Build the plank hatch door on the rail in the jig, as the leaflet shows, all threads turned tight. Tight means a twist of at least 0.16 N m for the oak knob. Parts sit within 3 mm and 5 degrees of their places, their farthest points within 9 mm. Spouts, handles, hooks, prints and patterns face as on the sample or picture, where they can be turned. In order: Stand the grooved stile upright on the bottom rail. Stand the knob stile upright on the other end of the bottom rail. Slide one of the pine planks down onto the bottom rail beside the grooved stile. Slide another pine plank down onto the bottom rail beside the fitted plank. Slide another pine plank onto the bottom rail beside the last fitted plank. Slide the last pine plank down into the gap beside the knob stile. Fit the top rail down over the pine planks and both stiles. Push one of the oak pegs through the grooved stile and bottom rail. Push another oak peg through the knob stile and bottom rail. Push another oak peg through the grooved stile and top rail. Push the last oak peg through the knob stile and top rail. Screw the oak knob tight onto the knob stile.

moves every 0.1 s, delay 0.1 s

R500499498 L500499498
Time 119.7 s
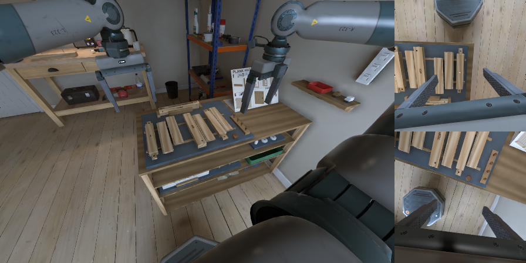C543 R561573360500600500586500550128e632511315 L443570359500600500414500450128e399516287 E470543

R500496498 L500496498
R500490498e499490501 L500490498e502492502
R500480499e499481502 L499480499e502483502
R500471499e498472502 L499471499e502474502
R499465498e498468501 L499466498e503470501
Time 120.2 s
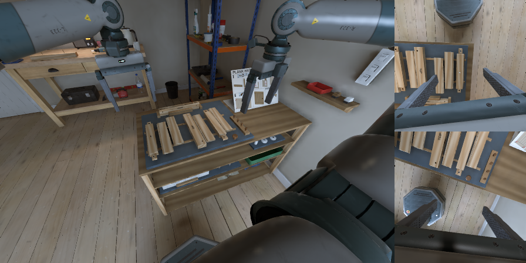C543 R561573360500600500586500550128e632510314 L443570359500600500414500450128e399516287 E470543

R499465498e498468500 L500466498e503470501
R500467499e498469501 L500468498e503472501
R500470499e499471501 L500470499e502473502
R500475499e500473502 L500475499e501475502
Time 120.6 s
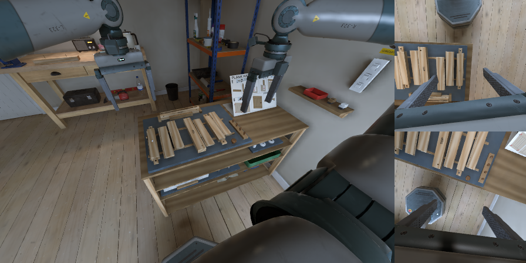C543 R560572360500600500586500550128e632510314 L443569359500600500414500450128e399515287 E470543

R500483498e500481503 L500483499e500482502
R500492498
L499497498
hold
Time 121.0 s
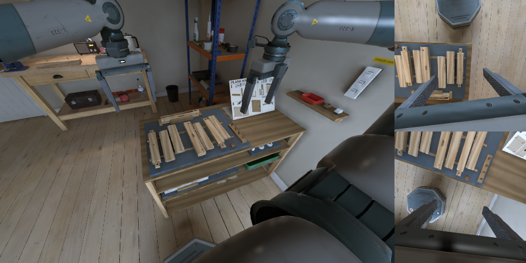C543 R561573360500600500586500550128e632511315 L443570359500600500414500450128e399516288 E470543

hold
hold
B501499499
B506494496
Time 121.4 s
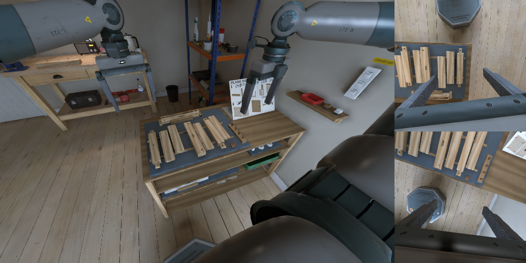C543 R561574360500600500586500550128e632511315 L443570359500600500414500450128e399516287 E470543

B515485492
B526475486
B534466481
B541459477
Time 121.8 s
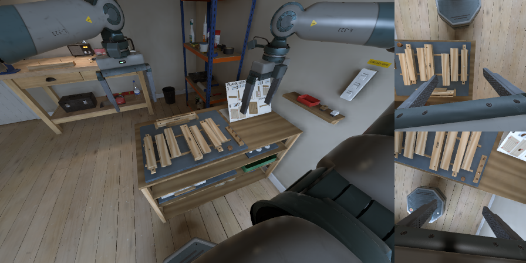C543 R561573361500600500586500550128e633511316 L443570360500600500414500450128e400517289 E470543

B545455476
B547453474
B545454474
B543456475
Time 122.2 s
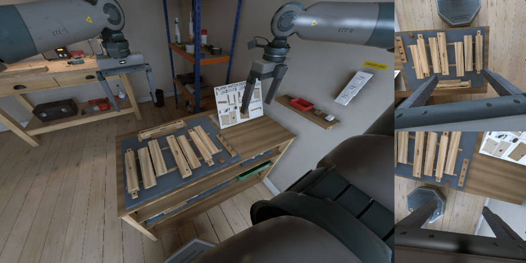C543 R561574360500600500586500550128e631511312 L443571359500600500414500450128e398516283 E470543

B538461478
B532468482
B524477486
B515486492
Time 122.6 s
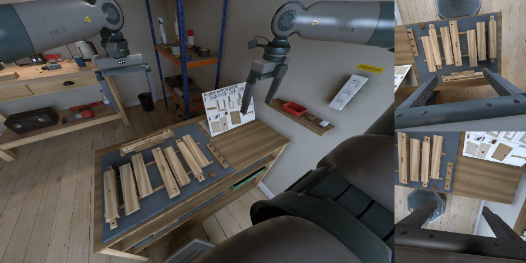C543 R560574359500600499586501550128e631511312 L442571359500600499414499450128e397516284 E470543

hold
hold
hold
hold
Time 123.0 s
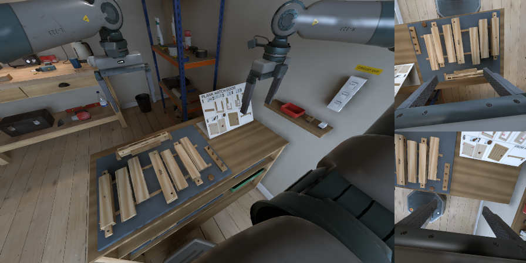C543 R560573360500600500586500550128e633511315 L442570359500600500414500450128e398516287 E470543

hold
hold
hold
hold
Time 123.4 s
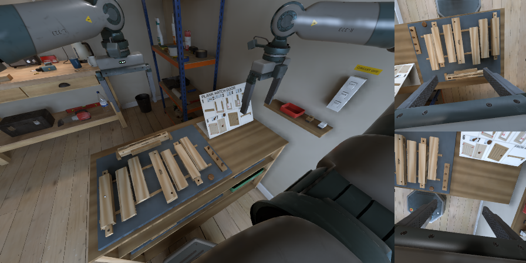C543 R561574360500600499586500550128e632511314 L443571359500600499414500450128e399516287 E470543

R499498497 E501500
L500499498 E514501
E542504
E575507
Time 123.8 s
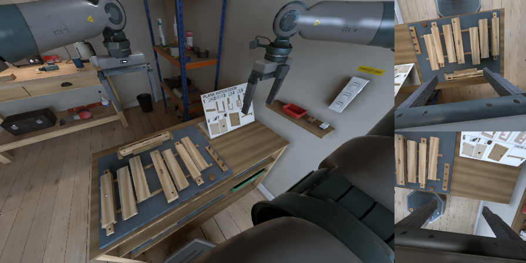C543 R564574359500600500588500548128e635511312 L446570361500600500412500452128e400516290 E471543

E599510
E602510
E583508
E551505
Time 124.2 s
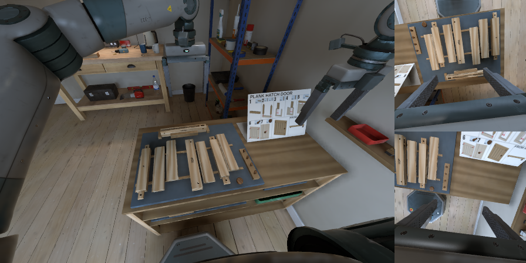C545 R608573327500600500599500513128e656510257 L499570372500600500401500487128e430515323 E493545

L499499499
hold
hold
hold
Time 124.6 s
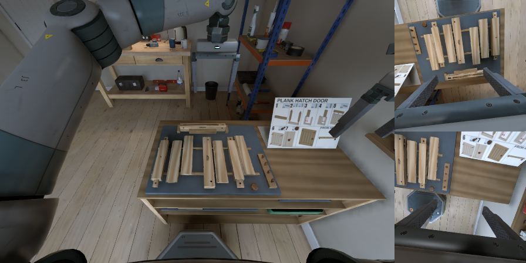C546 R620573313500600500600500500128e659510237 L518569372500600500400500500128e443515331 E500546

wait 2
R499499499500500500460 L495497501500497499460
R499499499500500500460 L489495505500492498460
R499499499500500500460 L478490512499483494460
R499498499500500500468 L468486518498476491460
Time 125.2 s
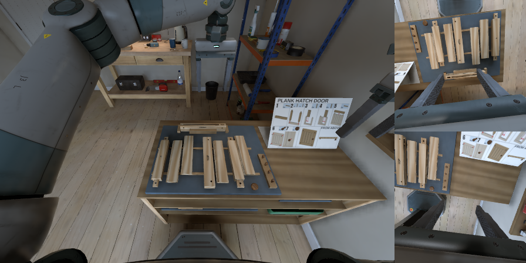C546 R620573313500600500600500500079e659510237 L516569373501600500400501495083e442515332 E500546

L459481524497469487460
L454478527496465484479
L452475529494463482500
L451474530492462480500
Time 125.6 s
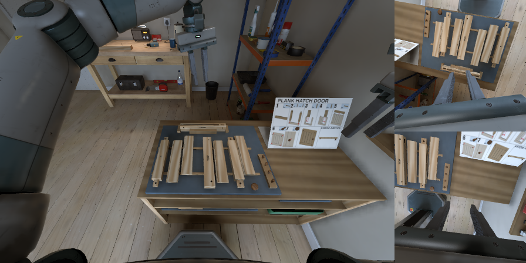C546 R620572313500600500600500500057e659510237 L504563381516599499409514462032e429515331 E500546

L452473530489463480500
L452472530487463480500
L453471530485464480500
L454471529484465480500
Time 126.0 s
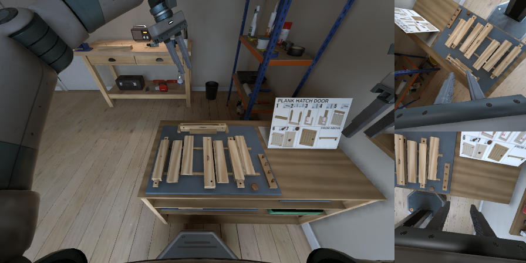C546 R620572313500600500600500500057e659510237 L487553392541591498442524422032e411519328 E500546

R499499498 L457471528482467480500
L459471526481468480500
L464473524480471481500
L469476520481475483500
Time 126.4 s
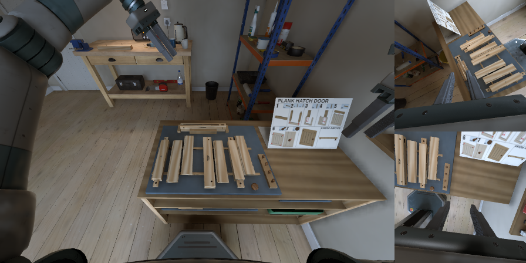C546 R620572313500600500600500500057e660510237 L475545400558581499475516405032e406521327 E500546

L477482514484481487500
L485488508489487491500
L492494503494493495500
L496497500
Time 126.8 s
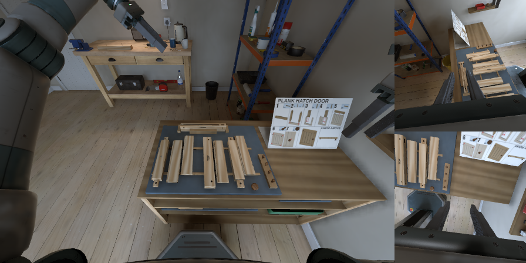C546 R620572313500600500600500500057e660510237 L468539405570572499497501400032e406522328 E500546

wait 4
L499499498
R498498498 L499498497
R498498497
hold
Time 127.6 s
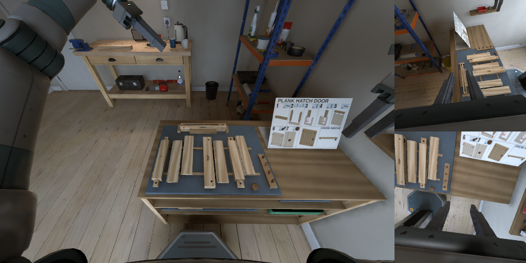C546 R620572313500600500600500500057e660510237 L467539406571571499498500400032e406522328 E500546

hold
hold
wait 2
R497500499500501501500
R494502498500502503500
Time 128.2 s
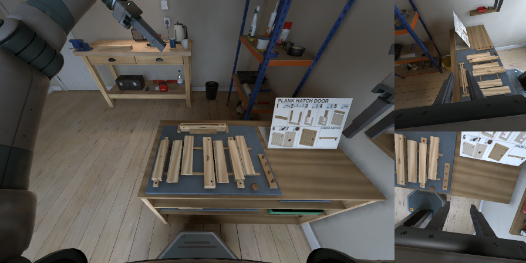C546 R620572312499600500600501500057e660510237 L467539405571571499498500400032e406522327 E500546

R489505498501504507500e503507498
R484508497501506511500e505512496
R477510498501509514500e506515496
R471512497500511518500e508521496
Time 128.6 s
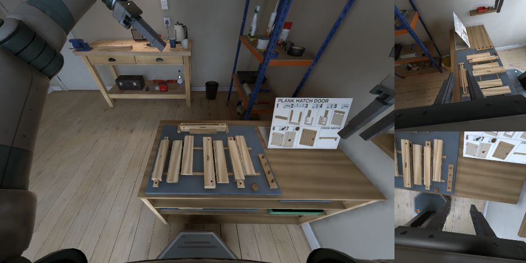C546 R616575312489599501599511494057e661514236 L467539405571571499498500400032e406522328 E500546

R464512499499513521500e509525497
R457511499498515526500e510531497
R451508501497516529500e510535498
R445504502495518532500e511540498
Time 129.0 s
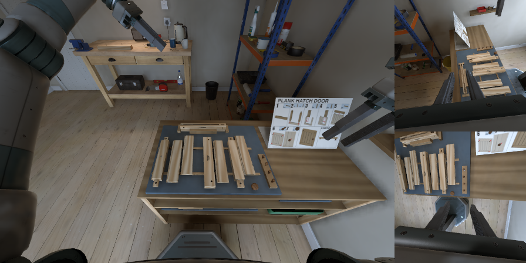C546 R605578312468595502593532481057e663521234 L467539405571571499498500400032e406522328 E500546

R440498504493519535500e510544501
R436492506489520538500e509548505
R433484509486520541500e507553511 L498500498
R432477511482520542500e507557515
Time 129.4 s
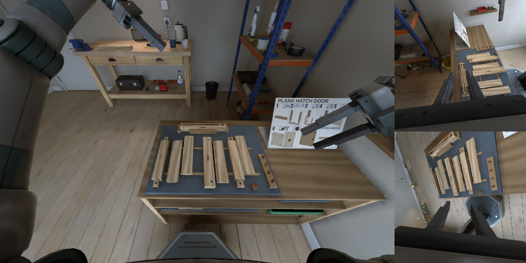C546 R586578314435576506567561459057e667534234 L467539405571571499498500400032e406522328 E500546

R432469513478519543500
R433462515473517544500
R435456518469514545500e496560534
R438452520464511544500e492558541
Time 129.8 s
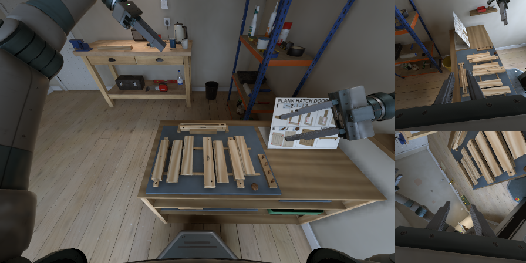C546 R564569319408539508523569431057e668551239 L467539405571571499498500400032e406522328 E500546

R441451522460508542500e487554547
R442453524456505540500e483550552
R442457525452501537500e479546556
R441462525449497533500e475538561
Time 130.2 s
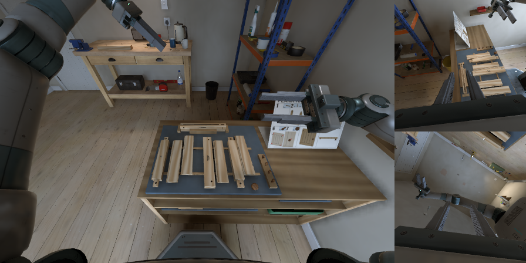C546 R545553326400496509490534406057e665569252 L467539405571571499498500400032e406522327 E500546

R438469524447494528500e470530565
R434478521445491522500e466523567
R429487518444489517500e464516567
R425498512444487511500e461507567
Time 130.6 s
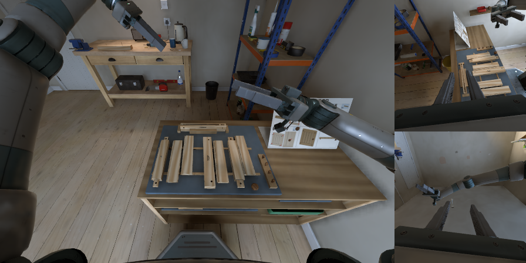C546 R525544334405472513496472404057e657579272 L467539405571571499498500400032e406522327 E500546

R421508505445486506500e459499566
R419518498446486500500
R420528490448486494500
R423537482451487489500
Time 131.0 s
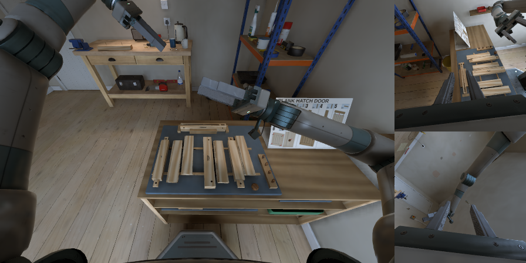C546 R500547337405473515512422439057e644581293 L467539405571571499498500400032e406522327 E500546

R428544475454489485500
R436550469457491482500
R445555466461493479500
R455558464465494477500
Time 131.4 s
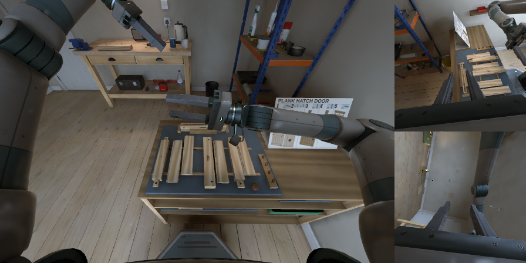C546 R477561329401495511503401488057e629575311 L467539405571571499498500400032e406522327 E500546

R465558464470496476500
R475557465474498475500e463463528
R484554467477499476500e468462524
R491549470481500477500e470464520 Le505499501
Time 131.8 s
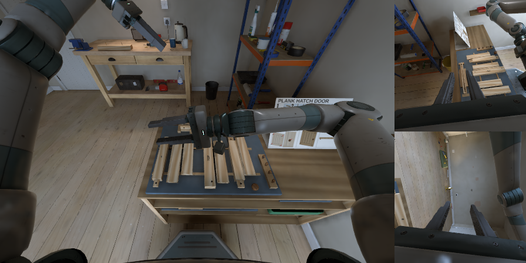C546 R466580318403524503478405522057e617566322 L467539405571571499498500400032e406522327 E500546

R496544475484501480500e474469516
R500537479488501482500e478471513
R503531483491502485500e481476510
R504523487493501488500e486483507
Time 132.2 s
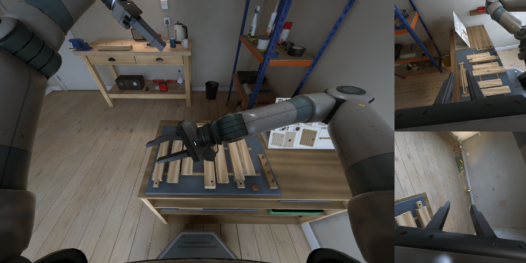C546 R464594311410544498458418538057e608557327 L467539405571571499498500400032e406521327 E500546

R503516491495501492500e490488505
R502508494
R501504496499500498500
hold
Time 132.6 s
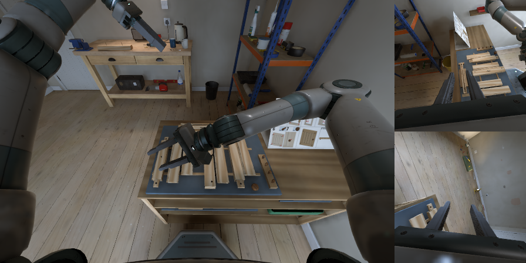C546 R465600308415552496452424543057e604553329 L467539405571571499498500400032e405521327 E500546

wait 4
R501499499
hold
R502499499
hold
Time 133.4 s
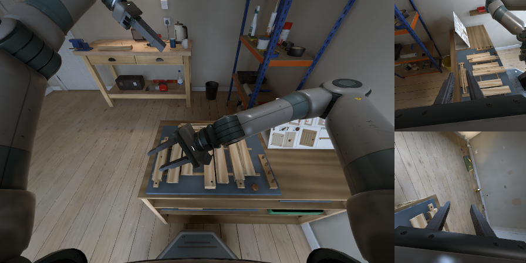C546 R465600308415553496451424543057e604553329 L467539405571571499498500400032e405522327 E500546

hold
hold
R501500499500500499460
R505502503498502497460
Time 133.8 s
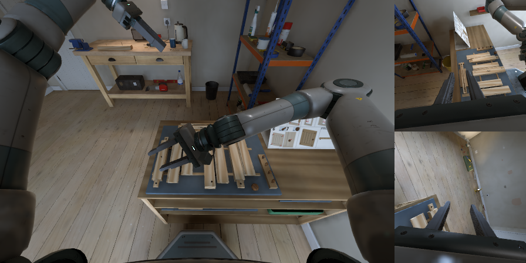C546 R465600308415552496451424543055e604552329 L467539405571571499498500400032e405522327 E500546

R510506508495504494461
R522513519491507489500
R534521529487510484500
R545527540486513481500
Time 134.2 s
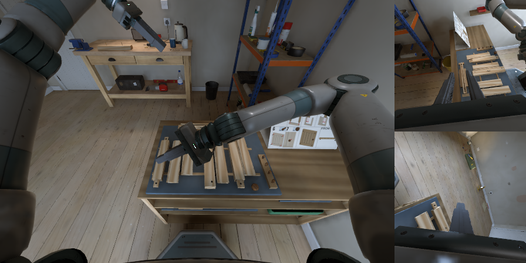C546 R469603312419559497448431550000e606544328 L467539405571571499498500400032e405522327 E500546

R553530546485515479500e512454487
R558532551485517478500
R561532553486518478500 L501499498
R562532554487518479500
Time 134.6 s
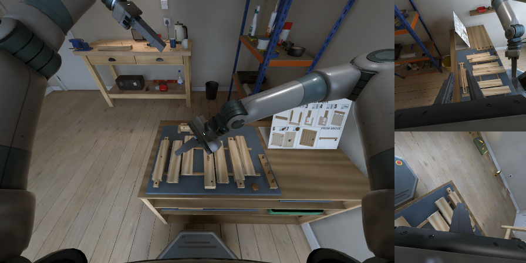C546 R484612325432573498444450567000e610533325 L467539405571571499498500400032e405521327 E500546

R563532554488518480500e508500495
R564532555490518480500
R564532555491518480500
R564531556492519480500e496503503
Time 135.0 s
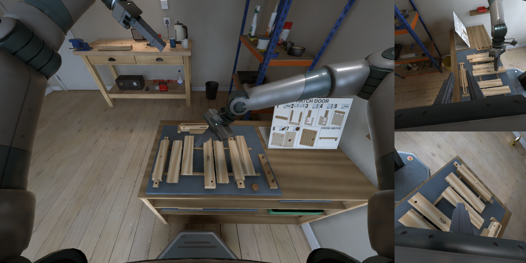C546 R504622343449586498451473583000e614531322 L467539405571571499498500400032e405521327 E500546

R564531556493519481500e493504505
R565530556495520481500e489504507
R565530556496520481500e484506510
R563529555497520481500e482513512
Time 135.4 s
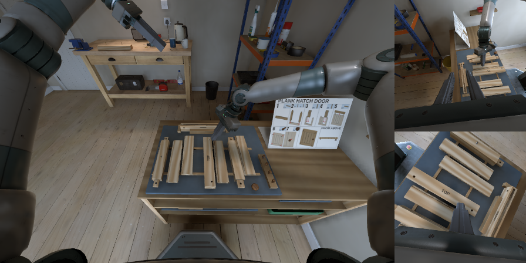C546 R528634364470596498468492594000e612533323 L467539405571571499498500400032e405521327 E500546

R560528553498520481500e482521513
R554525546499519482500
R546521539500518484500
R533515527500515487500
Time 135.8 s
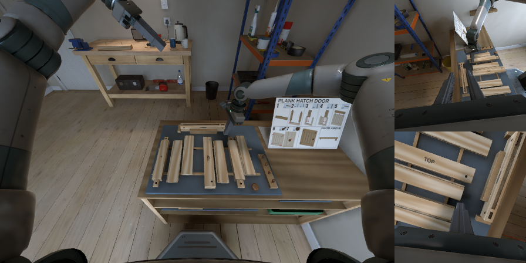C546 R547642380490599499489500599000e607538326 L467539405571571499499500400032e405521326 E500546

R521510518501511491500e485513509
R510505509501506494500e491510505
R504502503501503497500
hold
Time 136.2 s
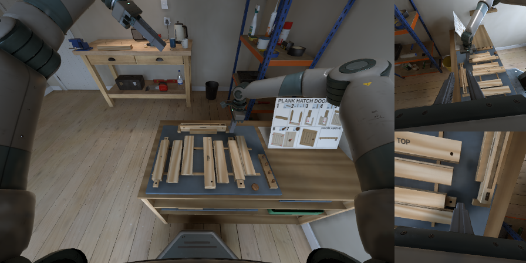C546 R554646386499600500500500600000e604540328 L467539405571571499498500400032e405521326 E500546

hold
R500499499
hold
R500501499
R500506499
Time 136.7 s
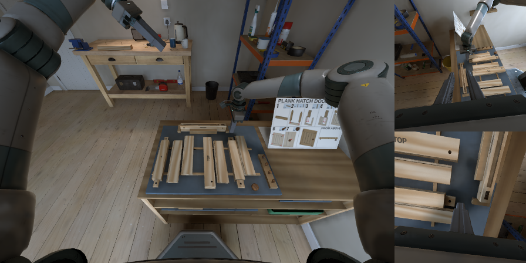C546 R554646387500600500501500600000e604541328 L467539405571571499498500400032e405521326 E500546

R499513499
R499520500
R499524500
R499525500
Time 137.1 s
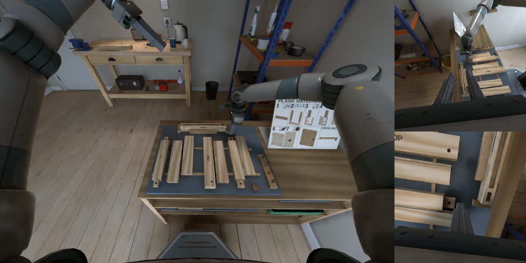C546 R554651387500600500501500600000e603543329 L467539405571571499498500400032e405521326 E500546

R499521497e494515503
R500514493e498509501
R500507487e503505499
R500502481e512507495
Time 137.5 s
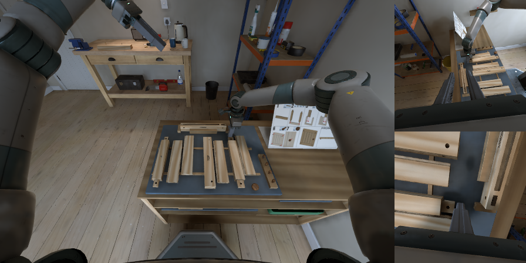C546 R553657386500600500501500600000e602548330 L467539405571571499498500400032e405521326 E500546

R500500477
R500500474
R500500473
R500499474
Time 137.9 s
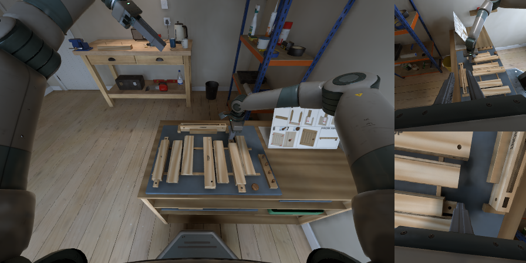C546 R553658379500600501501499600000e607548328 L467539405571571499498500400032e405521326 E500546

R500499476
R500499481
R500498489
R500494499
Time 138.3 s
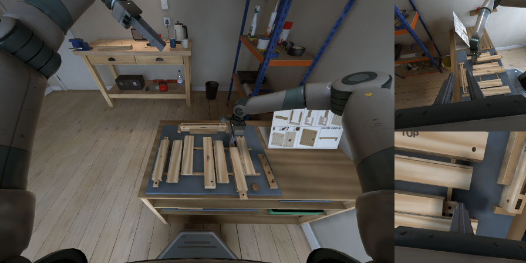C546 R553658372500600501501499600000e610547326 L467539405571571499498500400032e405521326 E500546

R500486505
R500476507
R500471506
R500473503e500488499
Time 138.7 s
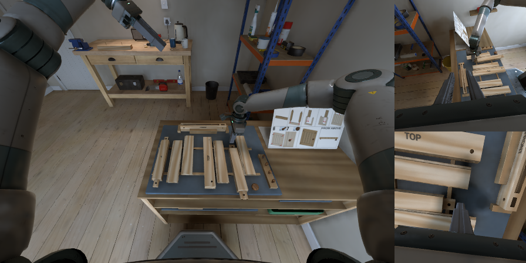C546 R553653374500600500501500600000e611545325 L467539405571571499498500400032e405521326 E500546

R501481501e498490500
R500489500
hold
hold
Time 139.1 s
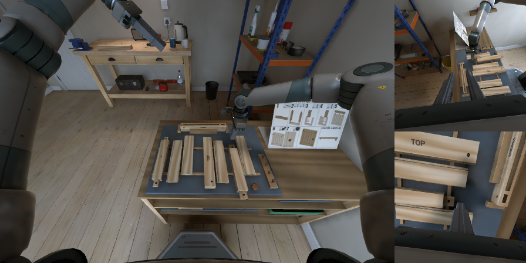C546 R553648375500600500501500600000e611541325 L467539405571571499498500400032e405521327 E500546

hold
hold
R500498493498506500540
R500497486496513500540
R500496471492525499540
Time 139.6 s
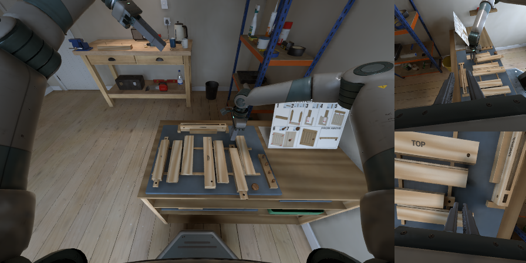C546 R553647373500600498506502600040e611541325 L467539405571571499498500400032e406521326 E500546

R500494458489536498517e503495498
R500493446486544496500e504492497
R500491439484549493500e505491496
R500492435483550491500e509501495
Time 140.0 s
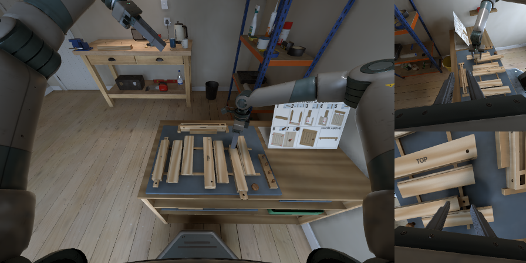C546 R553646358500599485548513586057e614538323 L467539405571571499498500400032e405521326 E500546

R500493434483550489500e511504494
R500494435484549486500e508505496
R499496436484548484500e509509496
R499500441484546483500e506513498
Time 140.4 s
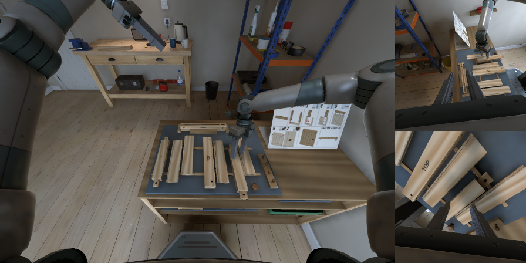C546 R553644337500595468588515544057e617538321 L467539405571571499498500400032e405521327 E500546

R499504448485542483500e505515499
R500506461488533486500
R500506474492523489500
R500503486495513494500
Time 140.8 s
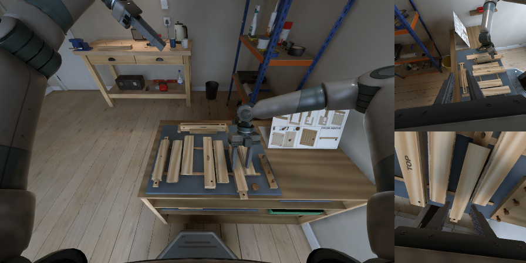C546 R553645324500589455600504507057e619541321 L467539405571571499498500400032e406521327 E500546

R499501493
hold
R500500499500500500500
hold
R500499499
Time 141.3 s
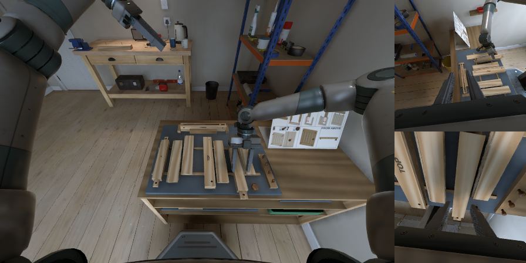C546 R553646322499588453600500499057e619542321 L467539405571571499498500400032e406521327 E500546

R500501498
R500504496
R500510493
R500517489e503521500
R500522487e504529499
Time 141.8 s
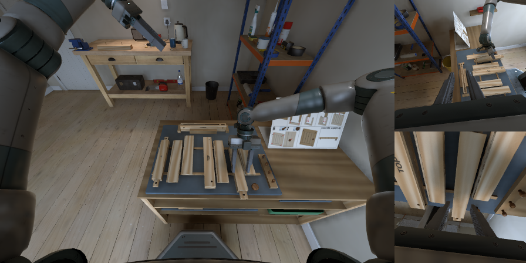C546 R553648321499588453600500499057e619544321 L467539405571571499498500400032e405521327 E500546

R500524486
R500521488
R500514491
R499508494
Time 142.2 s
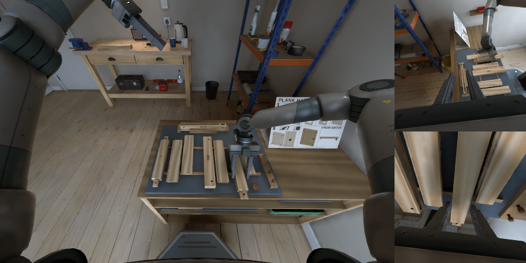C546 R553654317499588452600500499057e620550320 L467538405571571499499500400032e406521327 E500546

hold
hold
R500500499
hold
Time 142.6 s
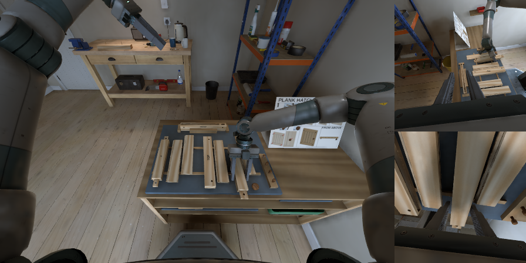C546 R553656316499588453600500499057e620551320 L467538405571571499498500400032e406520327 E500546

hold
R500499499500500500460
R500499499500500500460
R500499499500500500460
R500499499500500500490
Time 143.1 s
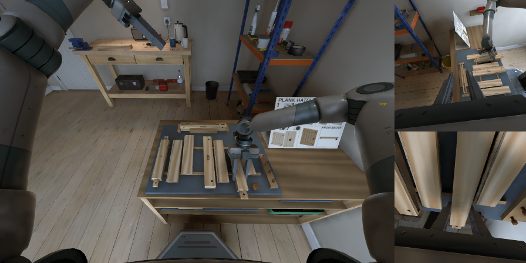C546 R553656316499588453600500499045e620551320 L467538405571571499498500400032e406521327 E500546

R500499499500500500490
R500499499500500500490
R500496499
R500490500501500500500
R498481503504500500500
R494471509509500500500
R486463520515500500500
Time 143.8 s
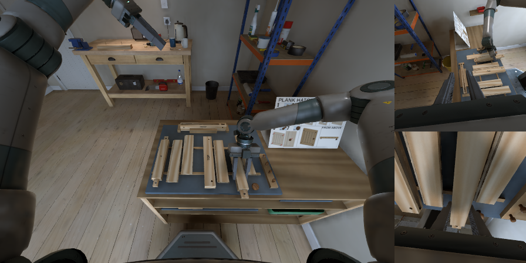C546 R553653316499589454600500499045e621550320 L467538405571571499498500400032e406520327 E500546

R476459533521500500500
R466460546526500499500e477460509
R459465556528500500500e468462513
R453469562530500500500
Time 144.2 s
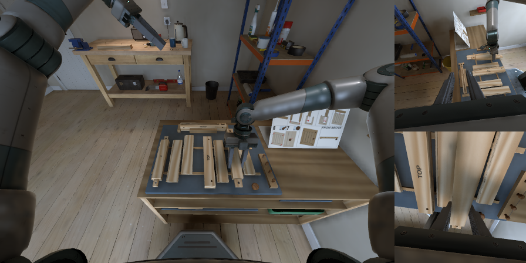C546 R545641328500597476600500499045e619539320 L467538405571571499498500400032e406520327 E500546

R450474564530500500500
R449476565530500500500
R448478566530500500500
R447479567530500500500e448486517
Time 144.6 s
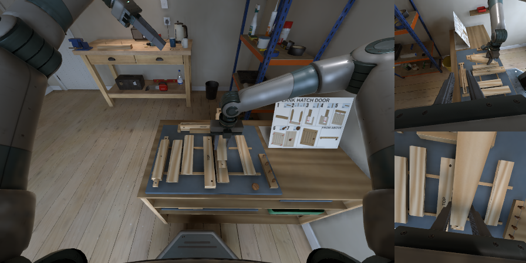C546 R529632349501600508600500499045e606529325 L467538405571571499498500400032e406520327 E500546

R446479567530499500500e443492517
R445479566530499500500e444495515
R445480566530499500500e443501514
R446480565531500501500e441508513
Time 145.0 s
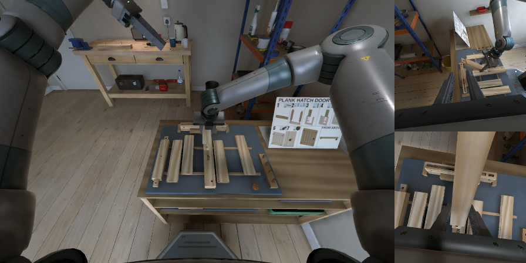C546 R510625373501590543600500499045e584525332 L467538405571571499498500400032e406520327 E500546

R446480564531500501500e440514512
R447481562532500501500e440518510
R449483559532500500500
R454488552531500500500
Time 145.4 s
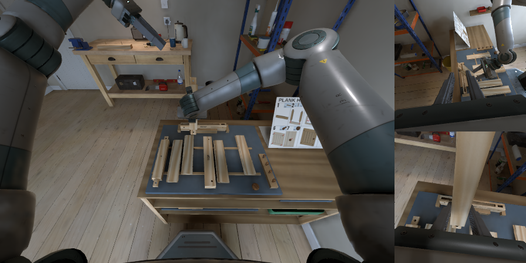C546 R494620391501574568600500499045e569527334 L467538405571571499498500400032e406520327 E500546

R461493544529500500500
R471498533525500500500e457535503
R482502521519500500500e470527501
R491502511513500500500
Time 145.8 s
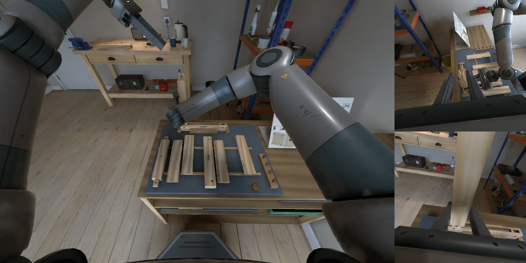C546 R481618406501548588600500499045e550538336 L467538405571571499498500400032e407520326 E500546

R498502504
hold
hold
hold
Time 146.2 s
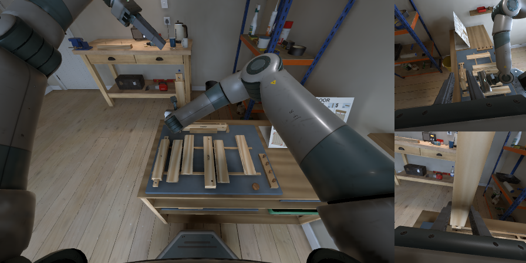C546 R480619408501542591600500499045e548540336 L467537405571571499498500400032e407520327 E500546

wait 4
R502498499
hold
hold
hold
R501501499
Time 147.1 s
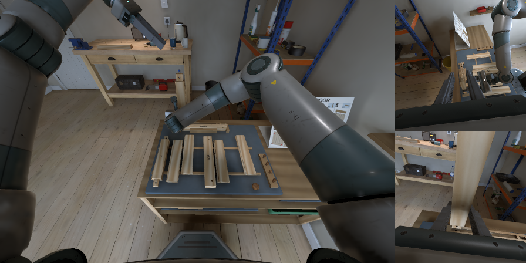C546 R480619408501542591600500499045e548540336 L467537405571571499498500400032e407520326 E500546

R501504499
R501510499500499500500
R501513499e503519502
R501517499e507529503
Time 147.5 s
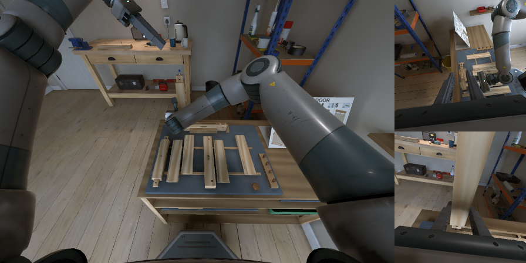C546 R480621408501543590600500499045e548542336 L467537405571571499498500400032e407520327 E500546

R502520499500500500500
R502523499
R501528499
R501531499
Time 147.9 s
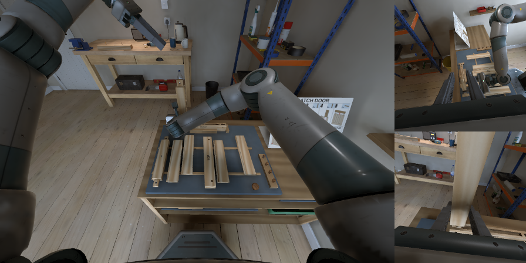C546 R480627408500542591600500499045e550550338 L467538405571571499498500400032e406521327 E500546

R501529500
R501519500
R502509500e497505500
R501504499 Le504501501
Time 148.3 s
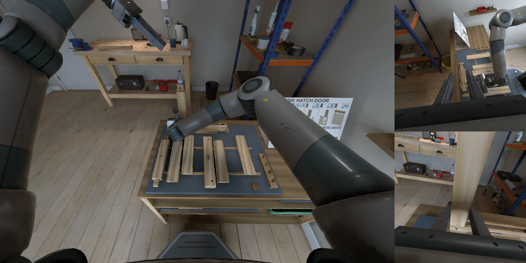C546 R480632409501541591600500499045e549556338 L467538405571571499498500400032e407521328 E500546

R501501499
R501500499
hold
hold
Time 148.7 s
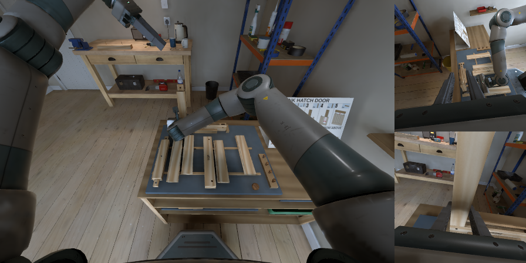C546 R480632408501542591600500499045e549554337 L467538405571571499499500400032e407521327 E500546

hold
R501500498499500500514
hold
hold
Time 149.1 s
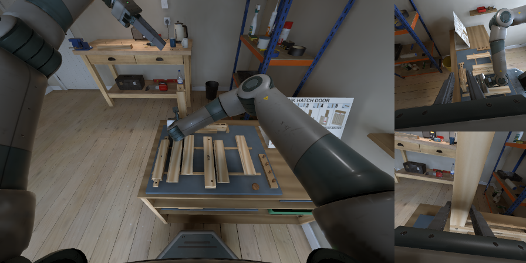C546 R480632408501543590600500499059e549554337 L467538405571571499498500400032e407521327 E500546

hold
R501498497
R501496493
R501492484
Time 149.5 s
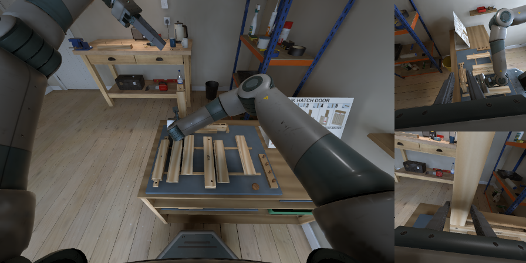C546 R480632407501543590600500499059e549554337 L467538405571571499498500400032e406521327 E500546

R501487473498500500500
R500483460495500500500e504482500
R498481449490500500500e506477500
R495482439484500500500e504472499
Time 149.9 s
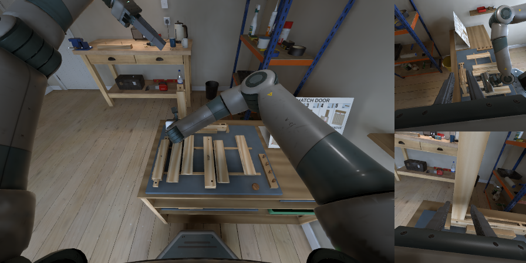C546 R480627396500547588600500500059e551548337 L467537405571571499498500400032e407520327 E500546

R491485433478500500500e505473499
R487492434472500500500e501477498
R482499439467500500500e499484498
R479507446464500500500
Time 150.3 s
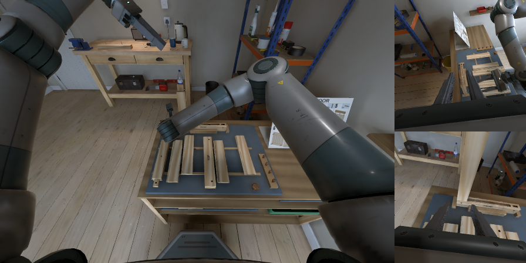C546 R476625376500569572600500500059e552540337 L467538405571571499498500400032e407521327 E500546

R477512453463500500500
R475517459463500500500
R474520463462500501500
R473521466462500501500
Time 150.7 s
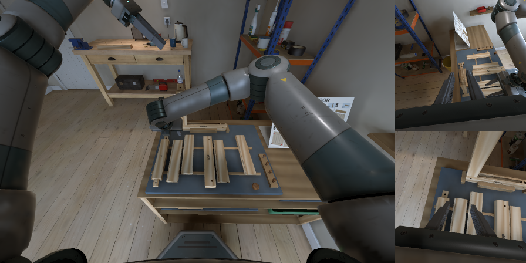C546 R468629362501592538600499500059e549543337 L467537405571571499498500400032e407520327 E500546

R473522468462500501500
R474522469463500501500
R475523469464500501500e467543493
R477522469465500501500e463543490
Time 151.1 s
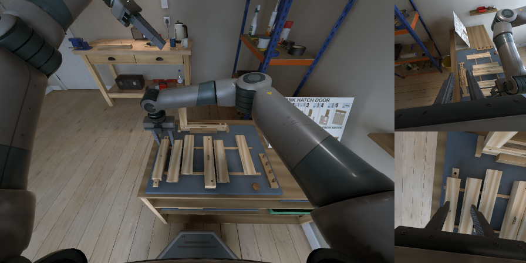C546 R461636354501600502600499500059e544552336 L467537405571571499498500400032e407520327 E500546

R480521470466500501500e458541487
R485519474471500501500e461538486
R490514481479500501500
R495509487487500500500
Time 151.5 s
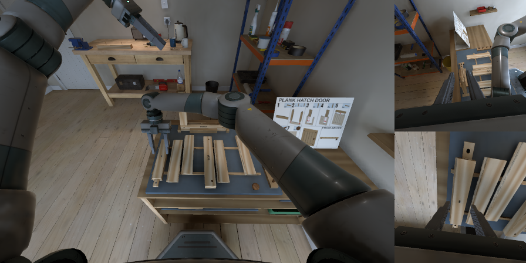C546 R454643345500594465600500500059e532565333 L467538405571571499499500400032e407520327 E500546

hold
hold
hold
hold
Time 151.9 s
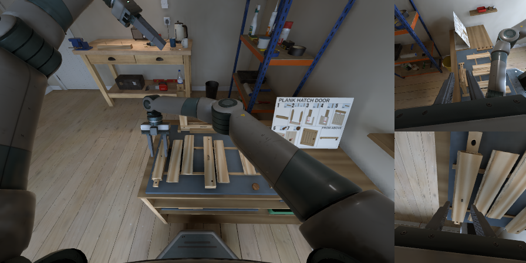C546 R453645343500591458600500500059e527570331 L467538405571571499498500400032e407520327 E500546

R501502498
R501507496
R502515492
R502521489500501501500
R501524488
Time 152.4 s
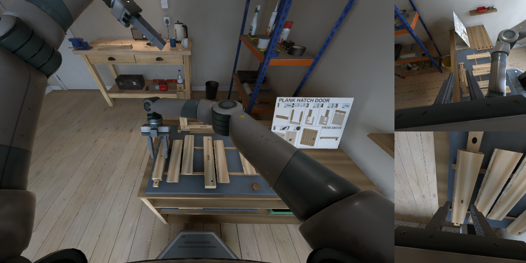C546 R453648341500591458600499500059e527571330 L467538405571571499498500400032e407520327 E500546

R501523488
R501518490500500500500
R501512493
hold
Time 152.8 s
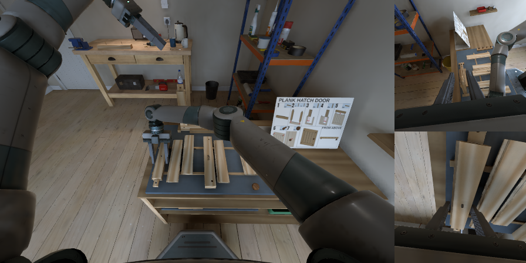C546 R453655338499591458600500499059e529576330 L467538405571571499498500400032e407520327 E500546

hold
hold
hold
R501499499500500500460
R501499499500500500460
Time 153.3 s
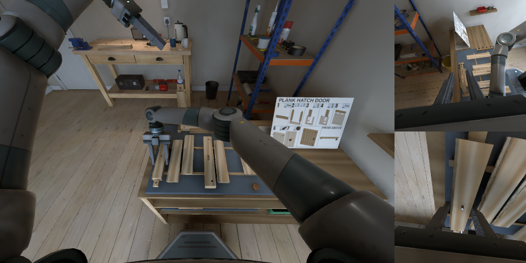C546 R453657338500591458600500499059e529577330 L467538405571571499498500400032e407520327 E500546

R501499499500500500460
R501499499500500500490
R501498499500500500490
R501498499500500500490
R502493499
R502486499
R506474500503500500500
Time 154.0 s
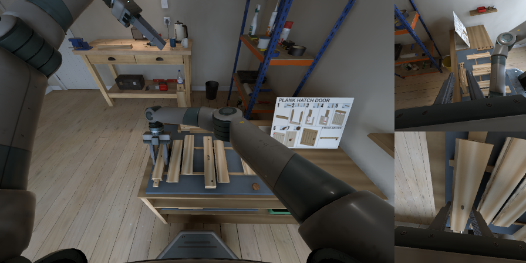C546 R453655337500591457600500499050e529576330 L467538405571571499498500400032e407520327 E500546

R513463501506500500500e522472512
R524454505512500500500
R537449511518500500500
R549450518524500500500
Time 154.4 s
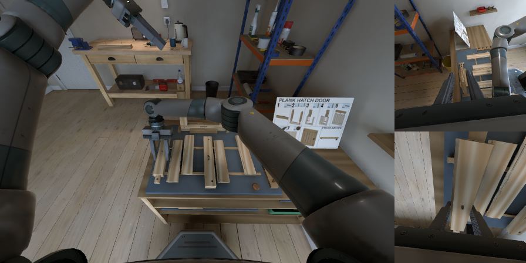C546 R459643339500595468600500499050e540565335 L467538405571570499498500400032e407520326 E500546

R558453524527500500500
R564458530529500500500
R566462535530500500500e565452501
R568465540530500499500e564457496
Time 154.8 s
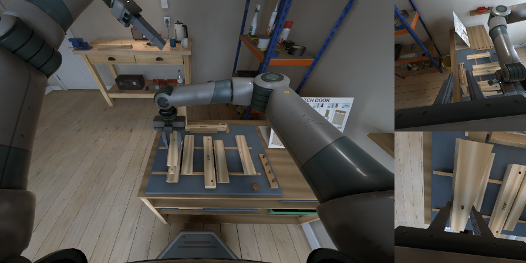C546 R479629349500600500600500499050e562548338 L467538405571571499498500400032e407521327 E500546

R568468544530500499500e563463492
R568471547529500499500e561471489
R567472550529500500500e561477486
R567474553529500500500e559484484
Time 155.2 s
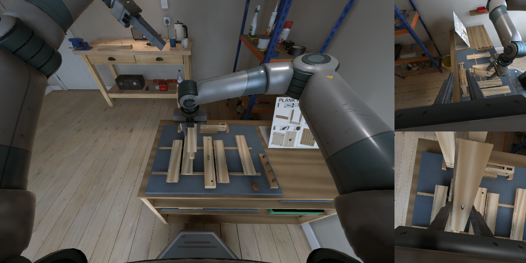C546 R498621362500596529600500499050e578539336 L467538405571571499498500400032e406521327 E500546

R566476555529500499500
R564478557529500499500
R562480558529500499500
R560484559529500500500e550515481
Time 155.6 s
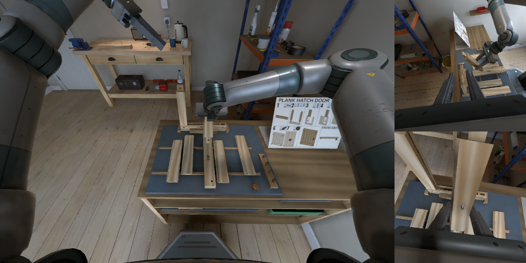C546 R521613383500579562600500499050e602536329 L467538405571571499498500400032e406521327 E500546

R557487558529500500500e544521482
R551493553528500500500e535526485
R542499546527500499500
R531504535522500499500
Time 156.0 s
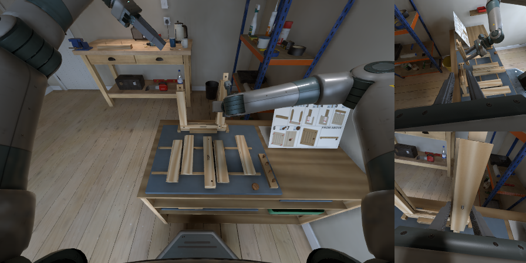C546 R537609399500559581600500499050e612540324 L467538405571571499498500400032e406520327 E500546

R519506523517500500500
R509506512511500500500
hold
hold
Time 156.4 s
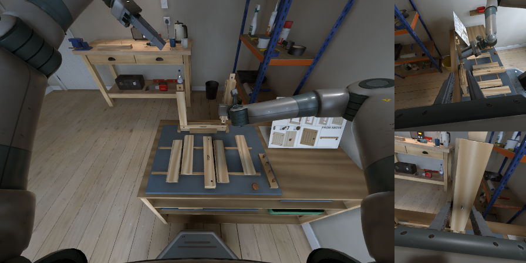C546 R543611407500543590600500500050e618549322 L467538405571571499498500400032e406520326 E500546

R500499499
hold
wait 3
R498498499
hold
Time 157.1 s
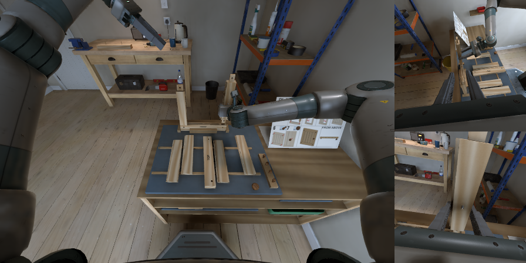C546 R543612407500542591600500499050e618551322 L467538405571571499498500400032e406520327 E500546

hold
hold
hold
R500501498
R500504498
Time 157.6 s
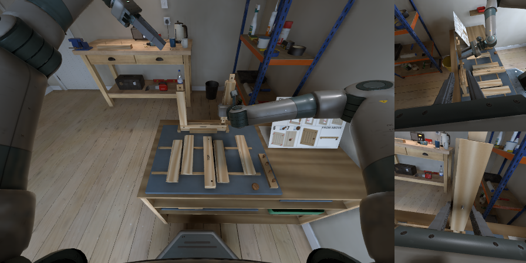C546 R543612407500542591600500499050e617551322 L467538405571571499498500400032e406520327 E500546

R501509498e497504502
R501513499500501500500e497507502
R501517499e495510503
R500521499
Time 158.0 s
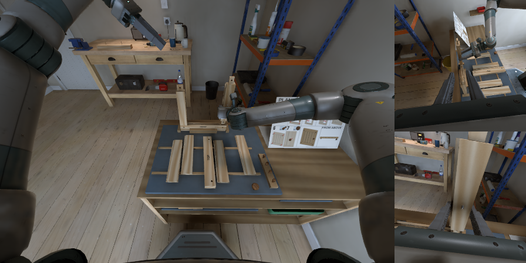C546 R543616407501542591600500499050e617553323 L467538405571571499498500400032e406521327 E500546

R500524499500500500500
R500529499
R500532499
R501530500e495515502
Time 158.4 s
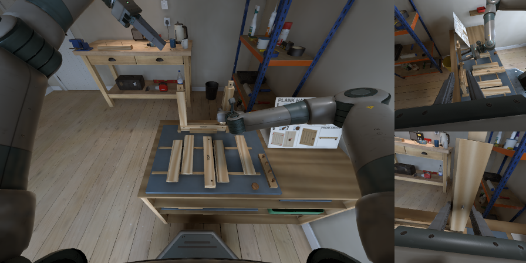C546 R543620408501541591600500499050e616556324 L467537405571571499498500400032e406521328 E500546

Re495509502
R501511499
R500504498
R500501499
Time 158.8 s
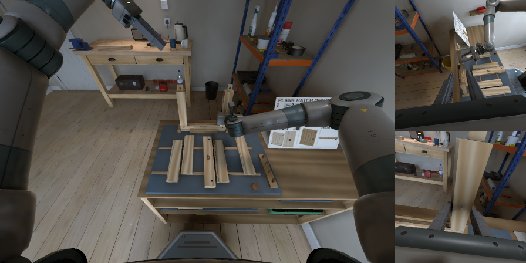C546 R543625408501541591600500499050e615559324 L467538405571571499498500400032e407521328 E500546

hold
R500500498
hold
hold
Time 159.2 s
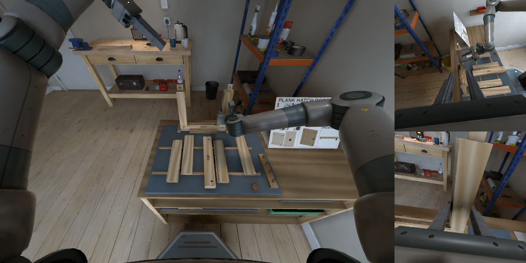C546 R543624407501542591600500499050e615559323 L467538405571571499498500400032e406521327 E500546

hold
hold
R500501498498500500510
R500501499498500500509
R500499499
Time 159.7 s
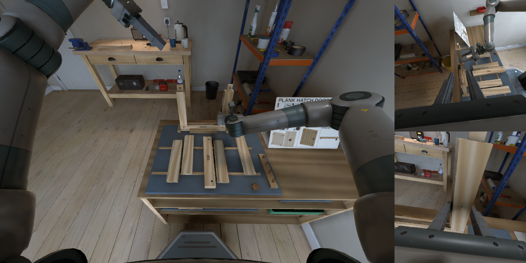C546 R543625407501542591600500499060e615559323 L467538405571571499498500400032e406521327 E500546

hold
R500497497
R500496494
R500493486
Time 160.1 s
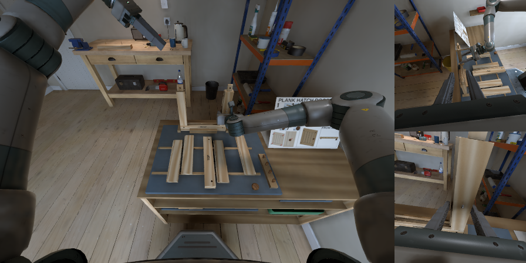C546 R543625407501543590600500499059e616559323 L467538405571571499498500400032e406521327 E500546

R499489476499500500500e506494497
R494486464497500500500e502490499
R486484455494500500500e498485502
R472488452490500500500e484485510
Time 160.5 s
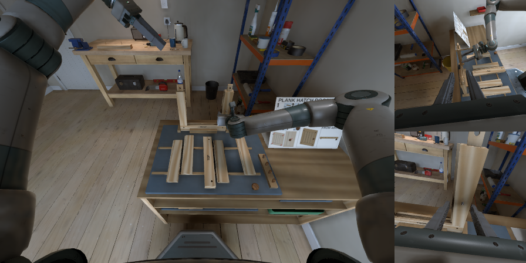C546 R542622399501545589600500499059e617556322 L467538405571571499498500400032e406521327 E500546

R456495454486500500500e469488518
R441504462482500500500e451491526
R430513473480500500500e437495529
R424521484479500500500e430500528
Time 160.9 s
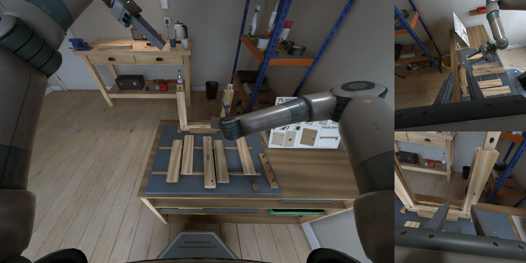C546 R531620387500555583600500499059e609553327 L467538405571571499498500400032e406521327 E500546

R422527492478500500500e426504525
R423530498477500500500e426508520
R424531501476500501500e427513515
R427531501476500501500e431518510
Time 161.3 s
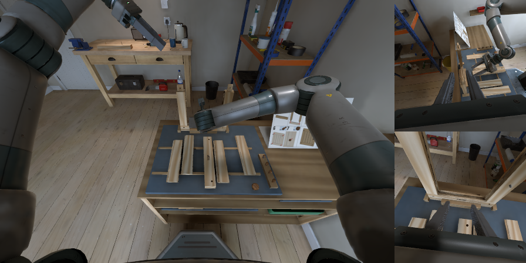C546 R503629383501576565600499499059e580553336 L467538405571571499499500400032e407521327 E500546

R431531500475500501500e430519506
R438529497476499501500
R448526496477499501500
R461520494481499501500
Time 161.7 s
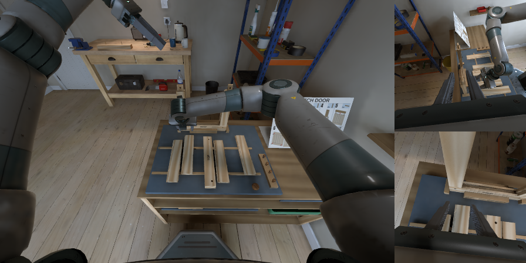C546 R481639383501591541600499499059e559559338 L467538405571571499498500400032e407520327 E500546

R475514494486500501500
R487508495492500501500
hold
R499501498
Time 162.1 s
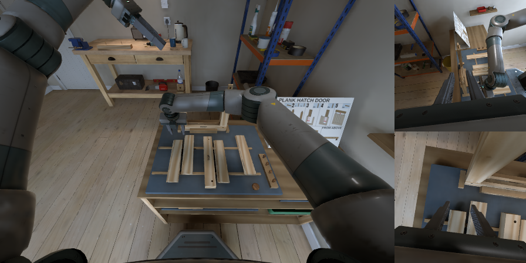C546 R473644382501596527600499499059e551563337 L467538405571571499498500400032e407520326 E500546

hold
hold
hold
hold
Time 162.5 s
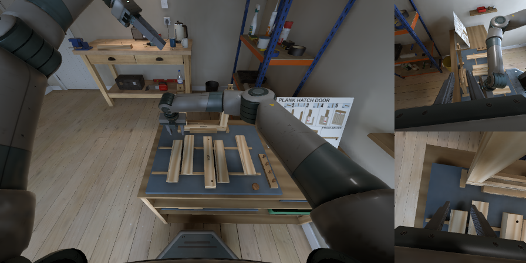C546 R472645382500597526600500499059e551563337 L467538405571571499498500400032e407520327 E500546

hold
R502499500
R503499500
hold
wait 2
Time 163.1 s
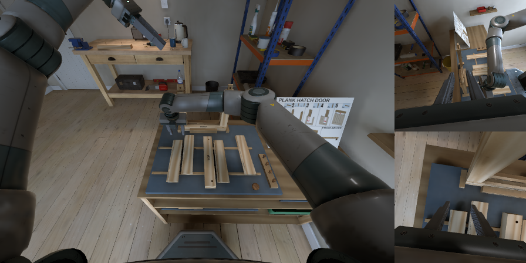C546 R472645382500597526600500499059e551563337 L467538405571571499498500400032e407520327 E500546

R501499499500500500460
R501499499500500500460
R501499499500500500460
R501499499500500500481
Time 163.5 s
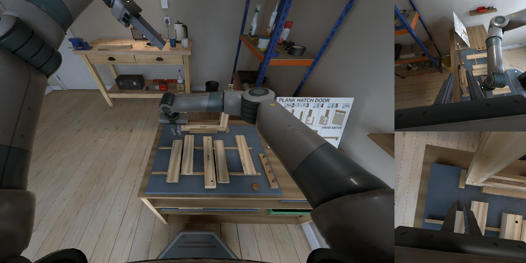C546 R472645382500597526600500499005e551563337 L467538405571571499498500400032e407520327 E500546

hold
R501500499
R501502499
R501507499
R501514499
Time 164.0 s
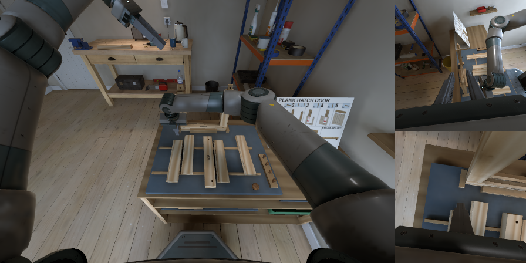C546 R472646382500597526600500499000e551564337 L467538405571571499498500400032e407520327 E500546

R500520499
R500523499
R500521498e494512498
R501518496
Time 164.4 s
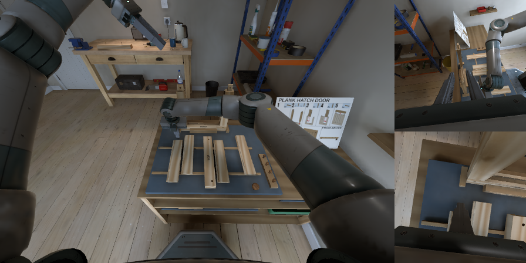C546 R472652382501597526600500499000e550567336 L467538405571571499498500400032e407520327 E500546

R501511492
R501505487
R501501482
R501500477
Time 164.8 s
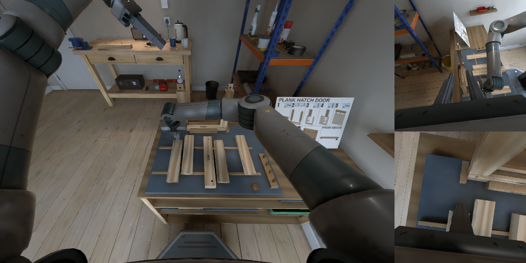C546 R472656379500597526600500499000e551569336 L467537405571571499498500400032e407520327 E500546

R500499476
R500499475
R501499475
R501500475
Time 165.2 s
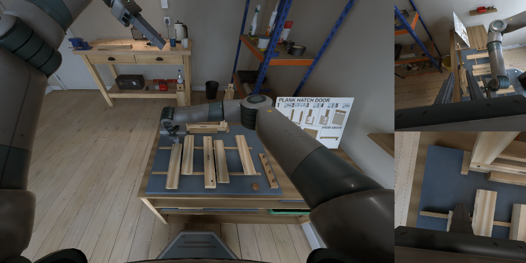C546 R472656371500597526600500499000e553570336 L467537405571571499498500400032e407520327 E500546

R501499476
R501499477e502500500
R501499482e501499500
R501498489
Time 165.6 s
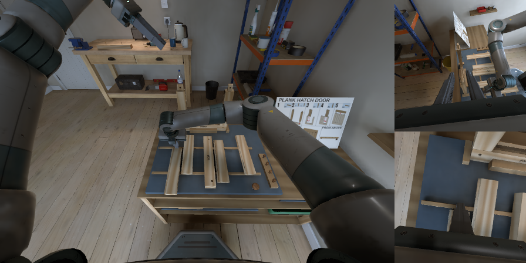C546 R472656364500597526600500499000e554570336 L467538405571571499498500400032e407520327 E500546

R501495497
R501489504
R500480507
R501473507
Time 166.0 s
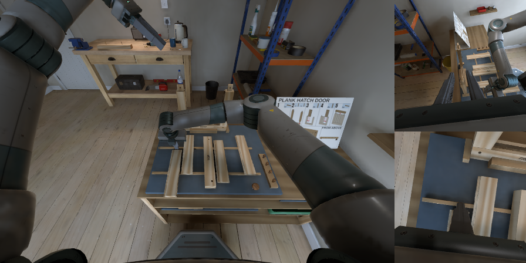C546 R472654364500597526600500499000e554569336 L467538405571571499498500400032e407521327 E500546

R501473504
R501477502
R501486500
hold
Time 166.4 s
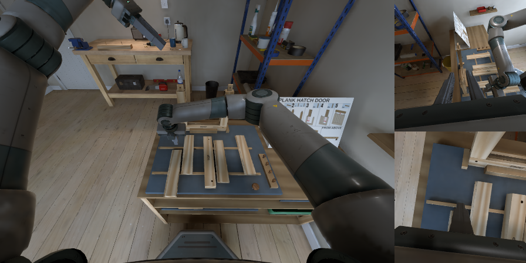C546 R472646366500597526600500499000e555564337 L467538405571571499498500400032e407521327 E500546

hold
hold
R501499493498500500540
R501499486495500500540
R501499471488500500540e501502500
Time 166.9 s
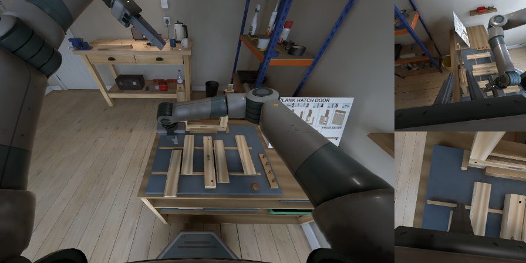C546 R472646365500597525600500499015e555564337 L467538405571571499498500400032e407521327 E500546

R502499457481500501539e502505500
R502499443475500501500
R502498434471500501500
R501497429470500500500
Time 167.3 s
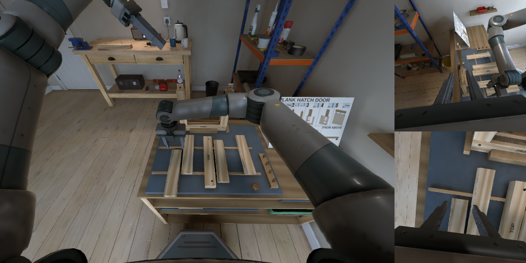C546 R473645354500600508600500499070e556564337 L467537405571571499498500400032e407520327 E500546

R500496430471500500500
R499497436474500500500
R499497446477500500500e498520496
R500499461483500500500
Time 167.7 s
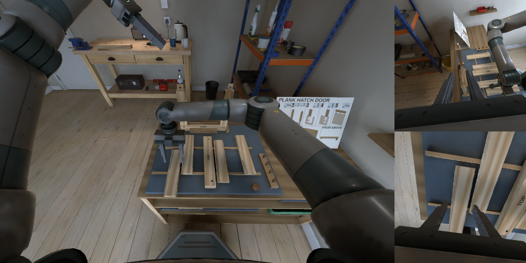C546 R472645332500597477600500499070e557571336 L467537405571571499498500400032e407520327 E500546

R500499474488500500500
R500500486493500500500
hold
R501499497
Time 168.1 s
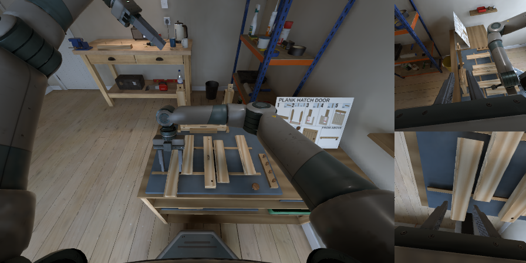C546 R472645322500592461600500499070e556576335 L467538405571571499498500400032e407520327 E500546

hold
hold
R501503497
R501508495
R501516492
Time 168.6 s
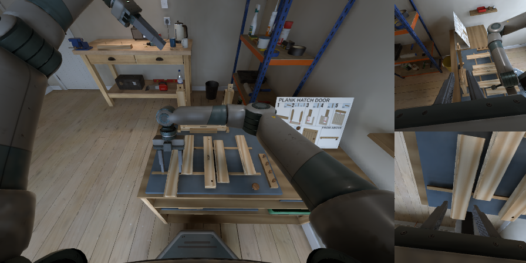C546 R472645321500592460600500499070e556576335 L467538405571571499498500400032e407520327 E500546

R501522489
R501525488
R501524488
R501519490
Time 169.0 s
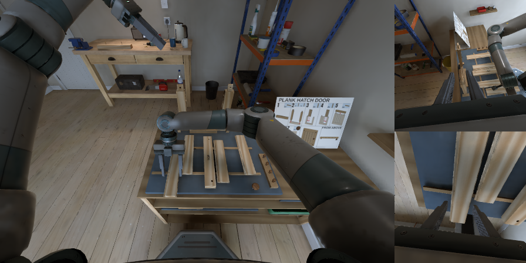C546 R472652318500592460600500499070e556582334 L467538405571571499498500400032e407520327 E500546

R501512494
R501506496
R500502498
hold
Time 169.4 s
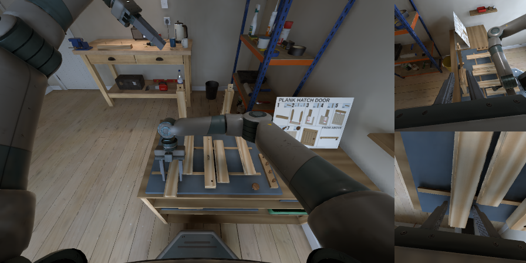C546 R472657316500592460600500499070e556584333 L467537405571571499498500400032e407520327 E500546

hold
hold
R501499499500499500460
R501499499500499500460
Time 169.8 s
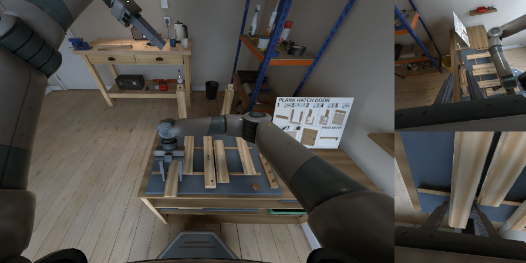C546 R472657316500592460600500499067e556584333 L467537405571571499498500400032e407520327 E500546

R501499499500500500460
R501499499500500500490
R501499499500500501490
R501499499500500501490
R501497499
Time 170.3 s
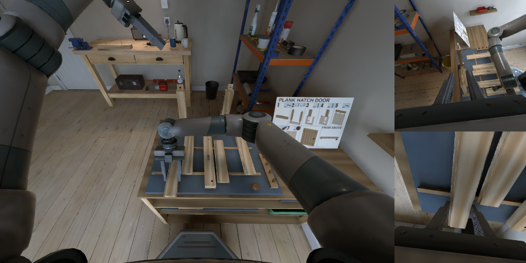C546 R472657316500592460600500500057e556584333 L467538405571571499498500400032e407520327 E500546

R501491500501500500500
R502482501502500500500
R505468504505500500500
R510454508509500500500e511464509
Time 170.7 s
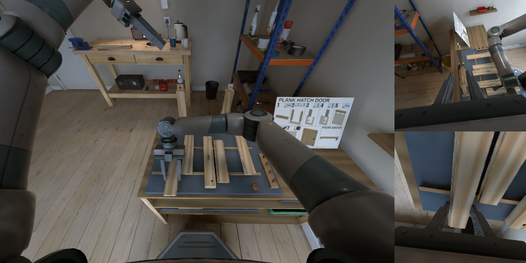C546 R472654316499592461600500499057e556583333 L467538405571571499498500400032e407520327 E500546

R518442517514500500500e518450511
R526434526519500499500
R532432535523500499500
R536432542525500499500
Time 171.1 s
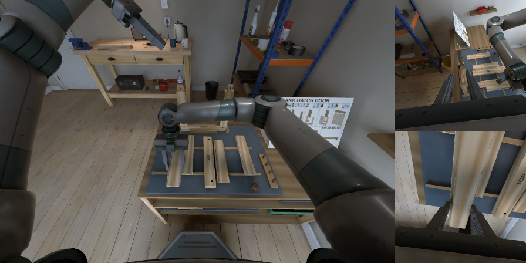C546 R478636322500597477600500499057e562569337 L467538405571571499498500400032e407521327 E500546

R537435549526500500500
R536436554527500500500
R533438559529500500500
R531438562530500499500
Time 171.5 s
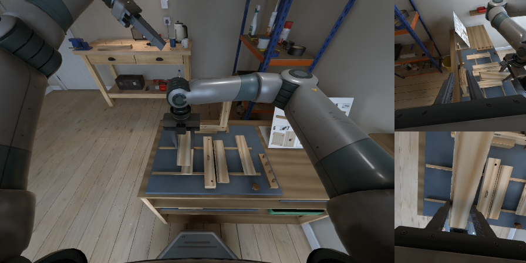C546 R489615339499600506600501499057e573549337 L467538405571571499498500400032e406521327 E500546

R526439565530500499500e525453490
R522439567531500499500
R517441569531500500500
R512441570532500500500
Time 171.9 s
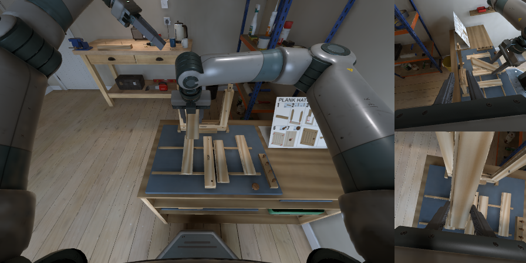C546 R497595360500592539600500500057e581533334 L467537405571571499498500400032e406520327 E500546

R506442571533500500500
R501443571533500500500e497481496
R494445570533500500500e491485498
R490449566533500500500e486490500
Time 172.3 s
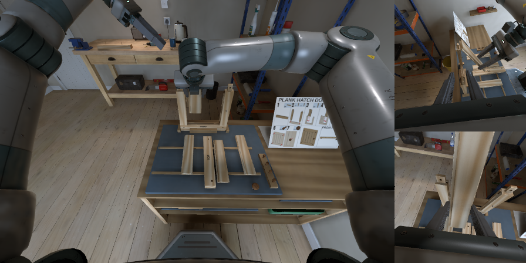C546 R499577384500573568600500499057e584525332 L467538405571571499498500400032e407521327 E500546

R487456558532500500500e482498503
R486463548529500500500e482503504
R488474535524500500500e483507505
R491483522518500500500e487508504
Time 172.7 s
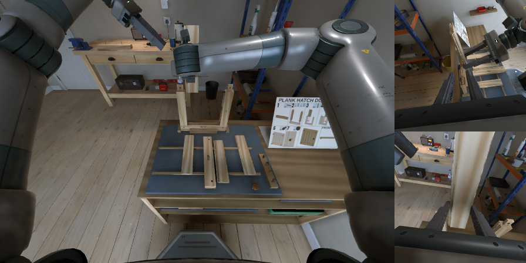C546 R495562404501543590600500499057e578522332 L467538405571571499498500400032e406521327 E500546

R495492510511500500500
R498496503
hold
hold
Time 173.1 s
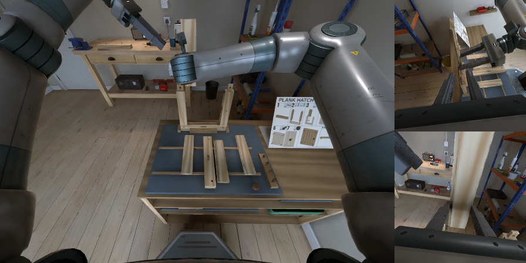C546 R494560407501534594600500499057e576523333 L467537405571571499498500400032e406520327 E500546

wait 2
R500501499
R499503499
R498507499
R497511499
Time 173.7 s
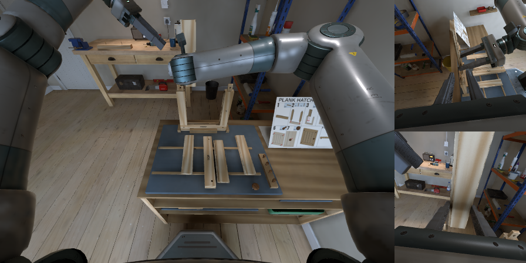C546 R493561407501534594600500499057e576524333 L467537405571571499498500400032e407520327 E500546

R497513499499499500500
R497514499
R498512499
R500511499500500500500
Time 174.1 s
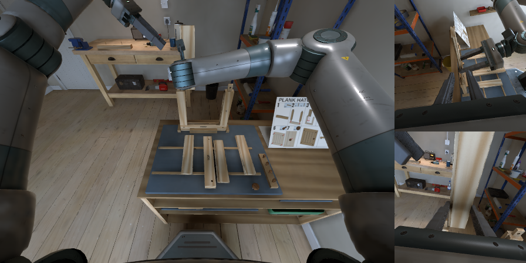C546 R492565407500535594600500500057e575526334 L467538405571571499498500400032e407520327 E500546

R501508499e497506502
R501505498e498503501
hold
hold
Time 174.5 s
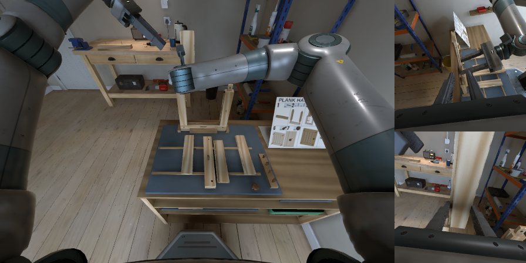C546 R492569407501535594600500499057e574528334 L467538405571571499498500400032e406520326 E500546

R501499499
hold
R501499499
hold
R501500498 L504499498
R501502499 L509498497
R501507499 L518496497
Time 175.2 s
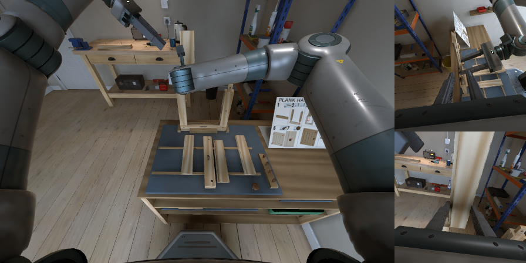C546 R492569407501535594600500499057e574528334 L467538405571571499498500400032e407520327 E500546

R501513499 L528495497
R501515498 L537493498
R501515498 L542493498500499500500
R501511499 L544493498
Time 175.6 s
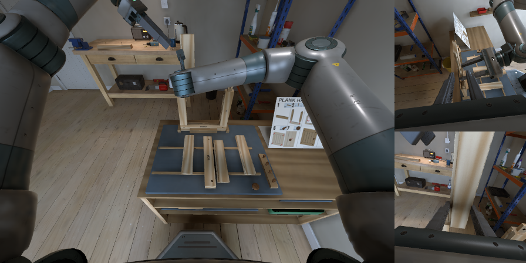C546 R492572407501535594600500499057e574531335 L474536405571571499498500400032e410520327 E500546

L543493498
L538493498
L530494498
L521496498
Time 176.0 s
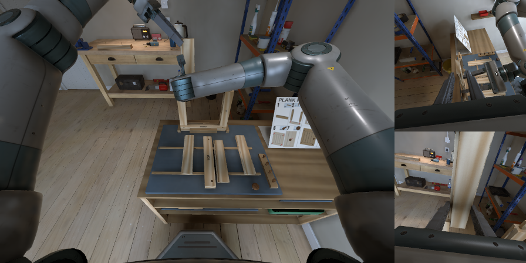C546 R492575407501535594600500499057e574533335 L488534405571571499499500400032e417518329 E500546

hold
hold
hold
hold
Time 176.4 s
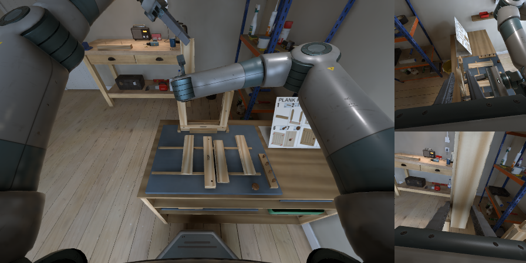C546 R492575407501535594600500499057e574533335 L493534405571571499499500400032e420518330 E500546

hold
hold
L502499497
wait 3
L500499498500500500468
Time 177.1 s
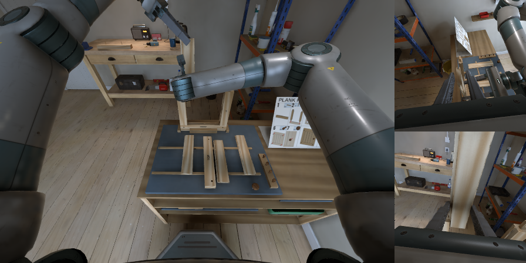C546 R492575407501535594600500499057e574533335 L493534405571571499499500400032e420518330 E500546

hold
hold
hold
hold
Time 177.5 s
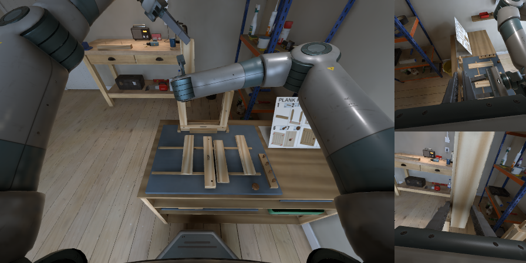C546 R492575407501535594600500499057e574533335 L493533405571570499499500400011e420518330 E500546

hold
hold
hold
R501499498500500500513
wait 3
R500498497e499498500 L501499498
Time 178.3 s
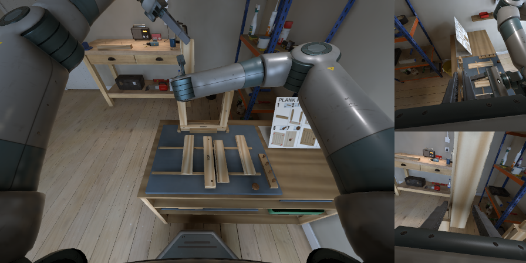C546 R492575407501535594600500499070e574533335 L493534405571571499499500400011e420518330 E500546

R500497492e499495499
R501499484497500500500e501495499 L501502498
R501506475492500500500e503497499 L501507497
R502519469484500501500e504502500 L501517497
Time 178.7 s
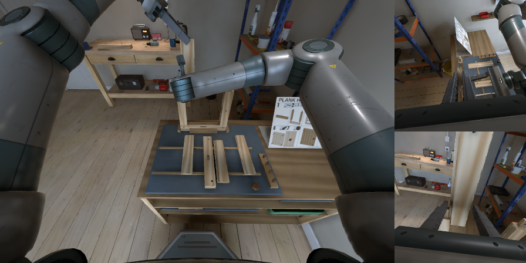C546 R492575404501537593600500500070e574531335 L493534405571571499499500400011e420518330 E500546

R503536464476500501500e505508501 L501532498
R503551461470500500500e506514502 L500546498
R503560459466500500500e504521503 L500555499
R502565458464500500500e504524503 L500560498
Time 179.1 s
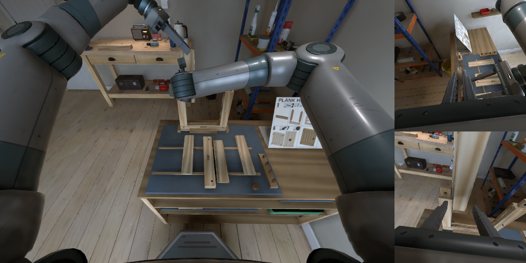C546 R492590391500563578600500500070e576534335 L493547405571571499499500400011e413526330 E500546

R501567457464500501500 L500561498
R500566456464500501500 L500561497e486535503
R499565456464500501500 L501561498e490533503
R498563456464500500500 L500558498
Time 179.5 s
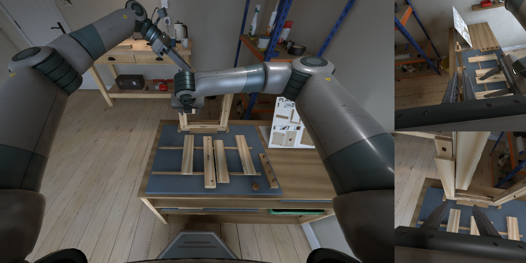C546 R493609379500586551600500499070e577541336 L493565405571570499499500400011e408534331 E500546

R496562457463500500500 L501553498
R495559459463500500500 L500544498
R495555460464500501500 L500533498
R494549463465500501500 L500523499
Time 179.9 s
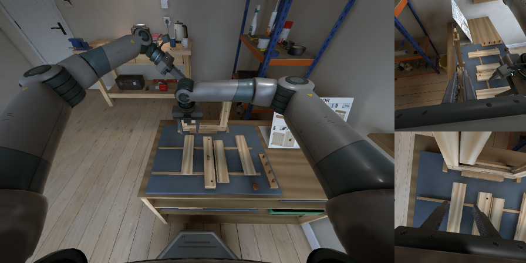C546 R491630366500599512600500499070e574554337 L493582405571570499499500400011e404544331 E500546

R494542466466500501500 L501515498
R495532473471500501500 L501508499
R497522480477500500500
R499512487485500500500
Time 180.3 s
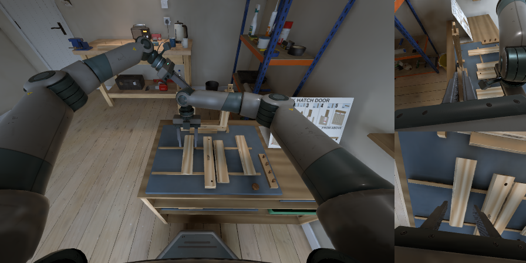C546 R489643356499597475600500499070e567568336 L493587405571570499499500400011e404548331 E500546

hold
hold
hold
hold
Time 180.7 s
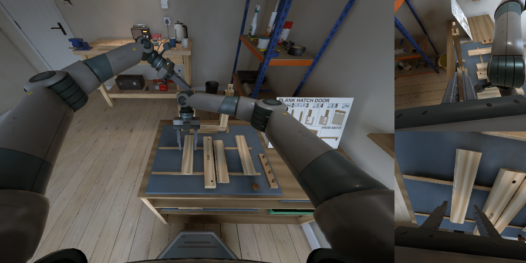C546 R489646354499594465600500499070e564573336 L493587405571570499499500400011e404548331 E500546

R500503498
R500508496
R500516493e497508499
R500522491
R501525490
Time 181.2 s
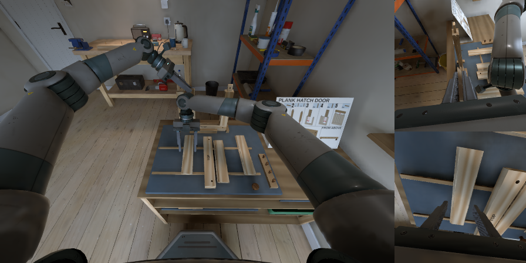C546 R489649353500594466600500499070e564574336 L493587405571570499499500400011e404548331 E500546

R501525490
R501520492
R500513494
R501506496
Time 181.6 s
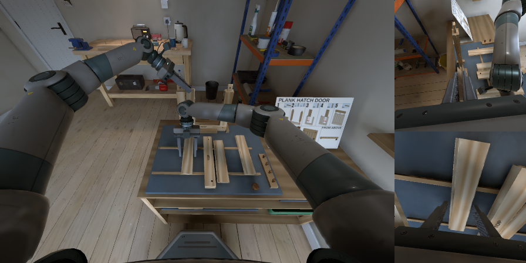C546 R489657350500594466600500499070e564578335 L493587405571570499499500400011e404548331 E500546

hold
hold
hold
R500499500500500500460 L501501498500500500521
R500499500500500500460
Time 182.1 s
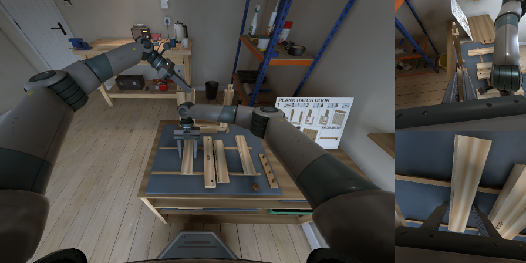C546 R489658349500594466600500499070e564579335 L493587405571570499499500400011e404548331 E500546

R500499499500500500460
R500499499500500500490
R501499499500500500490 L501497499
R501499499500500500490 L499489499
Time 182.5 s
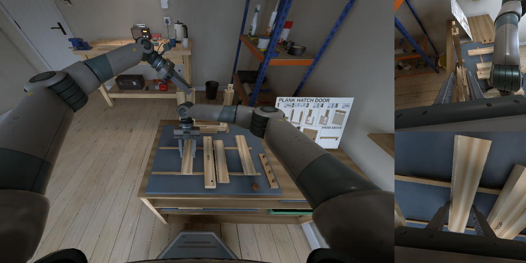C546 R489658349500594466600500499057e564579334 L493588405571570499499500400032e404548331 E500546

R501498499 L496478499
R501494499 L491459499
R501487499501500500500 L486443498500500499500
R501474500505500500500 L483431498500500498500
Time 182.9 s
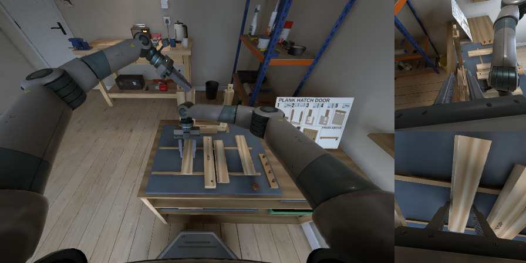C546 R489657349500594466600500499057e564579334 L491580405571570499499500400032e403543330 E500546

R502462501509500500500 L480427498500500497500
R505448505515500500500e518460507 L479427498500500496500
R507439509520500500500 L480429499500500496500
R510432515526500500500 L484442498e513471499
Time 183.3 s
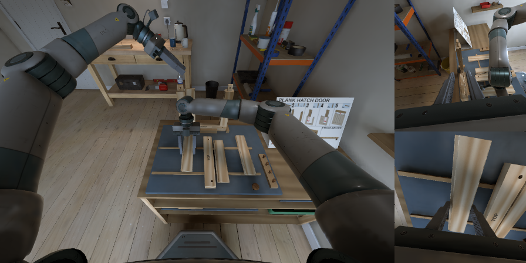C546 R489645350500597476600500499057e570568336 L485557405574568499499500400032e404533329 E500546

R511429519529500500500 L489456498500501498500e514476499
R513427525531500500500 L494475498
R513427529531500500500 L497487499500500499500
R514427534531500500500
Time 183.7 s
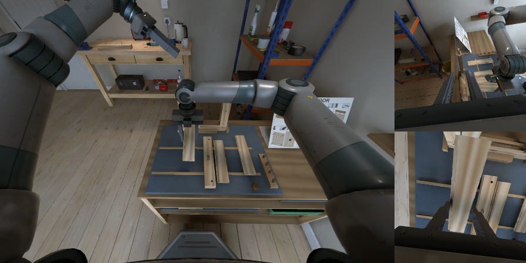C546 R493623357500600509600500499057e577549337 L480544405575566499499500400032e406526328 E500546

R514427537531500500500
R514426540530500499500 L501499498
R513426542530500499500e511457491
R513426544529500499500e510460490
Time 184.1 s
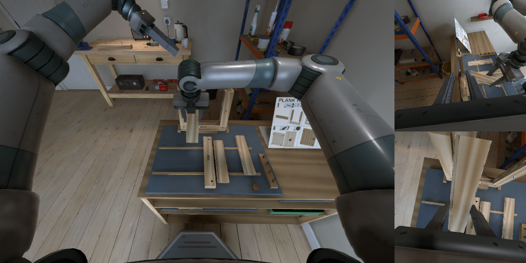C546 R497602368500592538600501499057e581538335 L480543405575566499499499400032e406526328 E500546

R513426546529500500500e512463489
R512426548528500500500e511470490
R512427549528500500500e509475491
R512432549528500500500e508481492
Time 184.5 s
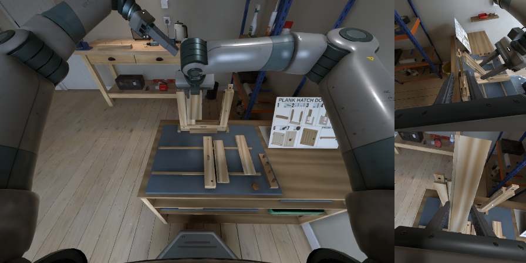C546 R501578383500575566600500499057e585525332 L480543405575566499499499400032e406526328 E500546

R511438548529500500500e508487494
R509452544528500500500e506496497
R508467537525500500500
R505483525520500500500
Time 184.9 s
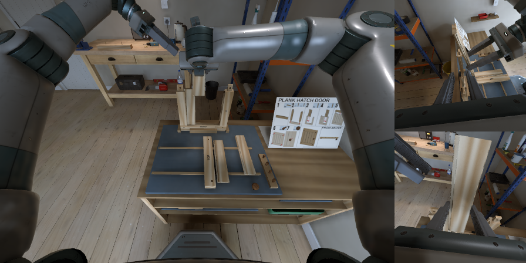C546 R504557401501549587600500499057e588519329 L480543405575566499499499400032e406526328 E500546

R504494515514500500500
hold
hold
hold
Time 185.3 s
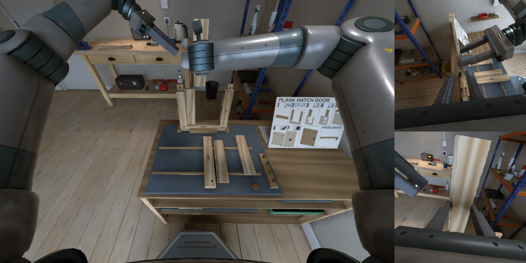C546 R505554406501535594600500499057e588521330 L480543405575566499499499400032e406526328 E500546

hold
R500502499
R500505499
R499510499 L506500498
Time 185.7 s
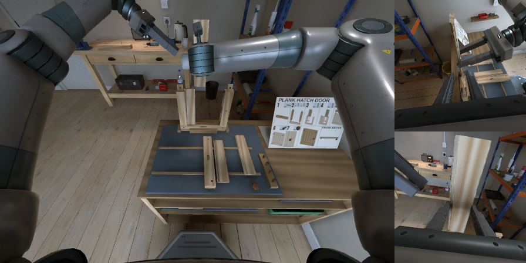C546 R505554407501535594600500499057e588522330 L480543405575566499499499400032e406526328 E500546

R499514499 L513500498
R499519499e496511504 L525501498
R500524499 L535501498
R501531499500500499500 L542502497
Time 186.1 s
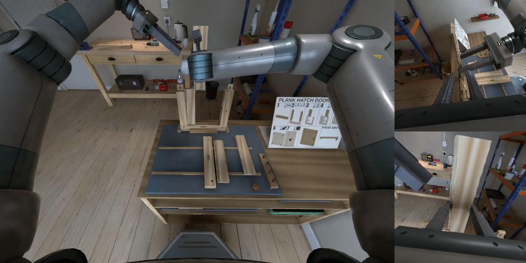C546 R505559407501534594600500499057e588524331 L485543405576566499499499400032e407526329 E500546

R501537498 L545502497
R501540498e496527507 L545502497
R500541498e497525506 L543502498501500500500
R500534499 L536502498
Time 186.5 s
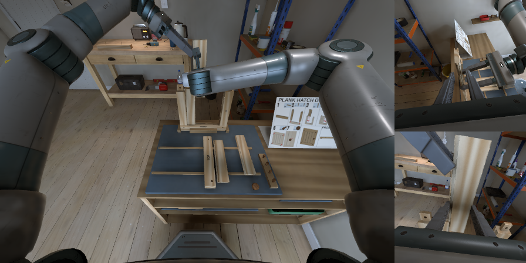C546 R505573407501535594600499499057e587533333 L501544405575566499499499400032e416526331 E500546

R500525499 L526501498
R501514499 L515500497
hold
hold
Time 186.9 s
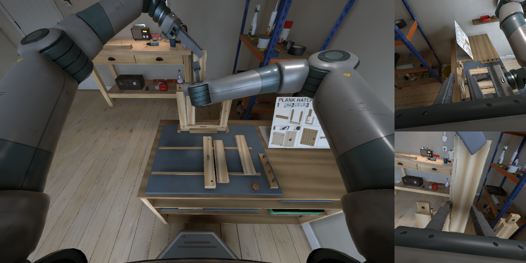C546 R505580407501535594600499499057e586537334 L507545404575566499499500400032e419526332 E500546

R500499498
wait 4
R499498499
hold
hold
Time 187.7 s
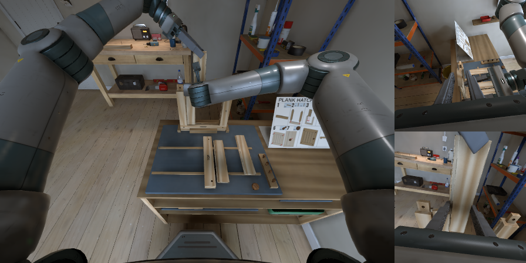C546 R505580407501535594600499499057e586537334 L507545404575566499499500400032e419526332 E500546

hold
hold
L501499499500500500468
hold
hold
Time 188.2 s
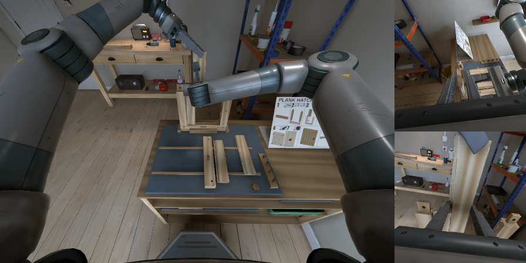C546 R504580407501535594600499499057e586537334 L507545405575566499499500400011e419526332 E500546

L500499498
hold
R500499498
hold
hold
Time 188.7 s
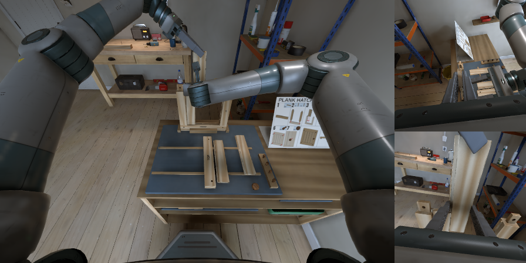C546 R504580407501535594600499499057e586537334 L507545404575566499499500400011e420526332 E500546

R500499499500500500510
R500499499500500500508
hold
hold
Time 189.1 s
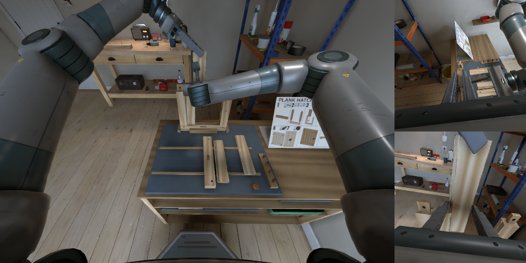C546 R504580407501535594600499499065e586537334 L507545405575566499499500400011e420526332 E500546

R501498496
R501497491
R502498482498500501500 L501501498
R504503471495500501500e506496498 L501505498
R508514458489500500500e511496497 L500516498
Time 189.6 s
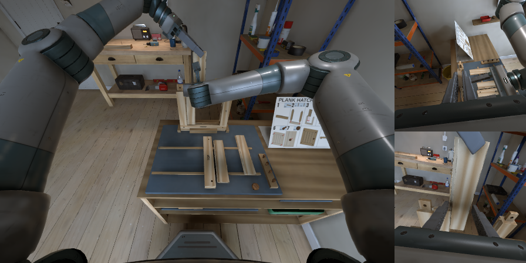C546 R505580403501536593600500499065e586537334 L508545404575566499499500400011e420526332 E500546

R513528448482500500500e515499496 L500531498
R518540439476500500500e519505495 L500545498
R521548434472501500500e523510495 L500555499
R522552430470500500500e522516495 L500558499
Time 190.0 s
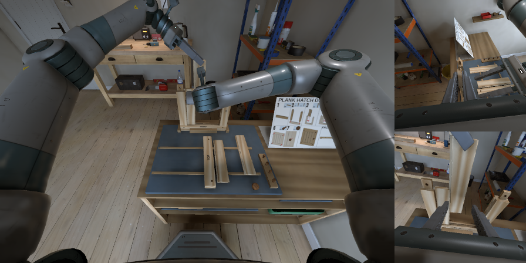C546 R509589387500553585600500499065e591536333 L508555405575566499499500400011e417531333 E500546

R523554428470500500500e522519495 L500560498
R523554426469500500500e525519494 L499557498
R524554425469500500500e524522493 L499552498
R523554425469500500500e524525492 L500543498
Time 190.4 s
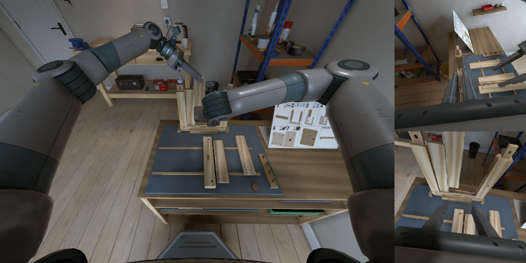C546 R517609362500580560600500499065e600542330 L507577405575566499499500400011e412545333 E500546

R523553424469500500500e523527492 L500532499e501519501
R523552424468501500500 L500523499e502513501
R522550424468501500500 L500514499
R521549425467500500500 L500508499
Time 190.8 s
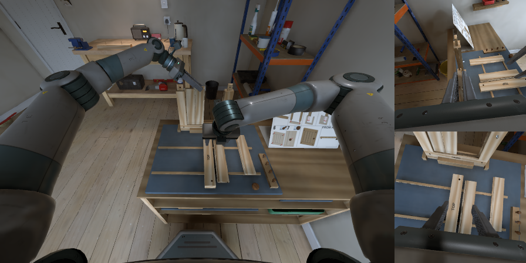C546 R523624341500594533600500499065e606549328 L507586405575566499499500400011e411550333 E500546

R520547427467500500500
R518541434468500501500 L500501499
R516534442469500501500
R512526455473500501500
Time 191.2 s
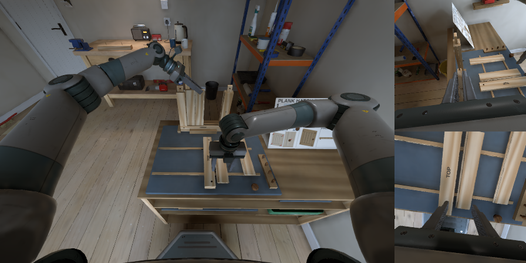C546 R530640318500600498600500499065e613561325 L507589405575566499499500400011e411552333 E500546

R508518468479500500500
R504510481487500500500
R501504491493500500500
R500501496
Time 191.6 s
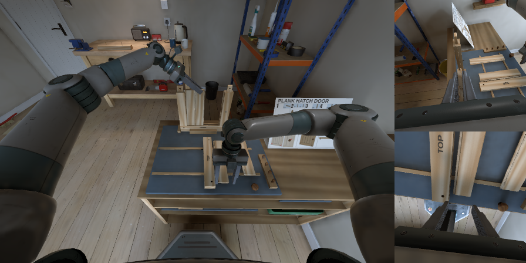C546 R532646308499597476600500499065e616568321 L507589405575566499499500400011e411551333 E500546

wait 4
R500500500
hold
hold
hold
R500499499500500500460
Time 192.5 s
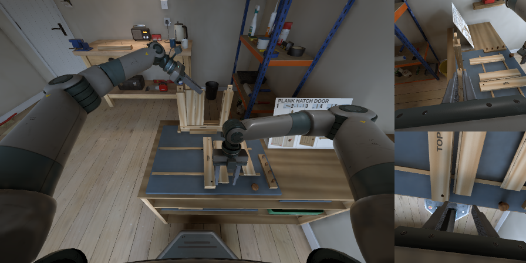C546 R533646308499597474600500499065e617569321 L507589405575566499499500400011e411552334 E500546

R500499499500500500460
R500499499500500500460
R500499499500500500475
hold
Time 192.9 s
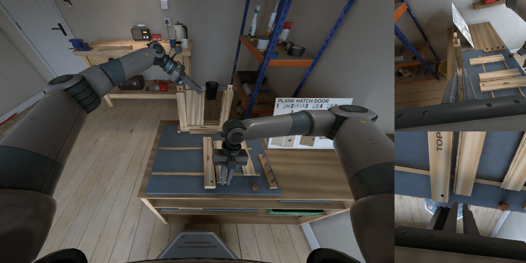C546 R533646308499597474600501499000e617569321 L507589405575566499499500400011e411552334 E500546

hold
R499500499
hold
R499503499
R500508499
R501514499
R501520499
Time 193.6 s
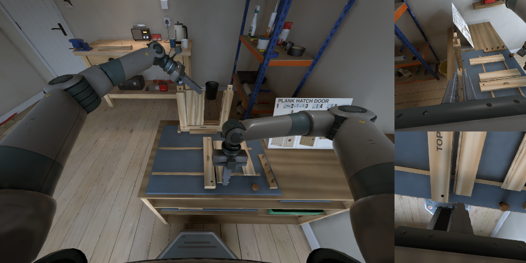C546 R532648308499597474600501499000e617570321 L507589405575566499499500400011e411552334 E500546

R501524499
R500522500
R500518502
R500511507
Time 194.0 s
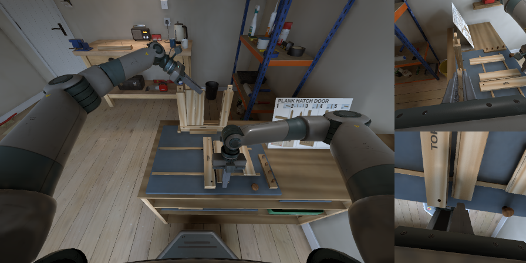C546 R533654308499596474600500499000e616574320 L507589405575566499499500400011e411552334 E500546

R500506512
R500502517
R500500521
R500499523
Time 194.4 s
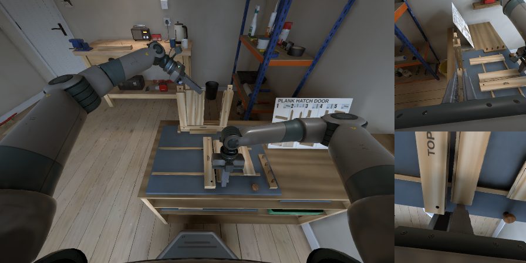C546 R533658311499596474600500499000e616576320 L507589405575566499499500400011e411552334 E500546

R500499524
R499499524
R499500523
R499499522
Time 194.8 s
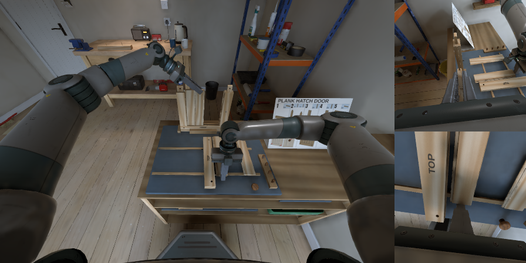C546 R533657320499596474600501499000e615575321 L507589405575566499499500400011e411552334 E500546

R500500521
R500499516
hold
R500495501e499494502
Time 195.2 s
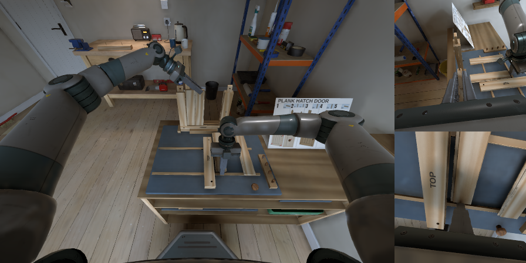C546 R533658326499596473600501499000e613574322 L507589405575566499499500400011e411552333 E500546

R500489494
R500480492
R500474492
R500473494
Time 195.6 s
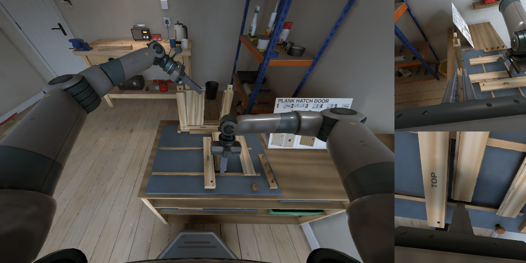C546 R533654325499597474600501499000e614571322 L507589405575566499499500400011e411552333 E500546

R500478495500500499500
R500486497
hold
hold
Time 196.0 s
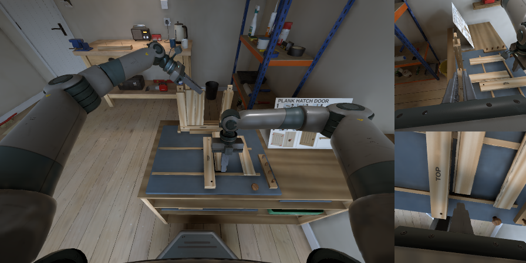C546 R533647324500597474600500499000e615568323 L507589405575566499499500400011e411552334 E500546

hold
R500497505500500500540 L500500499500500500521
R500495512500500500540 L499498499
R500492528500500500540 L497490498
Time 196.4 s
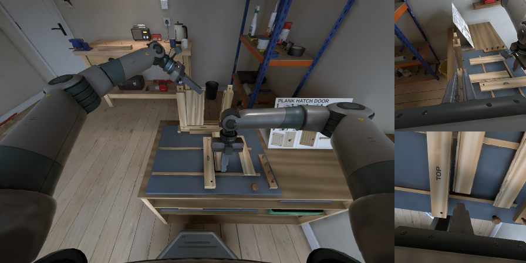C546 R533647324500597474600500499012e614568323 L507589405575566499499500400011e411552333 E500546

R500490542500500500530 L495477498
R500489558 L490458498
R500491569502500500500e477491513 L485443499
R500495577505500500500e473494514 L480431499
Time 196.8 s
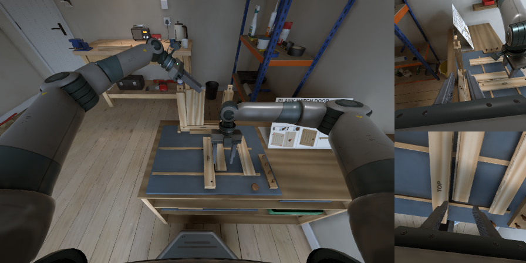C546 R533644336500596474600500499070e612566324 L506584405575566499499500400032e410549333 E500546

R500500580509500500500e472493514 L477427499
R500504580514500500500 L476426498
R500506577518500500500 L477430498
R500508568520500500500 L481442498
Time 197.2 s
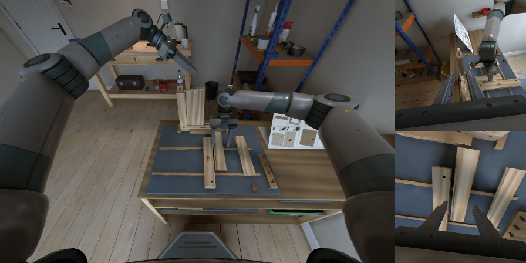C546 R533644361500598480600500499070e604563328 L499561405575566499499500400032e409537332 E500546

R500508557520500500500 L486456498
R500507541516500499500 L492474498
R500505527512500499500
hold
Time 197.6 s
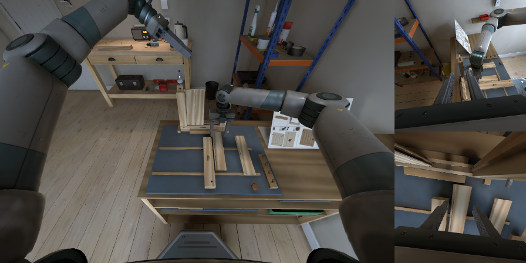C546 R533646381500600500600500499070e600564330 L494545405575566499499500400032e411528330 E500546

R500501505504500500500
hold
hold
hold
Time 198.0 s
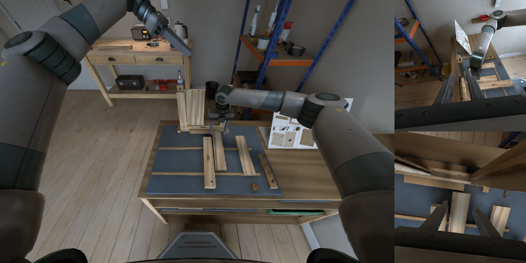C546 R533647385500600506600500499070e600564330 L494544405575566499499500400032e412527330 E500546

R500505500
R500511500
R500521500e493512501
R500526501500499500500e492514501
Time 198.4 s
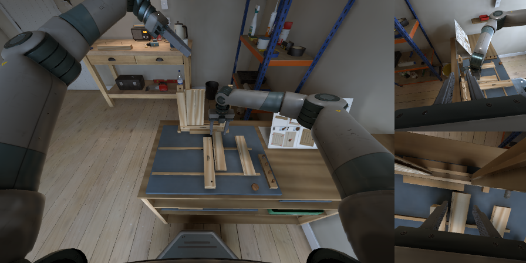C546 R533649385500600506600500499070e600565330 L494544405575566499499500400032e412527330 E500546

R500525500e492513501
R500518500
R500509500
hold
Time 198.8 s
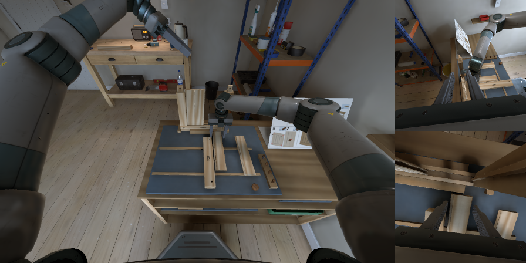C546 R533657385500600506600500500070e598569330 L494544405575566499499500400032e412527330 E500546

hold
hold
R500499499500500500460
R500499499500500500460
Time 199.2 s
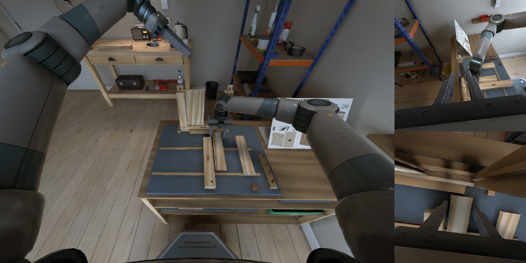C546 R533658386500600506600500500070e598569330 L493544405575566499499500400032e412527330 E500546

R500499499500500500460
R500499499500500500490
R500499499500500500490
R500499499500500500490
R500497499
R500492499
R501483499501500500500
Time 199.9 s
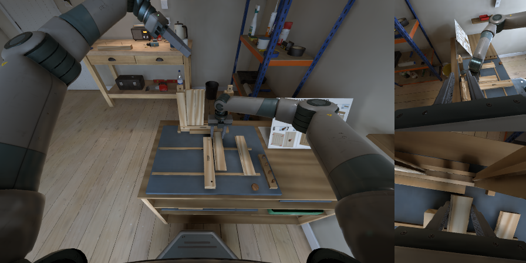C546 R533658385500600506600500500057e598569330 L494544405575566499499500400032e412527330 E500546

R501468498502500500500
R500454498503500500500
R500438497505500500500e510467500
R500428495506500500500e513461498
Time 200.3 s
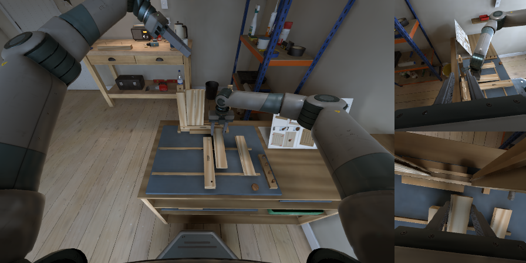C546 R533648385500600508600500500057e600565330 L494544405575566499499500400032e411527330 E500546

R500420492510500500500e517457495
R500417488512500500500e521455491
R500416484517500500500e521456489
R499417481521500500500e520456487
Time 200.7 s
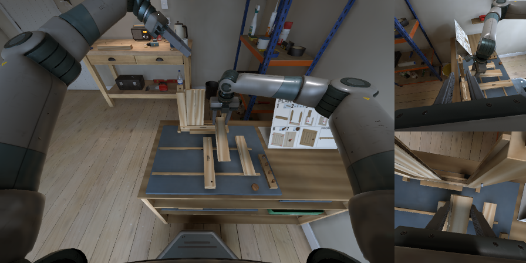C546 R533620382500597523600500500057e608548327 L494545405575566499499500400032e411527330 E500546

R497420481525500500500e519460486
R496423483529500500500e515461486
R493425489532500500500
R491425496534501500500
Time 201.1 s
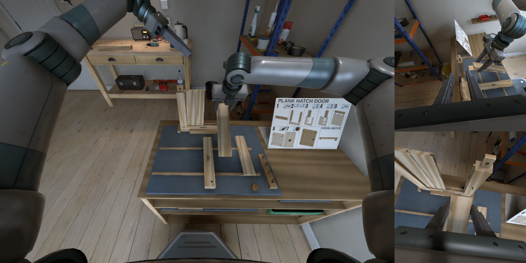C546 R532594377500586552600500500057e614534322 L493544405575566499499500400032e412527331 E500546

R488423506534500500500
R486421514533500500500e489473499
R484420523532500500500e485475501
R484419528531500500500e483475501
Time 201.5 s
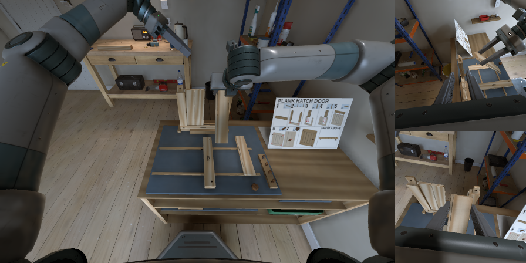C546 R529572380501564577600500499057e613528321 L494544405575566499499500400032e412527331 E500546

R483419534530500500500e482479502
R484419537529500500500e482481502
R484422540528500500500e482485503
R485428540527500500500e482490505
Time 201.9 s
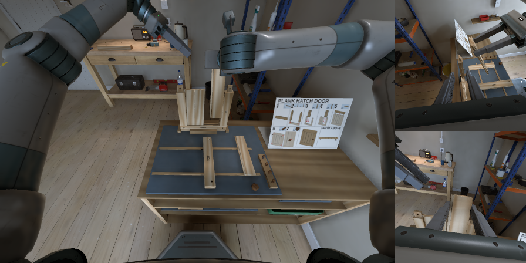C546 R523543393501532595600500499057e606518322 L494544405575566499499500400032e412527331 E500546

R486440538525500500500e483497507
R488456533523500499500e486503508
R492474524518500499500
R495488515513500500500
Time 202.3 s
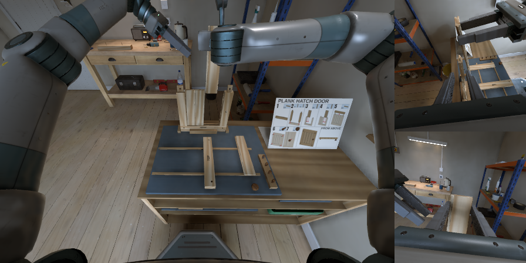C546 R519527404501509600600500499057e602516323 L494544405575566499499500400032e412527330 E500546

R498496506
hold
hold
hold
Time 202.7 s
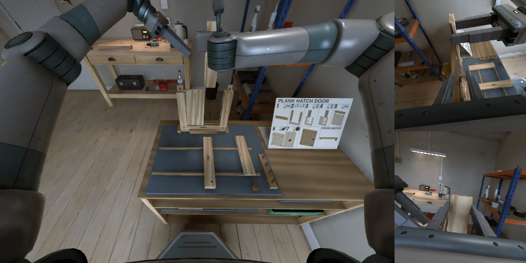C546 R518526407501501600600500499057e600519325 L494544405575566499499500400032e412527330 E500546

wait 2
R500501499501500499500
R500504499
R500508499
R499512499501500500500
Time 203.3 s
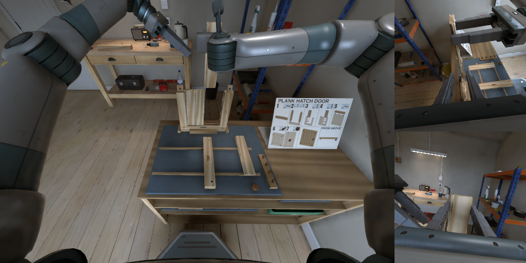C546 R518526407501500600600500499057e600519325 L493544405575566499499500400032e412527330 E500546

R500516499
R500519499
R500524499e499515505
R500529499e498518506
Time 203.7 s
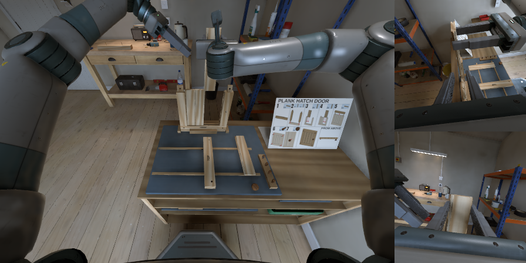C546 R518532407501499600600500499057e600524326 L494544405575566499499500400032e412527330 E500546

R500534498e498519506
R500537498
R500539498 L503502499
R500539499e497527507 L507507499
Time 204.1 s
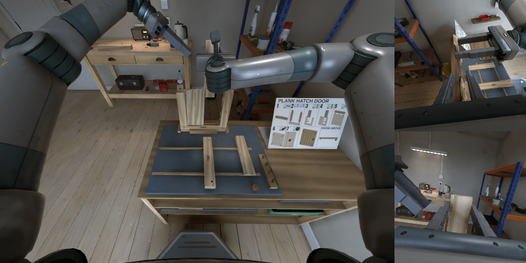C546 R518542407501499600600500499057e600528328 L494544405575566499499500400032e412527330 E500546

R500539499e498525506 L514515499
R500540499e496526506 L521523498
R500540499e498525505 L526529497
R500540499 L529531497
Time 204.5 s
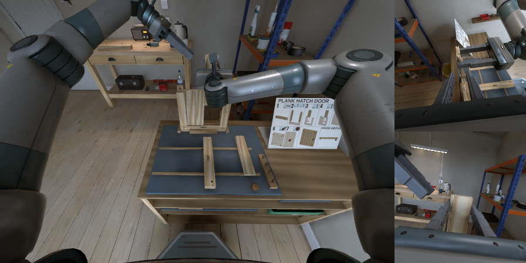C546 R518555407501499600600500499057e599536330 L497548405575566499499500400032e413529331 E500546

R501539499 L530532498
R501539499e495527504 L530532498
R500539498 L530533498
R500536498 L530533498
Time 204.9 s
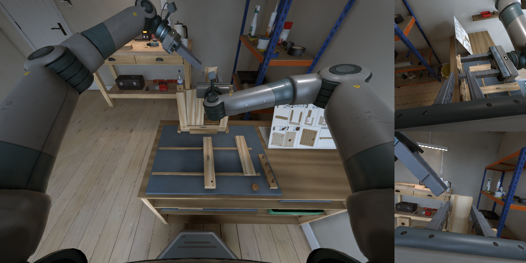C546 R518570407501499600600500499057e597547331 L508560405575566499499500400032e416537333 E500546

R499529498 L530532498
R500521499 L528531497
R500511499 L523525498
L516518498
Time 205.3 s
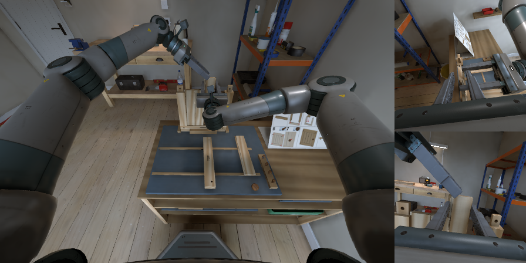C546 R518580407501499600600500499057e597553332 L517571405575566499499500400032e420542335 E500546

L509509498
hold
hold
hold
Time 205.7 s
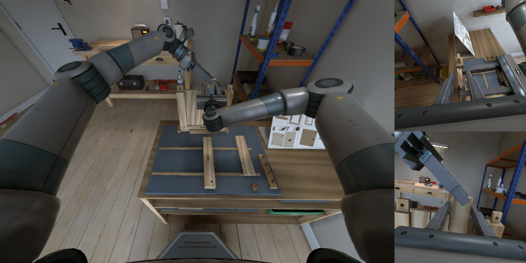C546 R518581407501499600600500499057e597554332 L520575405575566499499500400032e421544335 E500546

hold
hold
hold
R500498498 L499499499
Re499496501
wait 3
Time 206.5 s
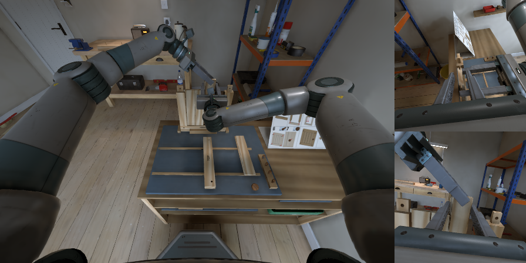C546 R518580407501499600600500499057e596553332 L520575405575566499499500400032e421544335 E500546

R500499499
L500499498500500500468
hold
hold
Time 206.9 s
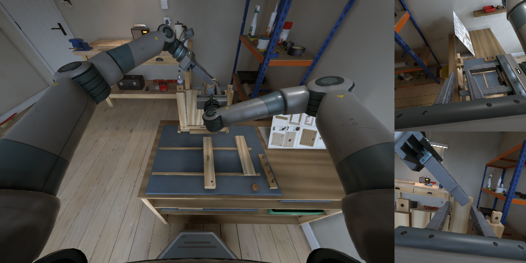C546 R518580407501499600600500499057e596552332 L520575405575566499499500400011e421544336 E500546

hold
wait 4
R500499499500500500513
hold
hold
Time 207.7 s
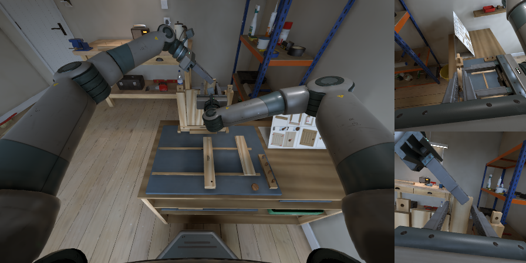C546 R518580407501499600600500499070e596552332 L520575405575566499499500400011e421544335 E500546

L500498499
R500499496
R500499492
R501502486497500500500 L500501498
R505506479492500500500 L500507498
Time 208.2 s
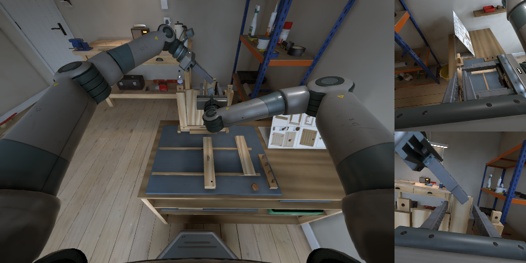C546 R518580406501500600600500499070e596552332 L520575405575566499499500400011e422544335 E500546

R511515474484500500500e517494495 L500516498e501508500
R518525471476500500500e524490490 L499526499e502506502
R525534470470500500500e531488487 L500530499e500516500
R530541468467500501500e536489483 L499528499e501518502
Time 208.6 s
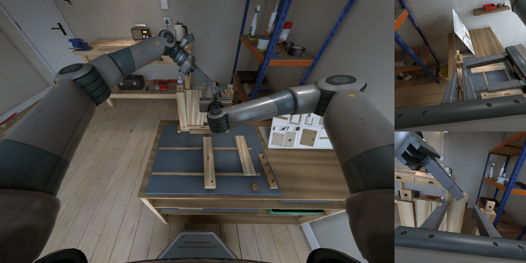C546 R521586398501518598600499499070e601551330 L520580405575566499499500400011e421545336 E500546

R534544467466500501500e539490481 L500522499e503520501
R537547465465500501500e541492478 L499515499e503514502
R538547464464500501500e539493477 L500509499e503509502
R538547464464500501500e537495477
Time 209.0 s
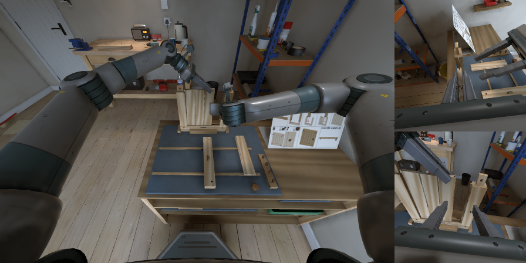C546 R532601388501553585600500499070e613547325 L520588405575566499499500400011e420550336 E500546

R537547464464500501500e531496479
R537547465465500500500
R537546465464500500500
R537545465464500500500
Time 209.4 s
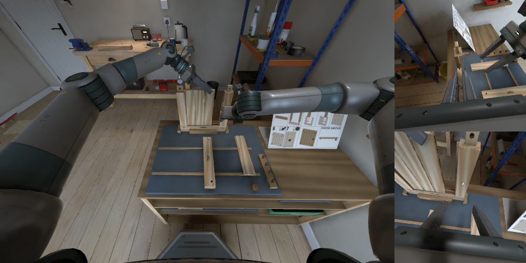C546 R545616377500582558600500499070e624546317 L520589405575566499499500400011e420551336 E500546

R536544465464501501500
R535543465464501501500
R533540466464501500500
R531538468464500500500e497515504
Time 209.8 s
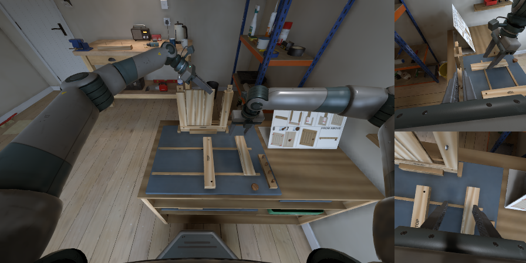C546 R558633365500599516600500498070e631550312 L520589405575566499499500400011e420551336 E500546

R527534470465500500500
R523530473467500500500
R517524477471500500500
R511517483478500500500
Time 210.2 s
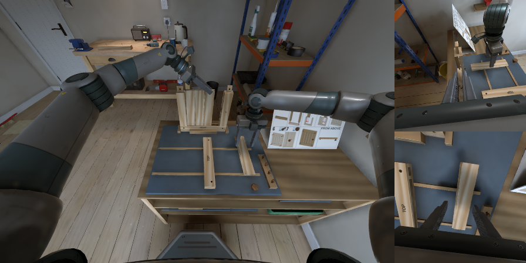C546 R566643357500598482600500498070e629554314 L520589405575566499499500400011e420551336 E500546

R505510489486500500500
R502504494493500500500
hold
hold
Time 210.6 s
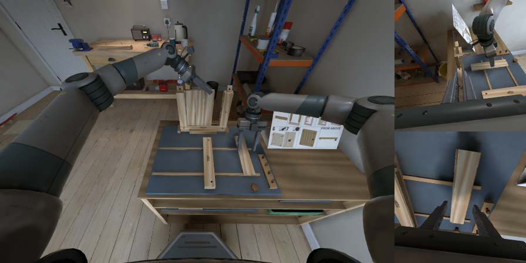C546 R568647353499594466600500498070e625559316 L520589405575566499499500400011e420551336 E500546

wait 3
R499499499
hold
hold
R498503498
R498508496
R498516493
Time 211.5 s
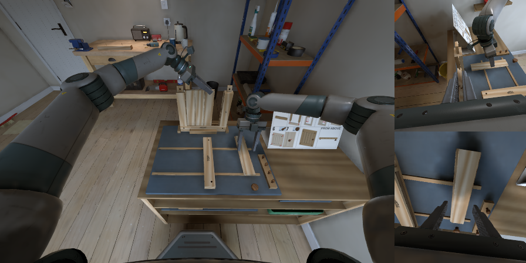C546 R568648353499594466600500498070e625559317 L520589405575566499499500400011e420551336 E500546

R499522491
R500526489500499500500e497514501
R500525490e497513501
R499520492e496510502
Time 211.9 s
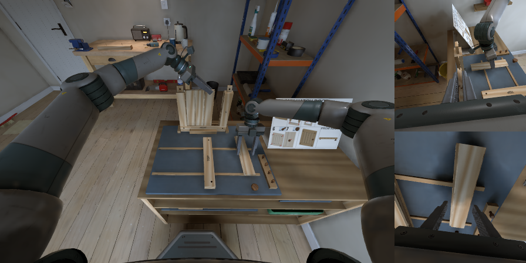C546 R568655351499594466600500499070e625562316 L520589405575566499499500400011e420551336 E500546

R499513494500500500500
hold
hold
hold
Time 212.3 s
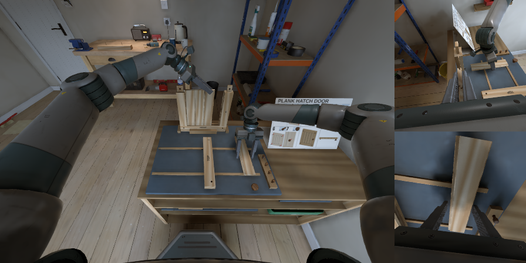C546 R568659349500594466600500499070e625564316 L520589405575566499499500400011e420551336 E500546

hold
R499499499500500500460 L499499498501500500521
R499499499500500500460
R499499499500500500460
R500499499500500500490
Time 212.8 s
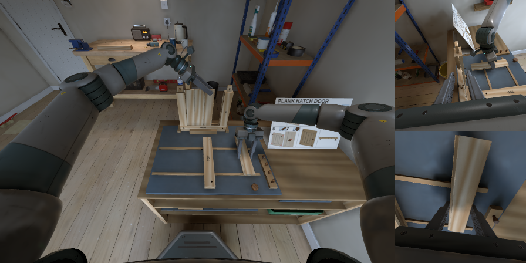C546 R568659349500594466600500499057e625564316 L520589405575566499499500400032e420551336 E500546

R500499499500500500490 L498493499
R500498499500500500490 L496484499
R499495499 L492468499
R499489500501500500500 L487451498
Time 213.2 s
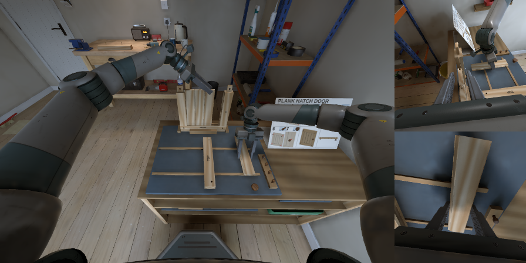C546 R568659349499594466600500499057e625564316 L520587405575566499499500400032e419550335 E500546

R495478501505500500500 L482436498
R491465501509500500500 L477429498
R483451503515500500500 L475426498
R474440506519500500500e507464497 L475427498
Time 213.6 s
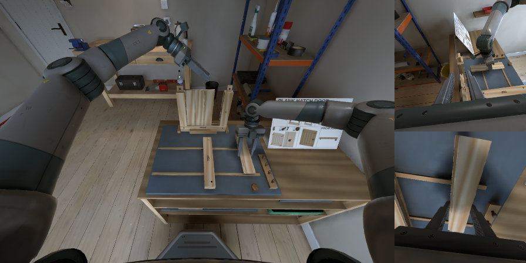C546 R565650349500596474600500499057e628559314 L513564405575566500499501400032e418538334 E500546

R467432509522500500500e503459498 L478435498
R461428511524500500500e495457503 L482449498e512470497
R459426514525500500500e490458505 L488466498e511481498
R458425517526500500500
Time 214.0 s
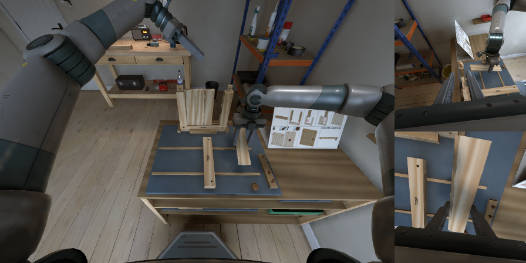C546 R556630353500600496600500499057e629548314 L507547405575566499499500400032e419529333 E500546

R459425521526500500500 L497492498
R461425525527500500500
R463425530528500500500e476460508
R465425533530500500500e475461507
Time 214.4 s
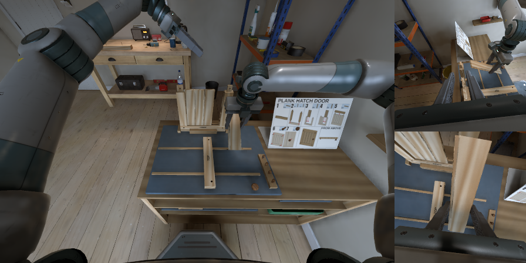C546 R543606360500597526600500499057e624535316 L506544405575566499499500400032e420526332 E500546

R467426537531500500500e476464506
R471428542532500500500e476471506
R475430547532500500500e478476505
R480433552533500500500e481482505
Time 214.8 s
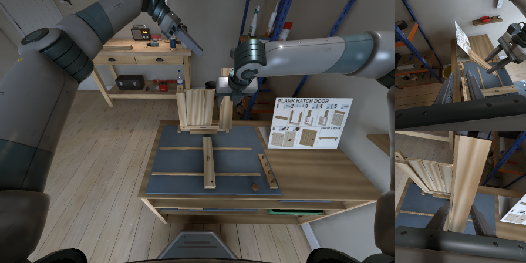C546 R533583373501582557600500499057e616523318 L506544405575566499499500400032e420526332 E500546

R486438556533500500500e485490505
R493444558534500500500e490498505
R498453557532500499500e494506506
R503463553528500499500e498512506
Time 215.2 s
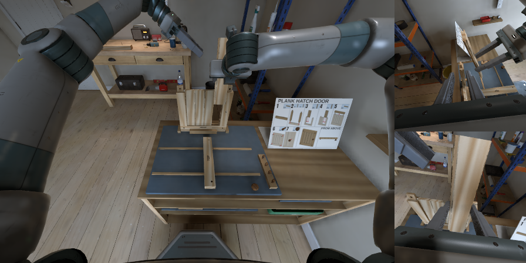C546 R528564391501557582600500499057e611517319 L506544405575566499499500400032e420526332 E500546

R506475543521500499500e500514505
R507486530514500500500e501514504
R505494517508500500500e503510502
R503497508
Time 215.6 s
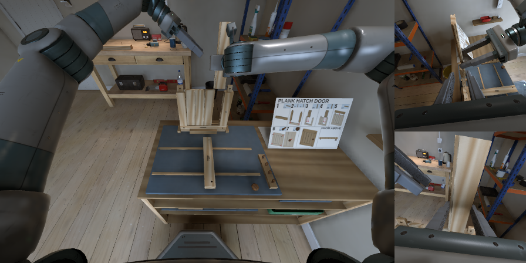C546 R530555405501536593600500499057e610520320 L506544405575566499499500400032e419526332 E500546

L500499498
hold
hold
hold
hold
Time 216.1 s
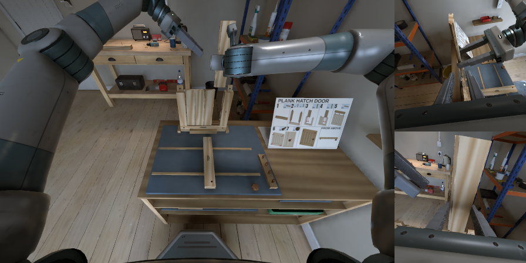C546 R530555407501535594600500499057e611521321 L506544405575566499499500400032e420526332 E500546

R500499498
hold
R501500498
hold
R500499498
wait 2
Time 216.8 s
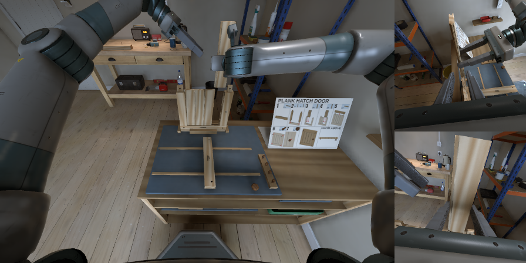C546 R531555406501535594600500499057e611521320 L506544405575566499499500400032e420526332 E500546

R499501499
R499503500 L500499498
R500508501500499500500 L505498498
R500511501 L512497498
R500514500 L523495498
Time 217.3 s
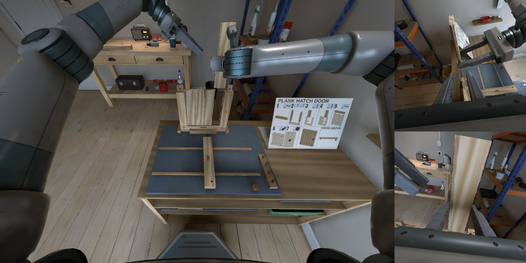C546 R530557407501535594600500499057e611523321 L507544405575566499499500400032e421526332 E500546

R500516499 L533493498
R500521499e497512505 L540492498
R500527499 L544492498
R499530499 L544492498
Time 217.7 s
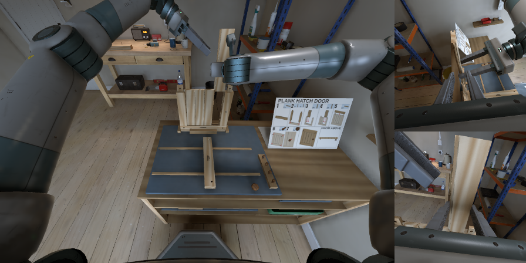C546 R530562407501535594600500499057e611526322 L516542405575566499499500400032e427525333 E500546

R499531498 L542493498
R499527498 L534494498
R500519499 L525495498
R500511499 L514496498500500499500
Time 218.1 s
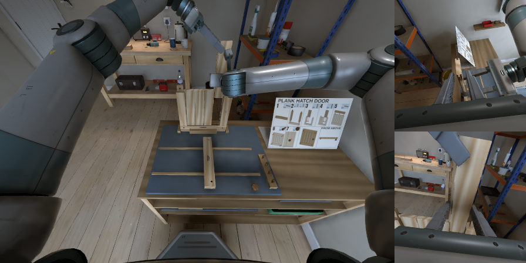C546 R530572407501535594600500499057e610532323 L529540405575566499499500400032e440522333 E500546

R499504499
hold
hold
hold
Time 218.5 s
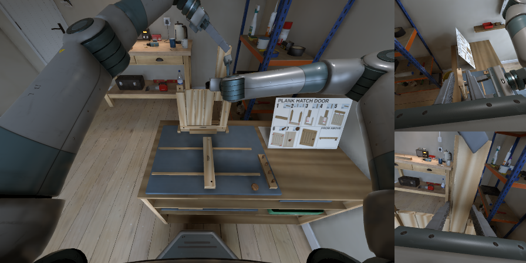C546 R530575407501535594600500499057e611534324 L533540405576565499499500400032e445522333 E500546

hold
hold
hold
R499498499 L498499497
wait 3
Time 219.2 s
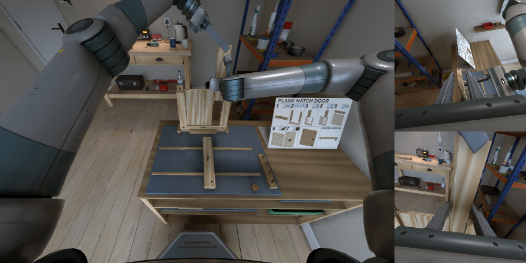C546 R530575407501535594600500499057e611534324 L533540405576565499499500400032e444522333 E500546

R499498499 L499500497500500500468
hold
hold
hold
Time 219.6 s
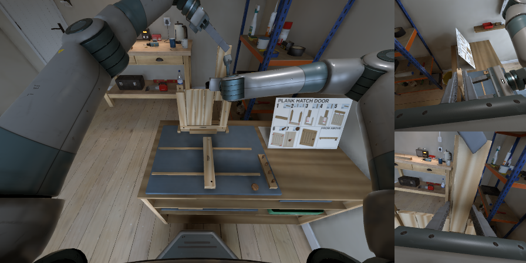C546 R530575407501535594600500499057e610534324 L533540405576565499499500400011e444522333 E500546

hold
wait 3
R499498499500500499510
R499498499500500499508e497497501
hold
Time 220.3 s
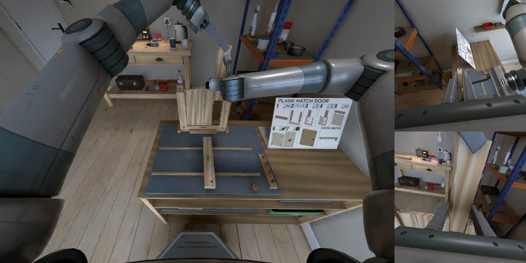C546 R530575407501535594600500499059e610534324 L533540405576565499499500400011e444522333 E500546

L498498498
R499499496 L498498498
R499497491
R500496483499498496500 L499500498
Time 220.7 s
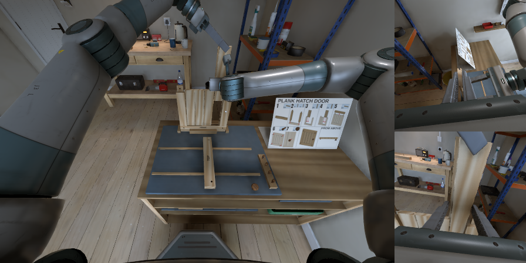C546 R530575407501535594600499499065e610533324 L533540405576565499499500400011e444522333 E500546

R500497474497495489500 L499504498
R501505466494491479500e503477493 L499513497
R502516463490486470500e501472492 L499527497
R503529463486482463500e497471493 L498540497
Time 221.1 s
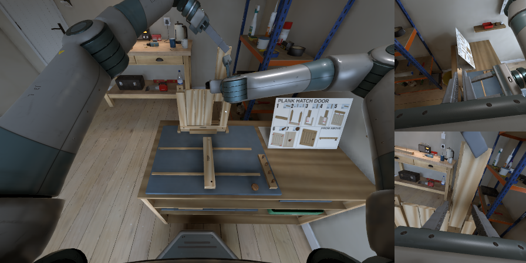C546 R530574400500537593599490504065e611530323 L533541405576565499499500400011e443523334 E500546

R503539466484479460500e494474495 L498550498
R503546469482477459500e491476497 L498555499
R502549470482475460500e487479499 L499558498
R501550471482473462500e483482501 L500559498
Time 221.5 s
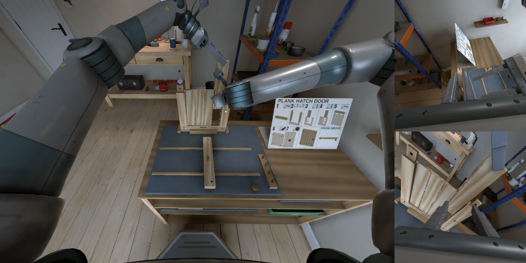C546 R531586389500552586583452529065e610521321 L533556405576565499499500400011e436532336 E500546

R499550471481471463500 L500558497
R498549471481469465500 L499554498
R496548472481467466500e484498507 L499548498
R494547472481465468500e488508509 L499539498
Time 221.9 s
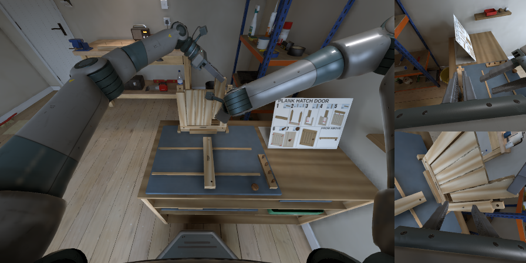C546 R531604379500570571537434565065e603514321 L533577405576565499499500400011e431546337 E500546

R493546472481463470500e490518511 L500530498
R491544472481462473500e489517511 L499521499
R490541472481460475500e489520511 L499513499
R488539472481459477500e484513511 L499507499
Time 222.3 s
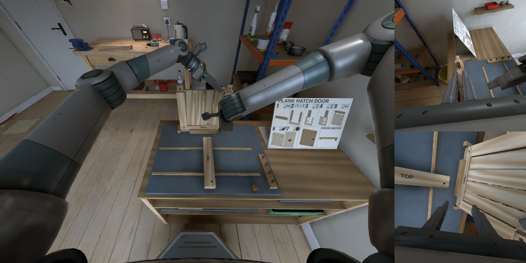C546 R529620370500584555485446583065e600518324 L533588405576565499499500400011e431551337 E500546

R486537472481458479500e485515511
R485535472481457481500e484519512
R484533472481456484500
R483531473481454486500
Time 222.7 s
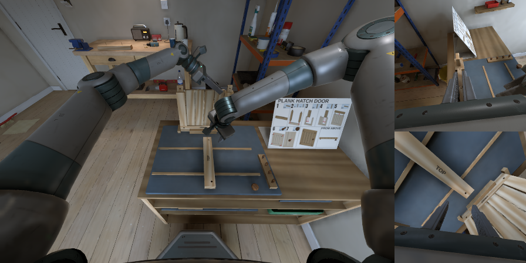C546 R526631363500593538442469576065e596522327 L533589405576565499499500400011e431551337 E500546

R483529474481454489500
R483526475482454491500
R485525477482455494500
R487521482485461496500
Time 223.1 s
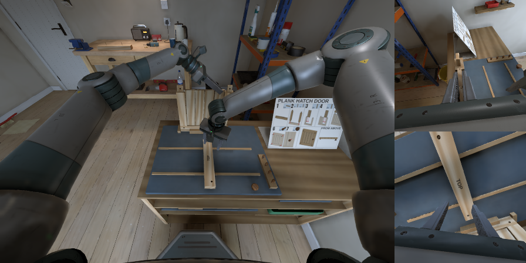C546 R520641355500599517409493541065e590527331 L533589405576565499499500400011e431551337 E500546

R491517487488469498500
R494510492492480499500
R498505495496489500500
hold
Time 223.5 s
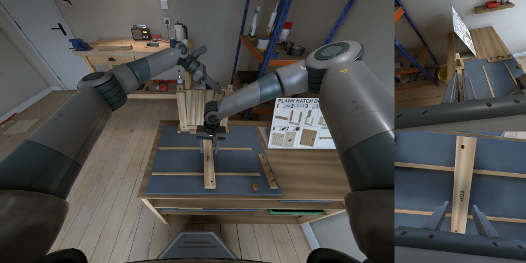C546 R517647350500600501400500503065e586534333 L533589405576565499499500400011e431551337 E500546

hold
R500499499
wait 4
R501500499
hold
hold
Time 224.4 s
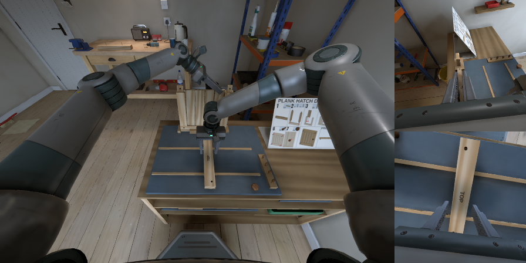C546 R517647349500600500400500500065e587534333 L533589405576565499499500400011e431551337 E500546

R500505499500500500497e497502501
R500511500
R499521500
R499526500
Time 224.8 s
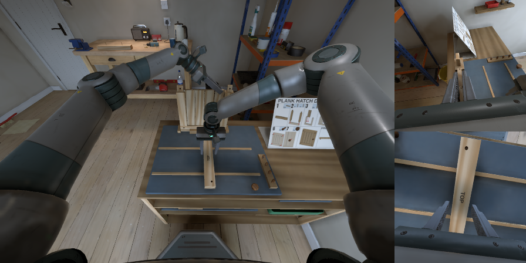C546 R517649349500600500400500500062e586534333 L533589405576565499499500400011e431551337 E500546

R500525499
R500519499e499522503
R500510499e503515501
Re501511501
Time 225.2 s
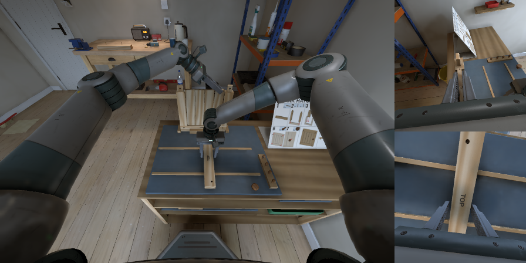C546 R517657350500600500400500500062e585542335 L533589405576565499499500400011e431551337 E500546

hold
hold
hold
hold
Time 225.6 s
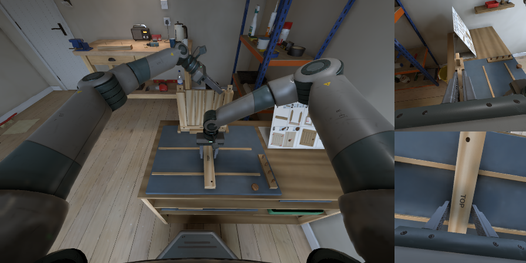C546 R517658350500600500400500500062e585542335 L533589405576565499499500400011e431551337 E500546

R500499499500500500460 L500500499500500500521
R500499499500500500460
R500499499500500500460
R500499499500500500490 L500498498
R500499499500500500490 L498493498
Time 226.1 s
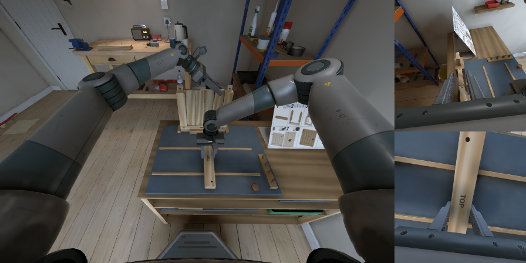C546 R517658349500600500400500500050e585542335 L533589405576565499499500400032e431551337 E500546

R500499499500500500490 L496484498
R500495499501501500500 L488473498500500501500
R500489499501502500500 L477462498
R500477501504506500500 L462459499500500502500
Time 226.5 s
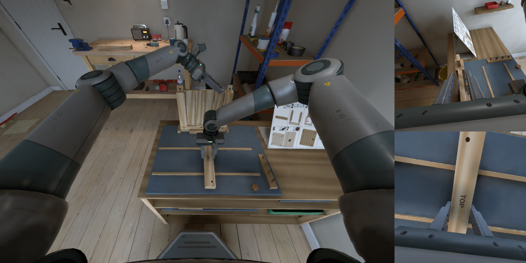C546 R517658349500600500400500501050e585542334 L532586405576565499499500400032e430549337 E500546

R500463502509511501500 L447461498500500503500
R501450505515519502500 L436467498500500504500e467476492
R502439508520525504500 L430471498500500505500
R503433512523530506500 L428473498500500505500
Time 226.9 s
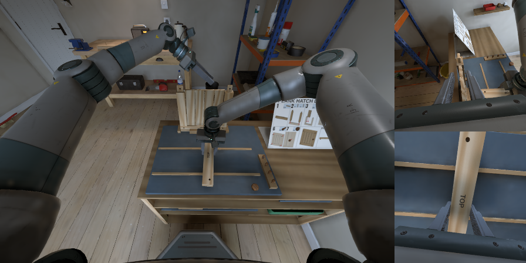C546 R517646351499599512401498515050e589531332 L515572405573568499499500400032e417539334 E500546

R504431516525533508500e509457486 L427474498500500505500
R504431520526534511500e509463486 L427474499500500505500
R504431524526533513500e509470487 L427474499500500505500
R503432528527531516500e510477488 L428475499500500505500
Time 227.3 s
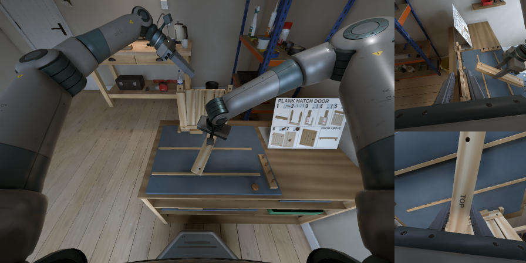C546 R518627356500593536411483543050e591520328 L494565405570571499499500400032e408535331 E500546

R503432532527530518500e510483490 L430475498500500505500
R502433536528528521500e509490493 L438478498500500505500
R502433539528526522500e508494495 L451482498
R501434542528524524500e507501498 L468488498500500503500
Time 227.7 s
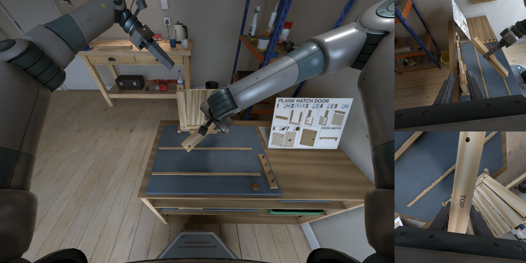C546 R519602367500576565439448560050e596513324 L469556405566575500499500400032e400528326 E500546

R501436545529521525500e506505500 L484494499
R500439548529518526500e505510502
R500442551530515526500
R499446553531512525500 L501499498
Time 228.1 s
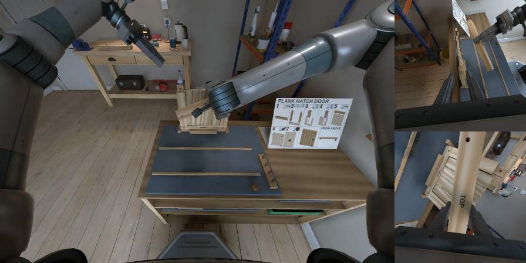C546 R519582383500552586472418550050e597515324 L463554405564576500499500400032e399527326 E500546

R498453554532509522500
R498467551531505516500e492533514
R497483545529503510500e487537516
R498496533524501505500e486533514
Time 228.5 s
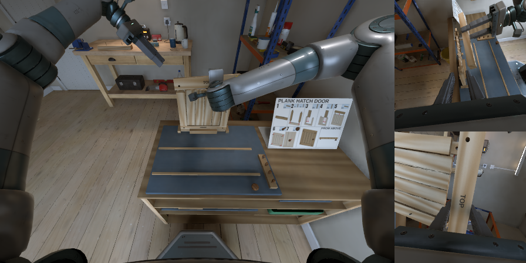C546 R519569398501524597496403524050e597521327 L463554405564577500499500400032e399527326 E500546

R498505520517500502500
R499507509510499500500
hold
hold
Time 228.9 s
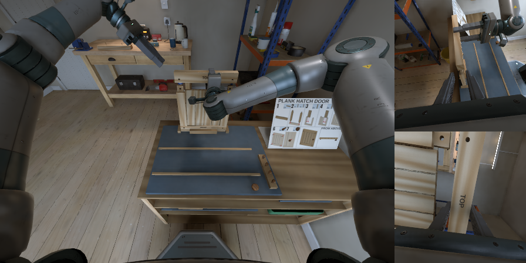C546 R518569407501502600500400502050e593530330 L463555405564577500499500400032e399527325 E500546

hold
hold
hold
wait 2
R501498498 L502499499
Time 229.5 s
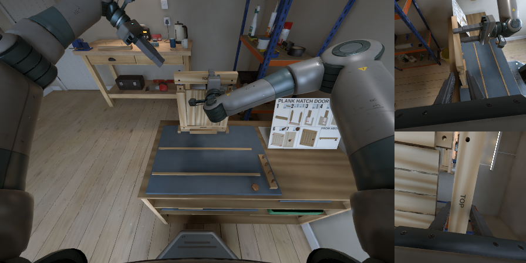C546 R518570408501501600500400501050e593531331 L463554405564577500499500400032e399527326 E500546

L503499499
hold
hold
R501499499 L501499498
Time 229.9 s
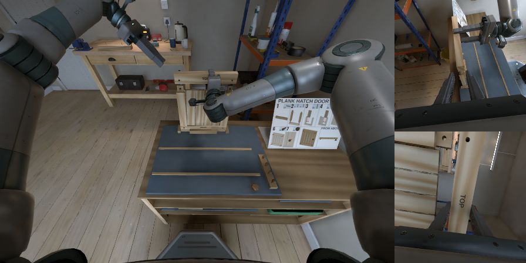C546 R518570407501501600500400501050e593531331 L463555405564577500499500400032e400527326 E500546

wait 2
R501501499 L507501498500500502468
R501503499501500500500 L515503498500500505500
R501507499 L529506498500500509500
R501510500 L540510498500500512500
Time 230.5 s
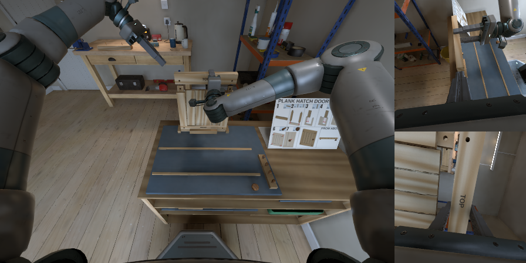C546 R518571408501500600500400500050e593532331 L466555405562578499499500400000e401527326 E500546

R501512500501500501500 L547513498500500512500
R501513499 L547516497500500510500
R501510499 L542517497500500507500
L535517498
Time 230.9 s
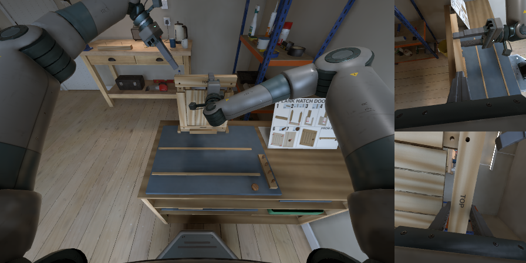C546 R518574408501498600500400498050e592536332 L481561405551586499499499400000e413524330 E500546

L526514499
R501503499 L519511499
L511506499
R501502499
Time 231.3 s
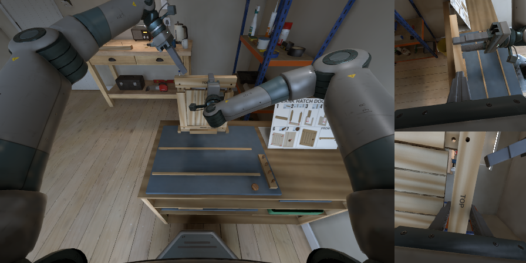C546 R518575408501498600500400498050e592536332 L488565405550587499499499400000e416526332 E500546

hold
hold
hold
R501502499499501500510
R501501499499501500507
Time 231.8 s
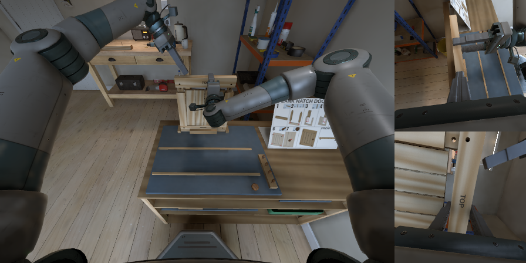C546 R518575408501499600500400499055e592536332 L489565405550587499499499400000e417526332 E500546

R501498499
R500496498
R500497495
R500498491e499499500
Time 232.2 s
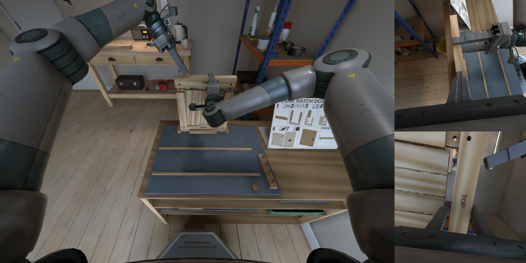C546 R518575408501499600500400499057e592536332 L489565405550587499499499400000e417526331 E500546

R501499482499500501500e502496499
R502500474497500500500
R506502466492500500500
R513506463485501499500
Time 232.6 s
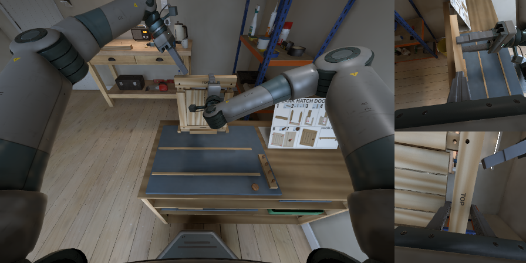C546 R518575403501501600500400501057e593535332 L489565405550587499499499400000e417526331 E500546

R524512463477501496500e528478485
R532518462471500492500 L501501498
R539523462468498485500 L500506499
R543527461467495480500 L500510499
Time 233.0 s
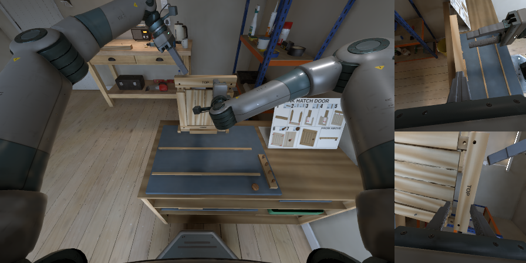C546 R525578392502522598496402522057e600528328 L489565405550587499499499400000e417526331 E500546

R545530462468491476500 L500514499
R546533463468487474500e536470468 L500516499
R546536464468484474500e535473468 L501518498
R546538466468481475500e532477469 L500521499
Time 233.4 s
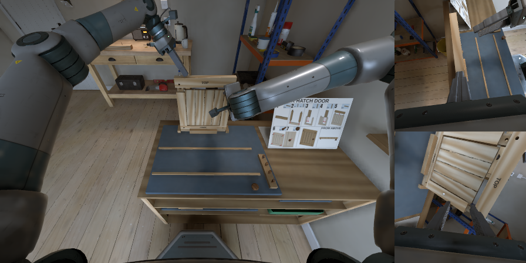C546 R539588380505554584471420553057e613518318 L489568405550586499499500400000e416528332 E500546

R546540467469478476500e532487471 L499526500500500501500
R546542469469476478500e534503474 L499531501
R545544471470474480500e536519478 L500530502
R545545471470472482500e534528482 L500532501
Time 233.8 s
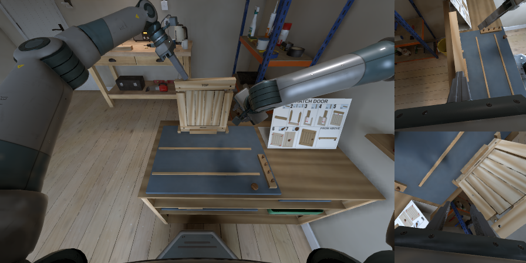C546 R556603369507580559435458564057e627515307 L489571406551586501499501400000e414530333 E500546

R545547473470470484500e532533485 L500537502
R544549475470468486500e527534488 L500541502
R543549476470467489500e519531492 L501529503
R542548475470466491500e516533495 L499530499
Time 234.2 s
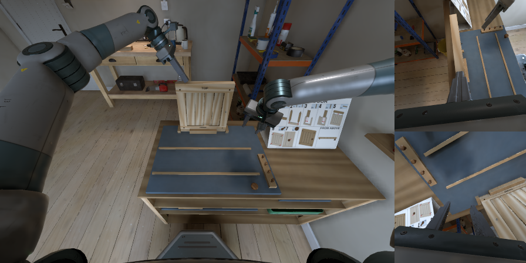C546 R570618360507595531412491546057e637525303 L489575407552585501499502400000e413533333 E500546

R540549477470466494500e513537498 L499528500
R539550480470466497500e507537503 L499527501
R535547482471466500500e500530507
R531543484472468502500
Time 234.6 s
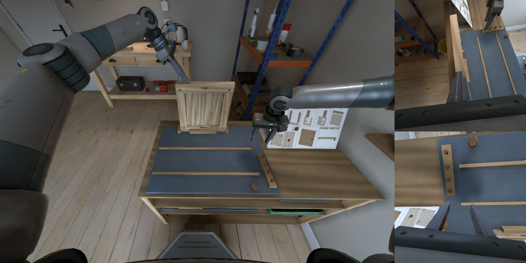C546 R582632354507600505401506516057e640534303 L489575407552585501499502400000e413533334 E500546

R524538487476473503500
R516533491480479503500e490530515
R510530495486486503500e493532511
R505527497492492501500
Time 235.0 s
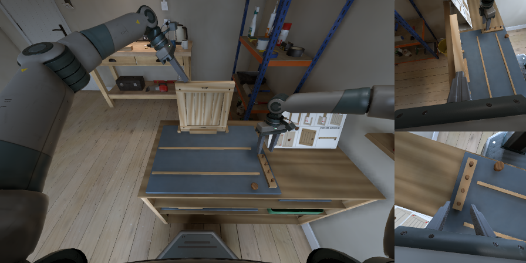C546 R592647348507597476402502480057e637546308 L489575407552585501499502400000e413533334 E500546

R502522499
R499515500499499500500
hold
R499503501
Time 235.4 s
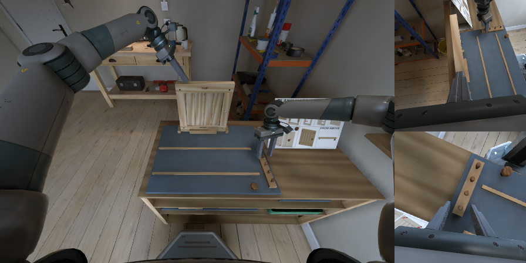C546 R592654348507596472403500475057e636551309 L489575407552585501499502400000e413533334 E500546

hold
hold
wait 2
R498501503
hold
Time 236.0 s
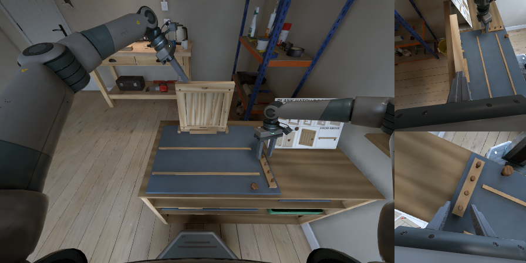C546 R592654348507596472403500475057e636551309 L489575407552585501499502400000e413533334 E500546

hold
hold
hold
R499500501500500500460
R499500501500500500460
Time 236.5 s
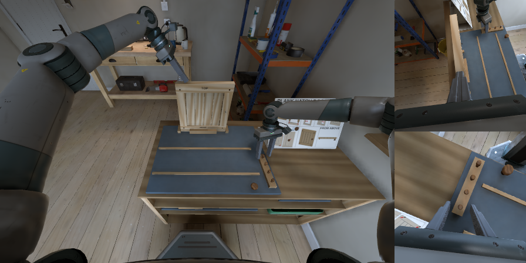C546 R592654348507596472403500475057e635551310 L489575407552585501499502400000e413533334 E500546

R499500501500500500460
R499500501500500500484
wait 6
R499498501
R499493501
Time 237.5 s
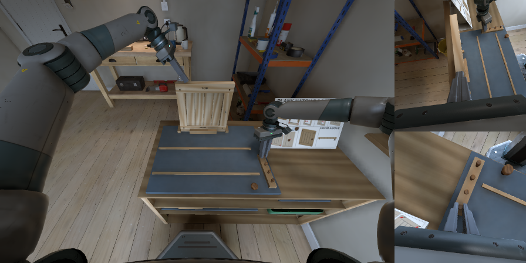C546 R592654348507596472403500475012e636551310 L489575407552585501499502400000e413533334 E500546

R498486502501500499500
R494480504505501499500
R486476507510501499500
R472474513518502500500
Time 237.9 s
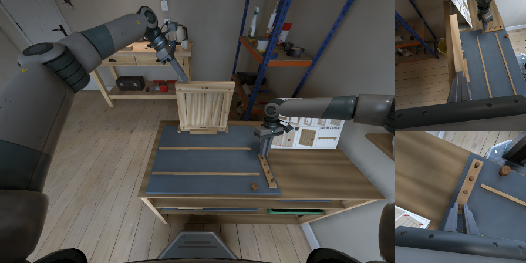C546 R591649349507597476403502476012e637548308 L489575407552585501499502400000e413533334 E500546

R458474518524503500500e500480498
R445476522528504500500e493481505
R435477526530505501500e482484515
R428479528531504502500
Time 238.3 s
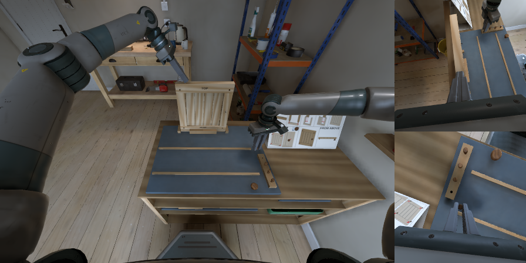C546 R578642354508600501402508480012e637543308 L489575407552585501499502400000e413533334 E500546

R425481529531504502500
R423484529531504503500
R422488529531504504500
R422492529531504504500
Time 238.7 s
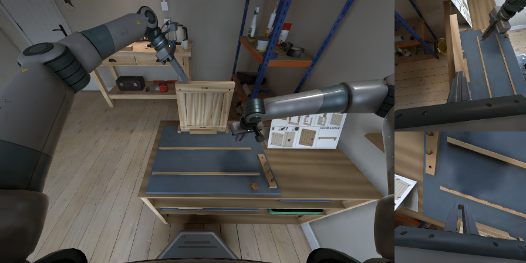C546 R552635365507592538401512489012e623542320 L489575407552585501499502400000e413533334 E500546

R422495530531503505500
R422499530531503505500
R422502530531502505500
R423507530531502505500
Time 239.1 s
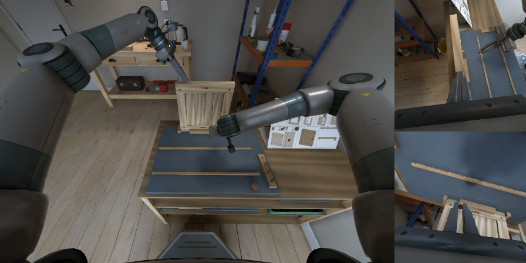C546 R527634374505574567401510497012e601552332 L489575407552585501499502400000e413533334 E500546

R424512529531502506500e418551521
R426518528530501506500e417553514
R428523528529501506500
R432528527526500504500
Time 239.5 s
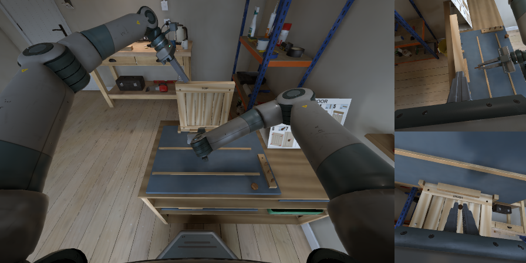C546 R505637382503552585400504501012e582564337 L489574407552585501499502400000e413533334 E500546

R438532525521500503500
R448533522515500502500
R460531519
R474525515
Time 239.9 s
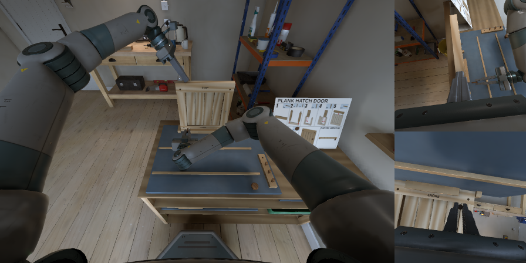C546 R485646390502531595400500502012e558580336 L489574407552585501499502400000e414533334 E500546

R486518511501499500500 L500527500
R495511507
hold
hold
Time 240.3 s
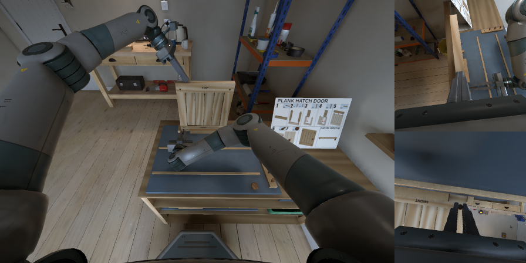C546 R480652393501529596400499501012e550587334 L489574407552585501499502400000e414533334 E500546

hold
R501501501
hold
hold
R501502501
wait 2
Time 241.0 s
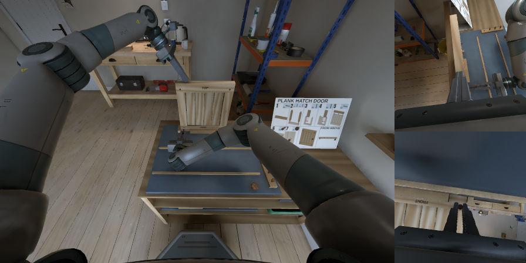C546 R480652393501529596400500501012e550587334 L489574407552585501499502400000e414533334 E500546

R501501501
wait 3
R500501503
R500501505501500499500
R500501509
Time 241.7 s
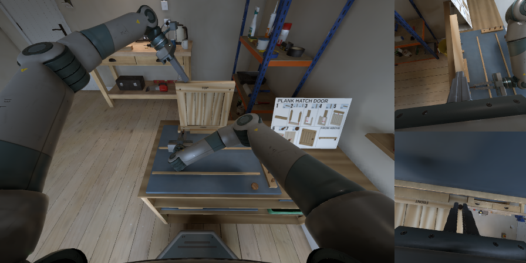C546 R480652393501529596400500501012e550587334 L489574407552585501499502400000e414533334 E500546

R501501511502501499500
R501501512
R501501512
R501500512
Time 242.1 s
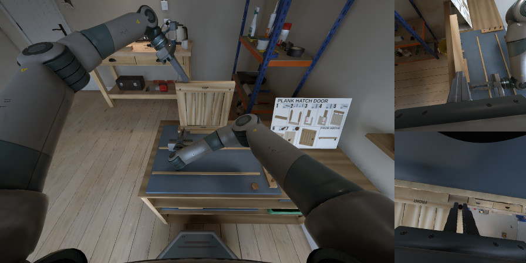C546 R480652397502527596400501502012e549587333 L489574407552585501499502400000e414533334 E500546

R501500511
R501500510
hold
R501501509
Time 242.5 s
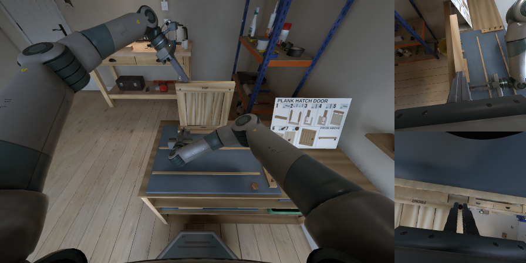C546 R480652398502527596400501502012e549587334 L489574407552585501499502400000e414533334 E500546

hold
hold
hold
R501501507501500500510
hold
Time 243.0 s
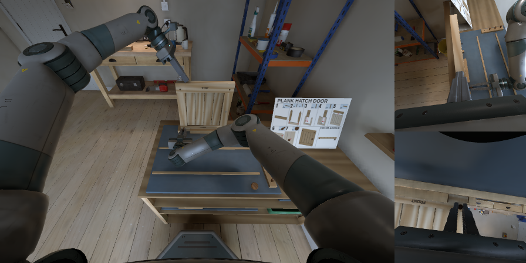C546 R480652399502527596400501502014e549588334 L489574408552585501499502400000e414533335 E500546

hold
hold
R500500499
R501501497499499501500e500497501
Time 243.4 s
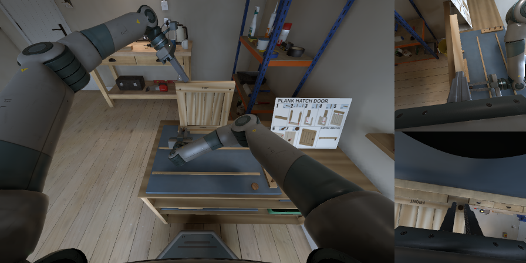C546 R480652400502526596400501502022e549588333 L489574407552585501499502400000e414532334 E500546

R501504492
R501507486498499501500
R500509482498500500500
R500508484498500500500
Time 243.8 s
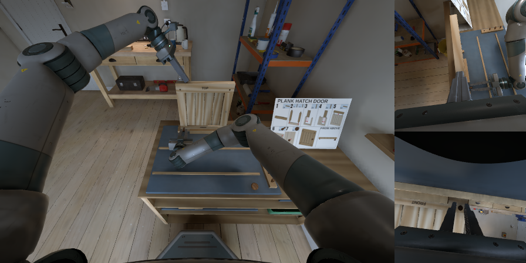C546 R480654396501528596400500501022e549588333 L489574407552585501499502400000e414533334 E500546

R500506488
hold
hold
hold
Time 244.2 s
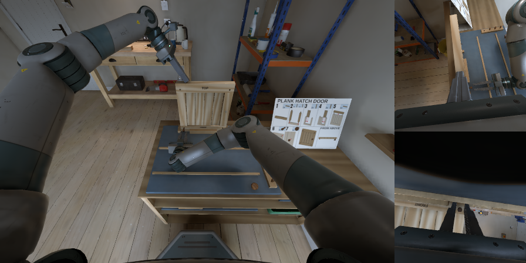C546 R480655393501529596400500501022e549589333 L489574407552585501499502400000e414533334 E500546

hold
R500501502499500500478
R500501503
R500501507
R500501511
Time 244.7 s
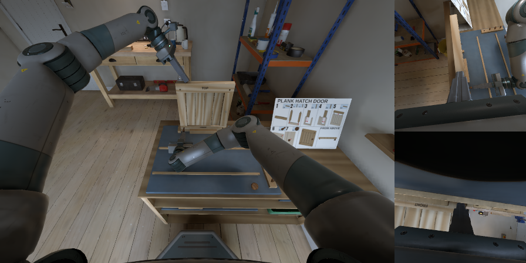C546 R480655393501529596400500501000e550589333 L489574407552585501499502400000e414533334 E500546

R500501516
R500501519
R501500525
R503499531
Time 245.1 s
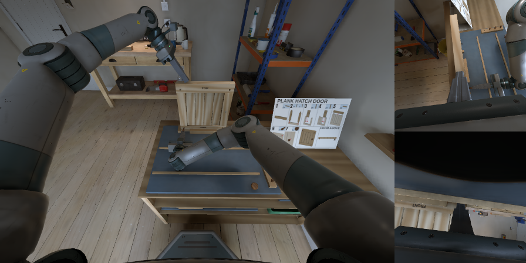C546 R479656396501530595400500501000e549589333 L489574407552585501499502400000e414533335 E500546

R503499532
R504499529
R503499519
R503499511
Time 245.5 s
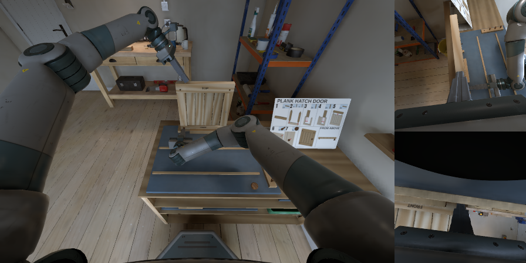C546 R479656401500530595400500500000e549588334 L489574408552585501499502400000e414533335 E500546

R504499506
R505500503
R504500502
hold
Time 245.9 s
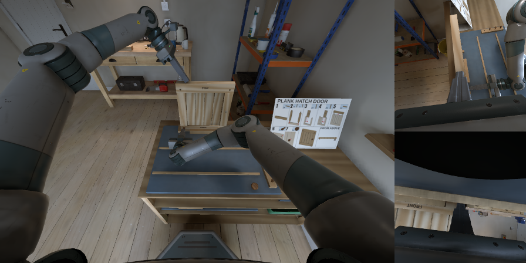C546 R479655400500530595400500500000e549588333 L489574407552585501499502400000e414533334 E500546

hold
hold
hold
hold
R503499498500501500526e499496501
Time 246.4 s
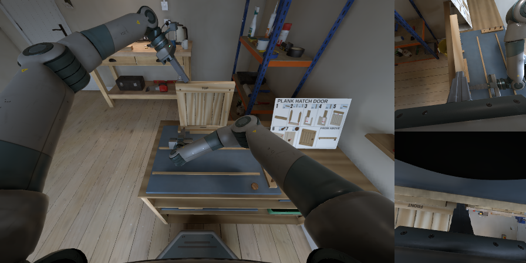C546 R479655400501530596400500500000e549588333 L489574407552585501499502400000e414533334 E500546

R505497492 L500526500
R510492482498500500500 L500525500
R519488473495500500500 L500522500
R535483467490500500500 L500514500
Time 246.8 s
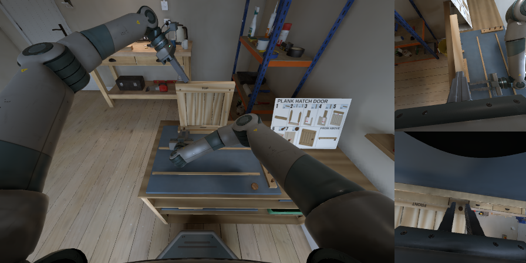C546 R481654397501530595400500501026e550587333 L489574407552585501499502400000e414533334 E500546

R549482464484500500500 L501505499
R563480465479500500500e572460508 L507496498
R571481464476500500500e580455503 L516488498
R576481464475500500500e584452496 L533485497
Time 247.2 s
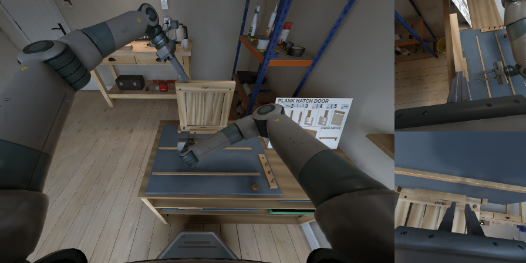C546 R500647383501550587400500501026e574574335 L490574406550586499499500400000e416531332 E500546

R578483462474501500500 L550484496
R579486462473501501500 L563490495
R579489463472501501500 L569496496
R579492463471500501500 L571499498
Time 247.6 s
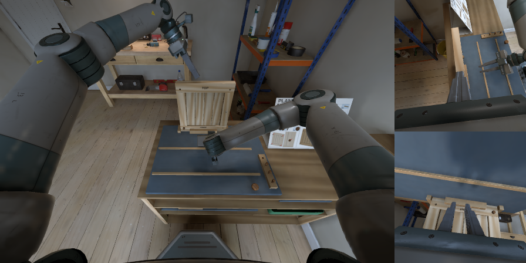C546 R525643371501572569400500501026e601559330 L508570405550587499499500400000e430528335 E500546

R579494463471500500500 L570500498
R577496462471500500500 L566501498
R576498461471500500500 L558504497
R575500460470500501500 L542509498
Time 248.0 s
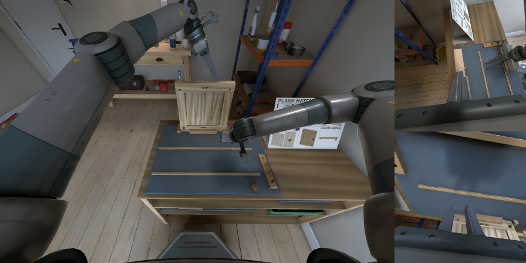C546 R550641360501590543400500501026e626547316 L530570405550587499499500400000e450528335 E500546

R574502460469501501500 L526514498
R572504461468501500500e539486460 L511517499
R569506461468500500500e531492466 L503517500
R562508463468500500500 L499517500
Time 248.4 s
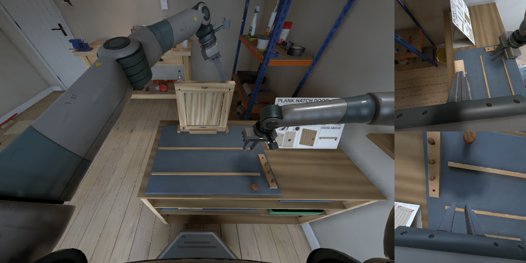C546 R574643347500599510400500501026e641542301 L537574405550587500499500400000e457531335 E500546

R556510465469500501500 L498520500
R543514473472500501500 L498523500
R530518480477500500500 L498526501
R517522488484500500500 L498527501
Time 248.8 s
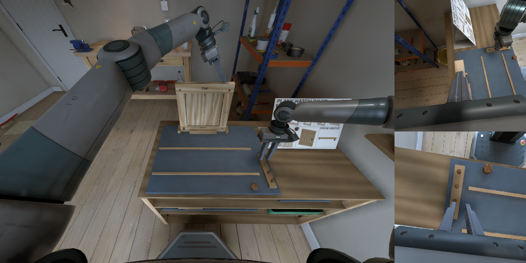C546 R589646339499598481400499501026e645544299 L537575406551586501499501400000e456532337 E500546

R508523494491500499500
R503520499
R501514501
hold
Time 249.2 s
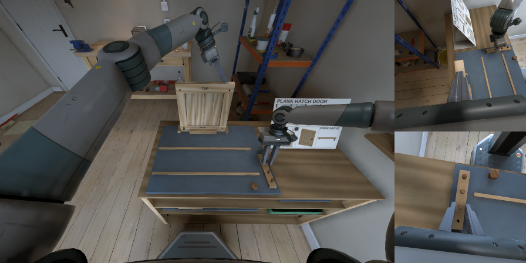C546 R592653337499596471400500501026e643549302 L537575407552585501499501400000e455532337 E500546

R500503501
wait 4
R499500501
R498499501
hold
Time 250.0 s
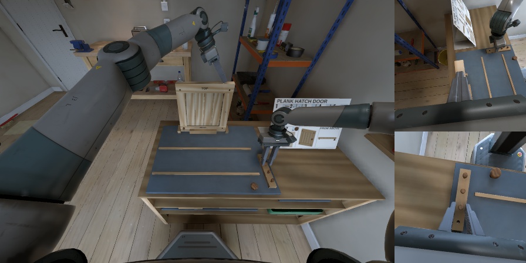C546 R592655337500596471400500501026e643550302 L537575407553585501499501400000e455533337 E500546

hold
hold
R499500501500500500474
hold
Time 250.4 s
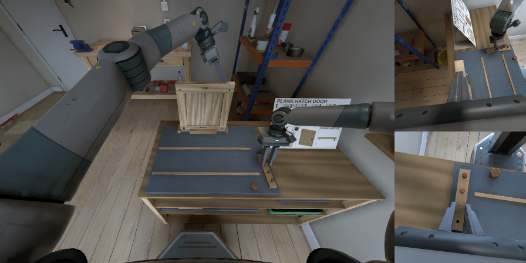C546 R592654337500596471400500501026e642550302 L537575407553585501499501400000e456533337 E500546

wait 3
R500500501
R500499501
R500495501e499495501
R499489502
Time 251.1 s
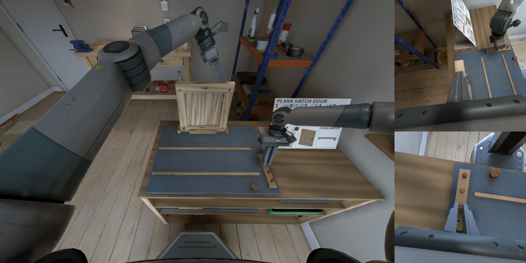C546 R592654337500596471400500501012e643550302 L537575407553585501499501400000e456533337 E500546

R496483504504500500500
R491478507509500500500
R482478513517500500500
R471479520524500500500
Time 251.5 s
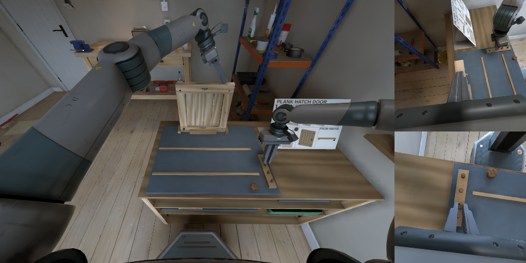C546 R590649339500598479400500501012e644546300 L537576407553585501499501400000e455533337 E500546

R461484527530500500500e499488498
R454486533533500500500e493492506 Le508511501
R450490537534500500500
R450493540534500500500
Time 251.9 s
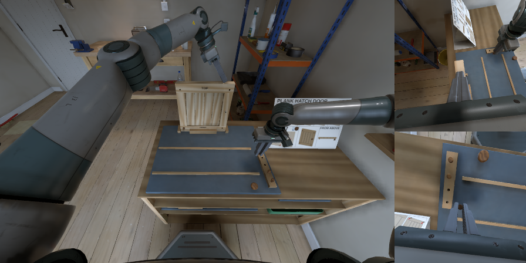C546 R577642348501599514400501501012e643542301 L537574407553585501499501400000e456532337 E500546

R451497542533500501500
R454500543533500501500
R456503545533500501500
R459507546534499500500
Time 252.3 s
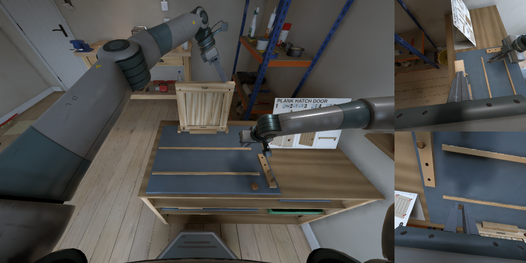C546 R563642360501590544400501501012e638546307 L537574407553585501499501400000e456532337 E500546

R462510547534500500500
R465513548535500500500
R469517548534500500500
R473519547534500500500e463560516
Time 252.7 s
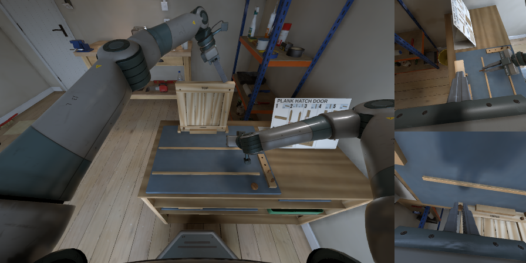C546 R550645377501564577400500501012e625565318 L537574407553585501499501400000e456532337 E500546

R478520544532500500500
R483519539528500499500
R490516529521500499500
R495512520514500499500
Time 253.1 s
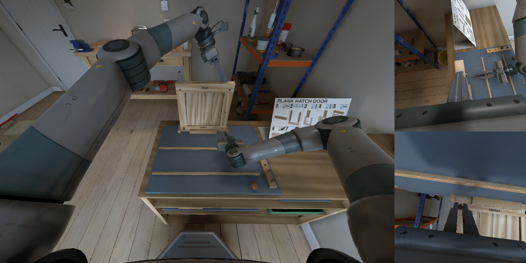C546 R544650388501538592400499501012e616579321 L537574407553585501499501400000e456532337 E500546

R499507511508500499500
hold
hold
hold
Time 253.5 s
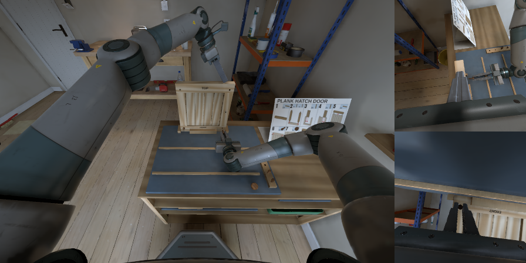C546 R543652392501529596400500501012e612585321 L537574407553585501499501400000e456532337 E500546

hold
hold
R500502501
R501503502
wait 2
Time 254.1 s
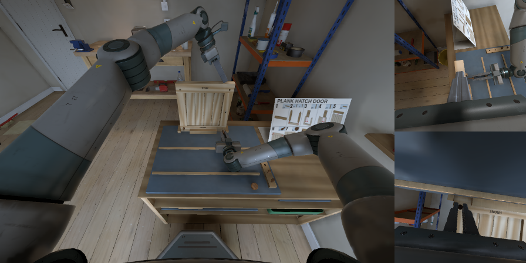C546 R543653392501529596400500501012e612586321 L537574407553585501499501400000e456532337 E500546

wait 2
R499501504
R499501507501499500500
R498500511502499500500
R499500513
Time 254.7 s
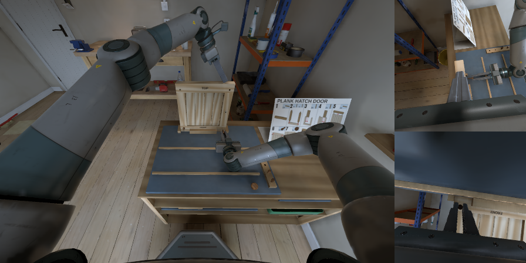C546 R543653393501529596400500501012e612586321 L537574407553585501499501400000e456532337 E500546

R499501514
R500501514
R499501512
R500501511
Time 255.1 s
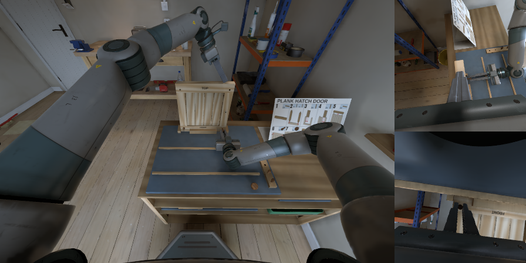C546 R543653397500527596400500500012e611586322 L537575407553585501499501400000e456532337 E500546

R500501511501500500500
hold
hold
hold
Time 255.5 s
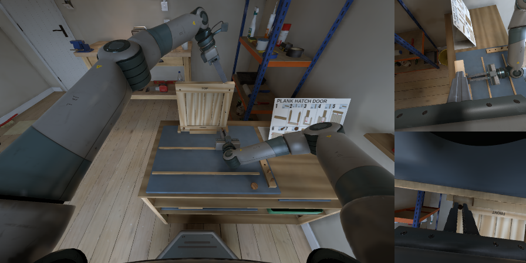C546 R543653398500527596400500500012e611586322 L537575407553585501500502400000e456532337 E500546

R500500508500500500510
hold
hold
hold
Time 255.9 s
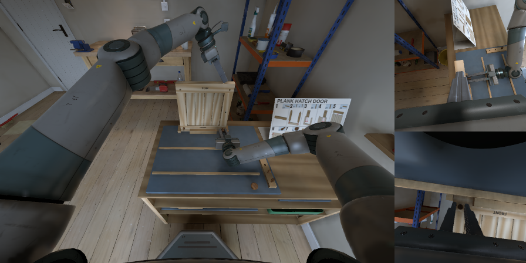C546 R543653399500527596400500500022e611586322 L537574407553585501499501400000e456532337 E500546

R500501499
R500502498
R500504495499500500500
R500506489e500500500
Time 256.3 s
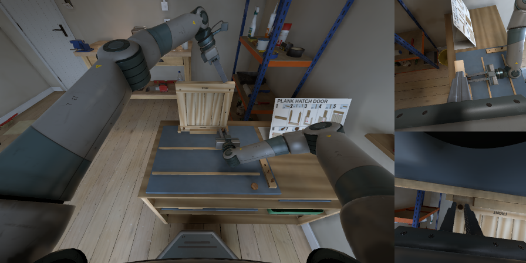C546 R543653399500527596400500500022e611586322 L537574407553585501499501400000e456532337 E500546

R500508484498500500500e501502499
R500508483498501500500
R499507486498501500500
R500505491
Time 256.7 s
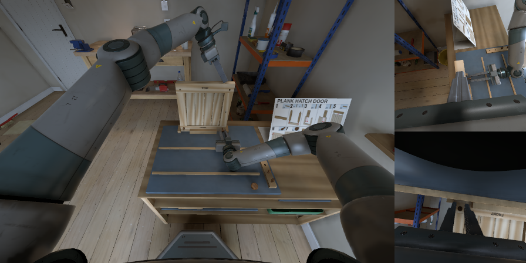C546 R543654395500528596400500500022e611586321 L537574407553585501500501400000e456532337 E500546

hold
R500501500
hold
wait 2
R499501502500500500478
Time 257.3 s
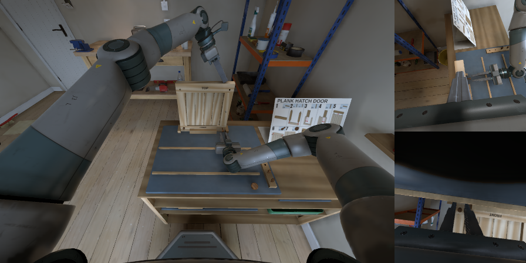C546 R543655392501529596400500501022e611587321 L537574407553585501499501400000e456532337 E500546

R499501503
R499501507
R499501511
R500501516
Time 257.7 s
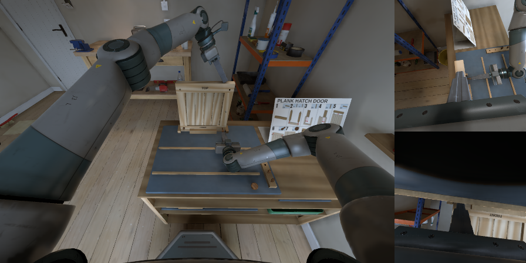C546 R543655393501529596400500501000e611587321 L537574407553585501499501400000e456532337 E500546

R500501520
R500500526
R500499531
R500499531
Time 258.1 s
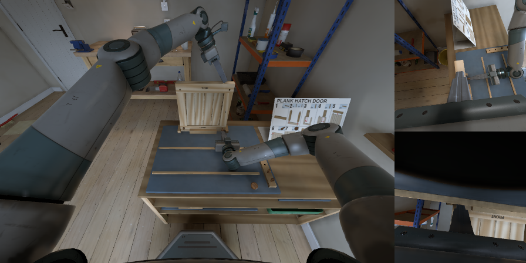C546 R543656397501530596400500501000e610587323 L537574408552585501500502400000e456532338 E500546

R501499533
R501499529
R500501512
R500501505
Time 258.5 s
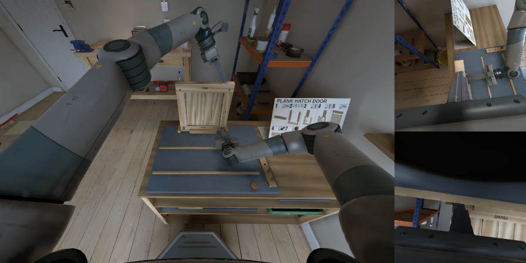C546 R543655401501529596400500501000e610587323 L537574407552585501500502400000e456532338 E500546

R500501502e500497501
R500501501
hold
hold
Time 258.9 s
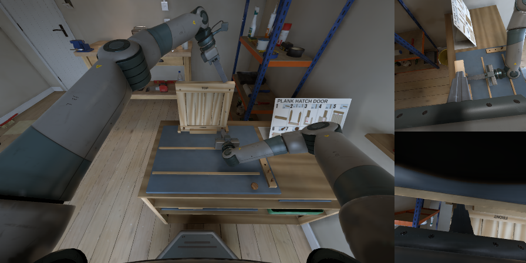C546 R543655400501529596400500501000e610586322 L537574407553585501500501400000e456532337 E500546

hold
R500499497499500500526 L498522500
R501497491498500500500 L498516500
R504493481493500500500 L496506499
R511489470487500500500 L491495498
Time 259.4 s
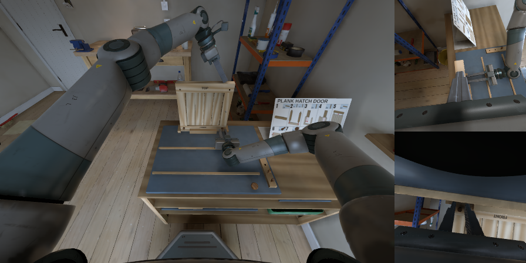C546 R543655399501530596400500501026e610586322 L537574407552585501499501400000e456531336 E500546

R517483461479500500500 L477490498
R524481455473500500500e539446489 L459487498
R528480449468500500500 L442487496
R532482446466500500500 L430492496
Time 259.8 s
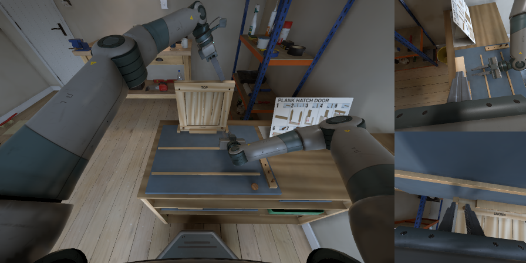C546 R548651387501547588400500501026e619575317 L531572405550587500499500400000e451529334 E500546

R535486444465500500500 L425497497
R538489443465500500500 L425500499
R540491442465500500500 L426501499
R540493441465500501500 L429500499
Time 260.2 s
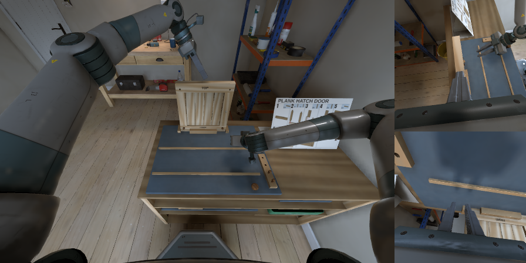C546 R561646368501579561400501501026e636552308 L506571405550587500499500400000e425529334 E500546

R540495441465500501500e530472466 L441500498
R541497441465500501500e527482467 L456500498e476501495
R542499441465500500500 L475500498
R542501442465500500500
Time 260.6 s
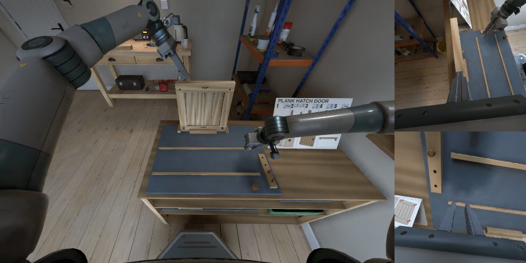C546 R575644349500596527400500501026e646543296 L488571406550587500499500400000e414529332 E500546

R540504444465501500500e514504482
R536506448466501500500e510512488
R528510457470500501500e503514497 L499500499
R520513467475500501500e497512506
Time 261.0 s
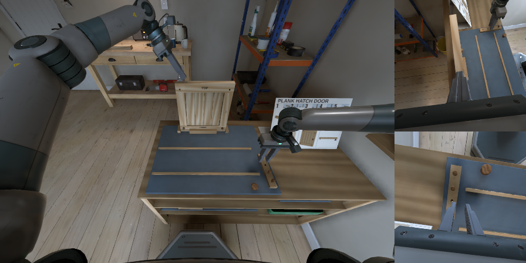C546 R586645334500600495400500501026e649544291 L486571406550587500499500400000e413529332 E500546

R512518480483500500500
R506521489490500499500
R502519495
R500514498
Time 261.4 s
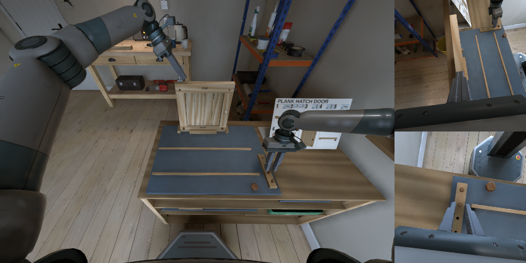C546 R592651325499596472400500501026e649549293 L486572406550587500499500400000e413529331 E500546

R500507499500500500500
L499499498
hold
hold
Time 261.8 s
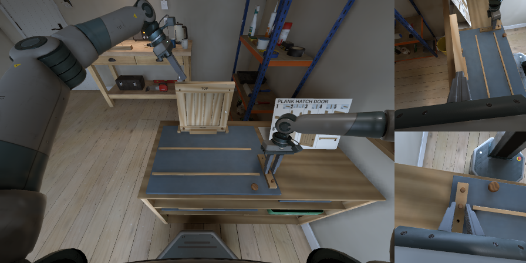C546 R592655325500596470400500501026e648551294 L486572405550587500499500400000e413529331 E500546

hold
R499499499
R499498498
R498497497 L497500499
R498497497
hold
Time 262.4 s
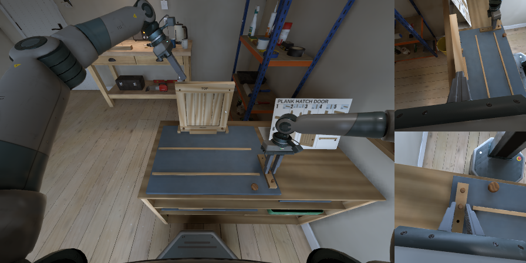C546 R592655325500596471400500501026e648551294 L486572406550587500499500400000e413529331 E500546

hold
hold
R499499499500500500474 L499499498500500500540
L499499498500500500540
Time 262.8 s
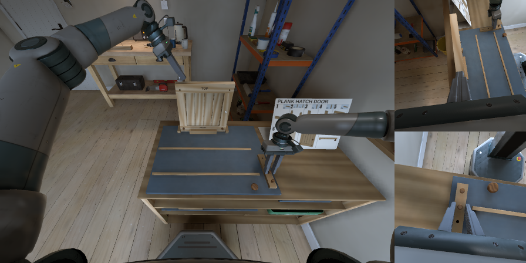C546 R592655324500596471400500501026e648551294 L486572406550587500499500400000e413530331 E500546

L499499498500500500529
hold
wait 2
R499497499
R499492499
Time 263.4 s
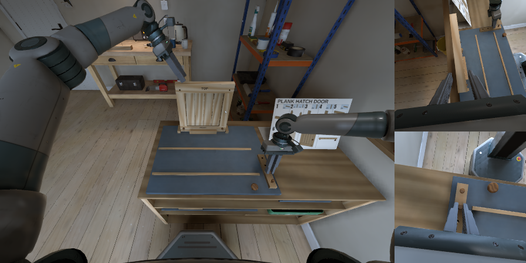C546 R592655324500596471400500501012e648551294 L486572406550587500499500400044e412530331 E500546

R498486500501500500500 L499500499
R494479502503500500500 L500504498
R486475506506500500500 L501510498
R470472514511500500500 L502518498
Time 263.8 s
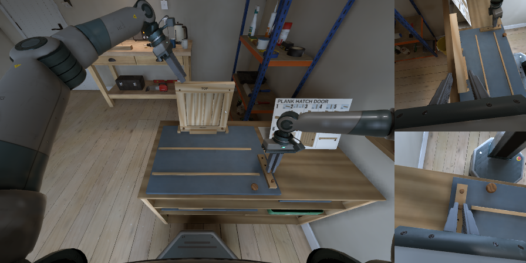C546 R590649325500596473400500501012e648548293 L486573405550587499499500400044e412530332 E500546

R457471522515500500500e487483516 L502522499
R443470529519500500500e478481526 L502520499
R434469532522500500500e470479533 L501515499
R429468533523500500500e465480537 L500508499
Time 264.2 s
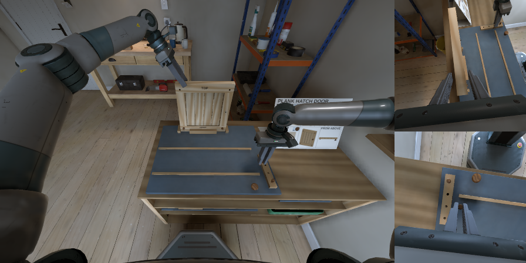C546 R577641332500599489400500501012e645544296 L487579406550587499499500400044e412533332 E500546

R427467533523500501500e458480540
R427466532523500501500 L499500498
R426465532523500501500
R426464532524500500500
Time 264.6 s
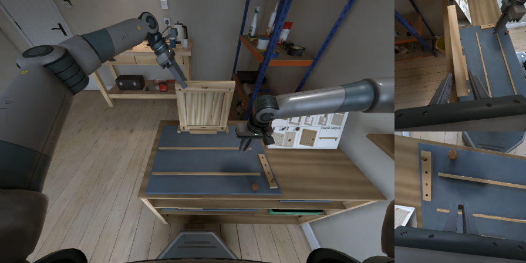C546 R554630343501599514400500501012e633536309 L487580406550587499499500400044e412534332 E500546

R426463531524500500500
R427462531524500500500
R427461530525500501500e429481532
R428460530526500501500
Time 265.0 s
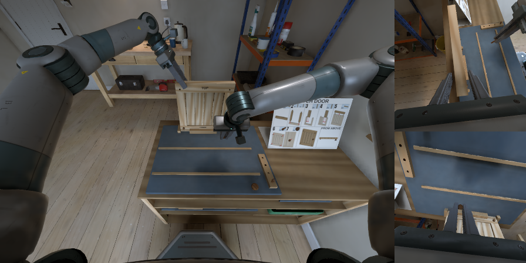C546 R528617355501590543400501501012e607529325 L487580406550587499499500400044e412534332 E500546

R429458530527499500500
R430457530527499500500
R431456531528500500500
R434455533529500500500
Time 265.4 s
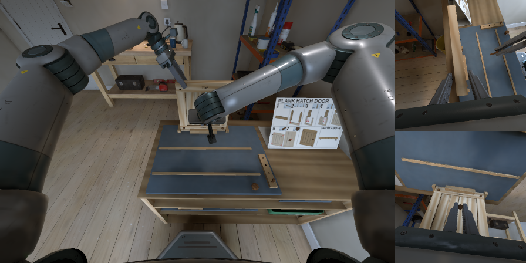C546 R505603365501574567400500501012e582523331 L487580405550587499499500400044e412534332 E500546

R437456535530500500500
R444457540530499500500
R453461542529499500500
R466468544525499500500
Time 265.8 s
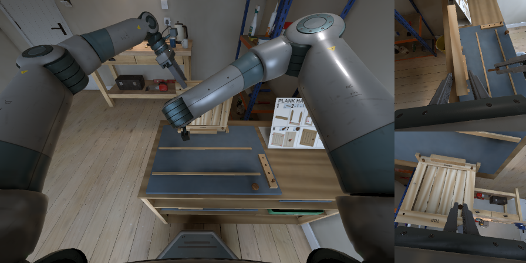C546 R486590378501548588400500501012e560520333 L487580406550587500499500400044e412534332 E500546

R478477541521500500500
R489486532514500500500
R496492522509500500500
R500496511
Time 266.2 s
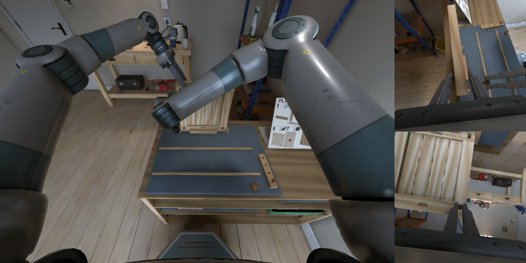C546 R480584389501532595400500501012e553522333 L487580405550587500499500400044e412534332 E500546

hold
hold
hold
hold
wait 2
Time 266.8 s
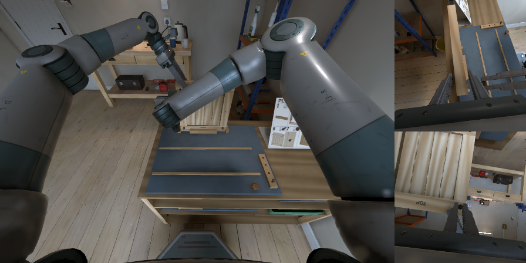C546 R480584391501530596400500501012e553522333 L487580405550587500499500400044e412534332 E500546

R503499499 L503499498
hold
R503499499
L502499499
hold
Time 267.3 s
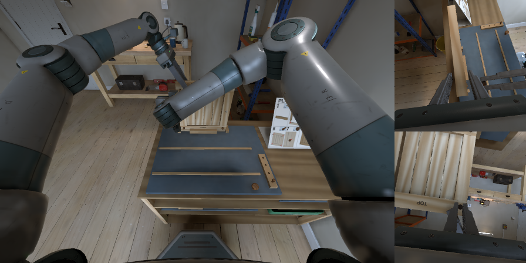C546 R480584391501530596400500501012e553522333 L488580405550587500499500400044e412534332 E500546

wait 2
L501498498500500500460
L501498498500500500460
L501498498500500500460
hold
L501499499500500500461
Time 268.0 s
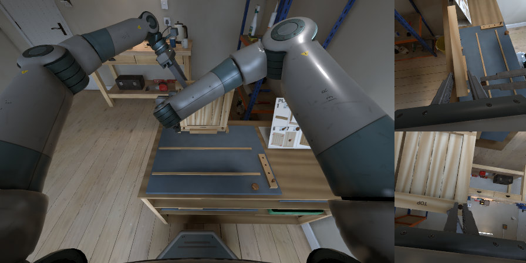C546 R480584391501530596400500501012e553522333 L488580405550587499499500400027e413534332 E500546

hold
R501499500
R501499501
R500499504501499500500
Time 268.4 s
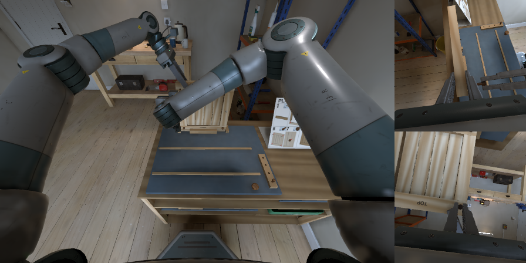C546 R480584391501530596400500501012e553522333 L488580406550587499499500400027e413534332 E500546

R500499507
R500499510502499501500e501502501
R501499510
R501499510 L501499498
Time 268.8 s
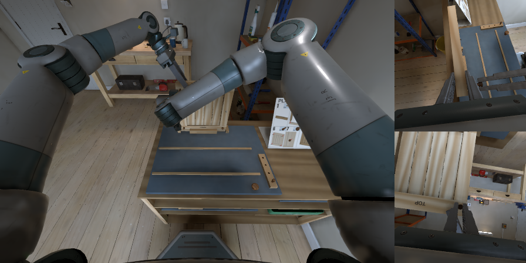C546 R480584394500528596400500500012e554523333 L488580406550587499499500400027e413534332 E500546

R501499509
R501499508
R501499507
L501499497
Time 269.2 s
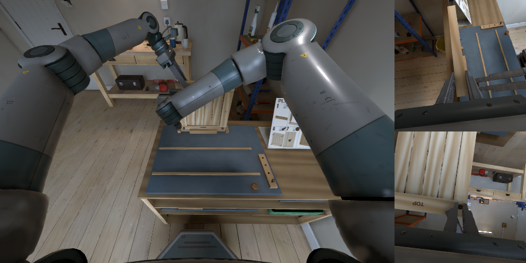C546 R480584396500528596400500500012e554523333 L488580406550587499499500400027e413534332 E500546

hold
hold
R502499504500500500510
hold
R501499502
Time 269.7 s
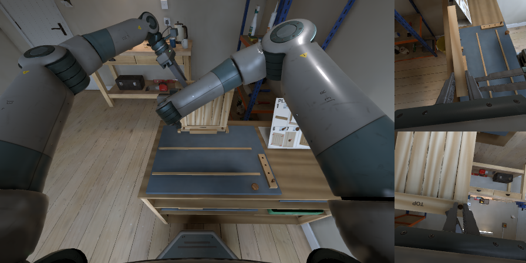C546 R480584397500528596400500500023e554523334 L488580406550587499499500400027e413534332 E500546

hold
hold
R500499496
R501501492
R501504486
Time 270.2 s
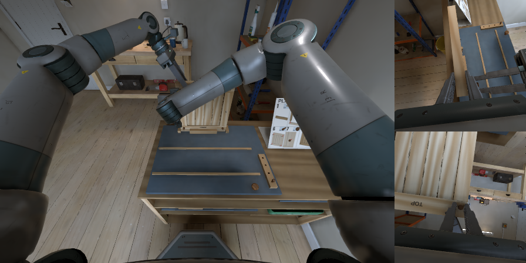C546 R480584398500528596400500500022e554523333 L488580405550587499499500400027e412534332 E500546

R501506481499501500500
R501506480
R501504483
R501502489
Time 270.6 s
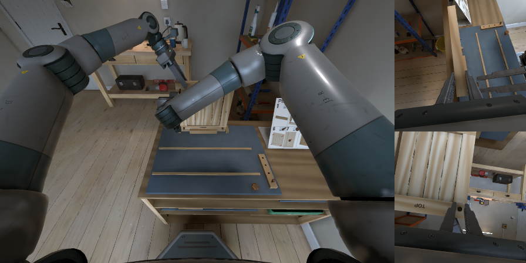C546 R480586392500529596400500500022e553524334 L488580405550587499499500400027e413534332 E500546

hold
hold
hold
R501499500500500500478
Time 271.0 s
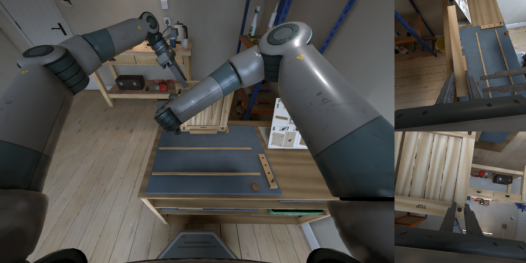C546 R480587391501529596400500501022e552524334 L488580405550587499499500400027e413534332 E500546

R501499501
R501499504
R501499508 L501499497
R501499512
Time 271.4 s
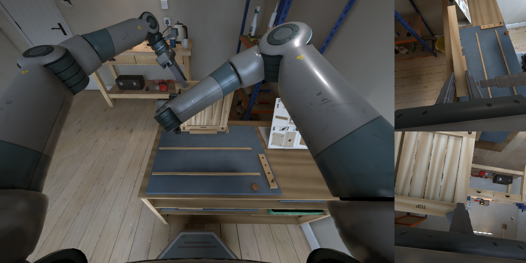C546 R480587392501529596400500501000e552524334 L488580405550587499499500400027e413534332 E500546

R501499516 L501499495
R502499520 L501499493
R503498523 L501499492
R503498526 L501499490
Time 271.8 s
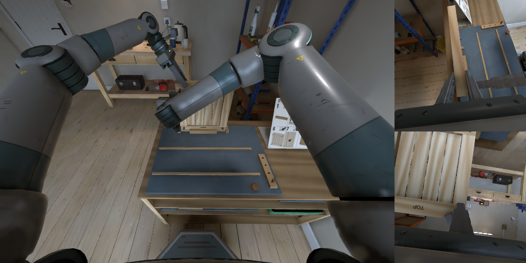C546 R479587395500530596400500500000e553525334 L488580406550587500499501400027e412534332 E500546

R504497528 L501499489
R503498527
R503499521 L502499490
R504499514 L503500491
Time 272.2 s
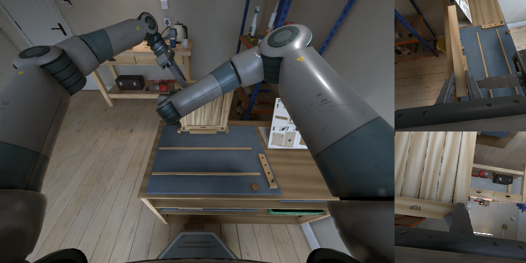C546 R479587399500530596400500500000e553525334 L487580406550586501499502400027e410534332 E500546

R504499508 L503500493
R504499503e500500500 L503500495
R503499499 L503500496
R503499498 L502499497
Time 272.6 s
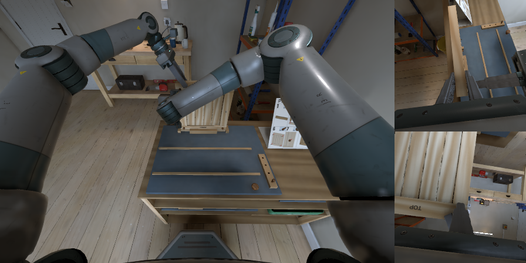C546 R480587399500529596400500501000e553525334 L488580406550587501499502400027e412534332 E500546

hold
hold
hold
hold
R502498495500500500526 L501499497499500500517
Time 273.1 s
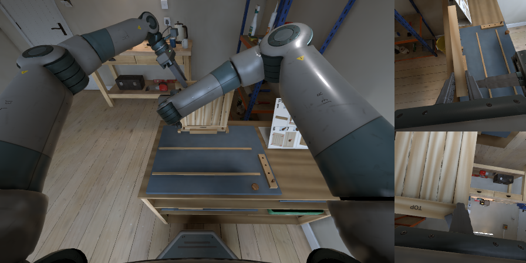C546 R480587399501529596400500501000e553525334 L488580406550587500499500400027e412534332 E500546

R504498489499500500500
R511502480496500500500 L501495498
R520509471492500500500 L501490499
R534520465485500500500 L506483499500500499500
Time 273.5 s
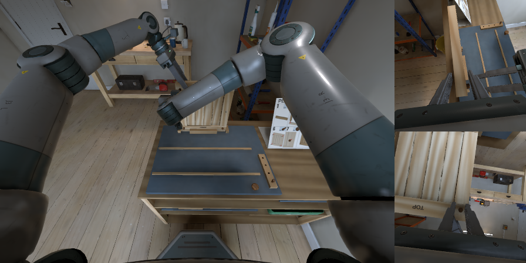C546 R481587396501530595400500501026e555524334 L488580405550587499499500400044e413534332 E500546

R547529460479500500500 L515479498501500497500
R557536457475500500500 L533481498500500494500
R563539455473500500500 L550485498500500492500
R566541454473500500500e570502490 L564491498500500490500
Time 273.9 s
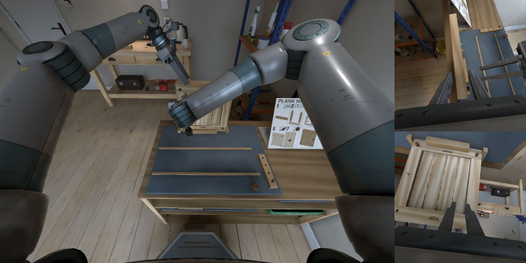C546 R494595385500548588400500500026e568523334 L491574405552585499499500400044e415532332 E500546

R567541453473501500500 L571494498500500489500
R567540452473501500500 L575495498500500488500
R567539451474501500500 L573496498500500488500
R568538450474500500500 L567500498500500489500
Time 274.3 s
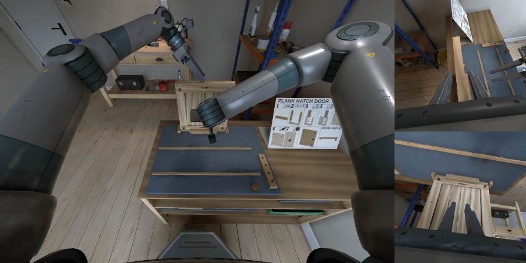C546 R515608370501571570400500501026e590524330 L513572405562579499499499400044e426534335 E500546

R568537450475500500500 L556506498501499491500
R568536450475500500500 L540513498501499494500
R567534450475500500500 L524520498501499496500
R567533450475500500500e564512458 L512520498
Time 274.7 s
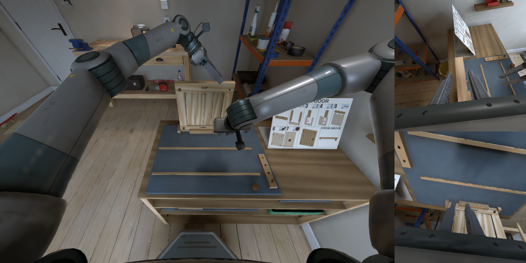C546 R536620355500588548400500500026e614527321 L532573405569572499499500400044e436539337 E500546

R567532450475500500500e558512456 L504517498e504510502
R566532449475500500500e557519454
R566531449475501500500e553529453 L499503498
R566529449475501500500e547530453
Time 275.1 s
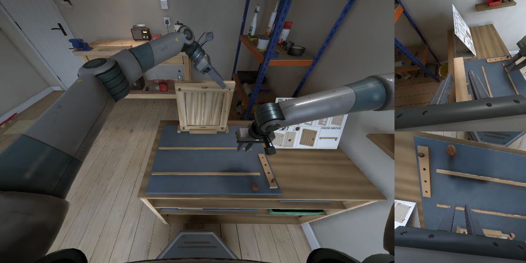C546 R561633337500598518400500500026e639534302 L536580405571571500499500400044e436542337 E500546

R564528451475500500500e543533453
R559525454475500500500e533531460 L499499499
R552523458476500500500
R541521467479500499500
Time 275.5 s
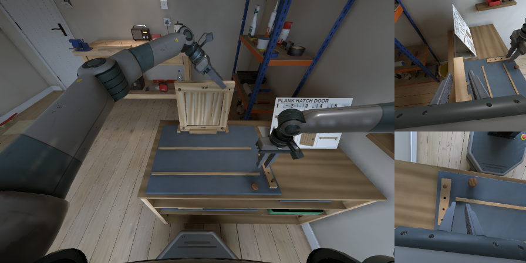C546 R580641323499600494400499501026e650542290 L535580405571571500499500400044e436542337 E500546

R529521475483500499500
R517522485489500499500
R508522492494500499500
R502518496e498515505
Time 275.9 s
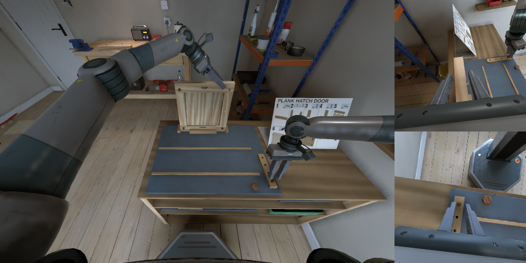C546 R591648314499596473400499501026e653548285 L535580405571571500499500400044e436542337 E500546

R500513498e499516503
R499507499500500500500
hold
hold
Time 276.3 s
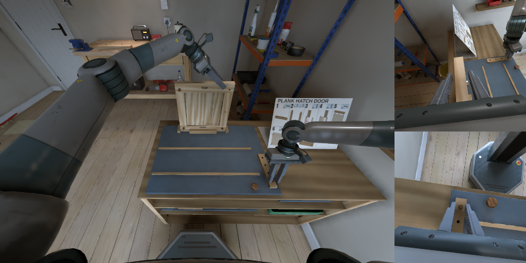C546 R592654313500596471400500501026e653552286 L535580405571571500499500400044e436542337 E500546

hold
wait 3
R498498499 L497499498
R497498499
hold
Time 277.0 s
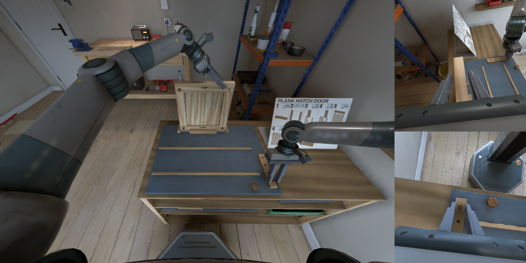C546 R592654313499596471400500501026e653552286 L535580405571571500499500400044e436542337 E500546

hold
hold
hold
R500499499500500500474 L499499498500500500460
L499499499500500500460
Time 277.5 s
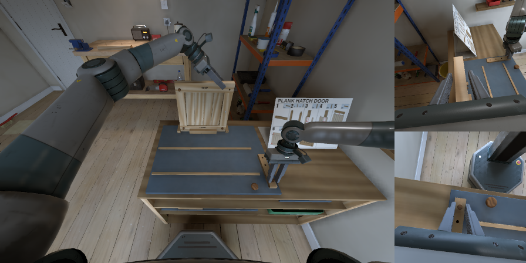C546 R591654313499596471400500501026e653552286 L535580405571571500499500400044e436542337 E500546

L499499499500500500467
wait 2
L499499498500500500500
R499496500
R499490500
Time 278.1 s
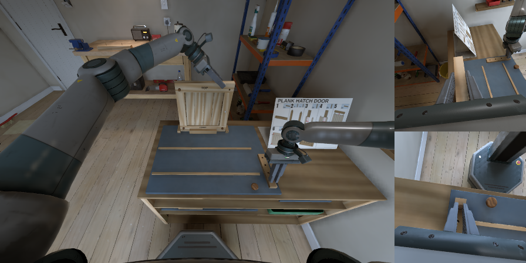C546 R591654313499596471400500501012e653552286 L535580405571571499499500400027e436542337 E500546

R497482502501500500500
R494474506504500500500
R488468517509500500500
R480464530517500500500
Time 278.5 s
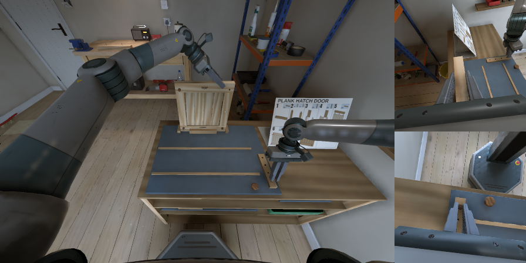C546 R591650314499596472400500501012e653551285 L535580405571571499499500400027e436542337 E500546

R473461543524500499500e494481508
R466458553529500499500e491479513
R462456559532500500500e486479518
R460454562533499500500
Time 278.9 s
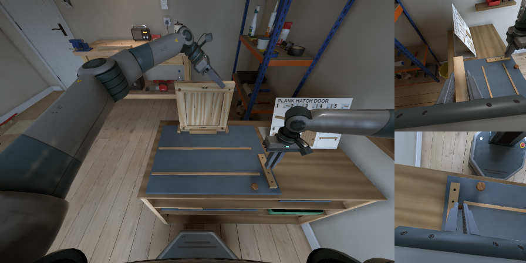C546 R584638326500600494400500501012e652545287 L535580405571571499499500400027e436542338 E500546

R460452563534499500500
R459451562534500500500
R459449562534500500500
R459448561534500501500
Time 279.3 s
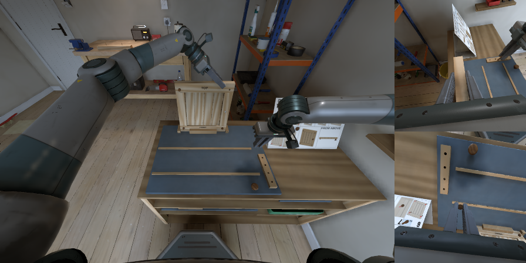C546 R571623347501595531400501501012e647539294 L535580405571571499499500400027e436542337 E500546

R459448560534500500500
R459447559534500500500
R460447557534500500500e467497533
R462447554534499500500
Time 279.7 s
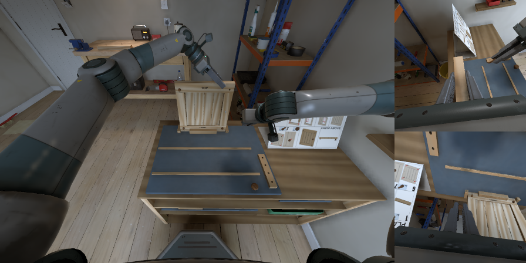C546 R558607367501577563400500501012e638537304 L535580405571571499499500400027e436542337 E500546

R465450549534499500500
R470456543533499500500
R476464534529500500500
R484474524522500500500
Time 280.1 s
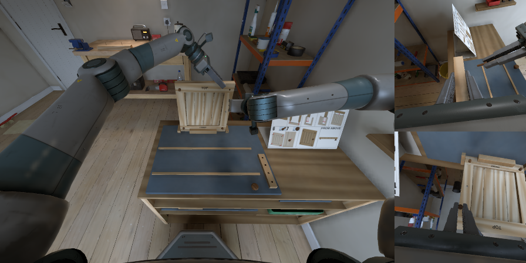C546 R547591384501549587400500501012e628537313 L535580405571571499499500400027e436542337 E500546

R490483514515500500500
hold
R498496502504500500500
hold
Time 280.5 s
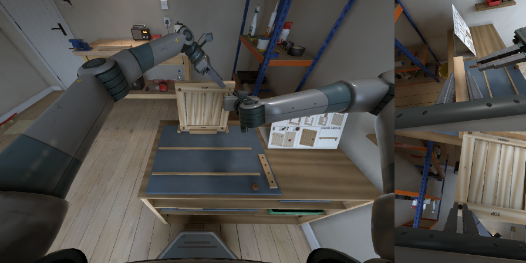C546 R543584390500531595400500501012e624541317 L535580405571571499499500400027e436542337 E500546

hold
hold
R499499501501500500500
R499499504
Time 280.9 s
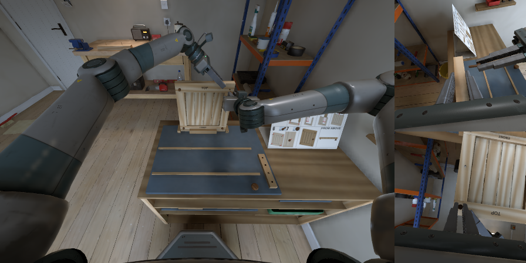C546 R543584391500529596400500501012e624541317 L535580405571571499499500400027e436542337 E500546

R499499508502499500500
R499499511502499499500
R499499512
R499499512
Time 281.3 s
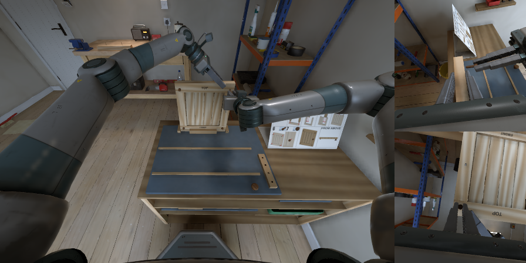C546 R543584394500528596400500500012e624542317 L535580405571571499499500400027e436542337 E500546

R499499510501500500500
R499499507
R499499506 L499499496
hold
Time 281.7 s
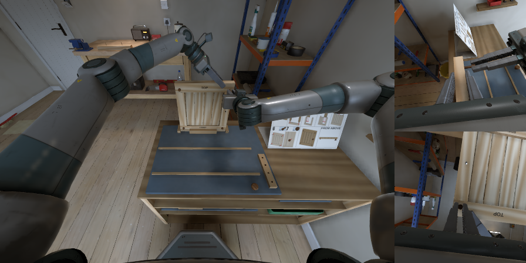C546 R543584396500527596400500500012e623543318 L535580406571571500500500400027e436542337 E500546

hold
hold
R499499503500500500510
hold
R499499502
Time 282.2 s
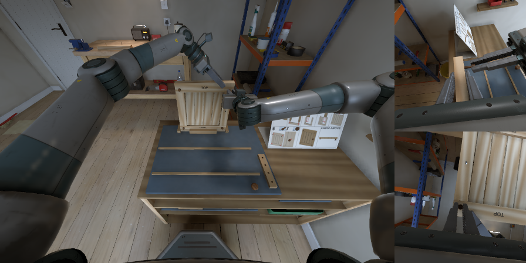C546 R543584397500527596400500500023e623543318 L535580405571571500500500400027e436542337 E500546

hold
hold
R499499496
R499501492
R499503486499501500500e499499501
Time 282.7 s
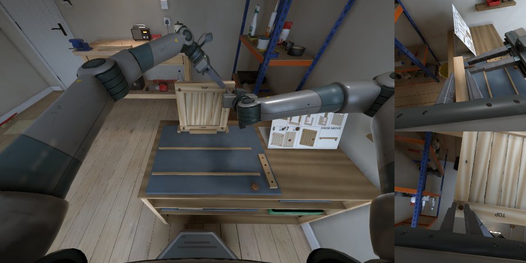C546 R543584397500527596400500500022e623543317 L535580405571571499499500400027e436542337 E500546

R499505481498501500500
R499505480
R499505483
R499503489499500500500
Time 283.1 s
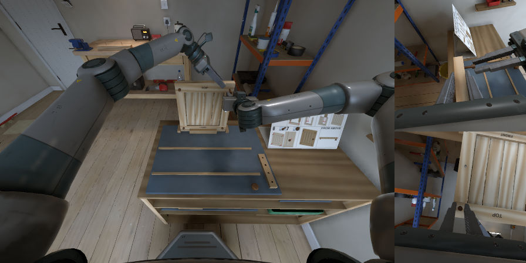C546 R543586392500528596400500500022e623543318 L535580405571571499499500400027e436542337 E500546

hold
hold
hold
R499499499500500500478
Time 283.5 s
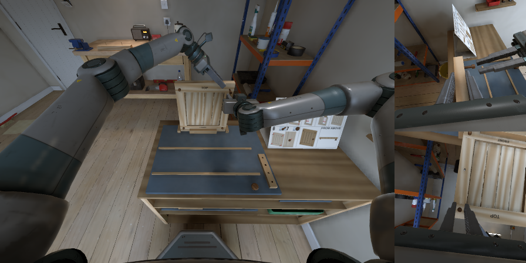C546 R543586390500529596400500500022e623543317 L535580405571571499499500400027e436542337 E500546

R499499501
R499499504
R499499508 L499499497
R499499512 L499499496
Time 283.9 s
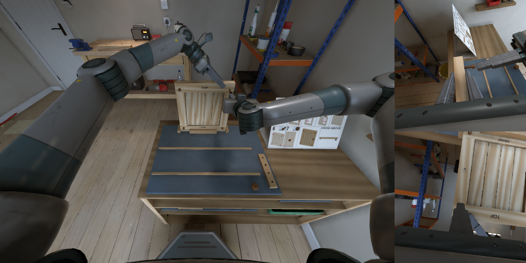C546 R543586391500529596400500500000e623543317 L535580405571571499499500400027e436542337 E500546

R499499516 L499499495
R499499519 L499499492
R500498524 L500499490
R500498526 L500499489
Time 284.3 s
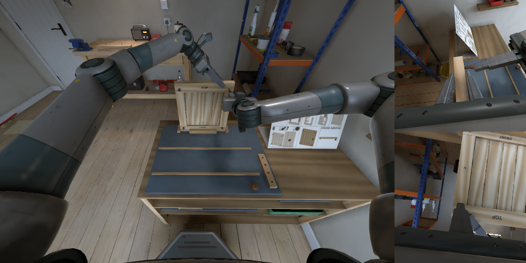C546 R542587395500530596400500500000e623543318 L535580405571571501501501400027e435542337 E500546

R500498525 L500499488
R500498522
R500498518
R500499513 L500499490
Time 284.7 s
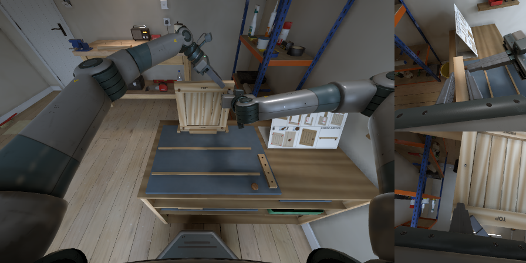C546 R542587399500530596400500500000e622543318 L534580406571571502501501400027e434542337 E500546

R500499506 L501499491
R500499501 L501499493
R500499497 L501499495
R500499497
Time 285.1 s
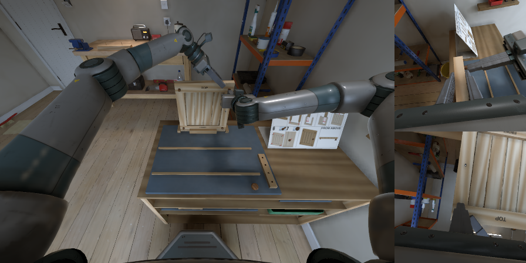C546 R543587399500529596400500500000e622543318 L535580405571571502501501400027e435542337 E500546

hold
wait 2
R499499499 L499499497
hold
R499498497500500500540e498497501
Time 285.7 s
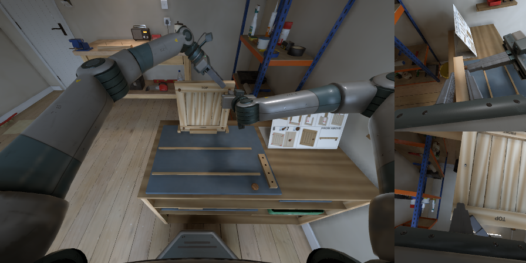C546 R543587398500529596400500500000e623543318 L535580405571571500500500400027e436542337 E500546

R499497492499500500540
R500500484496500500534
R502506473491500500500
R504517464484500500500
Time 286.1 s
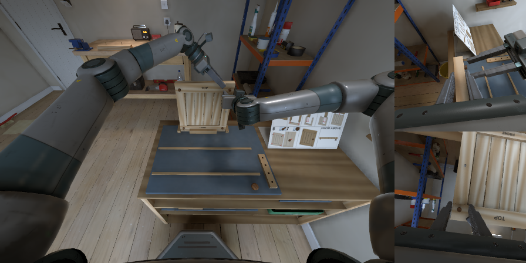C546 R543587395500531595400500500046e623542317 L535580405571571500499500400027e436542337 E500546

R507529456476500500500
R509539450471500500500
R512546445468500500500
R514550440466500500500
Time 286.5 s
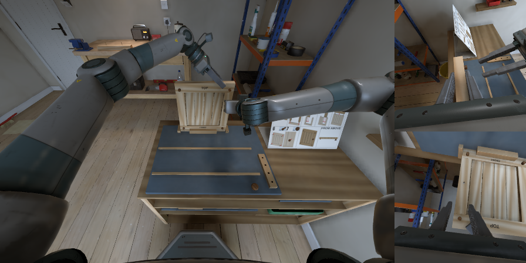C546 R545596382500554584400500500046e627539314 L535580405571571500499500400027e436542337 E500546

R517551438466500500500e516497486
R518551435466500500500e516499486
R519550434467500500500
R520549432467500499500
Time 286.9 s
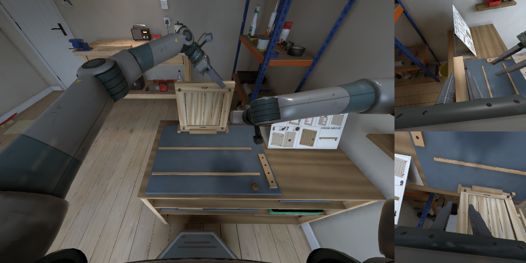C546 R550611365500578562400500500046e632538310 L535580405571571500499500400027e436542337 E500546

R520547431468500500500
R521545429468500500500
R522544428469500500500
R523541428469500500500
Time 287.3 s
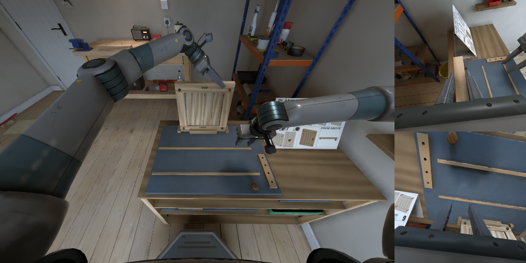C546 R557627343500595531400500500046e637542305 L535580405571571500499500400027e436542337 E500546

R523538430470500500500e512517487
R521534436473501500500
R518529445478500500500
R514522457484500500500
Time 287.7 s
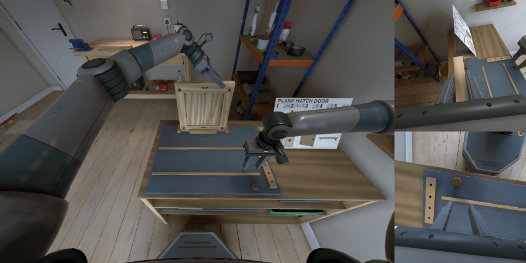C546 R564640321500600498400500500046e642547300 L535580405571571500499500400027e436542337 E500546

R509515470490500500500
R505509482
R502504492498500499500
hold
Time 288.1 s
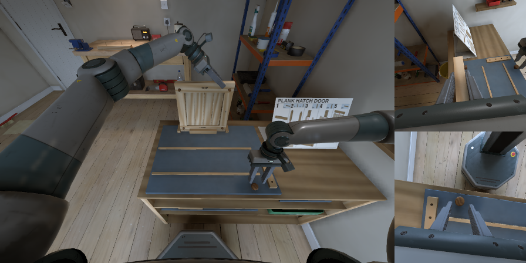C546 R568647309499599483400500501046e645551297 L535580405571571499499500400027e436542337 E500546

R499499499
hold
hold
R499502499
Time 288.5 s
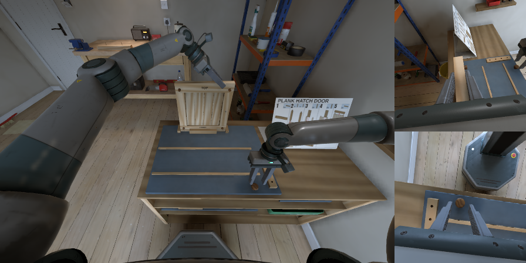C546 R569647308500598483400500501046e645552298 L535580405571571499499500400027e436542337 E500546

R499507498
R500514497
R500520496
R500523495500500500500
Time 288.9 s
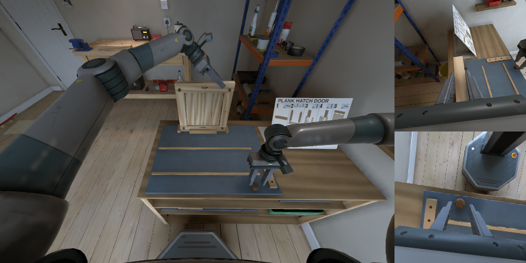C546 R569650308500598483400500501046e645553298 L535580405571571499499500400027e436542337 E500546

R499523495
R499518496
R499511497
R499505498
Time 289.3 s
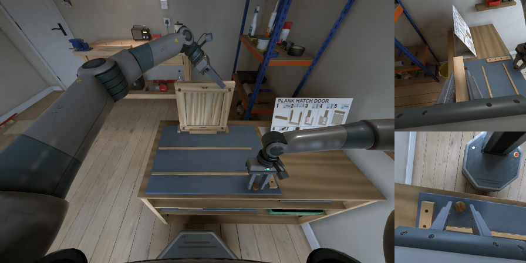C546 R569657307500598482400500501046e644557299 L535580405571571499499500400027e436542337 E500546

hold
R499500499
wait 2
R499499499500500500460
R499499499500500500460
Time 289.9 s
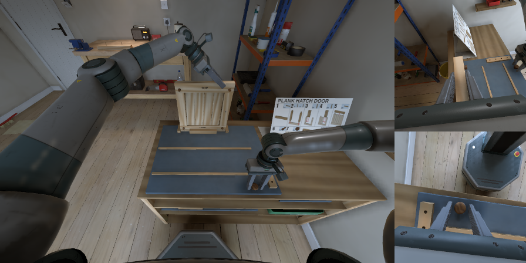C546 R569658307500598483400500501046e644558299 L535580405571571499499500400027e436542337 E500546

R499499499500500500460
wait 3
R500495500
R499490501501498500500e499491502
R498482509503495500500
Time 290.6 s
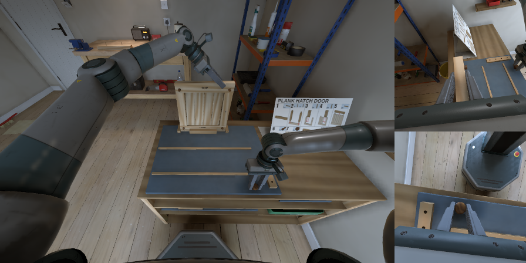C546 R569658307500598482400500501030e644558299 L535580405571571499499500400027e436542337 E500546

R496475521508489500500
R493470538514484498500
R491467553521480497500
R488466564526479495500
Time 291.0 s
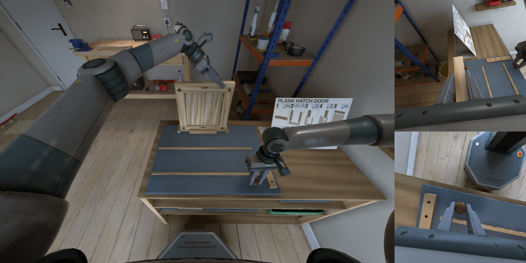C546 R568652313501599490400501491030e643553300 L535580405571571499499500400027e436542337 E500546

R486466570529478493500
R484466572531478491500e476482523
R482467572532479488500
R481468571532479487500
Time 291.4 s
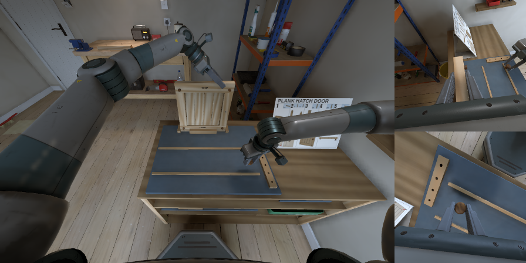C546 R564641334507598520406513469030e638547306 L535580405571571499499500400027e436542337 E500546

R480470569532480485500
R479471566532481483500
R479473563532482482500
R478475559532484480500
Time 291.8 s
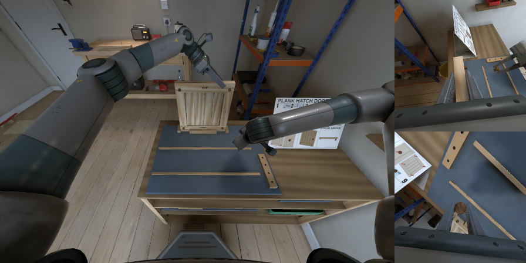C546 R558631357513583555419541458030e628544314 L535580405571571499499500400027e436542337 E500546

R477477555532485479500
R477480551532487477500
R477482547532488476500e451523527
R478484542532490475500e461539520 Le505500500
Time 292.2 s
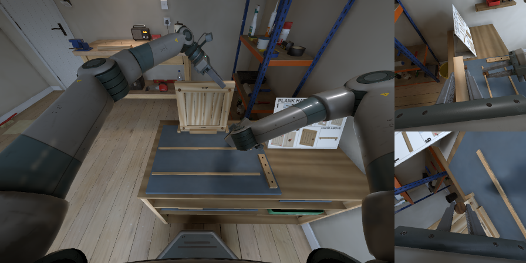C546 R551624376517555582439571465030e614546324 L535580405571571499499500400027e436542337 E500546

R480486536531492475500e473554512
R484489527527494478500e482557505
R490493519522496482500e491549500
R494495511515498488500e496535498
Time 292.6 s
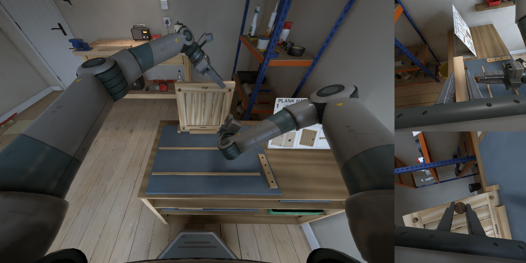C546 R545619389518519596464593488030e603559329 L535580405571571499499500400027e436542337 E500546

Re499520498
hold
hold
hold
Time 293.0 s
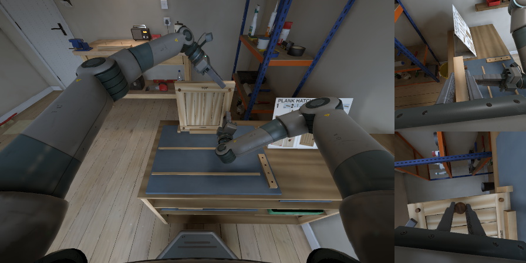C546 R543618392518505598474597500030e602568329 L535580405571571499499500400027e436542337 E500546

hold
hold
R500500499
R501500499
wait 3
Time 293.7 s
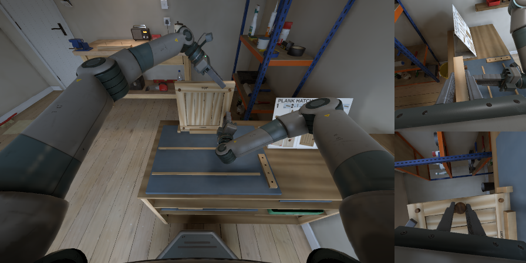C546 R544618392518505598474597500030e602568329 L535580405571571499499500400027e436542337 E500546

R499499501501499500500
R499499504501498500500e505505497
R499498508e508506496
R499498511501497500500e508508495
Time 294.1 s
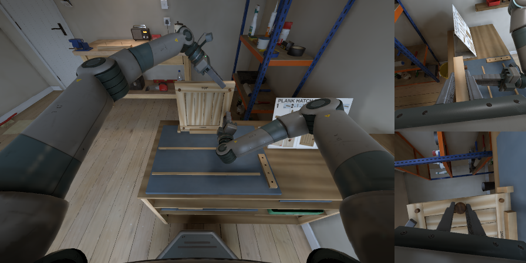C546 R544619393517504599474597500030e602568328 L535580405571571499499500400027e436542337 E500546

R499498512e505504497
R499499511e503503498
R499498509
R499498506
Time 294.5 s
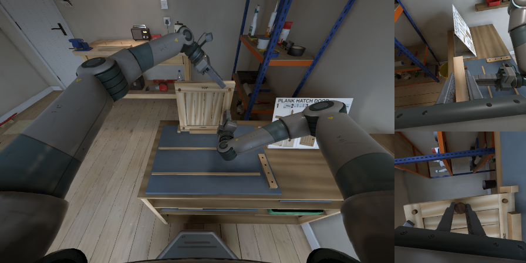C546 R543618397515503599474597501030e605570327 L535580405571571499499500400027e436542337 E500546

hold
hold
hold
R500499502501500524500
R499500502501500549500
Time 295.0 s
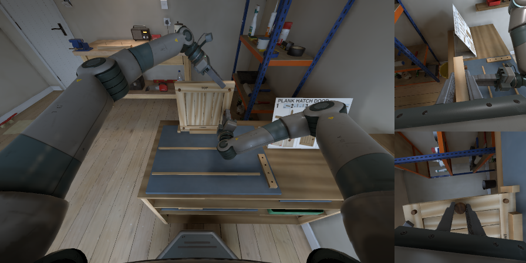C546 R543618398514504599474596500030e605570327 L535580405571571500500500400027e436542337 E500546

R499500502501500569500
R499500502501500576500e536534471
R499500502501500578500
R499500502501500579500e530535468
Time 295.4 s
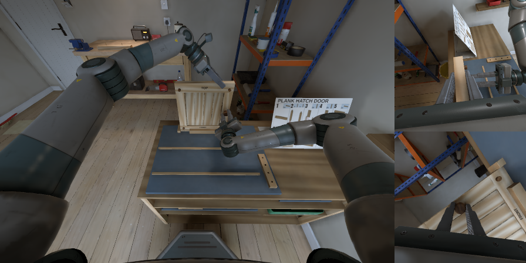C546 R543618398508512599417555500030e617581318 L535580405571571500500500400027e436542338 E500546

R499500502501500580500
R499499502501501580500
R499499502501501579500e518541465
R499499502501501579500
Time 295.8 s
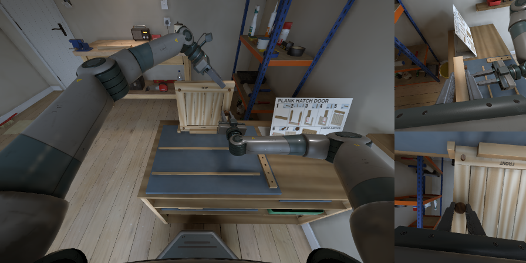C546 R543618399496514599405470500030e626593307 L535580405571571500500500400027e436542338 E500546

R499499502500501579500e507543466
R499499502500500579500
R499499502500500579500e494547467
R499498502500500579500
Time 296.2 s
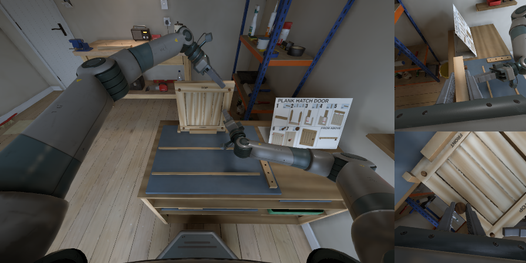C546 R543618399488507599453412500030e628604298 L535580405571571500500500400027e436542338 E500546

R499498502500500579500e479552469
R499498502500500579500
R499498502500500579500e464555470
R499498501500500579500e457554470
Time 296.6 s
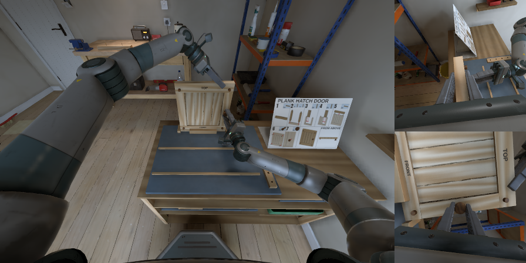C546 R542618399488494599548412500030e620625284 L535580406571571500500500400027e436542338 E500546

R500498501500500579500e450551472
R500498501500500579500e444548473
R500498501500500579500e439545474
R500499501500500580500e435540476
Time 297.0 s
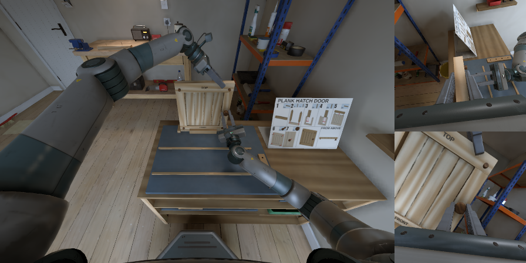C546 R543618399496487599595470500030e609637276 L535580405571571500500500400027e436542337 E500546

R500499501500500580500
R500499501501500580500e430530480
R500499501501500579500
R500499501501500579500e430518485
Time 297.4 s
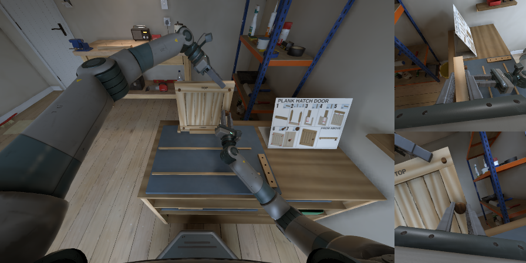C546 R543618399508488599584555500030e588650268 L535580405571571500500500400027e436542338 E500546

R500499501501500579500
R500500501501500580500e432508489
R500500501501500580500
R500500501501500576500e440501494
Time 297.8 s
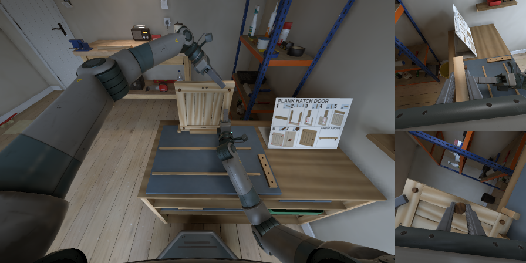C546 R543618399514499599511599500030e566655262 L535580405571571500500500400027e436542338 E500546

R500499499501500555500
R500499496
R500499496501501512500
hold
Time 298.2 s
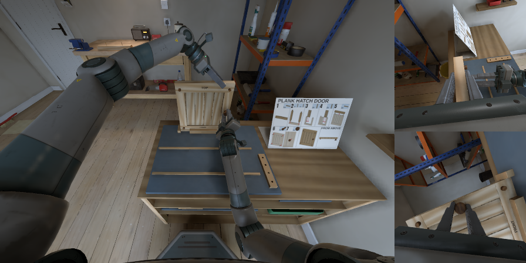C546 R544618398512508599445584500030e550656259 L535580405571571500499500400027e437542337 E500546

hold
hold
R500498497500500479514e519500502
R500498498500499457500
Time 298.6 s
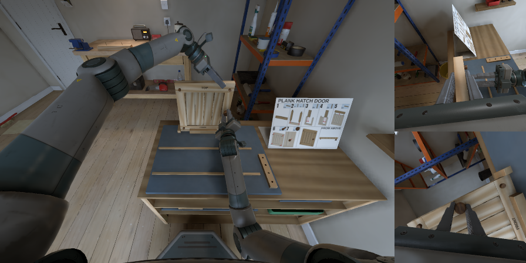C546 R544618398512508599444583501030e550656259 L535580405571571499499500400027e437542337 E500546

R500498498500499437500e557499509
R500498499500498428500
R500498500500498423500e572491517
R499498500499498422500e575484521
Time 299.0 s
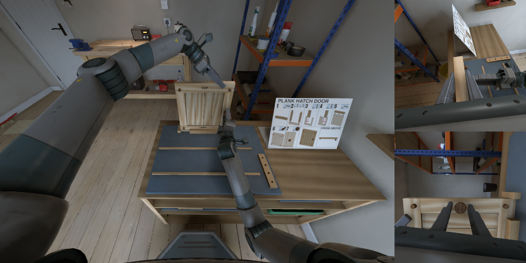C546 R543618398513499599508600500044e570655262 L535580405571571499499500400027e437542337 E500546

R499499499499498421500
R499499499498499421500e574472527
R500500499498499421500
R500499500498499421500e566462532
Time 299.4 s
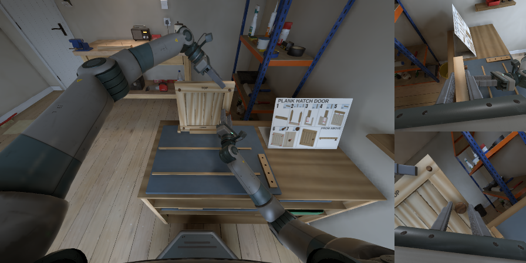C546 R543618398508491599576565500044e588650267 L535580405571571499499500400027e436542337 E500546

R500499500498500421500e560458533
R499499500498500421500
R499500499498501421500e546453534
R500500499498501421500
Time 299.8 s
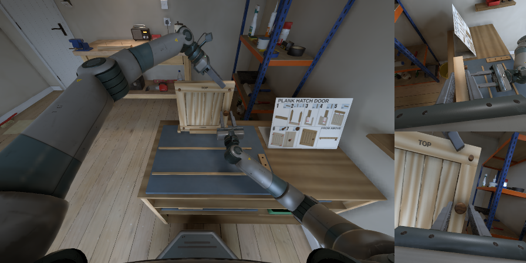C546 R543618398498491600596471499044e612634280 L535580405571571499499500400027e436542337 E500546

R500500499498501421500e533451534
R500499500498501421500
R500499500498502421500e519453535
R500500500499502421500
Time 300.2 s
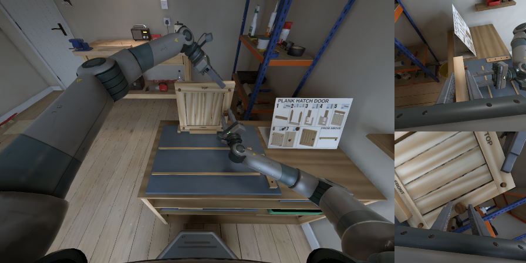C546 R543618398494496600548412499044e620622288 L535580405571571499499500400027e436542337 E500546

R499500499499502421500e508458533
R500499499500502421500
R499498499500502421500e500460532
R500499500500501421500
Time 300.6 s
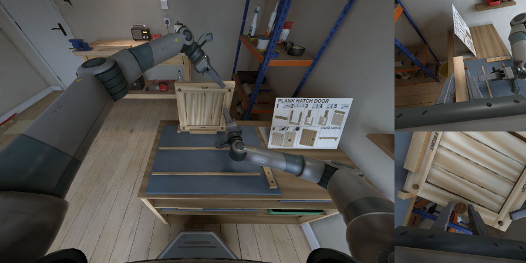C546 R543618398496502600462407500044e623609298 L535580405571571499499500400027e436542337 E500546

R500499500500501420500
R500499500501501420500e492463529
R499498499501500420500
R499498499501500421500e488461528
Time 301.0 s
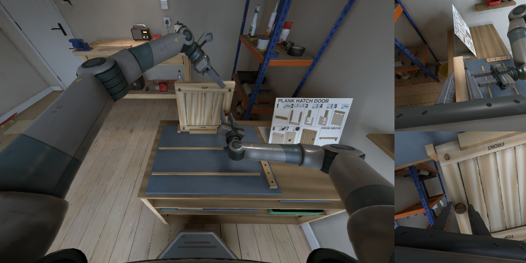C546 R543618398500503600402483500044e622593309 L535580405571571499499500400027e436542337 E500546

R500498500501500421500
R500498500501500421500e484460526
R499498500501499421500
R500498499500499425500e481458524
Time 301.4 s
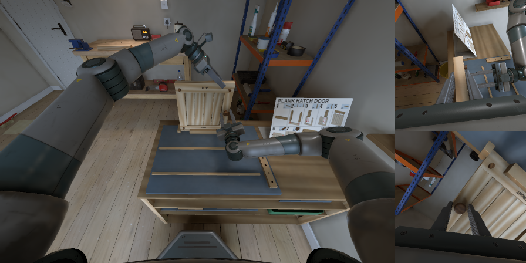C546 R543618398501501600425566501044e617581318 L535580405571571499499500400027e436542337 E500546

R499499499500499445500
R500499499
hold
hold
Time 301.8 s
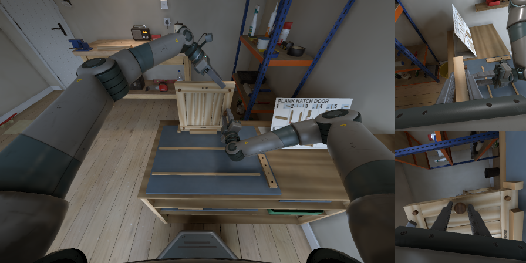C546 R543619398500500600473596500044e614573322 L535580405571571499499500400027e436542337 E500546

hold
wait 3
R498498499
hold
hold
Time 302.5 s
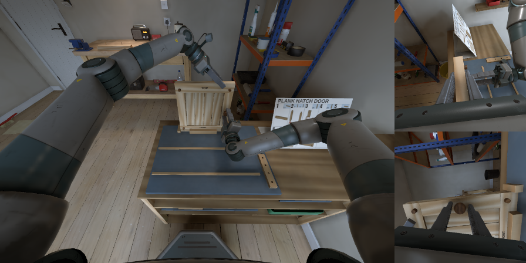C546 R543619398500500600474597500044e614573322 L535580405571571499499500400027e436542337 E500546

R499498499500500524460
R499499499500500549460
R500499498500500569461e516541478
R500500498501500576500
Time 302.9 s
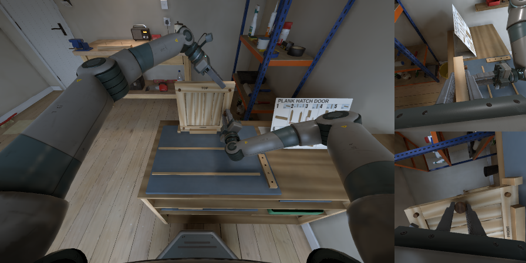C546 R543618398500500600455589500030e616576320 L535580405571571499499500400027e436542337 E500546

R500500498501500578500e511541477
R499500499500500579500
R499500499500500579500
R498500498500500579500e504540476
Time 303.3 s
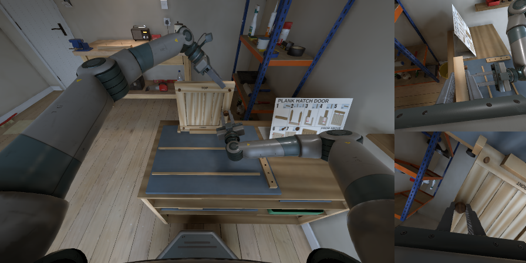C546 R543618399501500600401513501030e621593310 L535580405571571499499500400027e436542337 E500546

R498500498500500579500
R498500498500500579500e499538477
R497500498500499579500
R497499498500499579500e494538476
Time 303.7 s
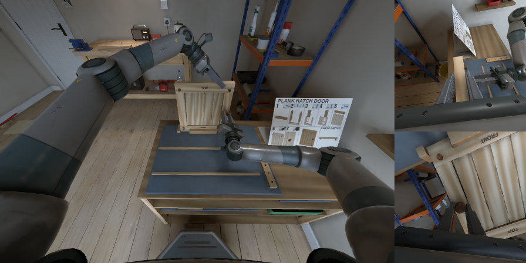C546 R543618399501500600427432501030e621605302 L535580405571571499499500400027e436542337 E500546

R497499498500499579500
R497499498500499579500e489538475
R497498498501499579500
R497498498501500579500e483538474
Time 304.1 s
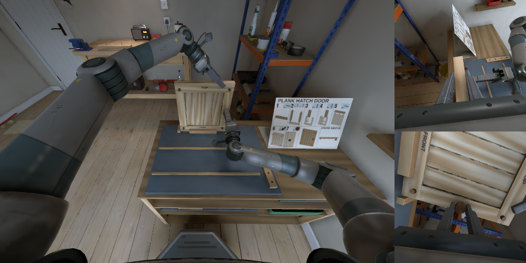C546 R543618399501500600495400500030e620615296 L535580405571571499499500400027e436542337 E500546

R497497498501499579500
R497497498500499579500e477538472
R497497498501499579500e473539471
R497496498501499579500
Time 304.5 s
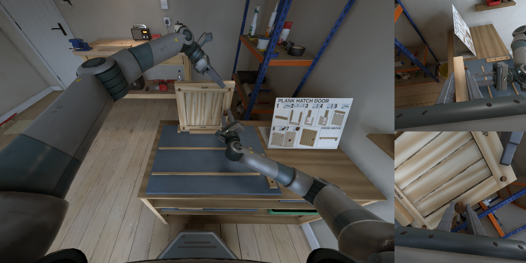C546 R543618398501500600574432499030e614627286 L535580405571571499499500400027e436542337 E500546

R498496498501499579500e463539469
R498496498501499579500e457539468
R498496498501500579500e452537468
R499496498501500579500e445536468
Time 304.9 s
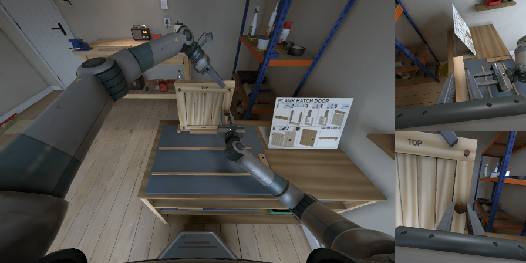C546 R543618399500500600597525499030e600643273 L535580405571571499499500400027e436542337 E500546

R499497498501500579500e439533468
R500497498501500579500
R500497498501500579500e428524471
R500497498501501579500
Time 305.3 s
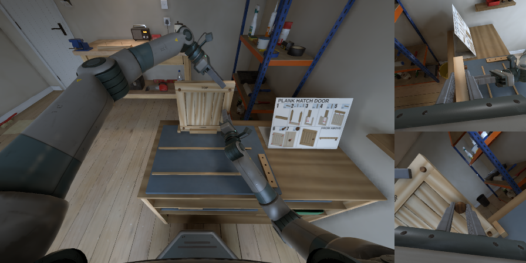C546 R543618399500500600542591500030e579653263 L535580405571571499499500400027e436542337 E500546

R500498498501501578500e424512479
R500498498501501574500
R500499498501501553500
R500499498500501530500
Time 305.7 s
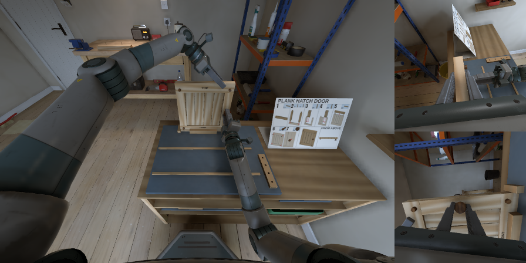C546 R543618399500500600458591500030e557657257 L535580405571571499499500400027e437542337 E500546

hold
hold
hold
R500500498500500478514e521500505
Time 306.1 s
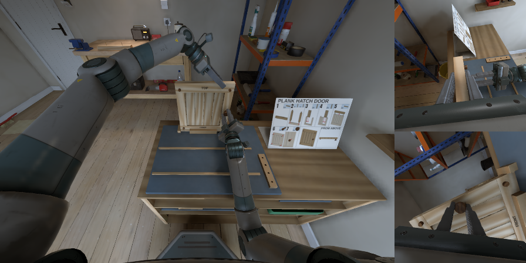C546 R543618399500500600443582500030e554657256 L535580405571571499499500400027e437542337 E500546

R500500498500500456500
R500499498500500435500e562495516
R500499499500500426500e571489522
R500498500500500422500e576483527
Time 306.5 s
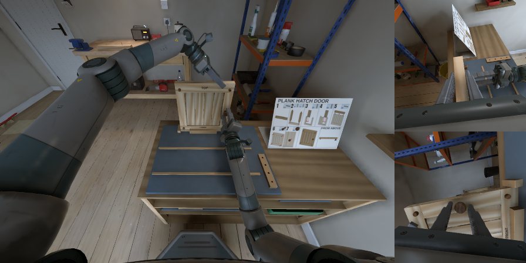C546 R543618399500500600486599500044e569656260 L535580405571571499499500400027e437542338 E500546

R500500499500500421500e574477530
R500499499500500421500
R501499499499500422500e565467535
R501499499499500422500e560463537
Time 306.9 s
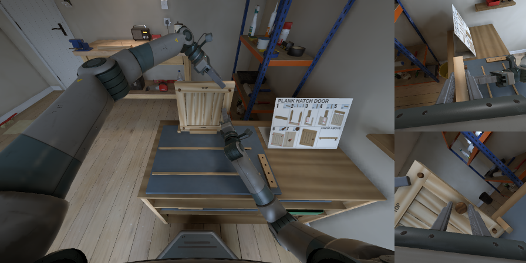C546 R543618399501499600560580500044e587651266 L535580405571571499499500400027e436542337 E500546

R500499499499500421500
R500499499499500421500e546459537
R500499500499500421500
R500499500499500421500e534457535
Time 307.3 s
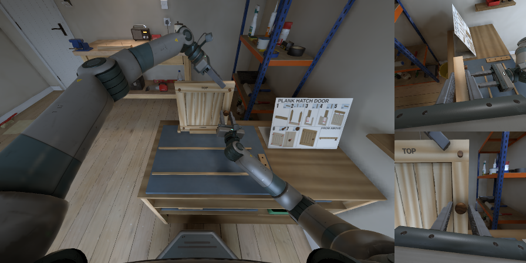C546 R543618398501500600600504499044e605639278 L535580405571571499499500400027e436542337 E500546

R500499500499500421500
R500499499500500421500e524457533
R500499499500500421500
R500499499499500421500e516459531
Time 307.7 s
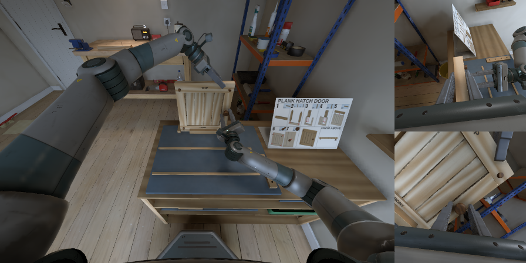C546 R543618399501500600566425499044e615626288 L535580405571571499499500400027e436542337 E500546

R499499500499500421500
R499499500499500421500e509460529
R499499499499500421500
R500499499499500421500e504460528
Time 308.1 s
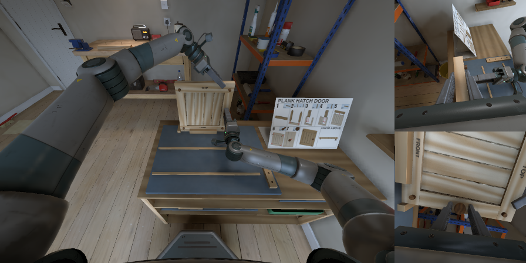C546 R543618399501500600483401500044e620613297 L535580405571571499499500400027e436542337 E500546

R500499499499500421500
R500499500500500420500e499460527
R500499500500500420500
R499499499500500421500e494460526
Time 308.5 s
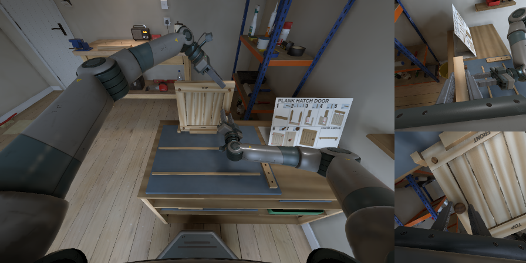C546 R543618399500500600413451500044e621600306 L535580405571571499499500400027e436542337 E500546

R499498499499501421500
R499498499499501421500
R499498499499501421500e485458526
R500499499499500421500
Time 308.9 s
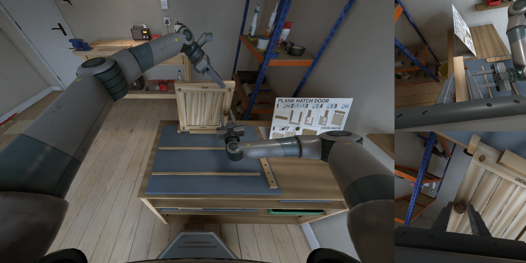C546 R543618399501499600407537501044e619587314 L535580405571571499499500400027e436542337 E500546

R500498500499500425500
R500499500499500445500
hold
R500499499
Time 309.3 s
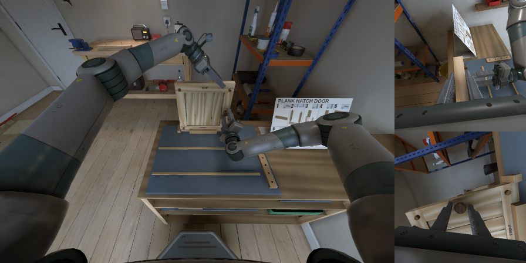C546 R543618399500500600465594500044e615574321 L535580405571571499499500400027e436542337 E500546

R500499499500500497500
Re497498502
hold
hold
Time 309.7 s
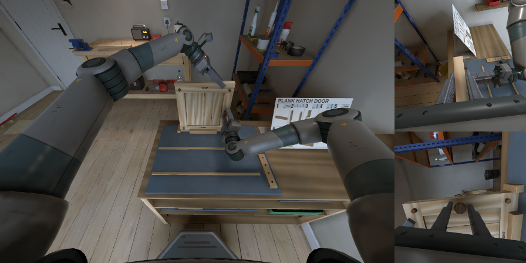C546 R543618399500500600475597500044e614573322 L535580405571571499499500400027e436542337 E500546

hold
R499499498500500525460
R499499498500500549460
R500499498500500570464e516540479
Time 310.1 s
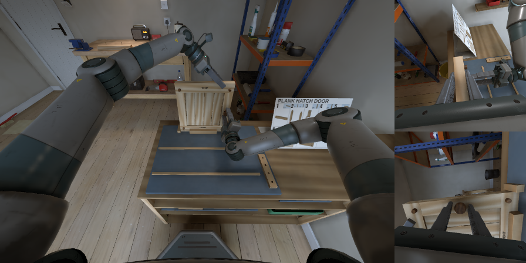C546 R543618399500500600470596500036e614573322 L535580405571571499499500400027e436542337 E500546

R500499498501500576500
R500500498501500578500
R500500499500500579500e509542476
R500500499500500579500
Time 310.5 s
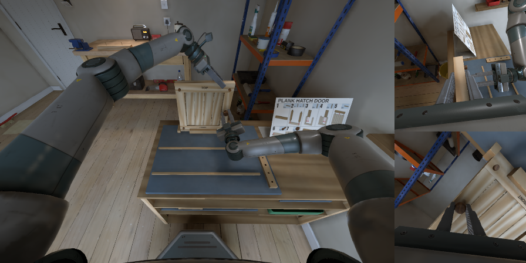C546 R543618399501500600411545501030e619586315 L535580405571571499499500400027e436542337 E500546

R499500499500500579500e504538477
R499500498500500579500
R499500498500500579500e499539476
R498500498501500579500
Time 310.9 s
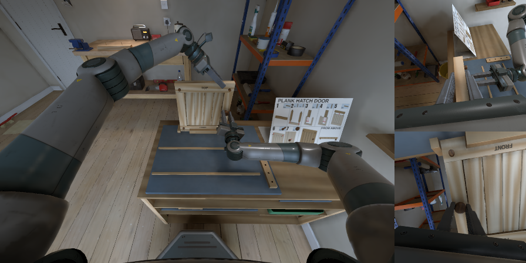C546 R543618399501500600408460501030e621598307 L535580405571571499499500400027e436542337 E500546

R498500498501500579500e494538476
R498500498501500579500
R497500498501499579500
R497499498501499579500e487539473
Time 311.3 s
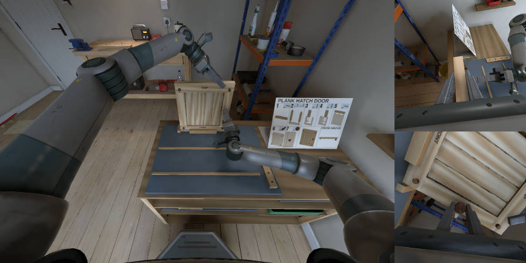C546 R543618399501500600473404500030e620611299 L535580405571571499499500400027e436542337 E500546

R497499498501499579500
R497499498501499579500e481538473
R497498498501499579500
R497498498501499579500e474539471
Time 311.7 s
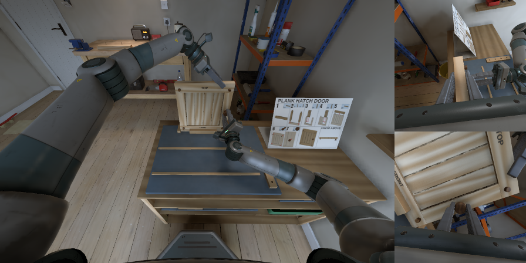C546 R543618399501500600566425499030e614627287 L535580405571571499499500400027e436542337 E500546

R497498498501500579500
R498497498501500579500e464540469
R498497498501500580500
R498497498501499580500e453537467
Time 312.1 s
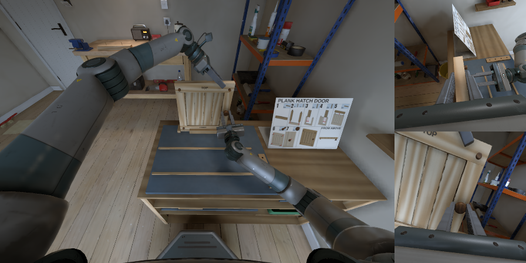C546 R543618399501500600600492499030e607637279 L535580405571571499499500400027e436542337 E500546

R499497498501499579500
R499497498501500579500e441532468
R499497498501500579500
R499497498501500579500e430525472
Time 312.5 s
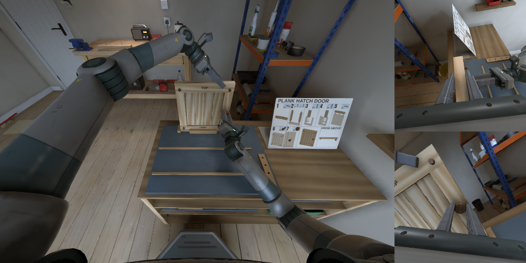C546 R543618399500500600561579500030e586651266 L535580405571571499499500400027e436542337 E500546

R500498498501500579500
R500498498501500579500e425514478
R500498498500501575500
R500499498500501554500
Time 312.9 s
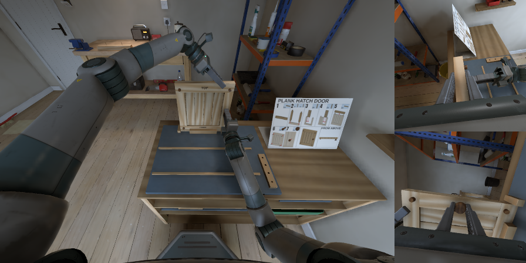C546 R543618399500500600477597500030e562656258 L535580405571571499499500400027e437542337 E500546

R500499498500501530500
hold
hold
hold
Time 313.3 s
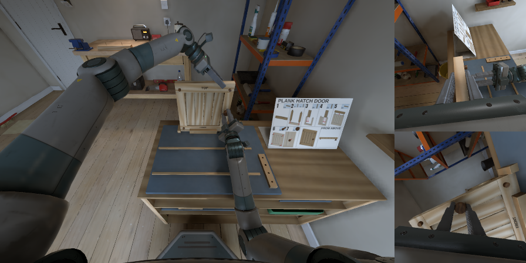C546 R543618399501500600443582500030e554657257 L535580405571571499499500400027e437542337 E500546

R500499498500500478514e524499505
R500499498500500456500
R500499498500500436500e564494517
R500499499500500427500
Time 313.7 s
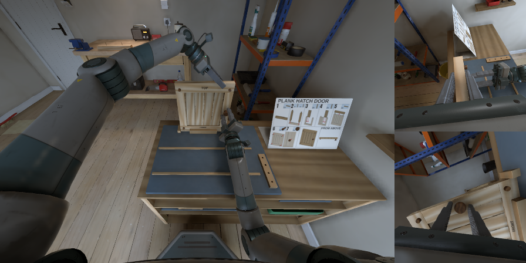C546 R543618399501500600458591500044e560657257 L535580405571571499499500400027e437542337 E500546

R500499499499500423500e575483527
R500499499499500421500e574476531
R500499499499500421500
R500499499500500421500e566466535
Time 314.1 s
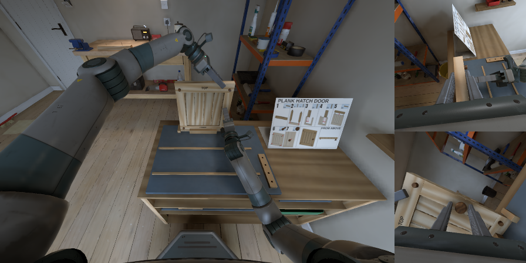C546 R543618399501500600550587500044e587650267 L535580405571571499499500400027e436542337 E500546

R500499499500500421500
R501499499499500421500e554460537
R501500499499500421500
R501499499499500421500e540457536
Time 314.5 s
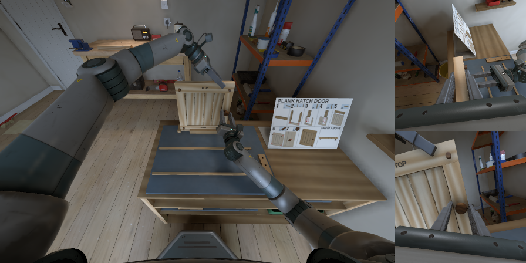C546 R543618399501499600599515499044e605638278 L535580405571571499499500400027e436542337 E500546

R500499499499500421500
R500499500499500421500e528457534
R499499500499500421500
R499499500499500421500e519458532
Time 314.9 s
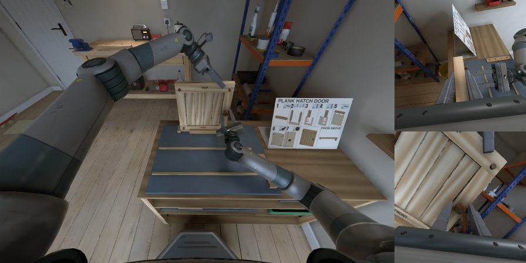C546 R543618399501500600581441499044e613628286 L535580405571571499499500400027e436542337 E500546

R499499499499500421500
R500499499499500421500e513459530
R500499499499500421500
R500499499500500421500e507460528
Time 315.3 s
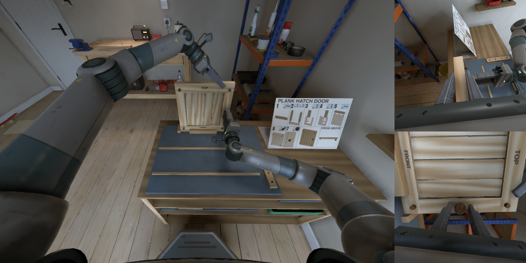C546 R543618399501500600505400500044e619615296 L535580405571571499499500400027e436542337 E500546

R499499499500500421500
R499499499499500421500
R500498499499501421500e499461526
R500498499499501421500
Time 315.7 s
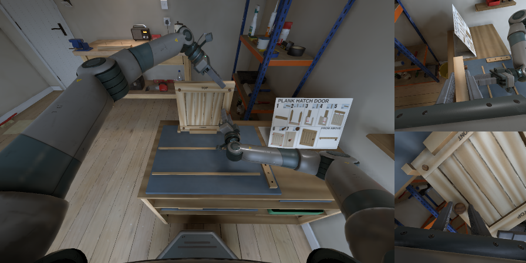C546 R543618399500499600426433500044e621603304 L535580405571571499499500400027e436542337 E500546

R499498499499500421500e494458527
R499499499499500420500
R499499500499500420500
R499499499499500420500e485457526
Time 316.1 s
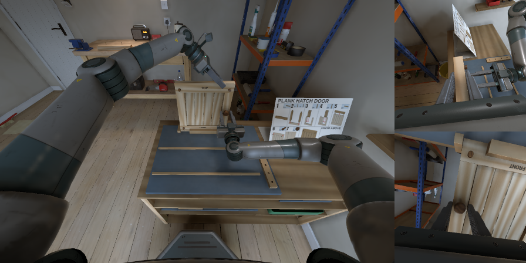C546 R543618399501500600404527501044e619587314 L535580405571571499499500400027e436542337 E500546

R500499500499500421500
R500498499500500425500
R500498499500501446500
R500498499500501470500
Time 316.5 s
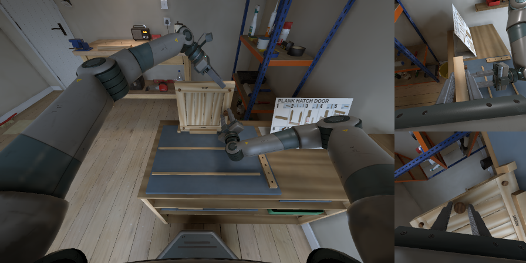C546 R543618399500500600450587500044e615576320 L535580405571571499499500400027e436542337 E500546

hold
R500499499499500497500
R499499499
hold
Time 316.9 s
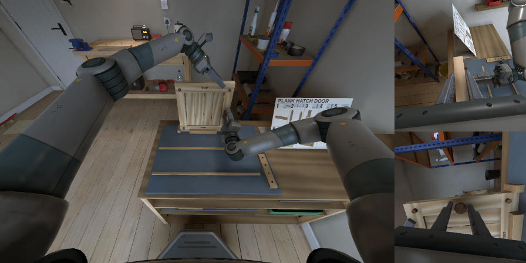C546 R543618399501500600474597501044e613572322 L535580405571571499499500400027e436542337 E500546

hold
R499499499500500525460e505513494
R499499499501500549460
R500499499501500570460
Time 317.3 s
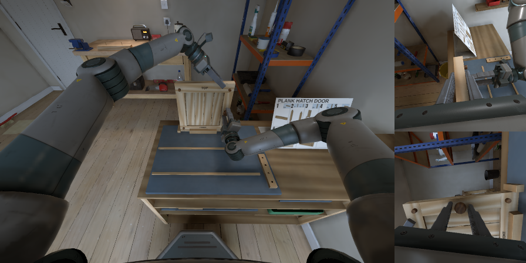C546 R543618399501500600471596500044e614573322 L535580405571571499499500400027e436542337 E500546

R500499499501500576490e516542477
R500499499501500578490
R500500499501500579490e510540477
R499500499501500579500
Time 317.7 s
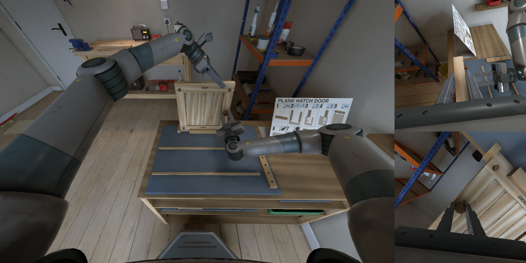C546 R543618399501500600411545501030e619585315 L535580405571571499499500400027e436542337 E500546

R499500499500500579500
R499500499500500579500e502540475
R499500498500499579500
R498500498501500579500e498538476
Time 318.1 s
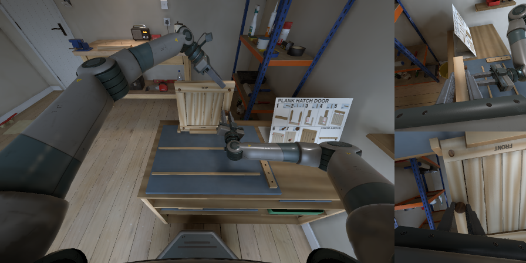C546 R543618399501500600408460501029e621598307 L535580405571571499499500400027e436542337 E500546

R498500498501500579500
R498499498501500579500
R498499498501499579500e490538474
R498499498501499579500
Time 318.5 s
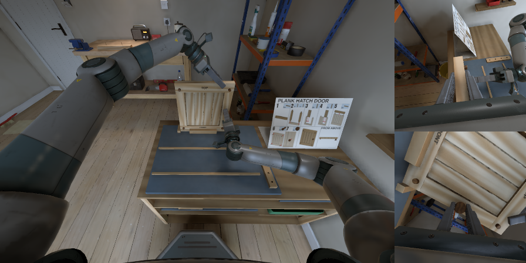C546 R543618399501500600484401500029e619614296 L535580405571571499499500400027e436542337 E500546

R497499498501499579500e485537474
R497498498500499579500
R497498498500499579500e478539472
R498498498500499579500
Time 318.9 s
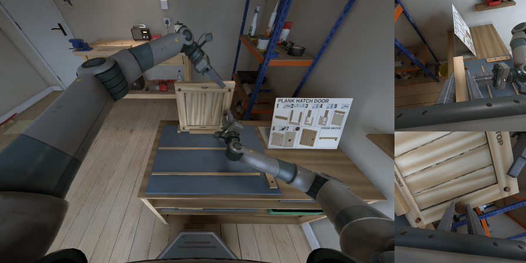C546 R543618399501500600566425499029e614627287 L535580405571571499499500400027e436542337 E500546

R498497498501499579500e470539470
R498497498501499579500
R498497498501500579500e460538469
R498497498501500579500
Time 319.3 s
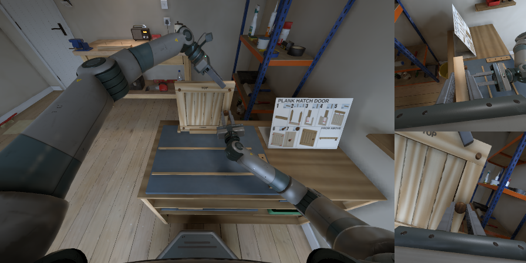C546 R543618399501500600600503499029e604639277 L535580405571571499499500400027e436542337 E500546

R499497498501500579500e447536468
R499497498501500579500
R499497498501500579500e435530469
R499497498501500579500
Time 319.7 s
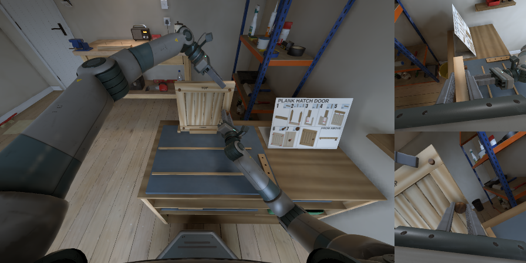C546 R543618399501500600569572499029e592648269 L535580405571571499499500400027e436542337 E500546

R499498498501500579500e427520474
R499498498501500580490
R500498498501501576490e426509481
R500499498501501556490
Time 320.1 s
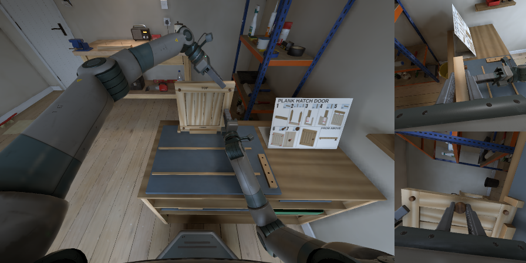C546 R543618399500500600490600500031e570656260 L535580405571571499499500400027e436542337 E500546

R500499498501501532500
hold
hold
hold
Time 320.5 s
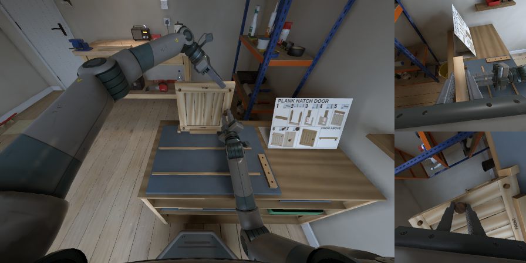C546 R543618399501499600445584501030e556657257 L535580405571571499499500400027e437542337 E500546

hold
hold
R500499498500500502530 L499499499500500500533
hold
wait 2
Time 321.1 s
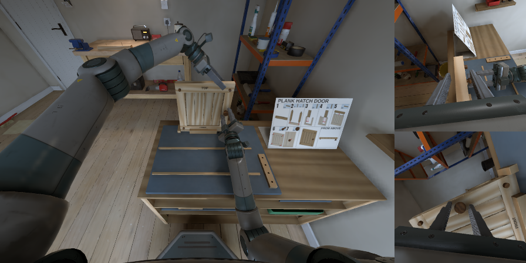C546 R543618399501500600444583501060e556657256 L535580405571571499499500400060e437542337 E500546

R500499498 L500496498
R500499495 L499493498
R500498488 L496485498
R501498479 L493476497
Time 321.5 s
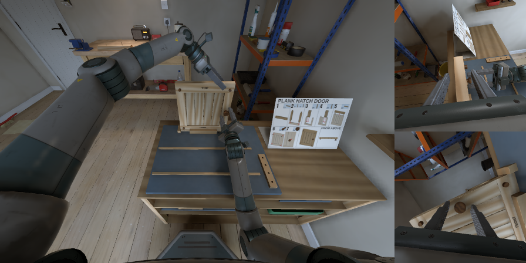C546 R543618398501500600443582501060e555657256 L535579405571571499499500400060e437542337 E500546

R503496469 L486467493
R508493459e513506470 L478460487
R513490451 L469457481
R517487447 L462456476
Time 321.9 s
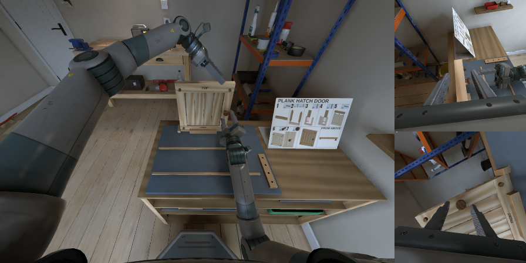C546 R544617388501500600443582501060e558659246 L530569403571571499499500400060e430535336 E500546

R516487451 L463460476
R513489462 L470467479
R509493475 L480478486
hold
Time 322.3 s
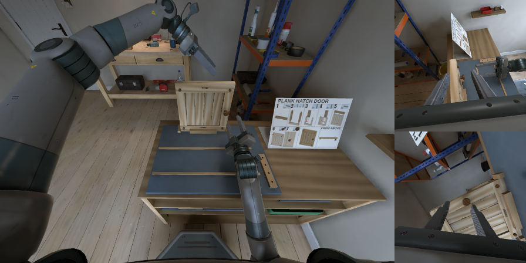C546 R549614375501500600443582501060e562660237 L520557397571571500499500400060e420530334 E500546

R503499495500500500500
R501499498
hold
hold
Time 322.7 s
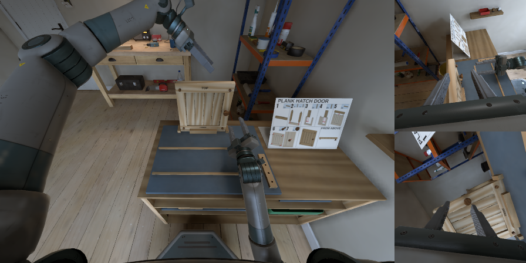C546 R550613371501500600443583501060e563660234 L518555395571571499499500400060e417529333 E500546

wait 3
R501499500 L501499499
hold
L501499498
hold
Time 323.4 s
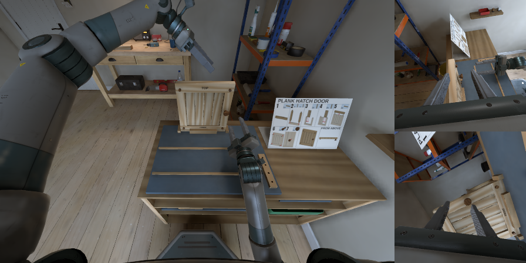C546 R551613372501500600443582501060e564660234 L518555396571571499499500400060e417529333 E500546

hold
hold
L500499499
hold
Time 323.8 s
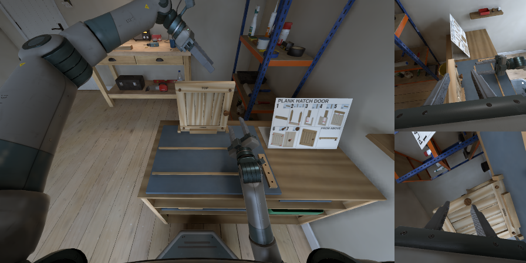C546 R551613372501500600443582501060e564660234 L518555395571571499499500400060e417529333 E500546

hold
hold
hold
hold
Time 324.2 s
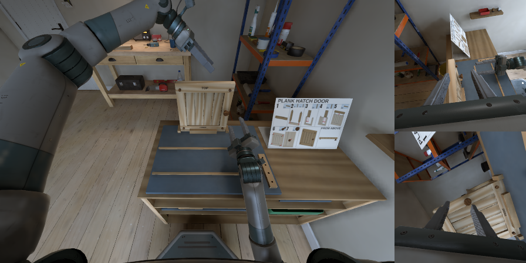C546 R551613372501500600443582501060e564660234 L518555395571571499499500400060e417529333 E500546

done
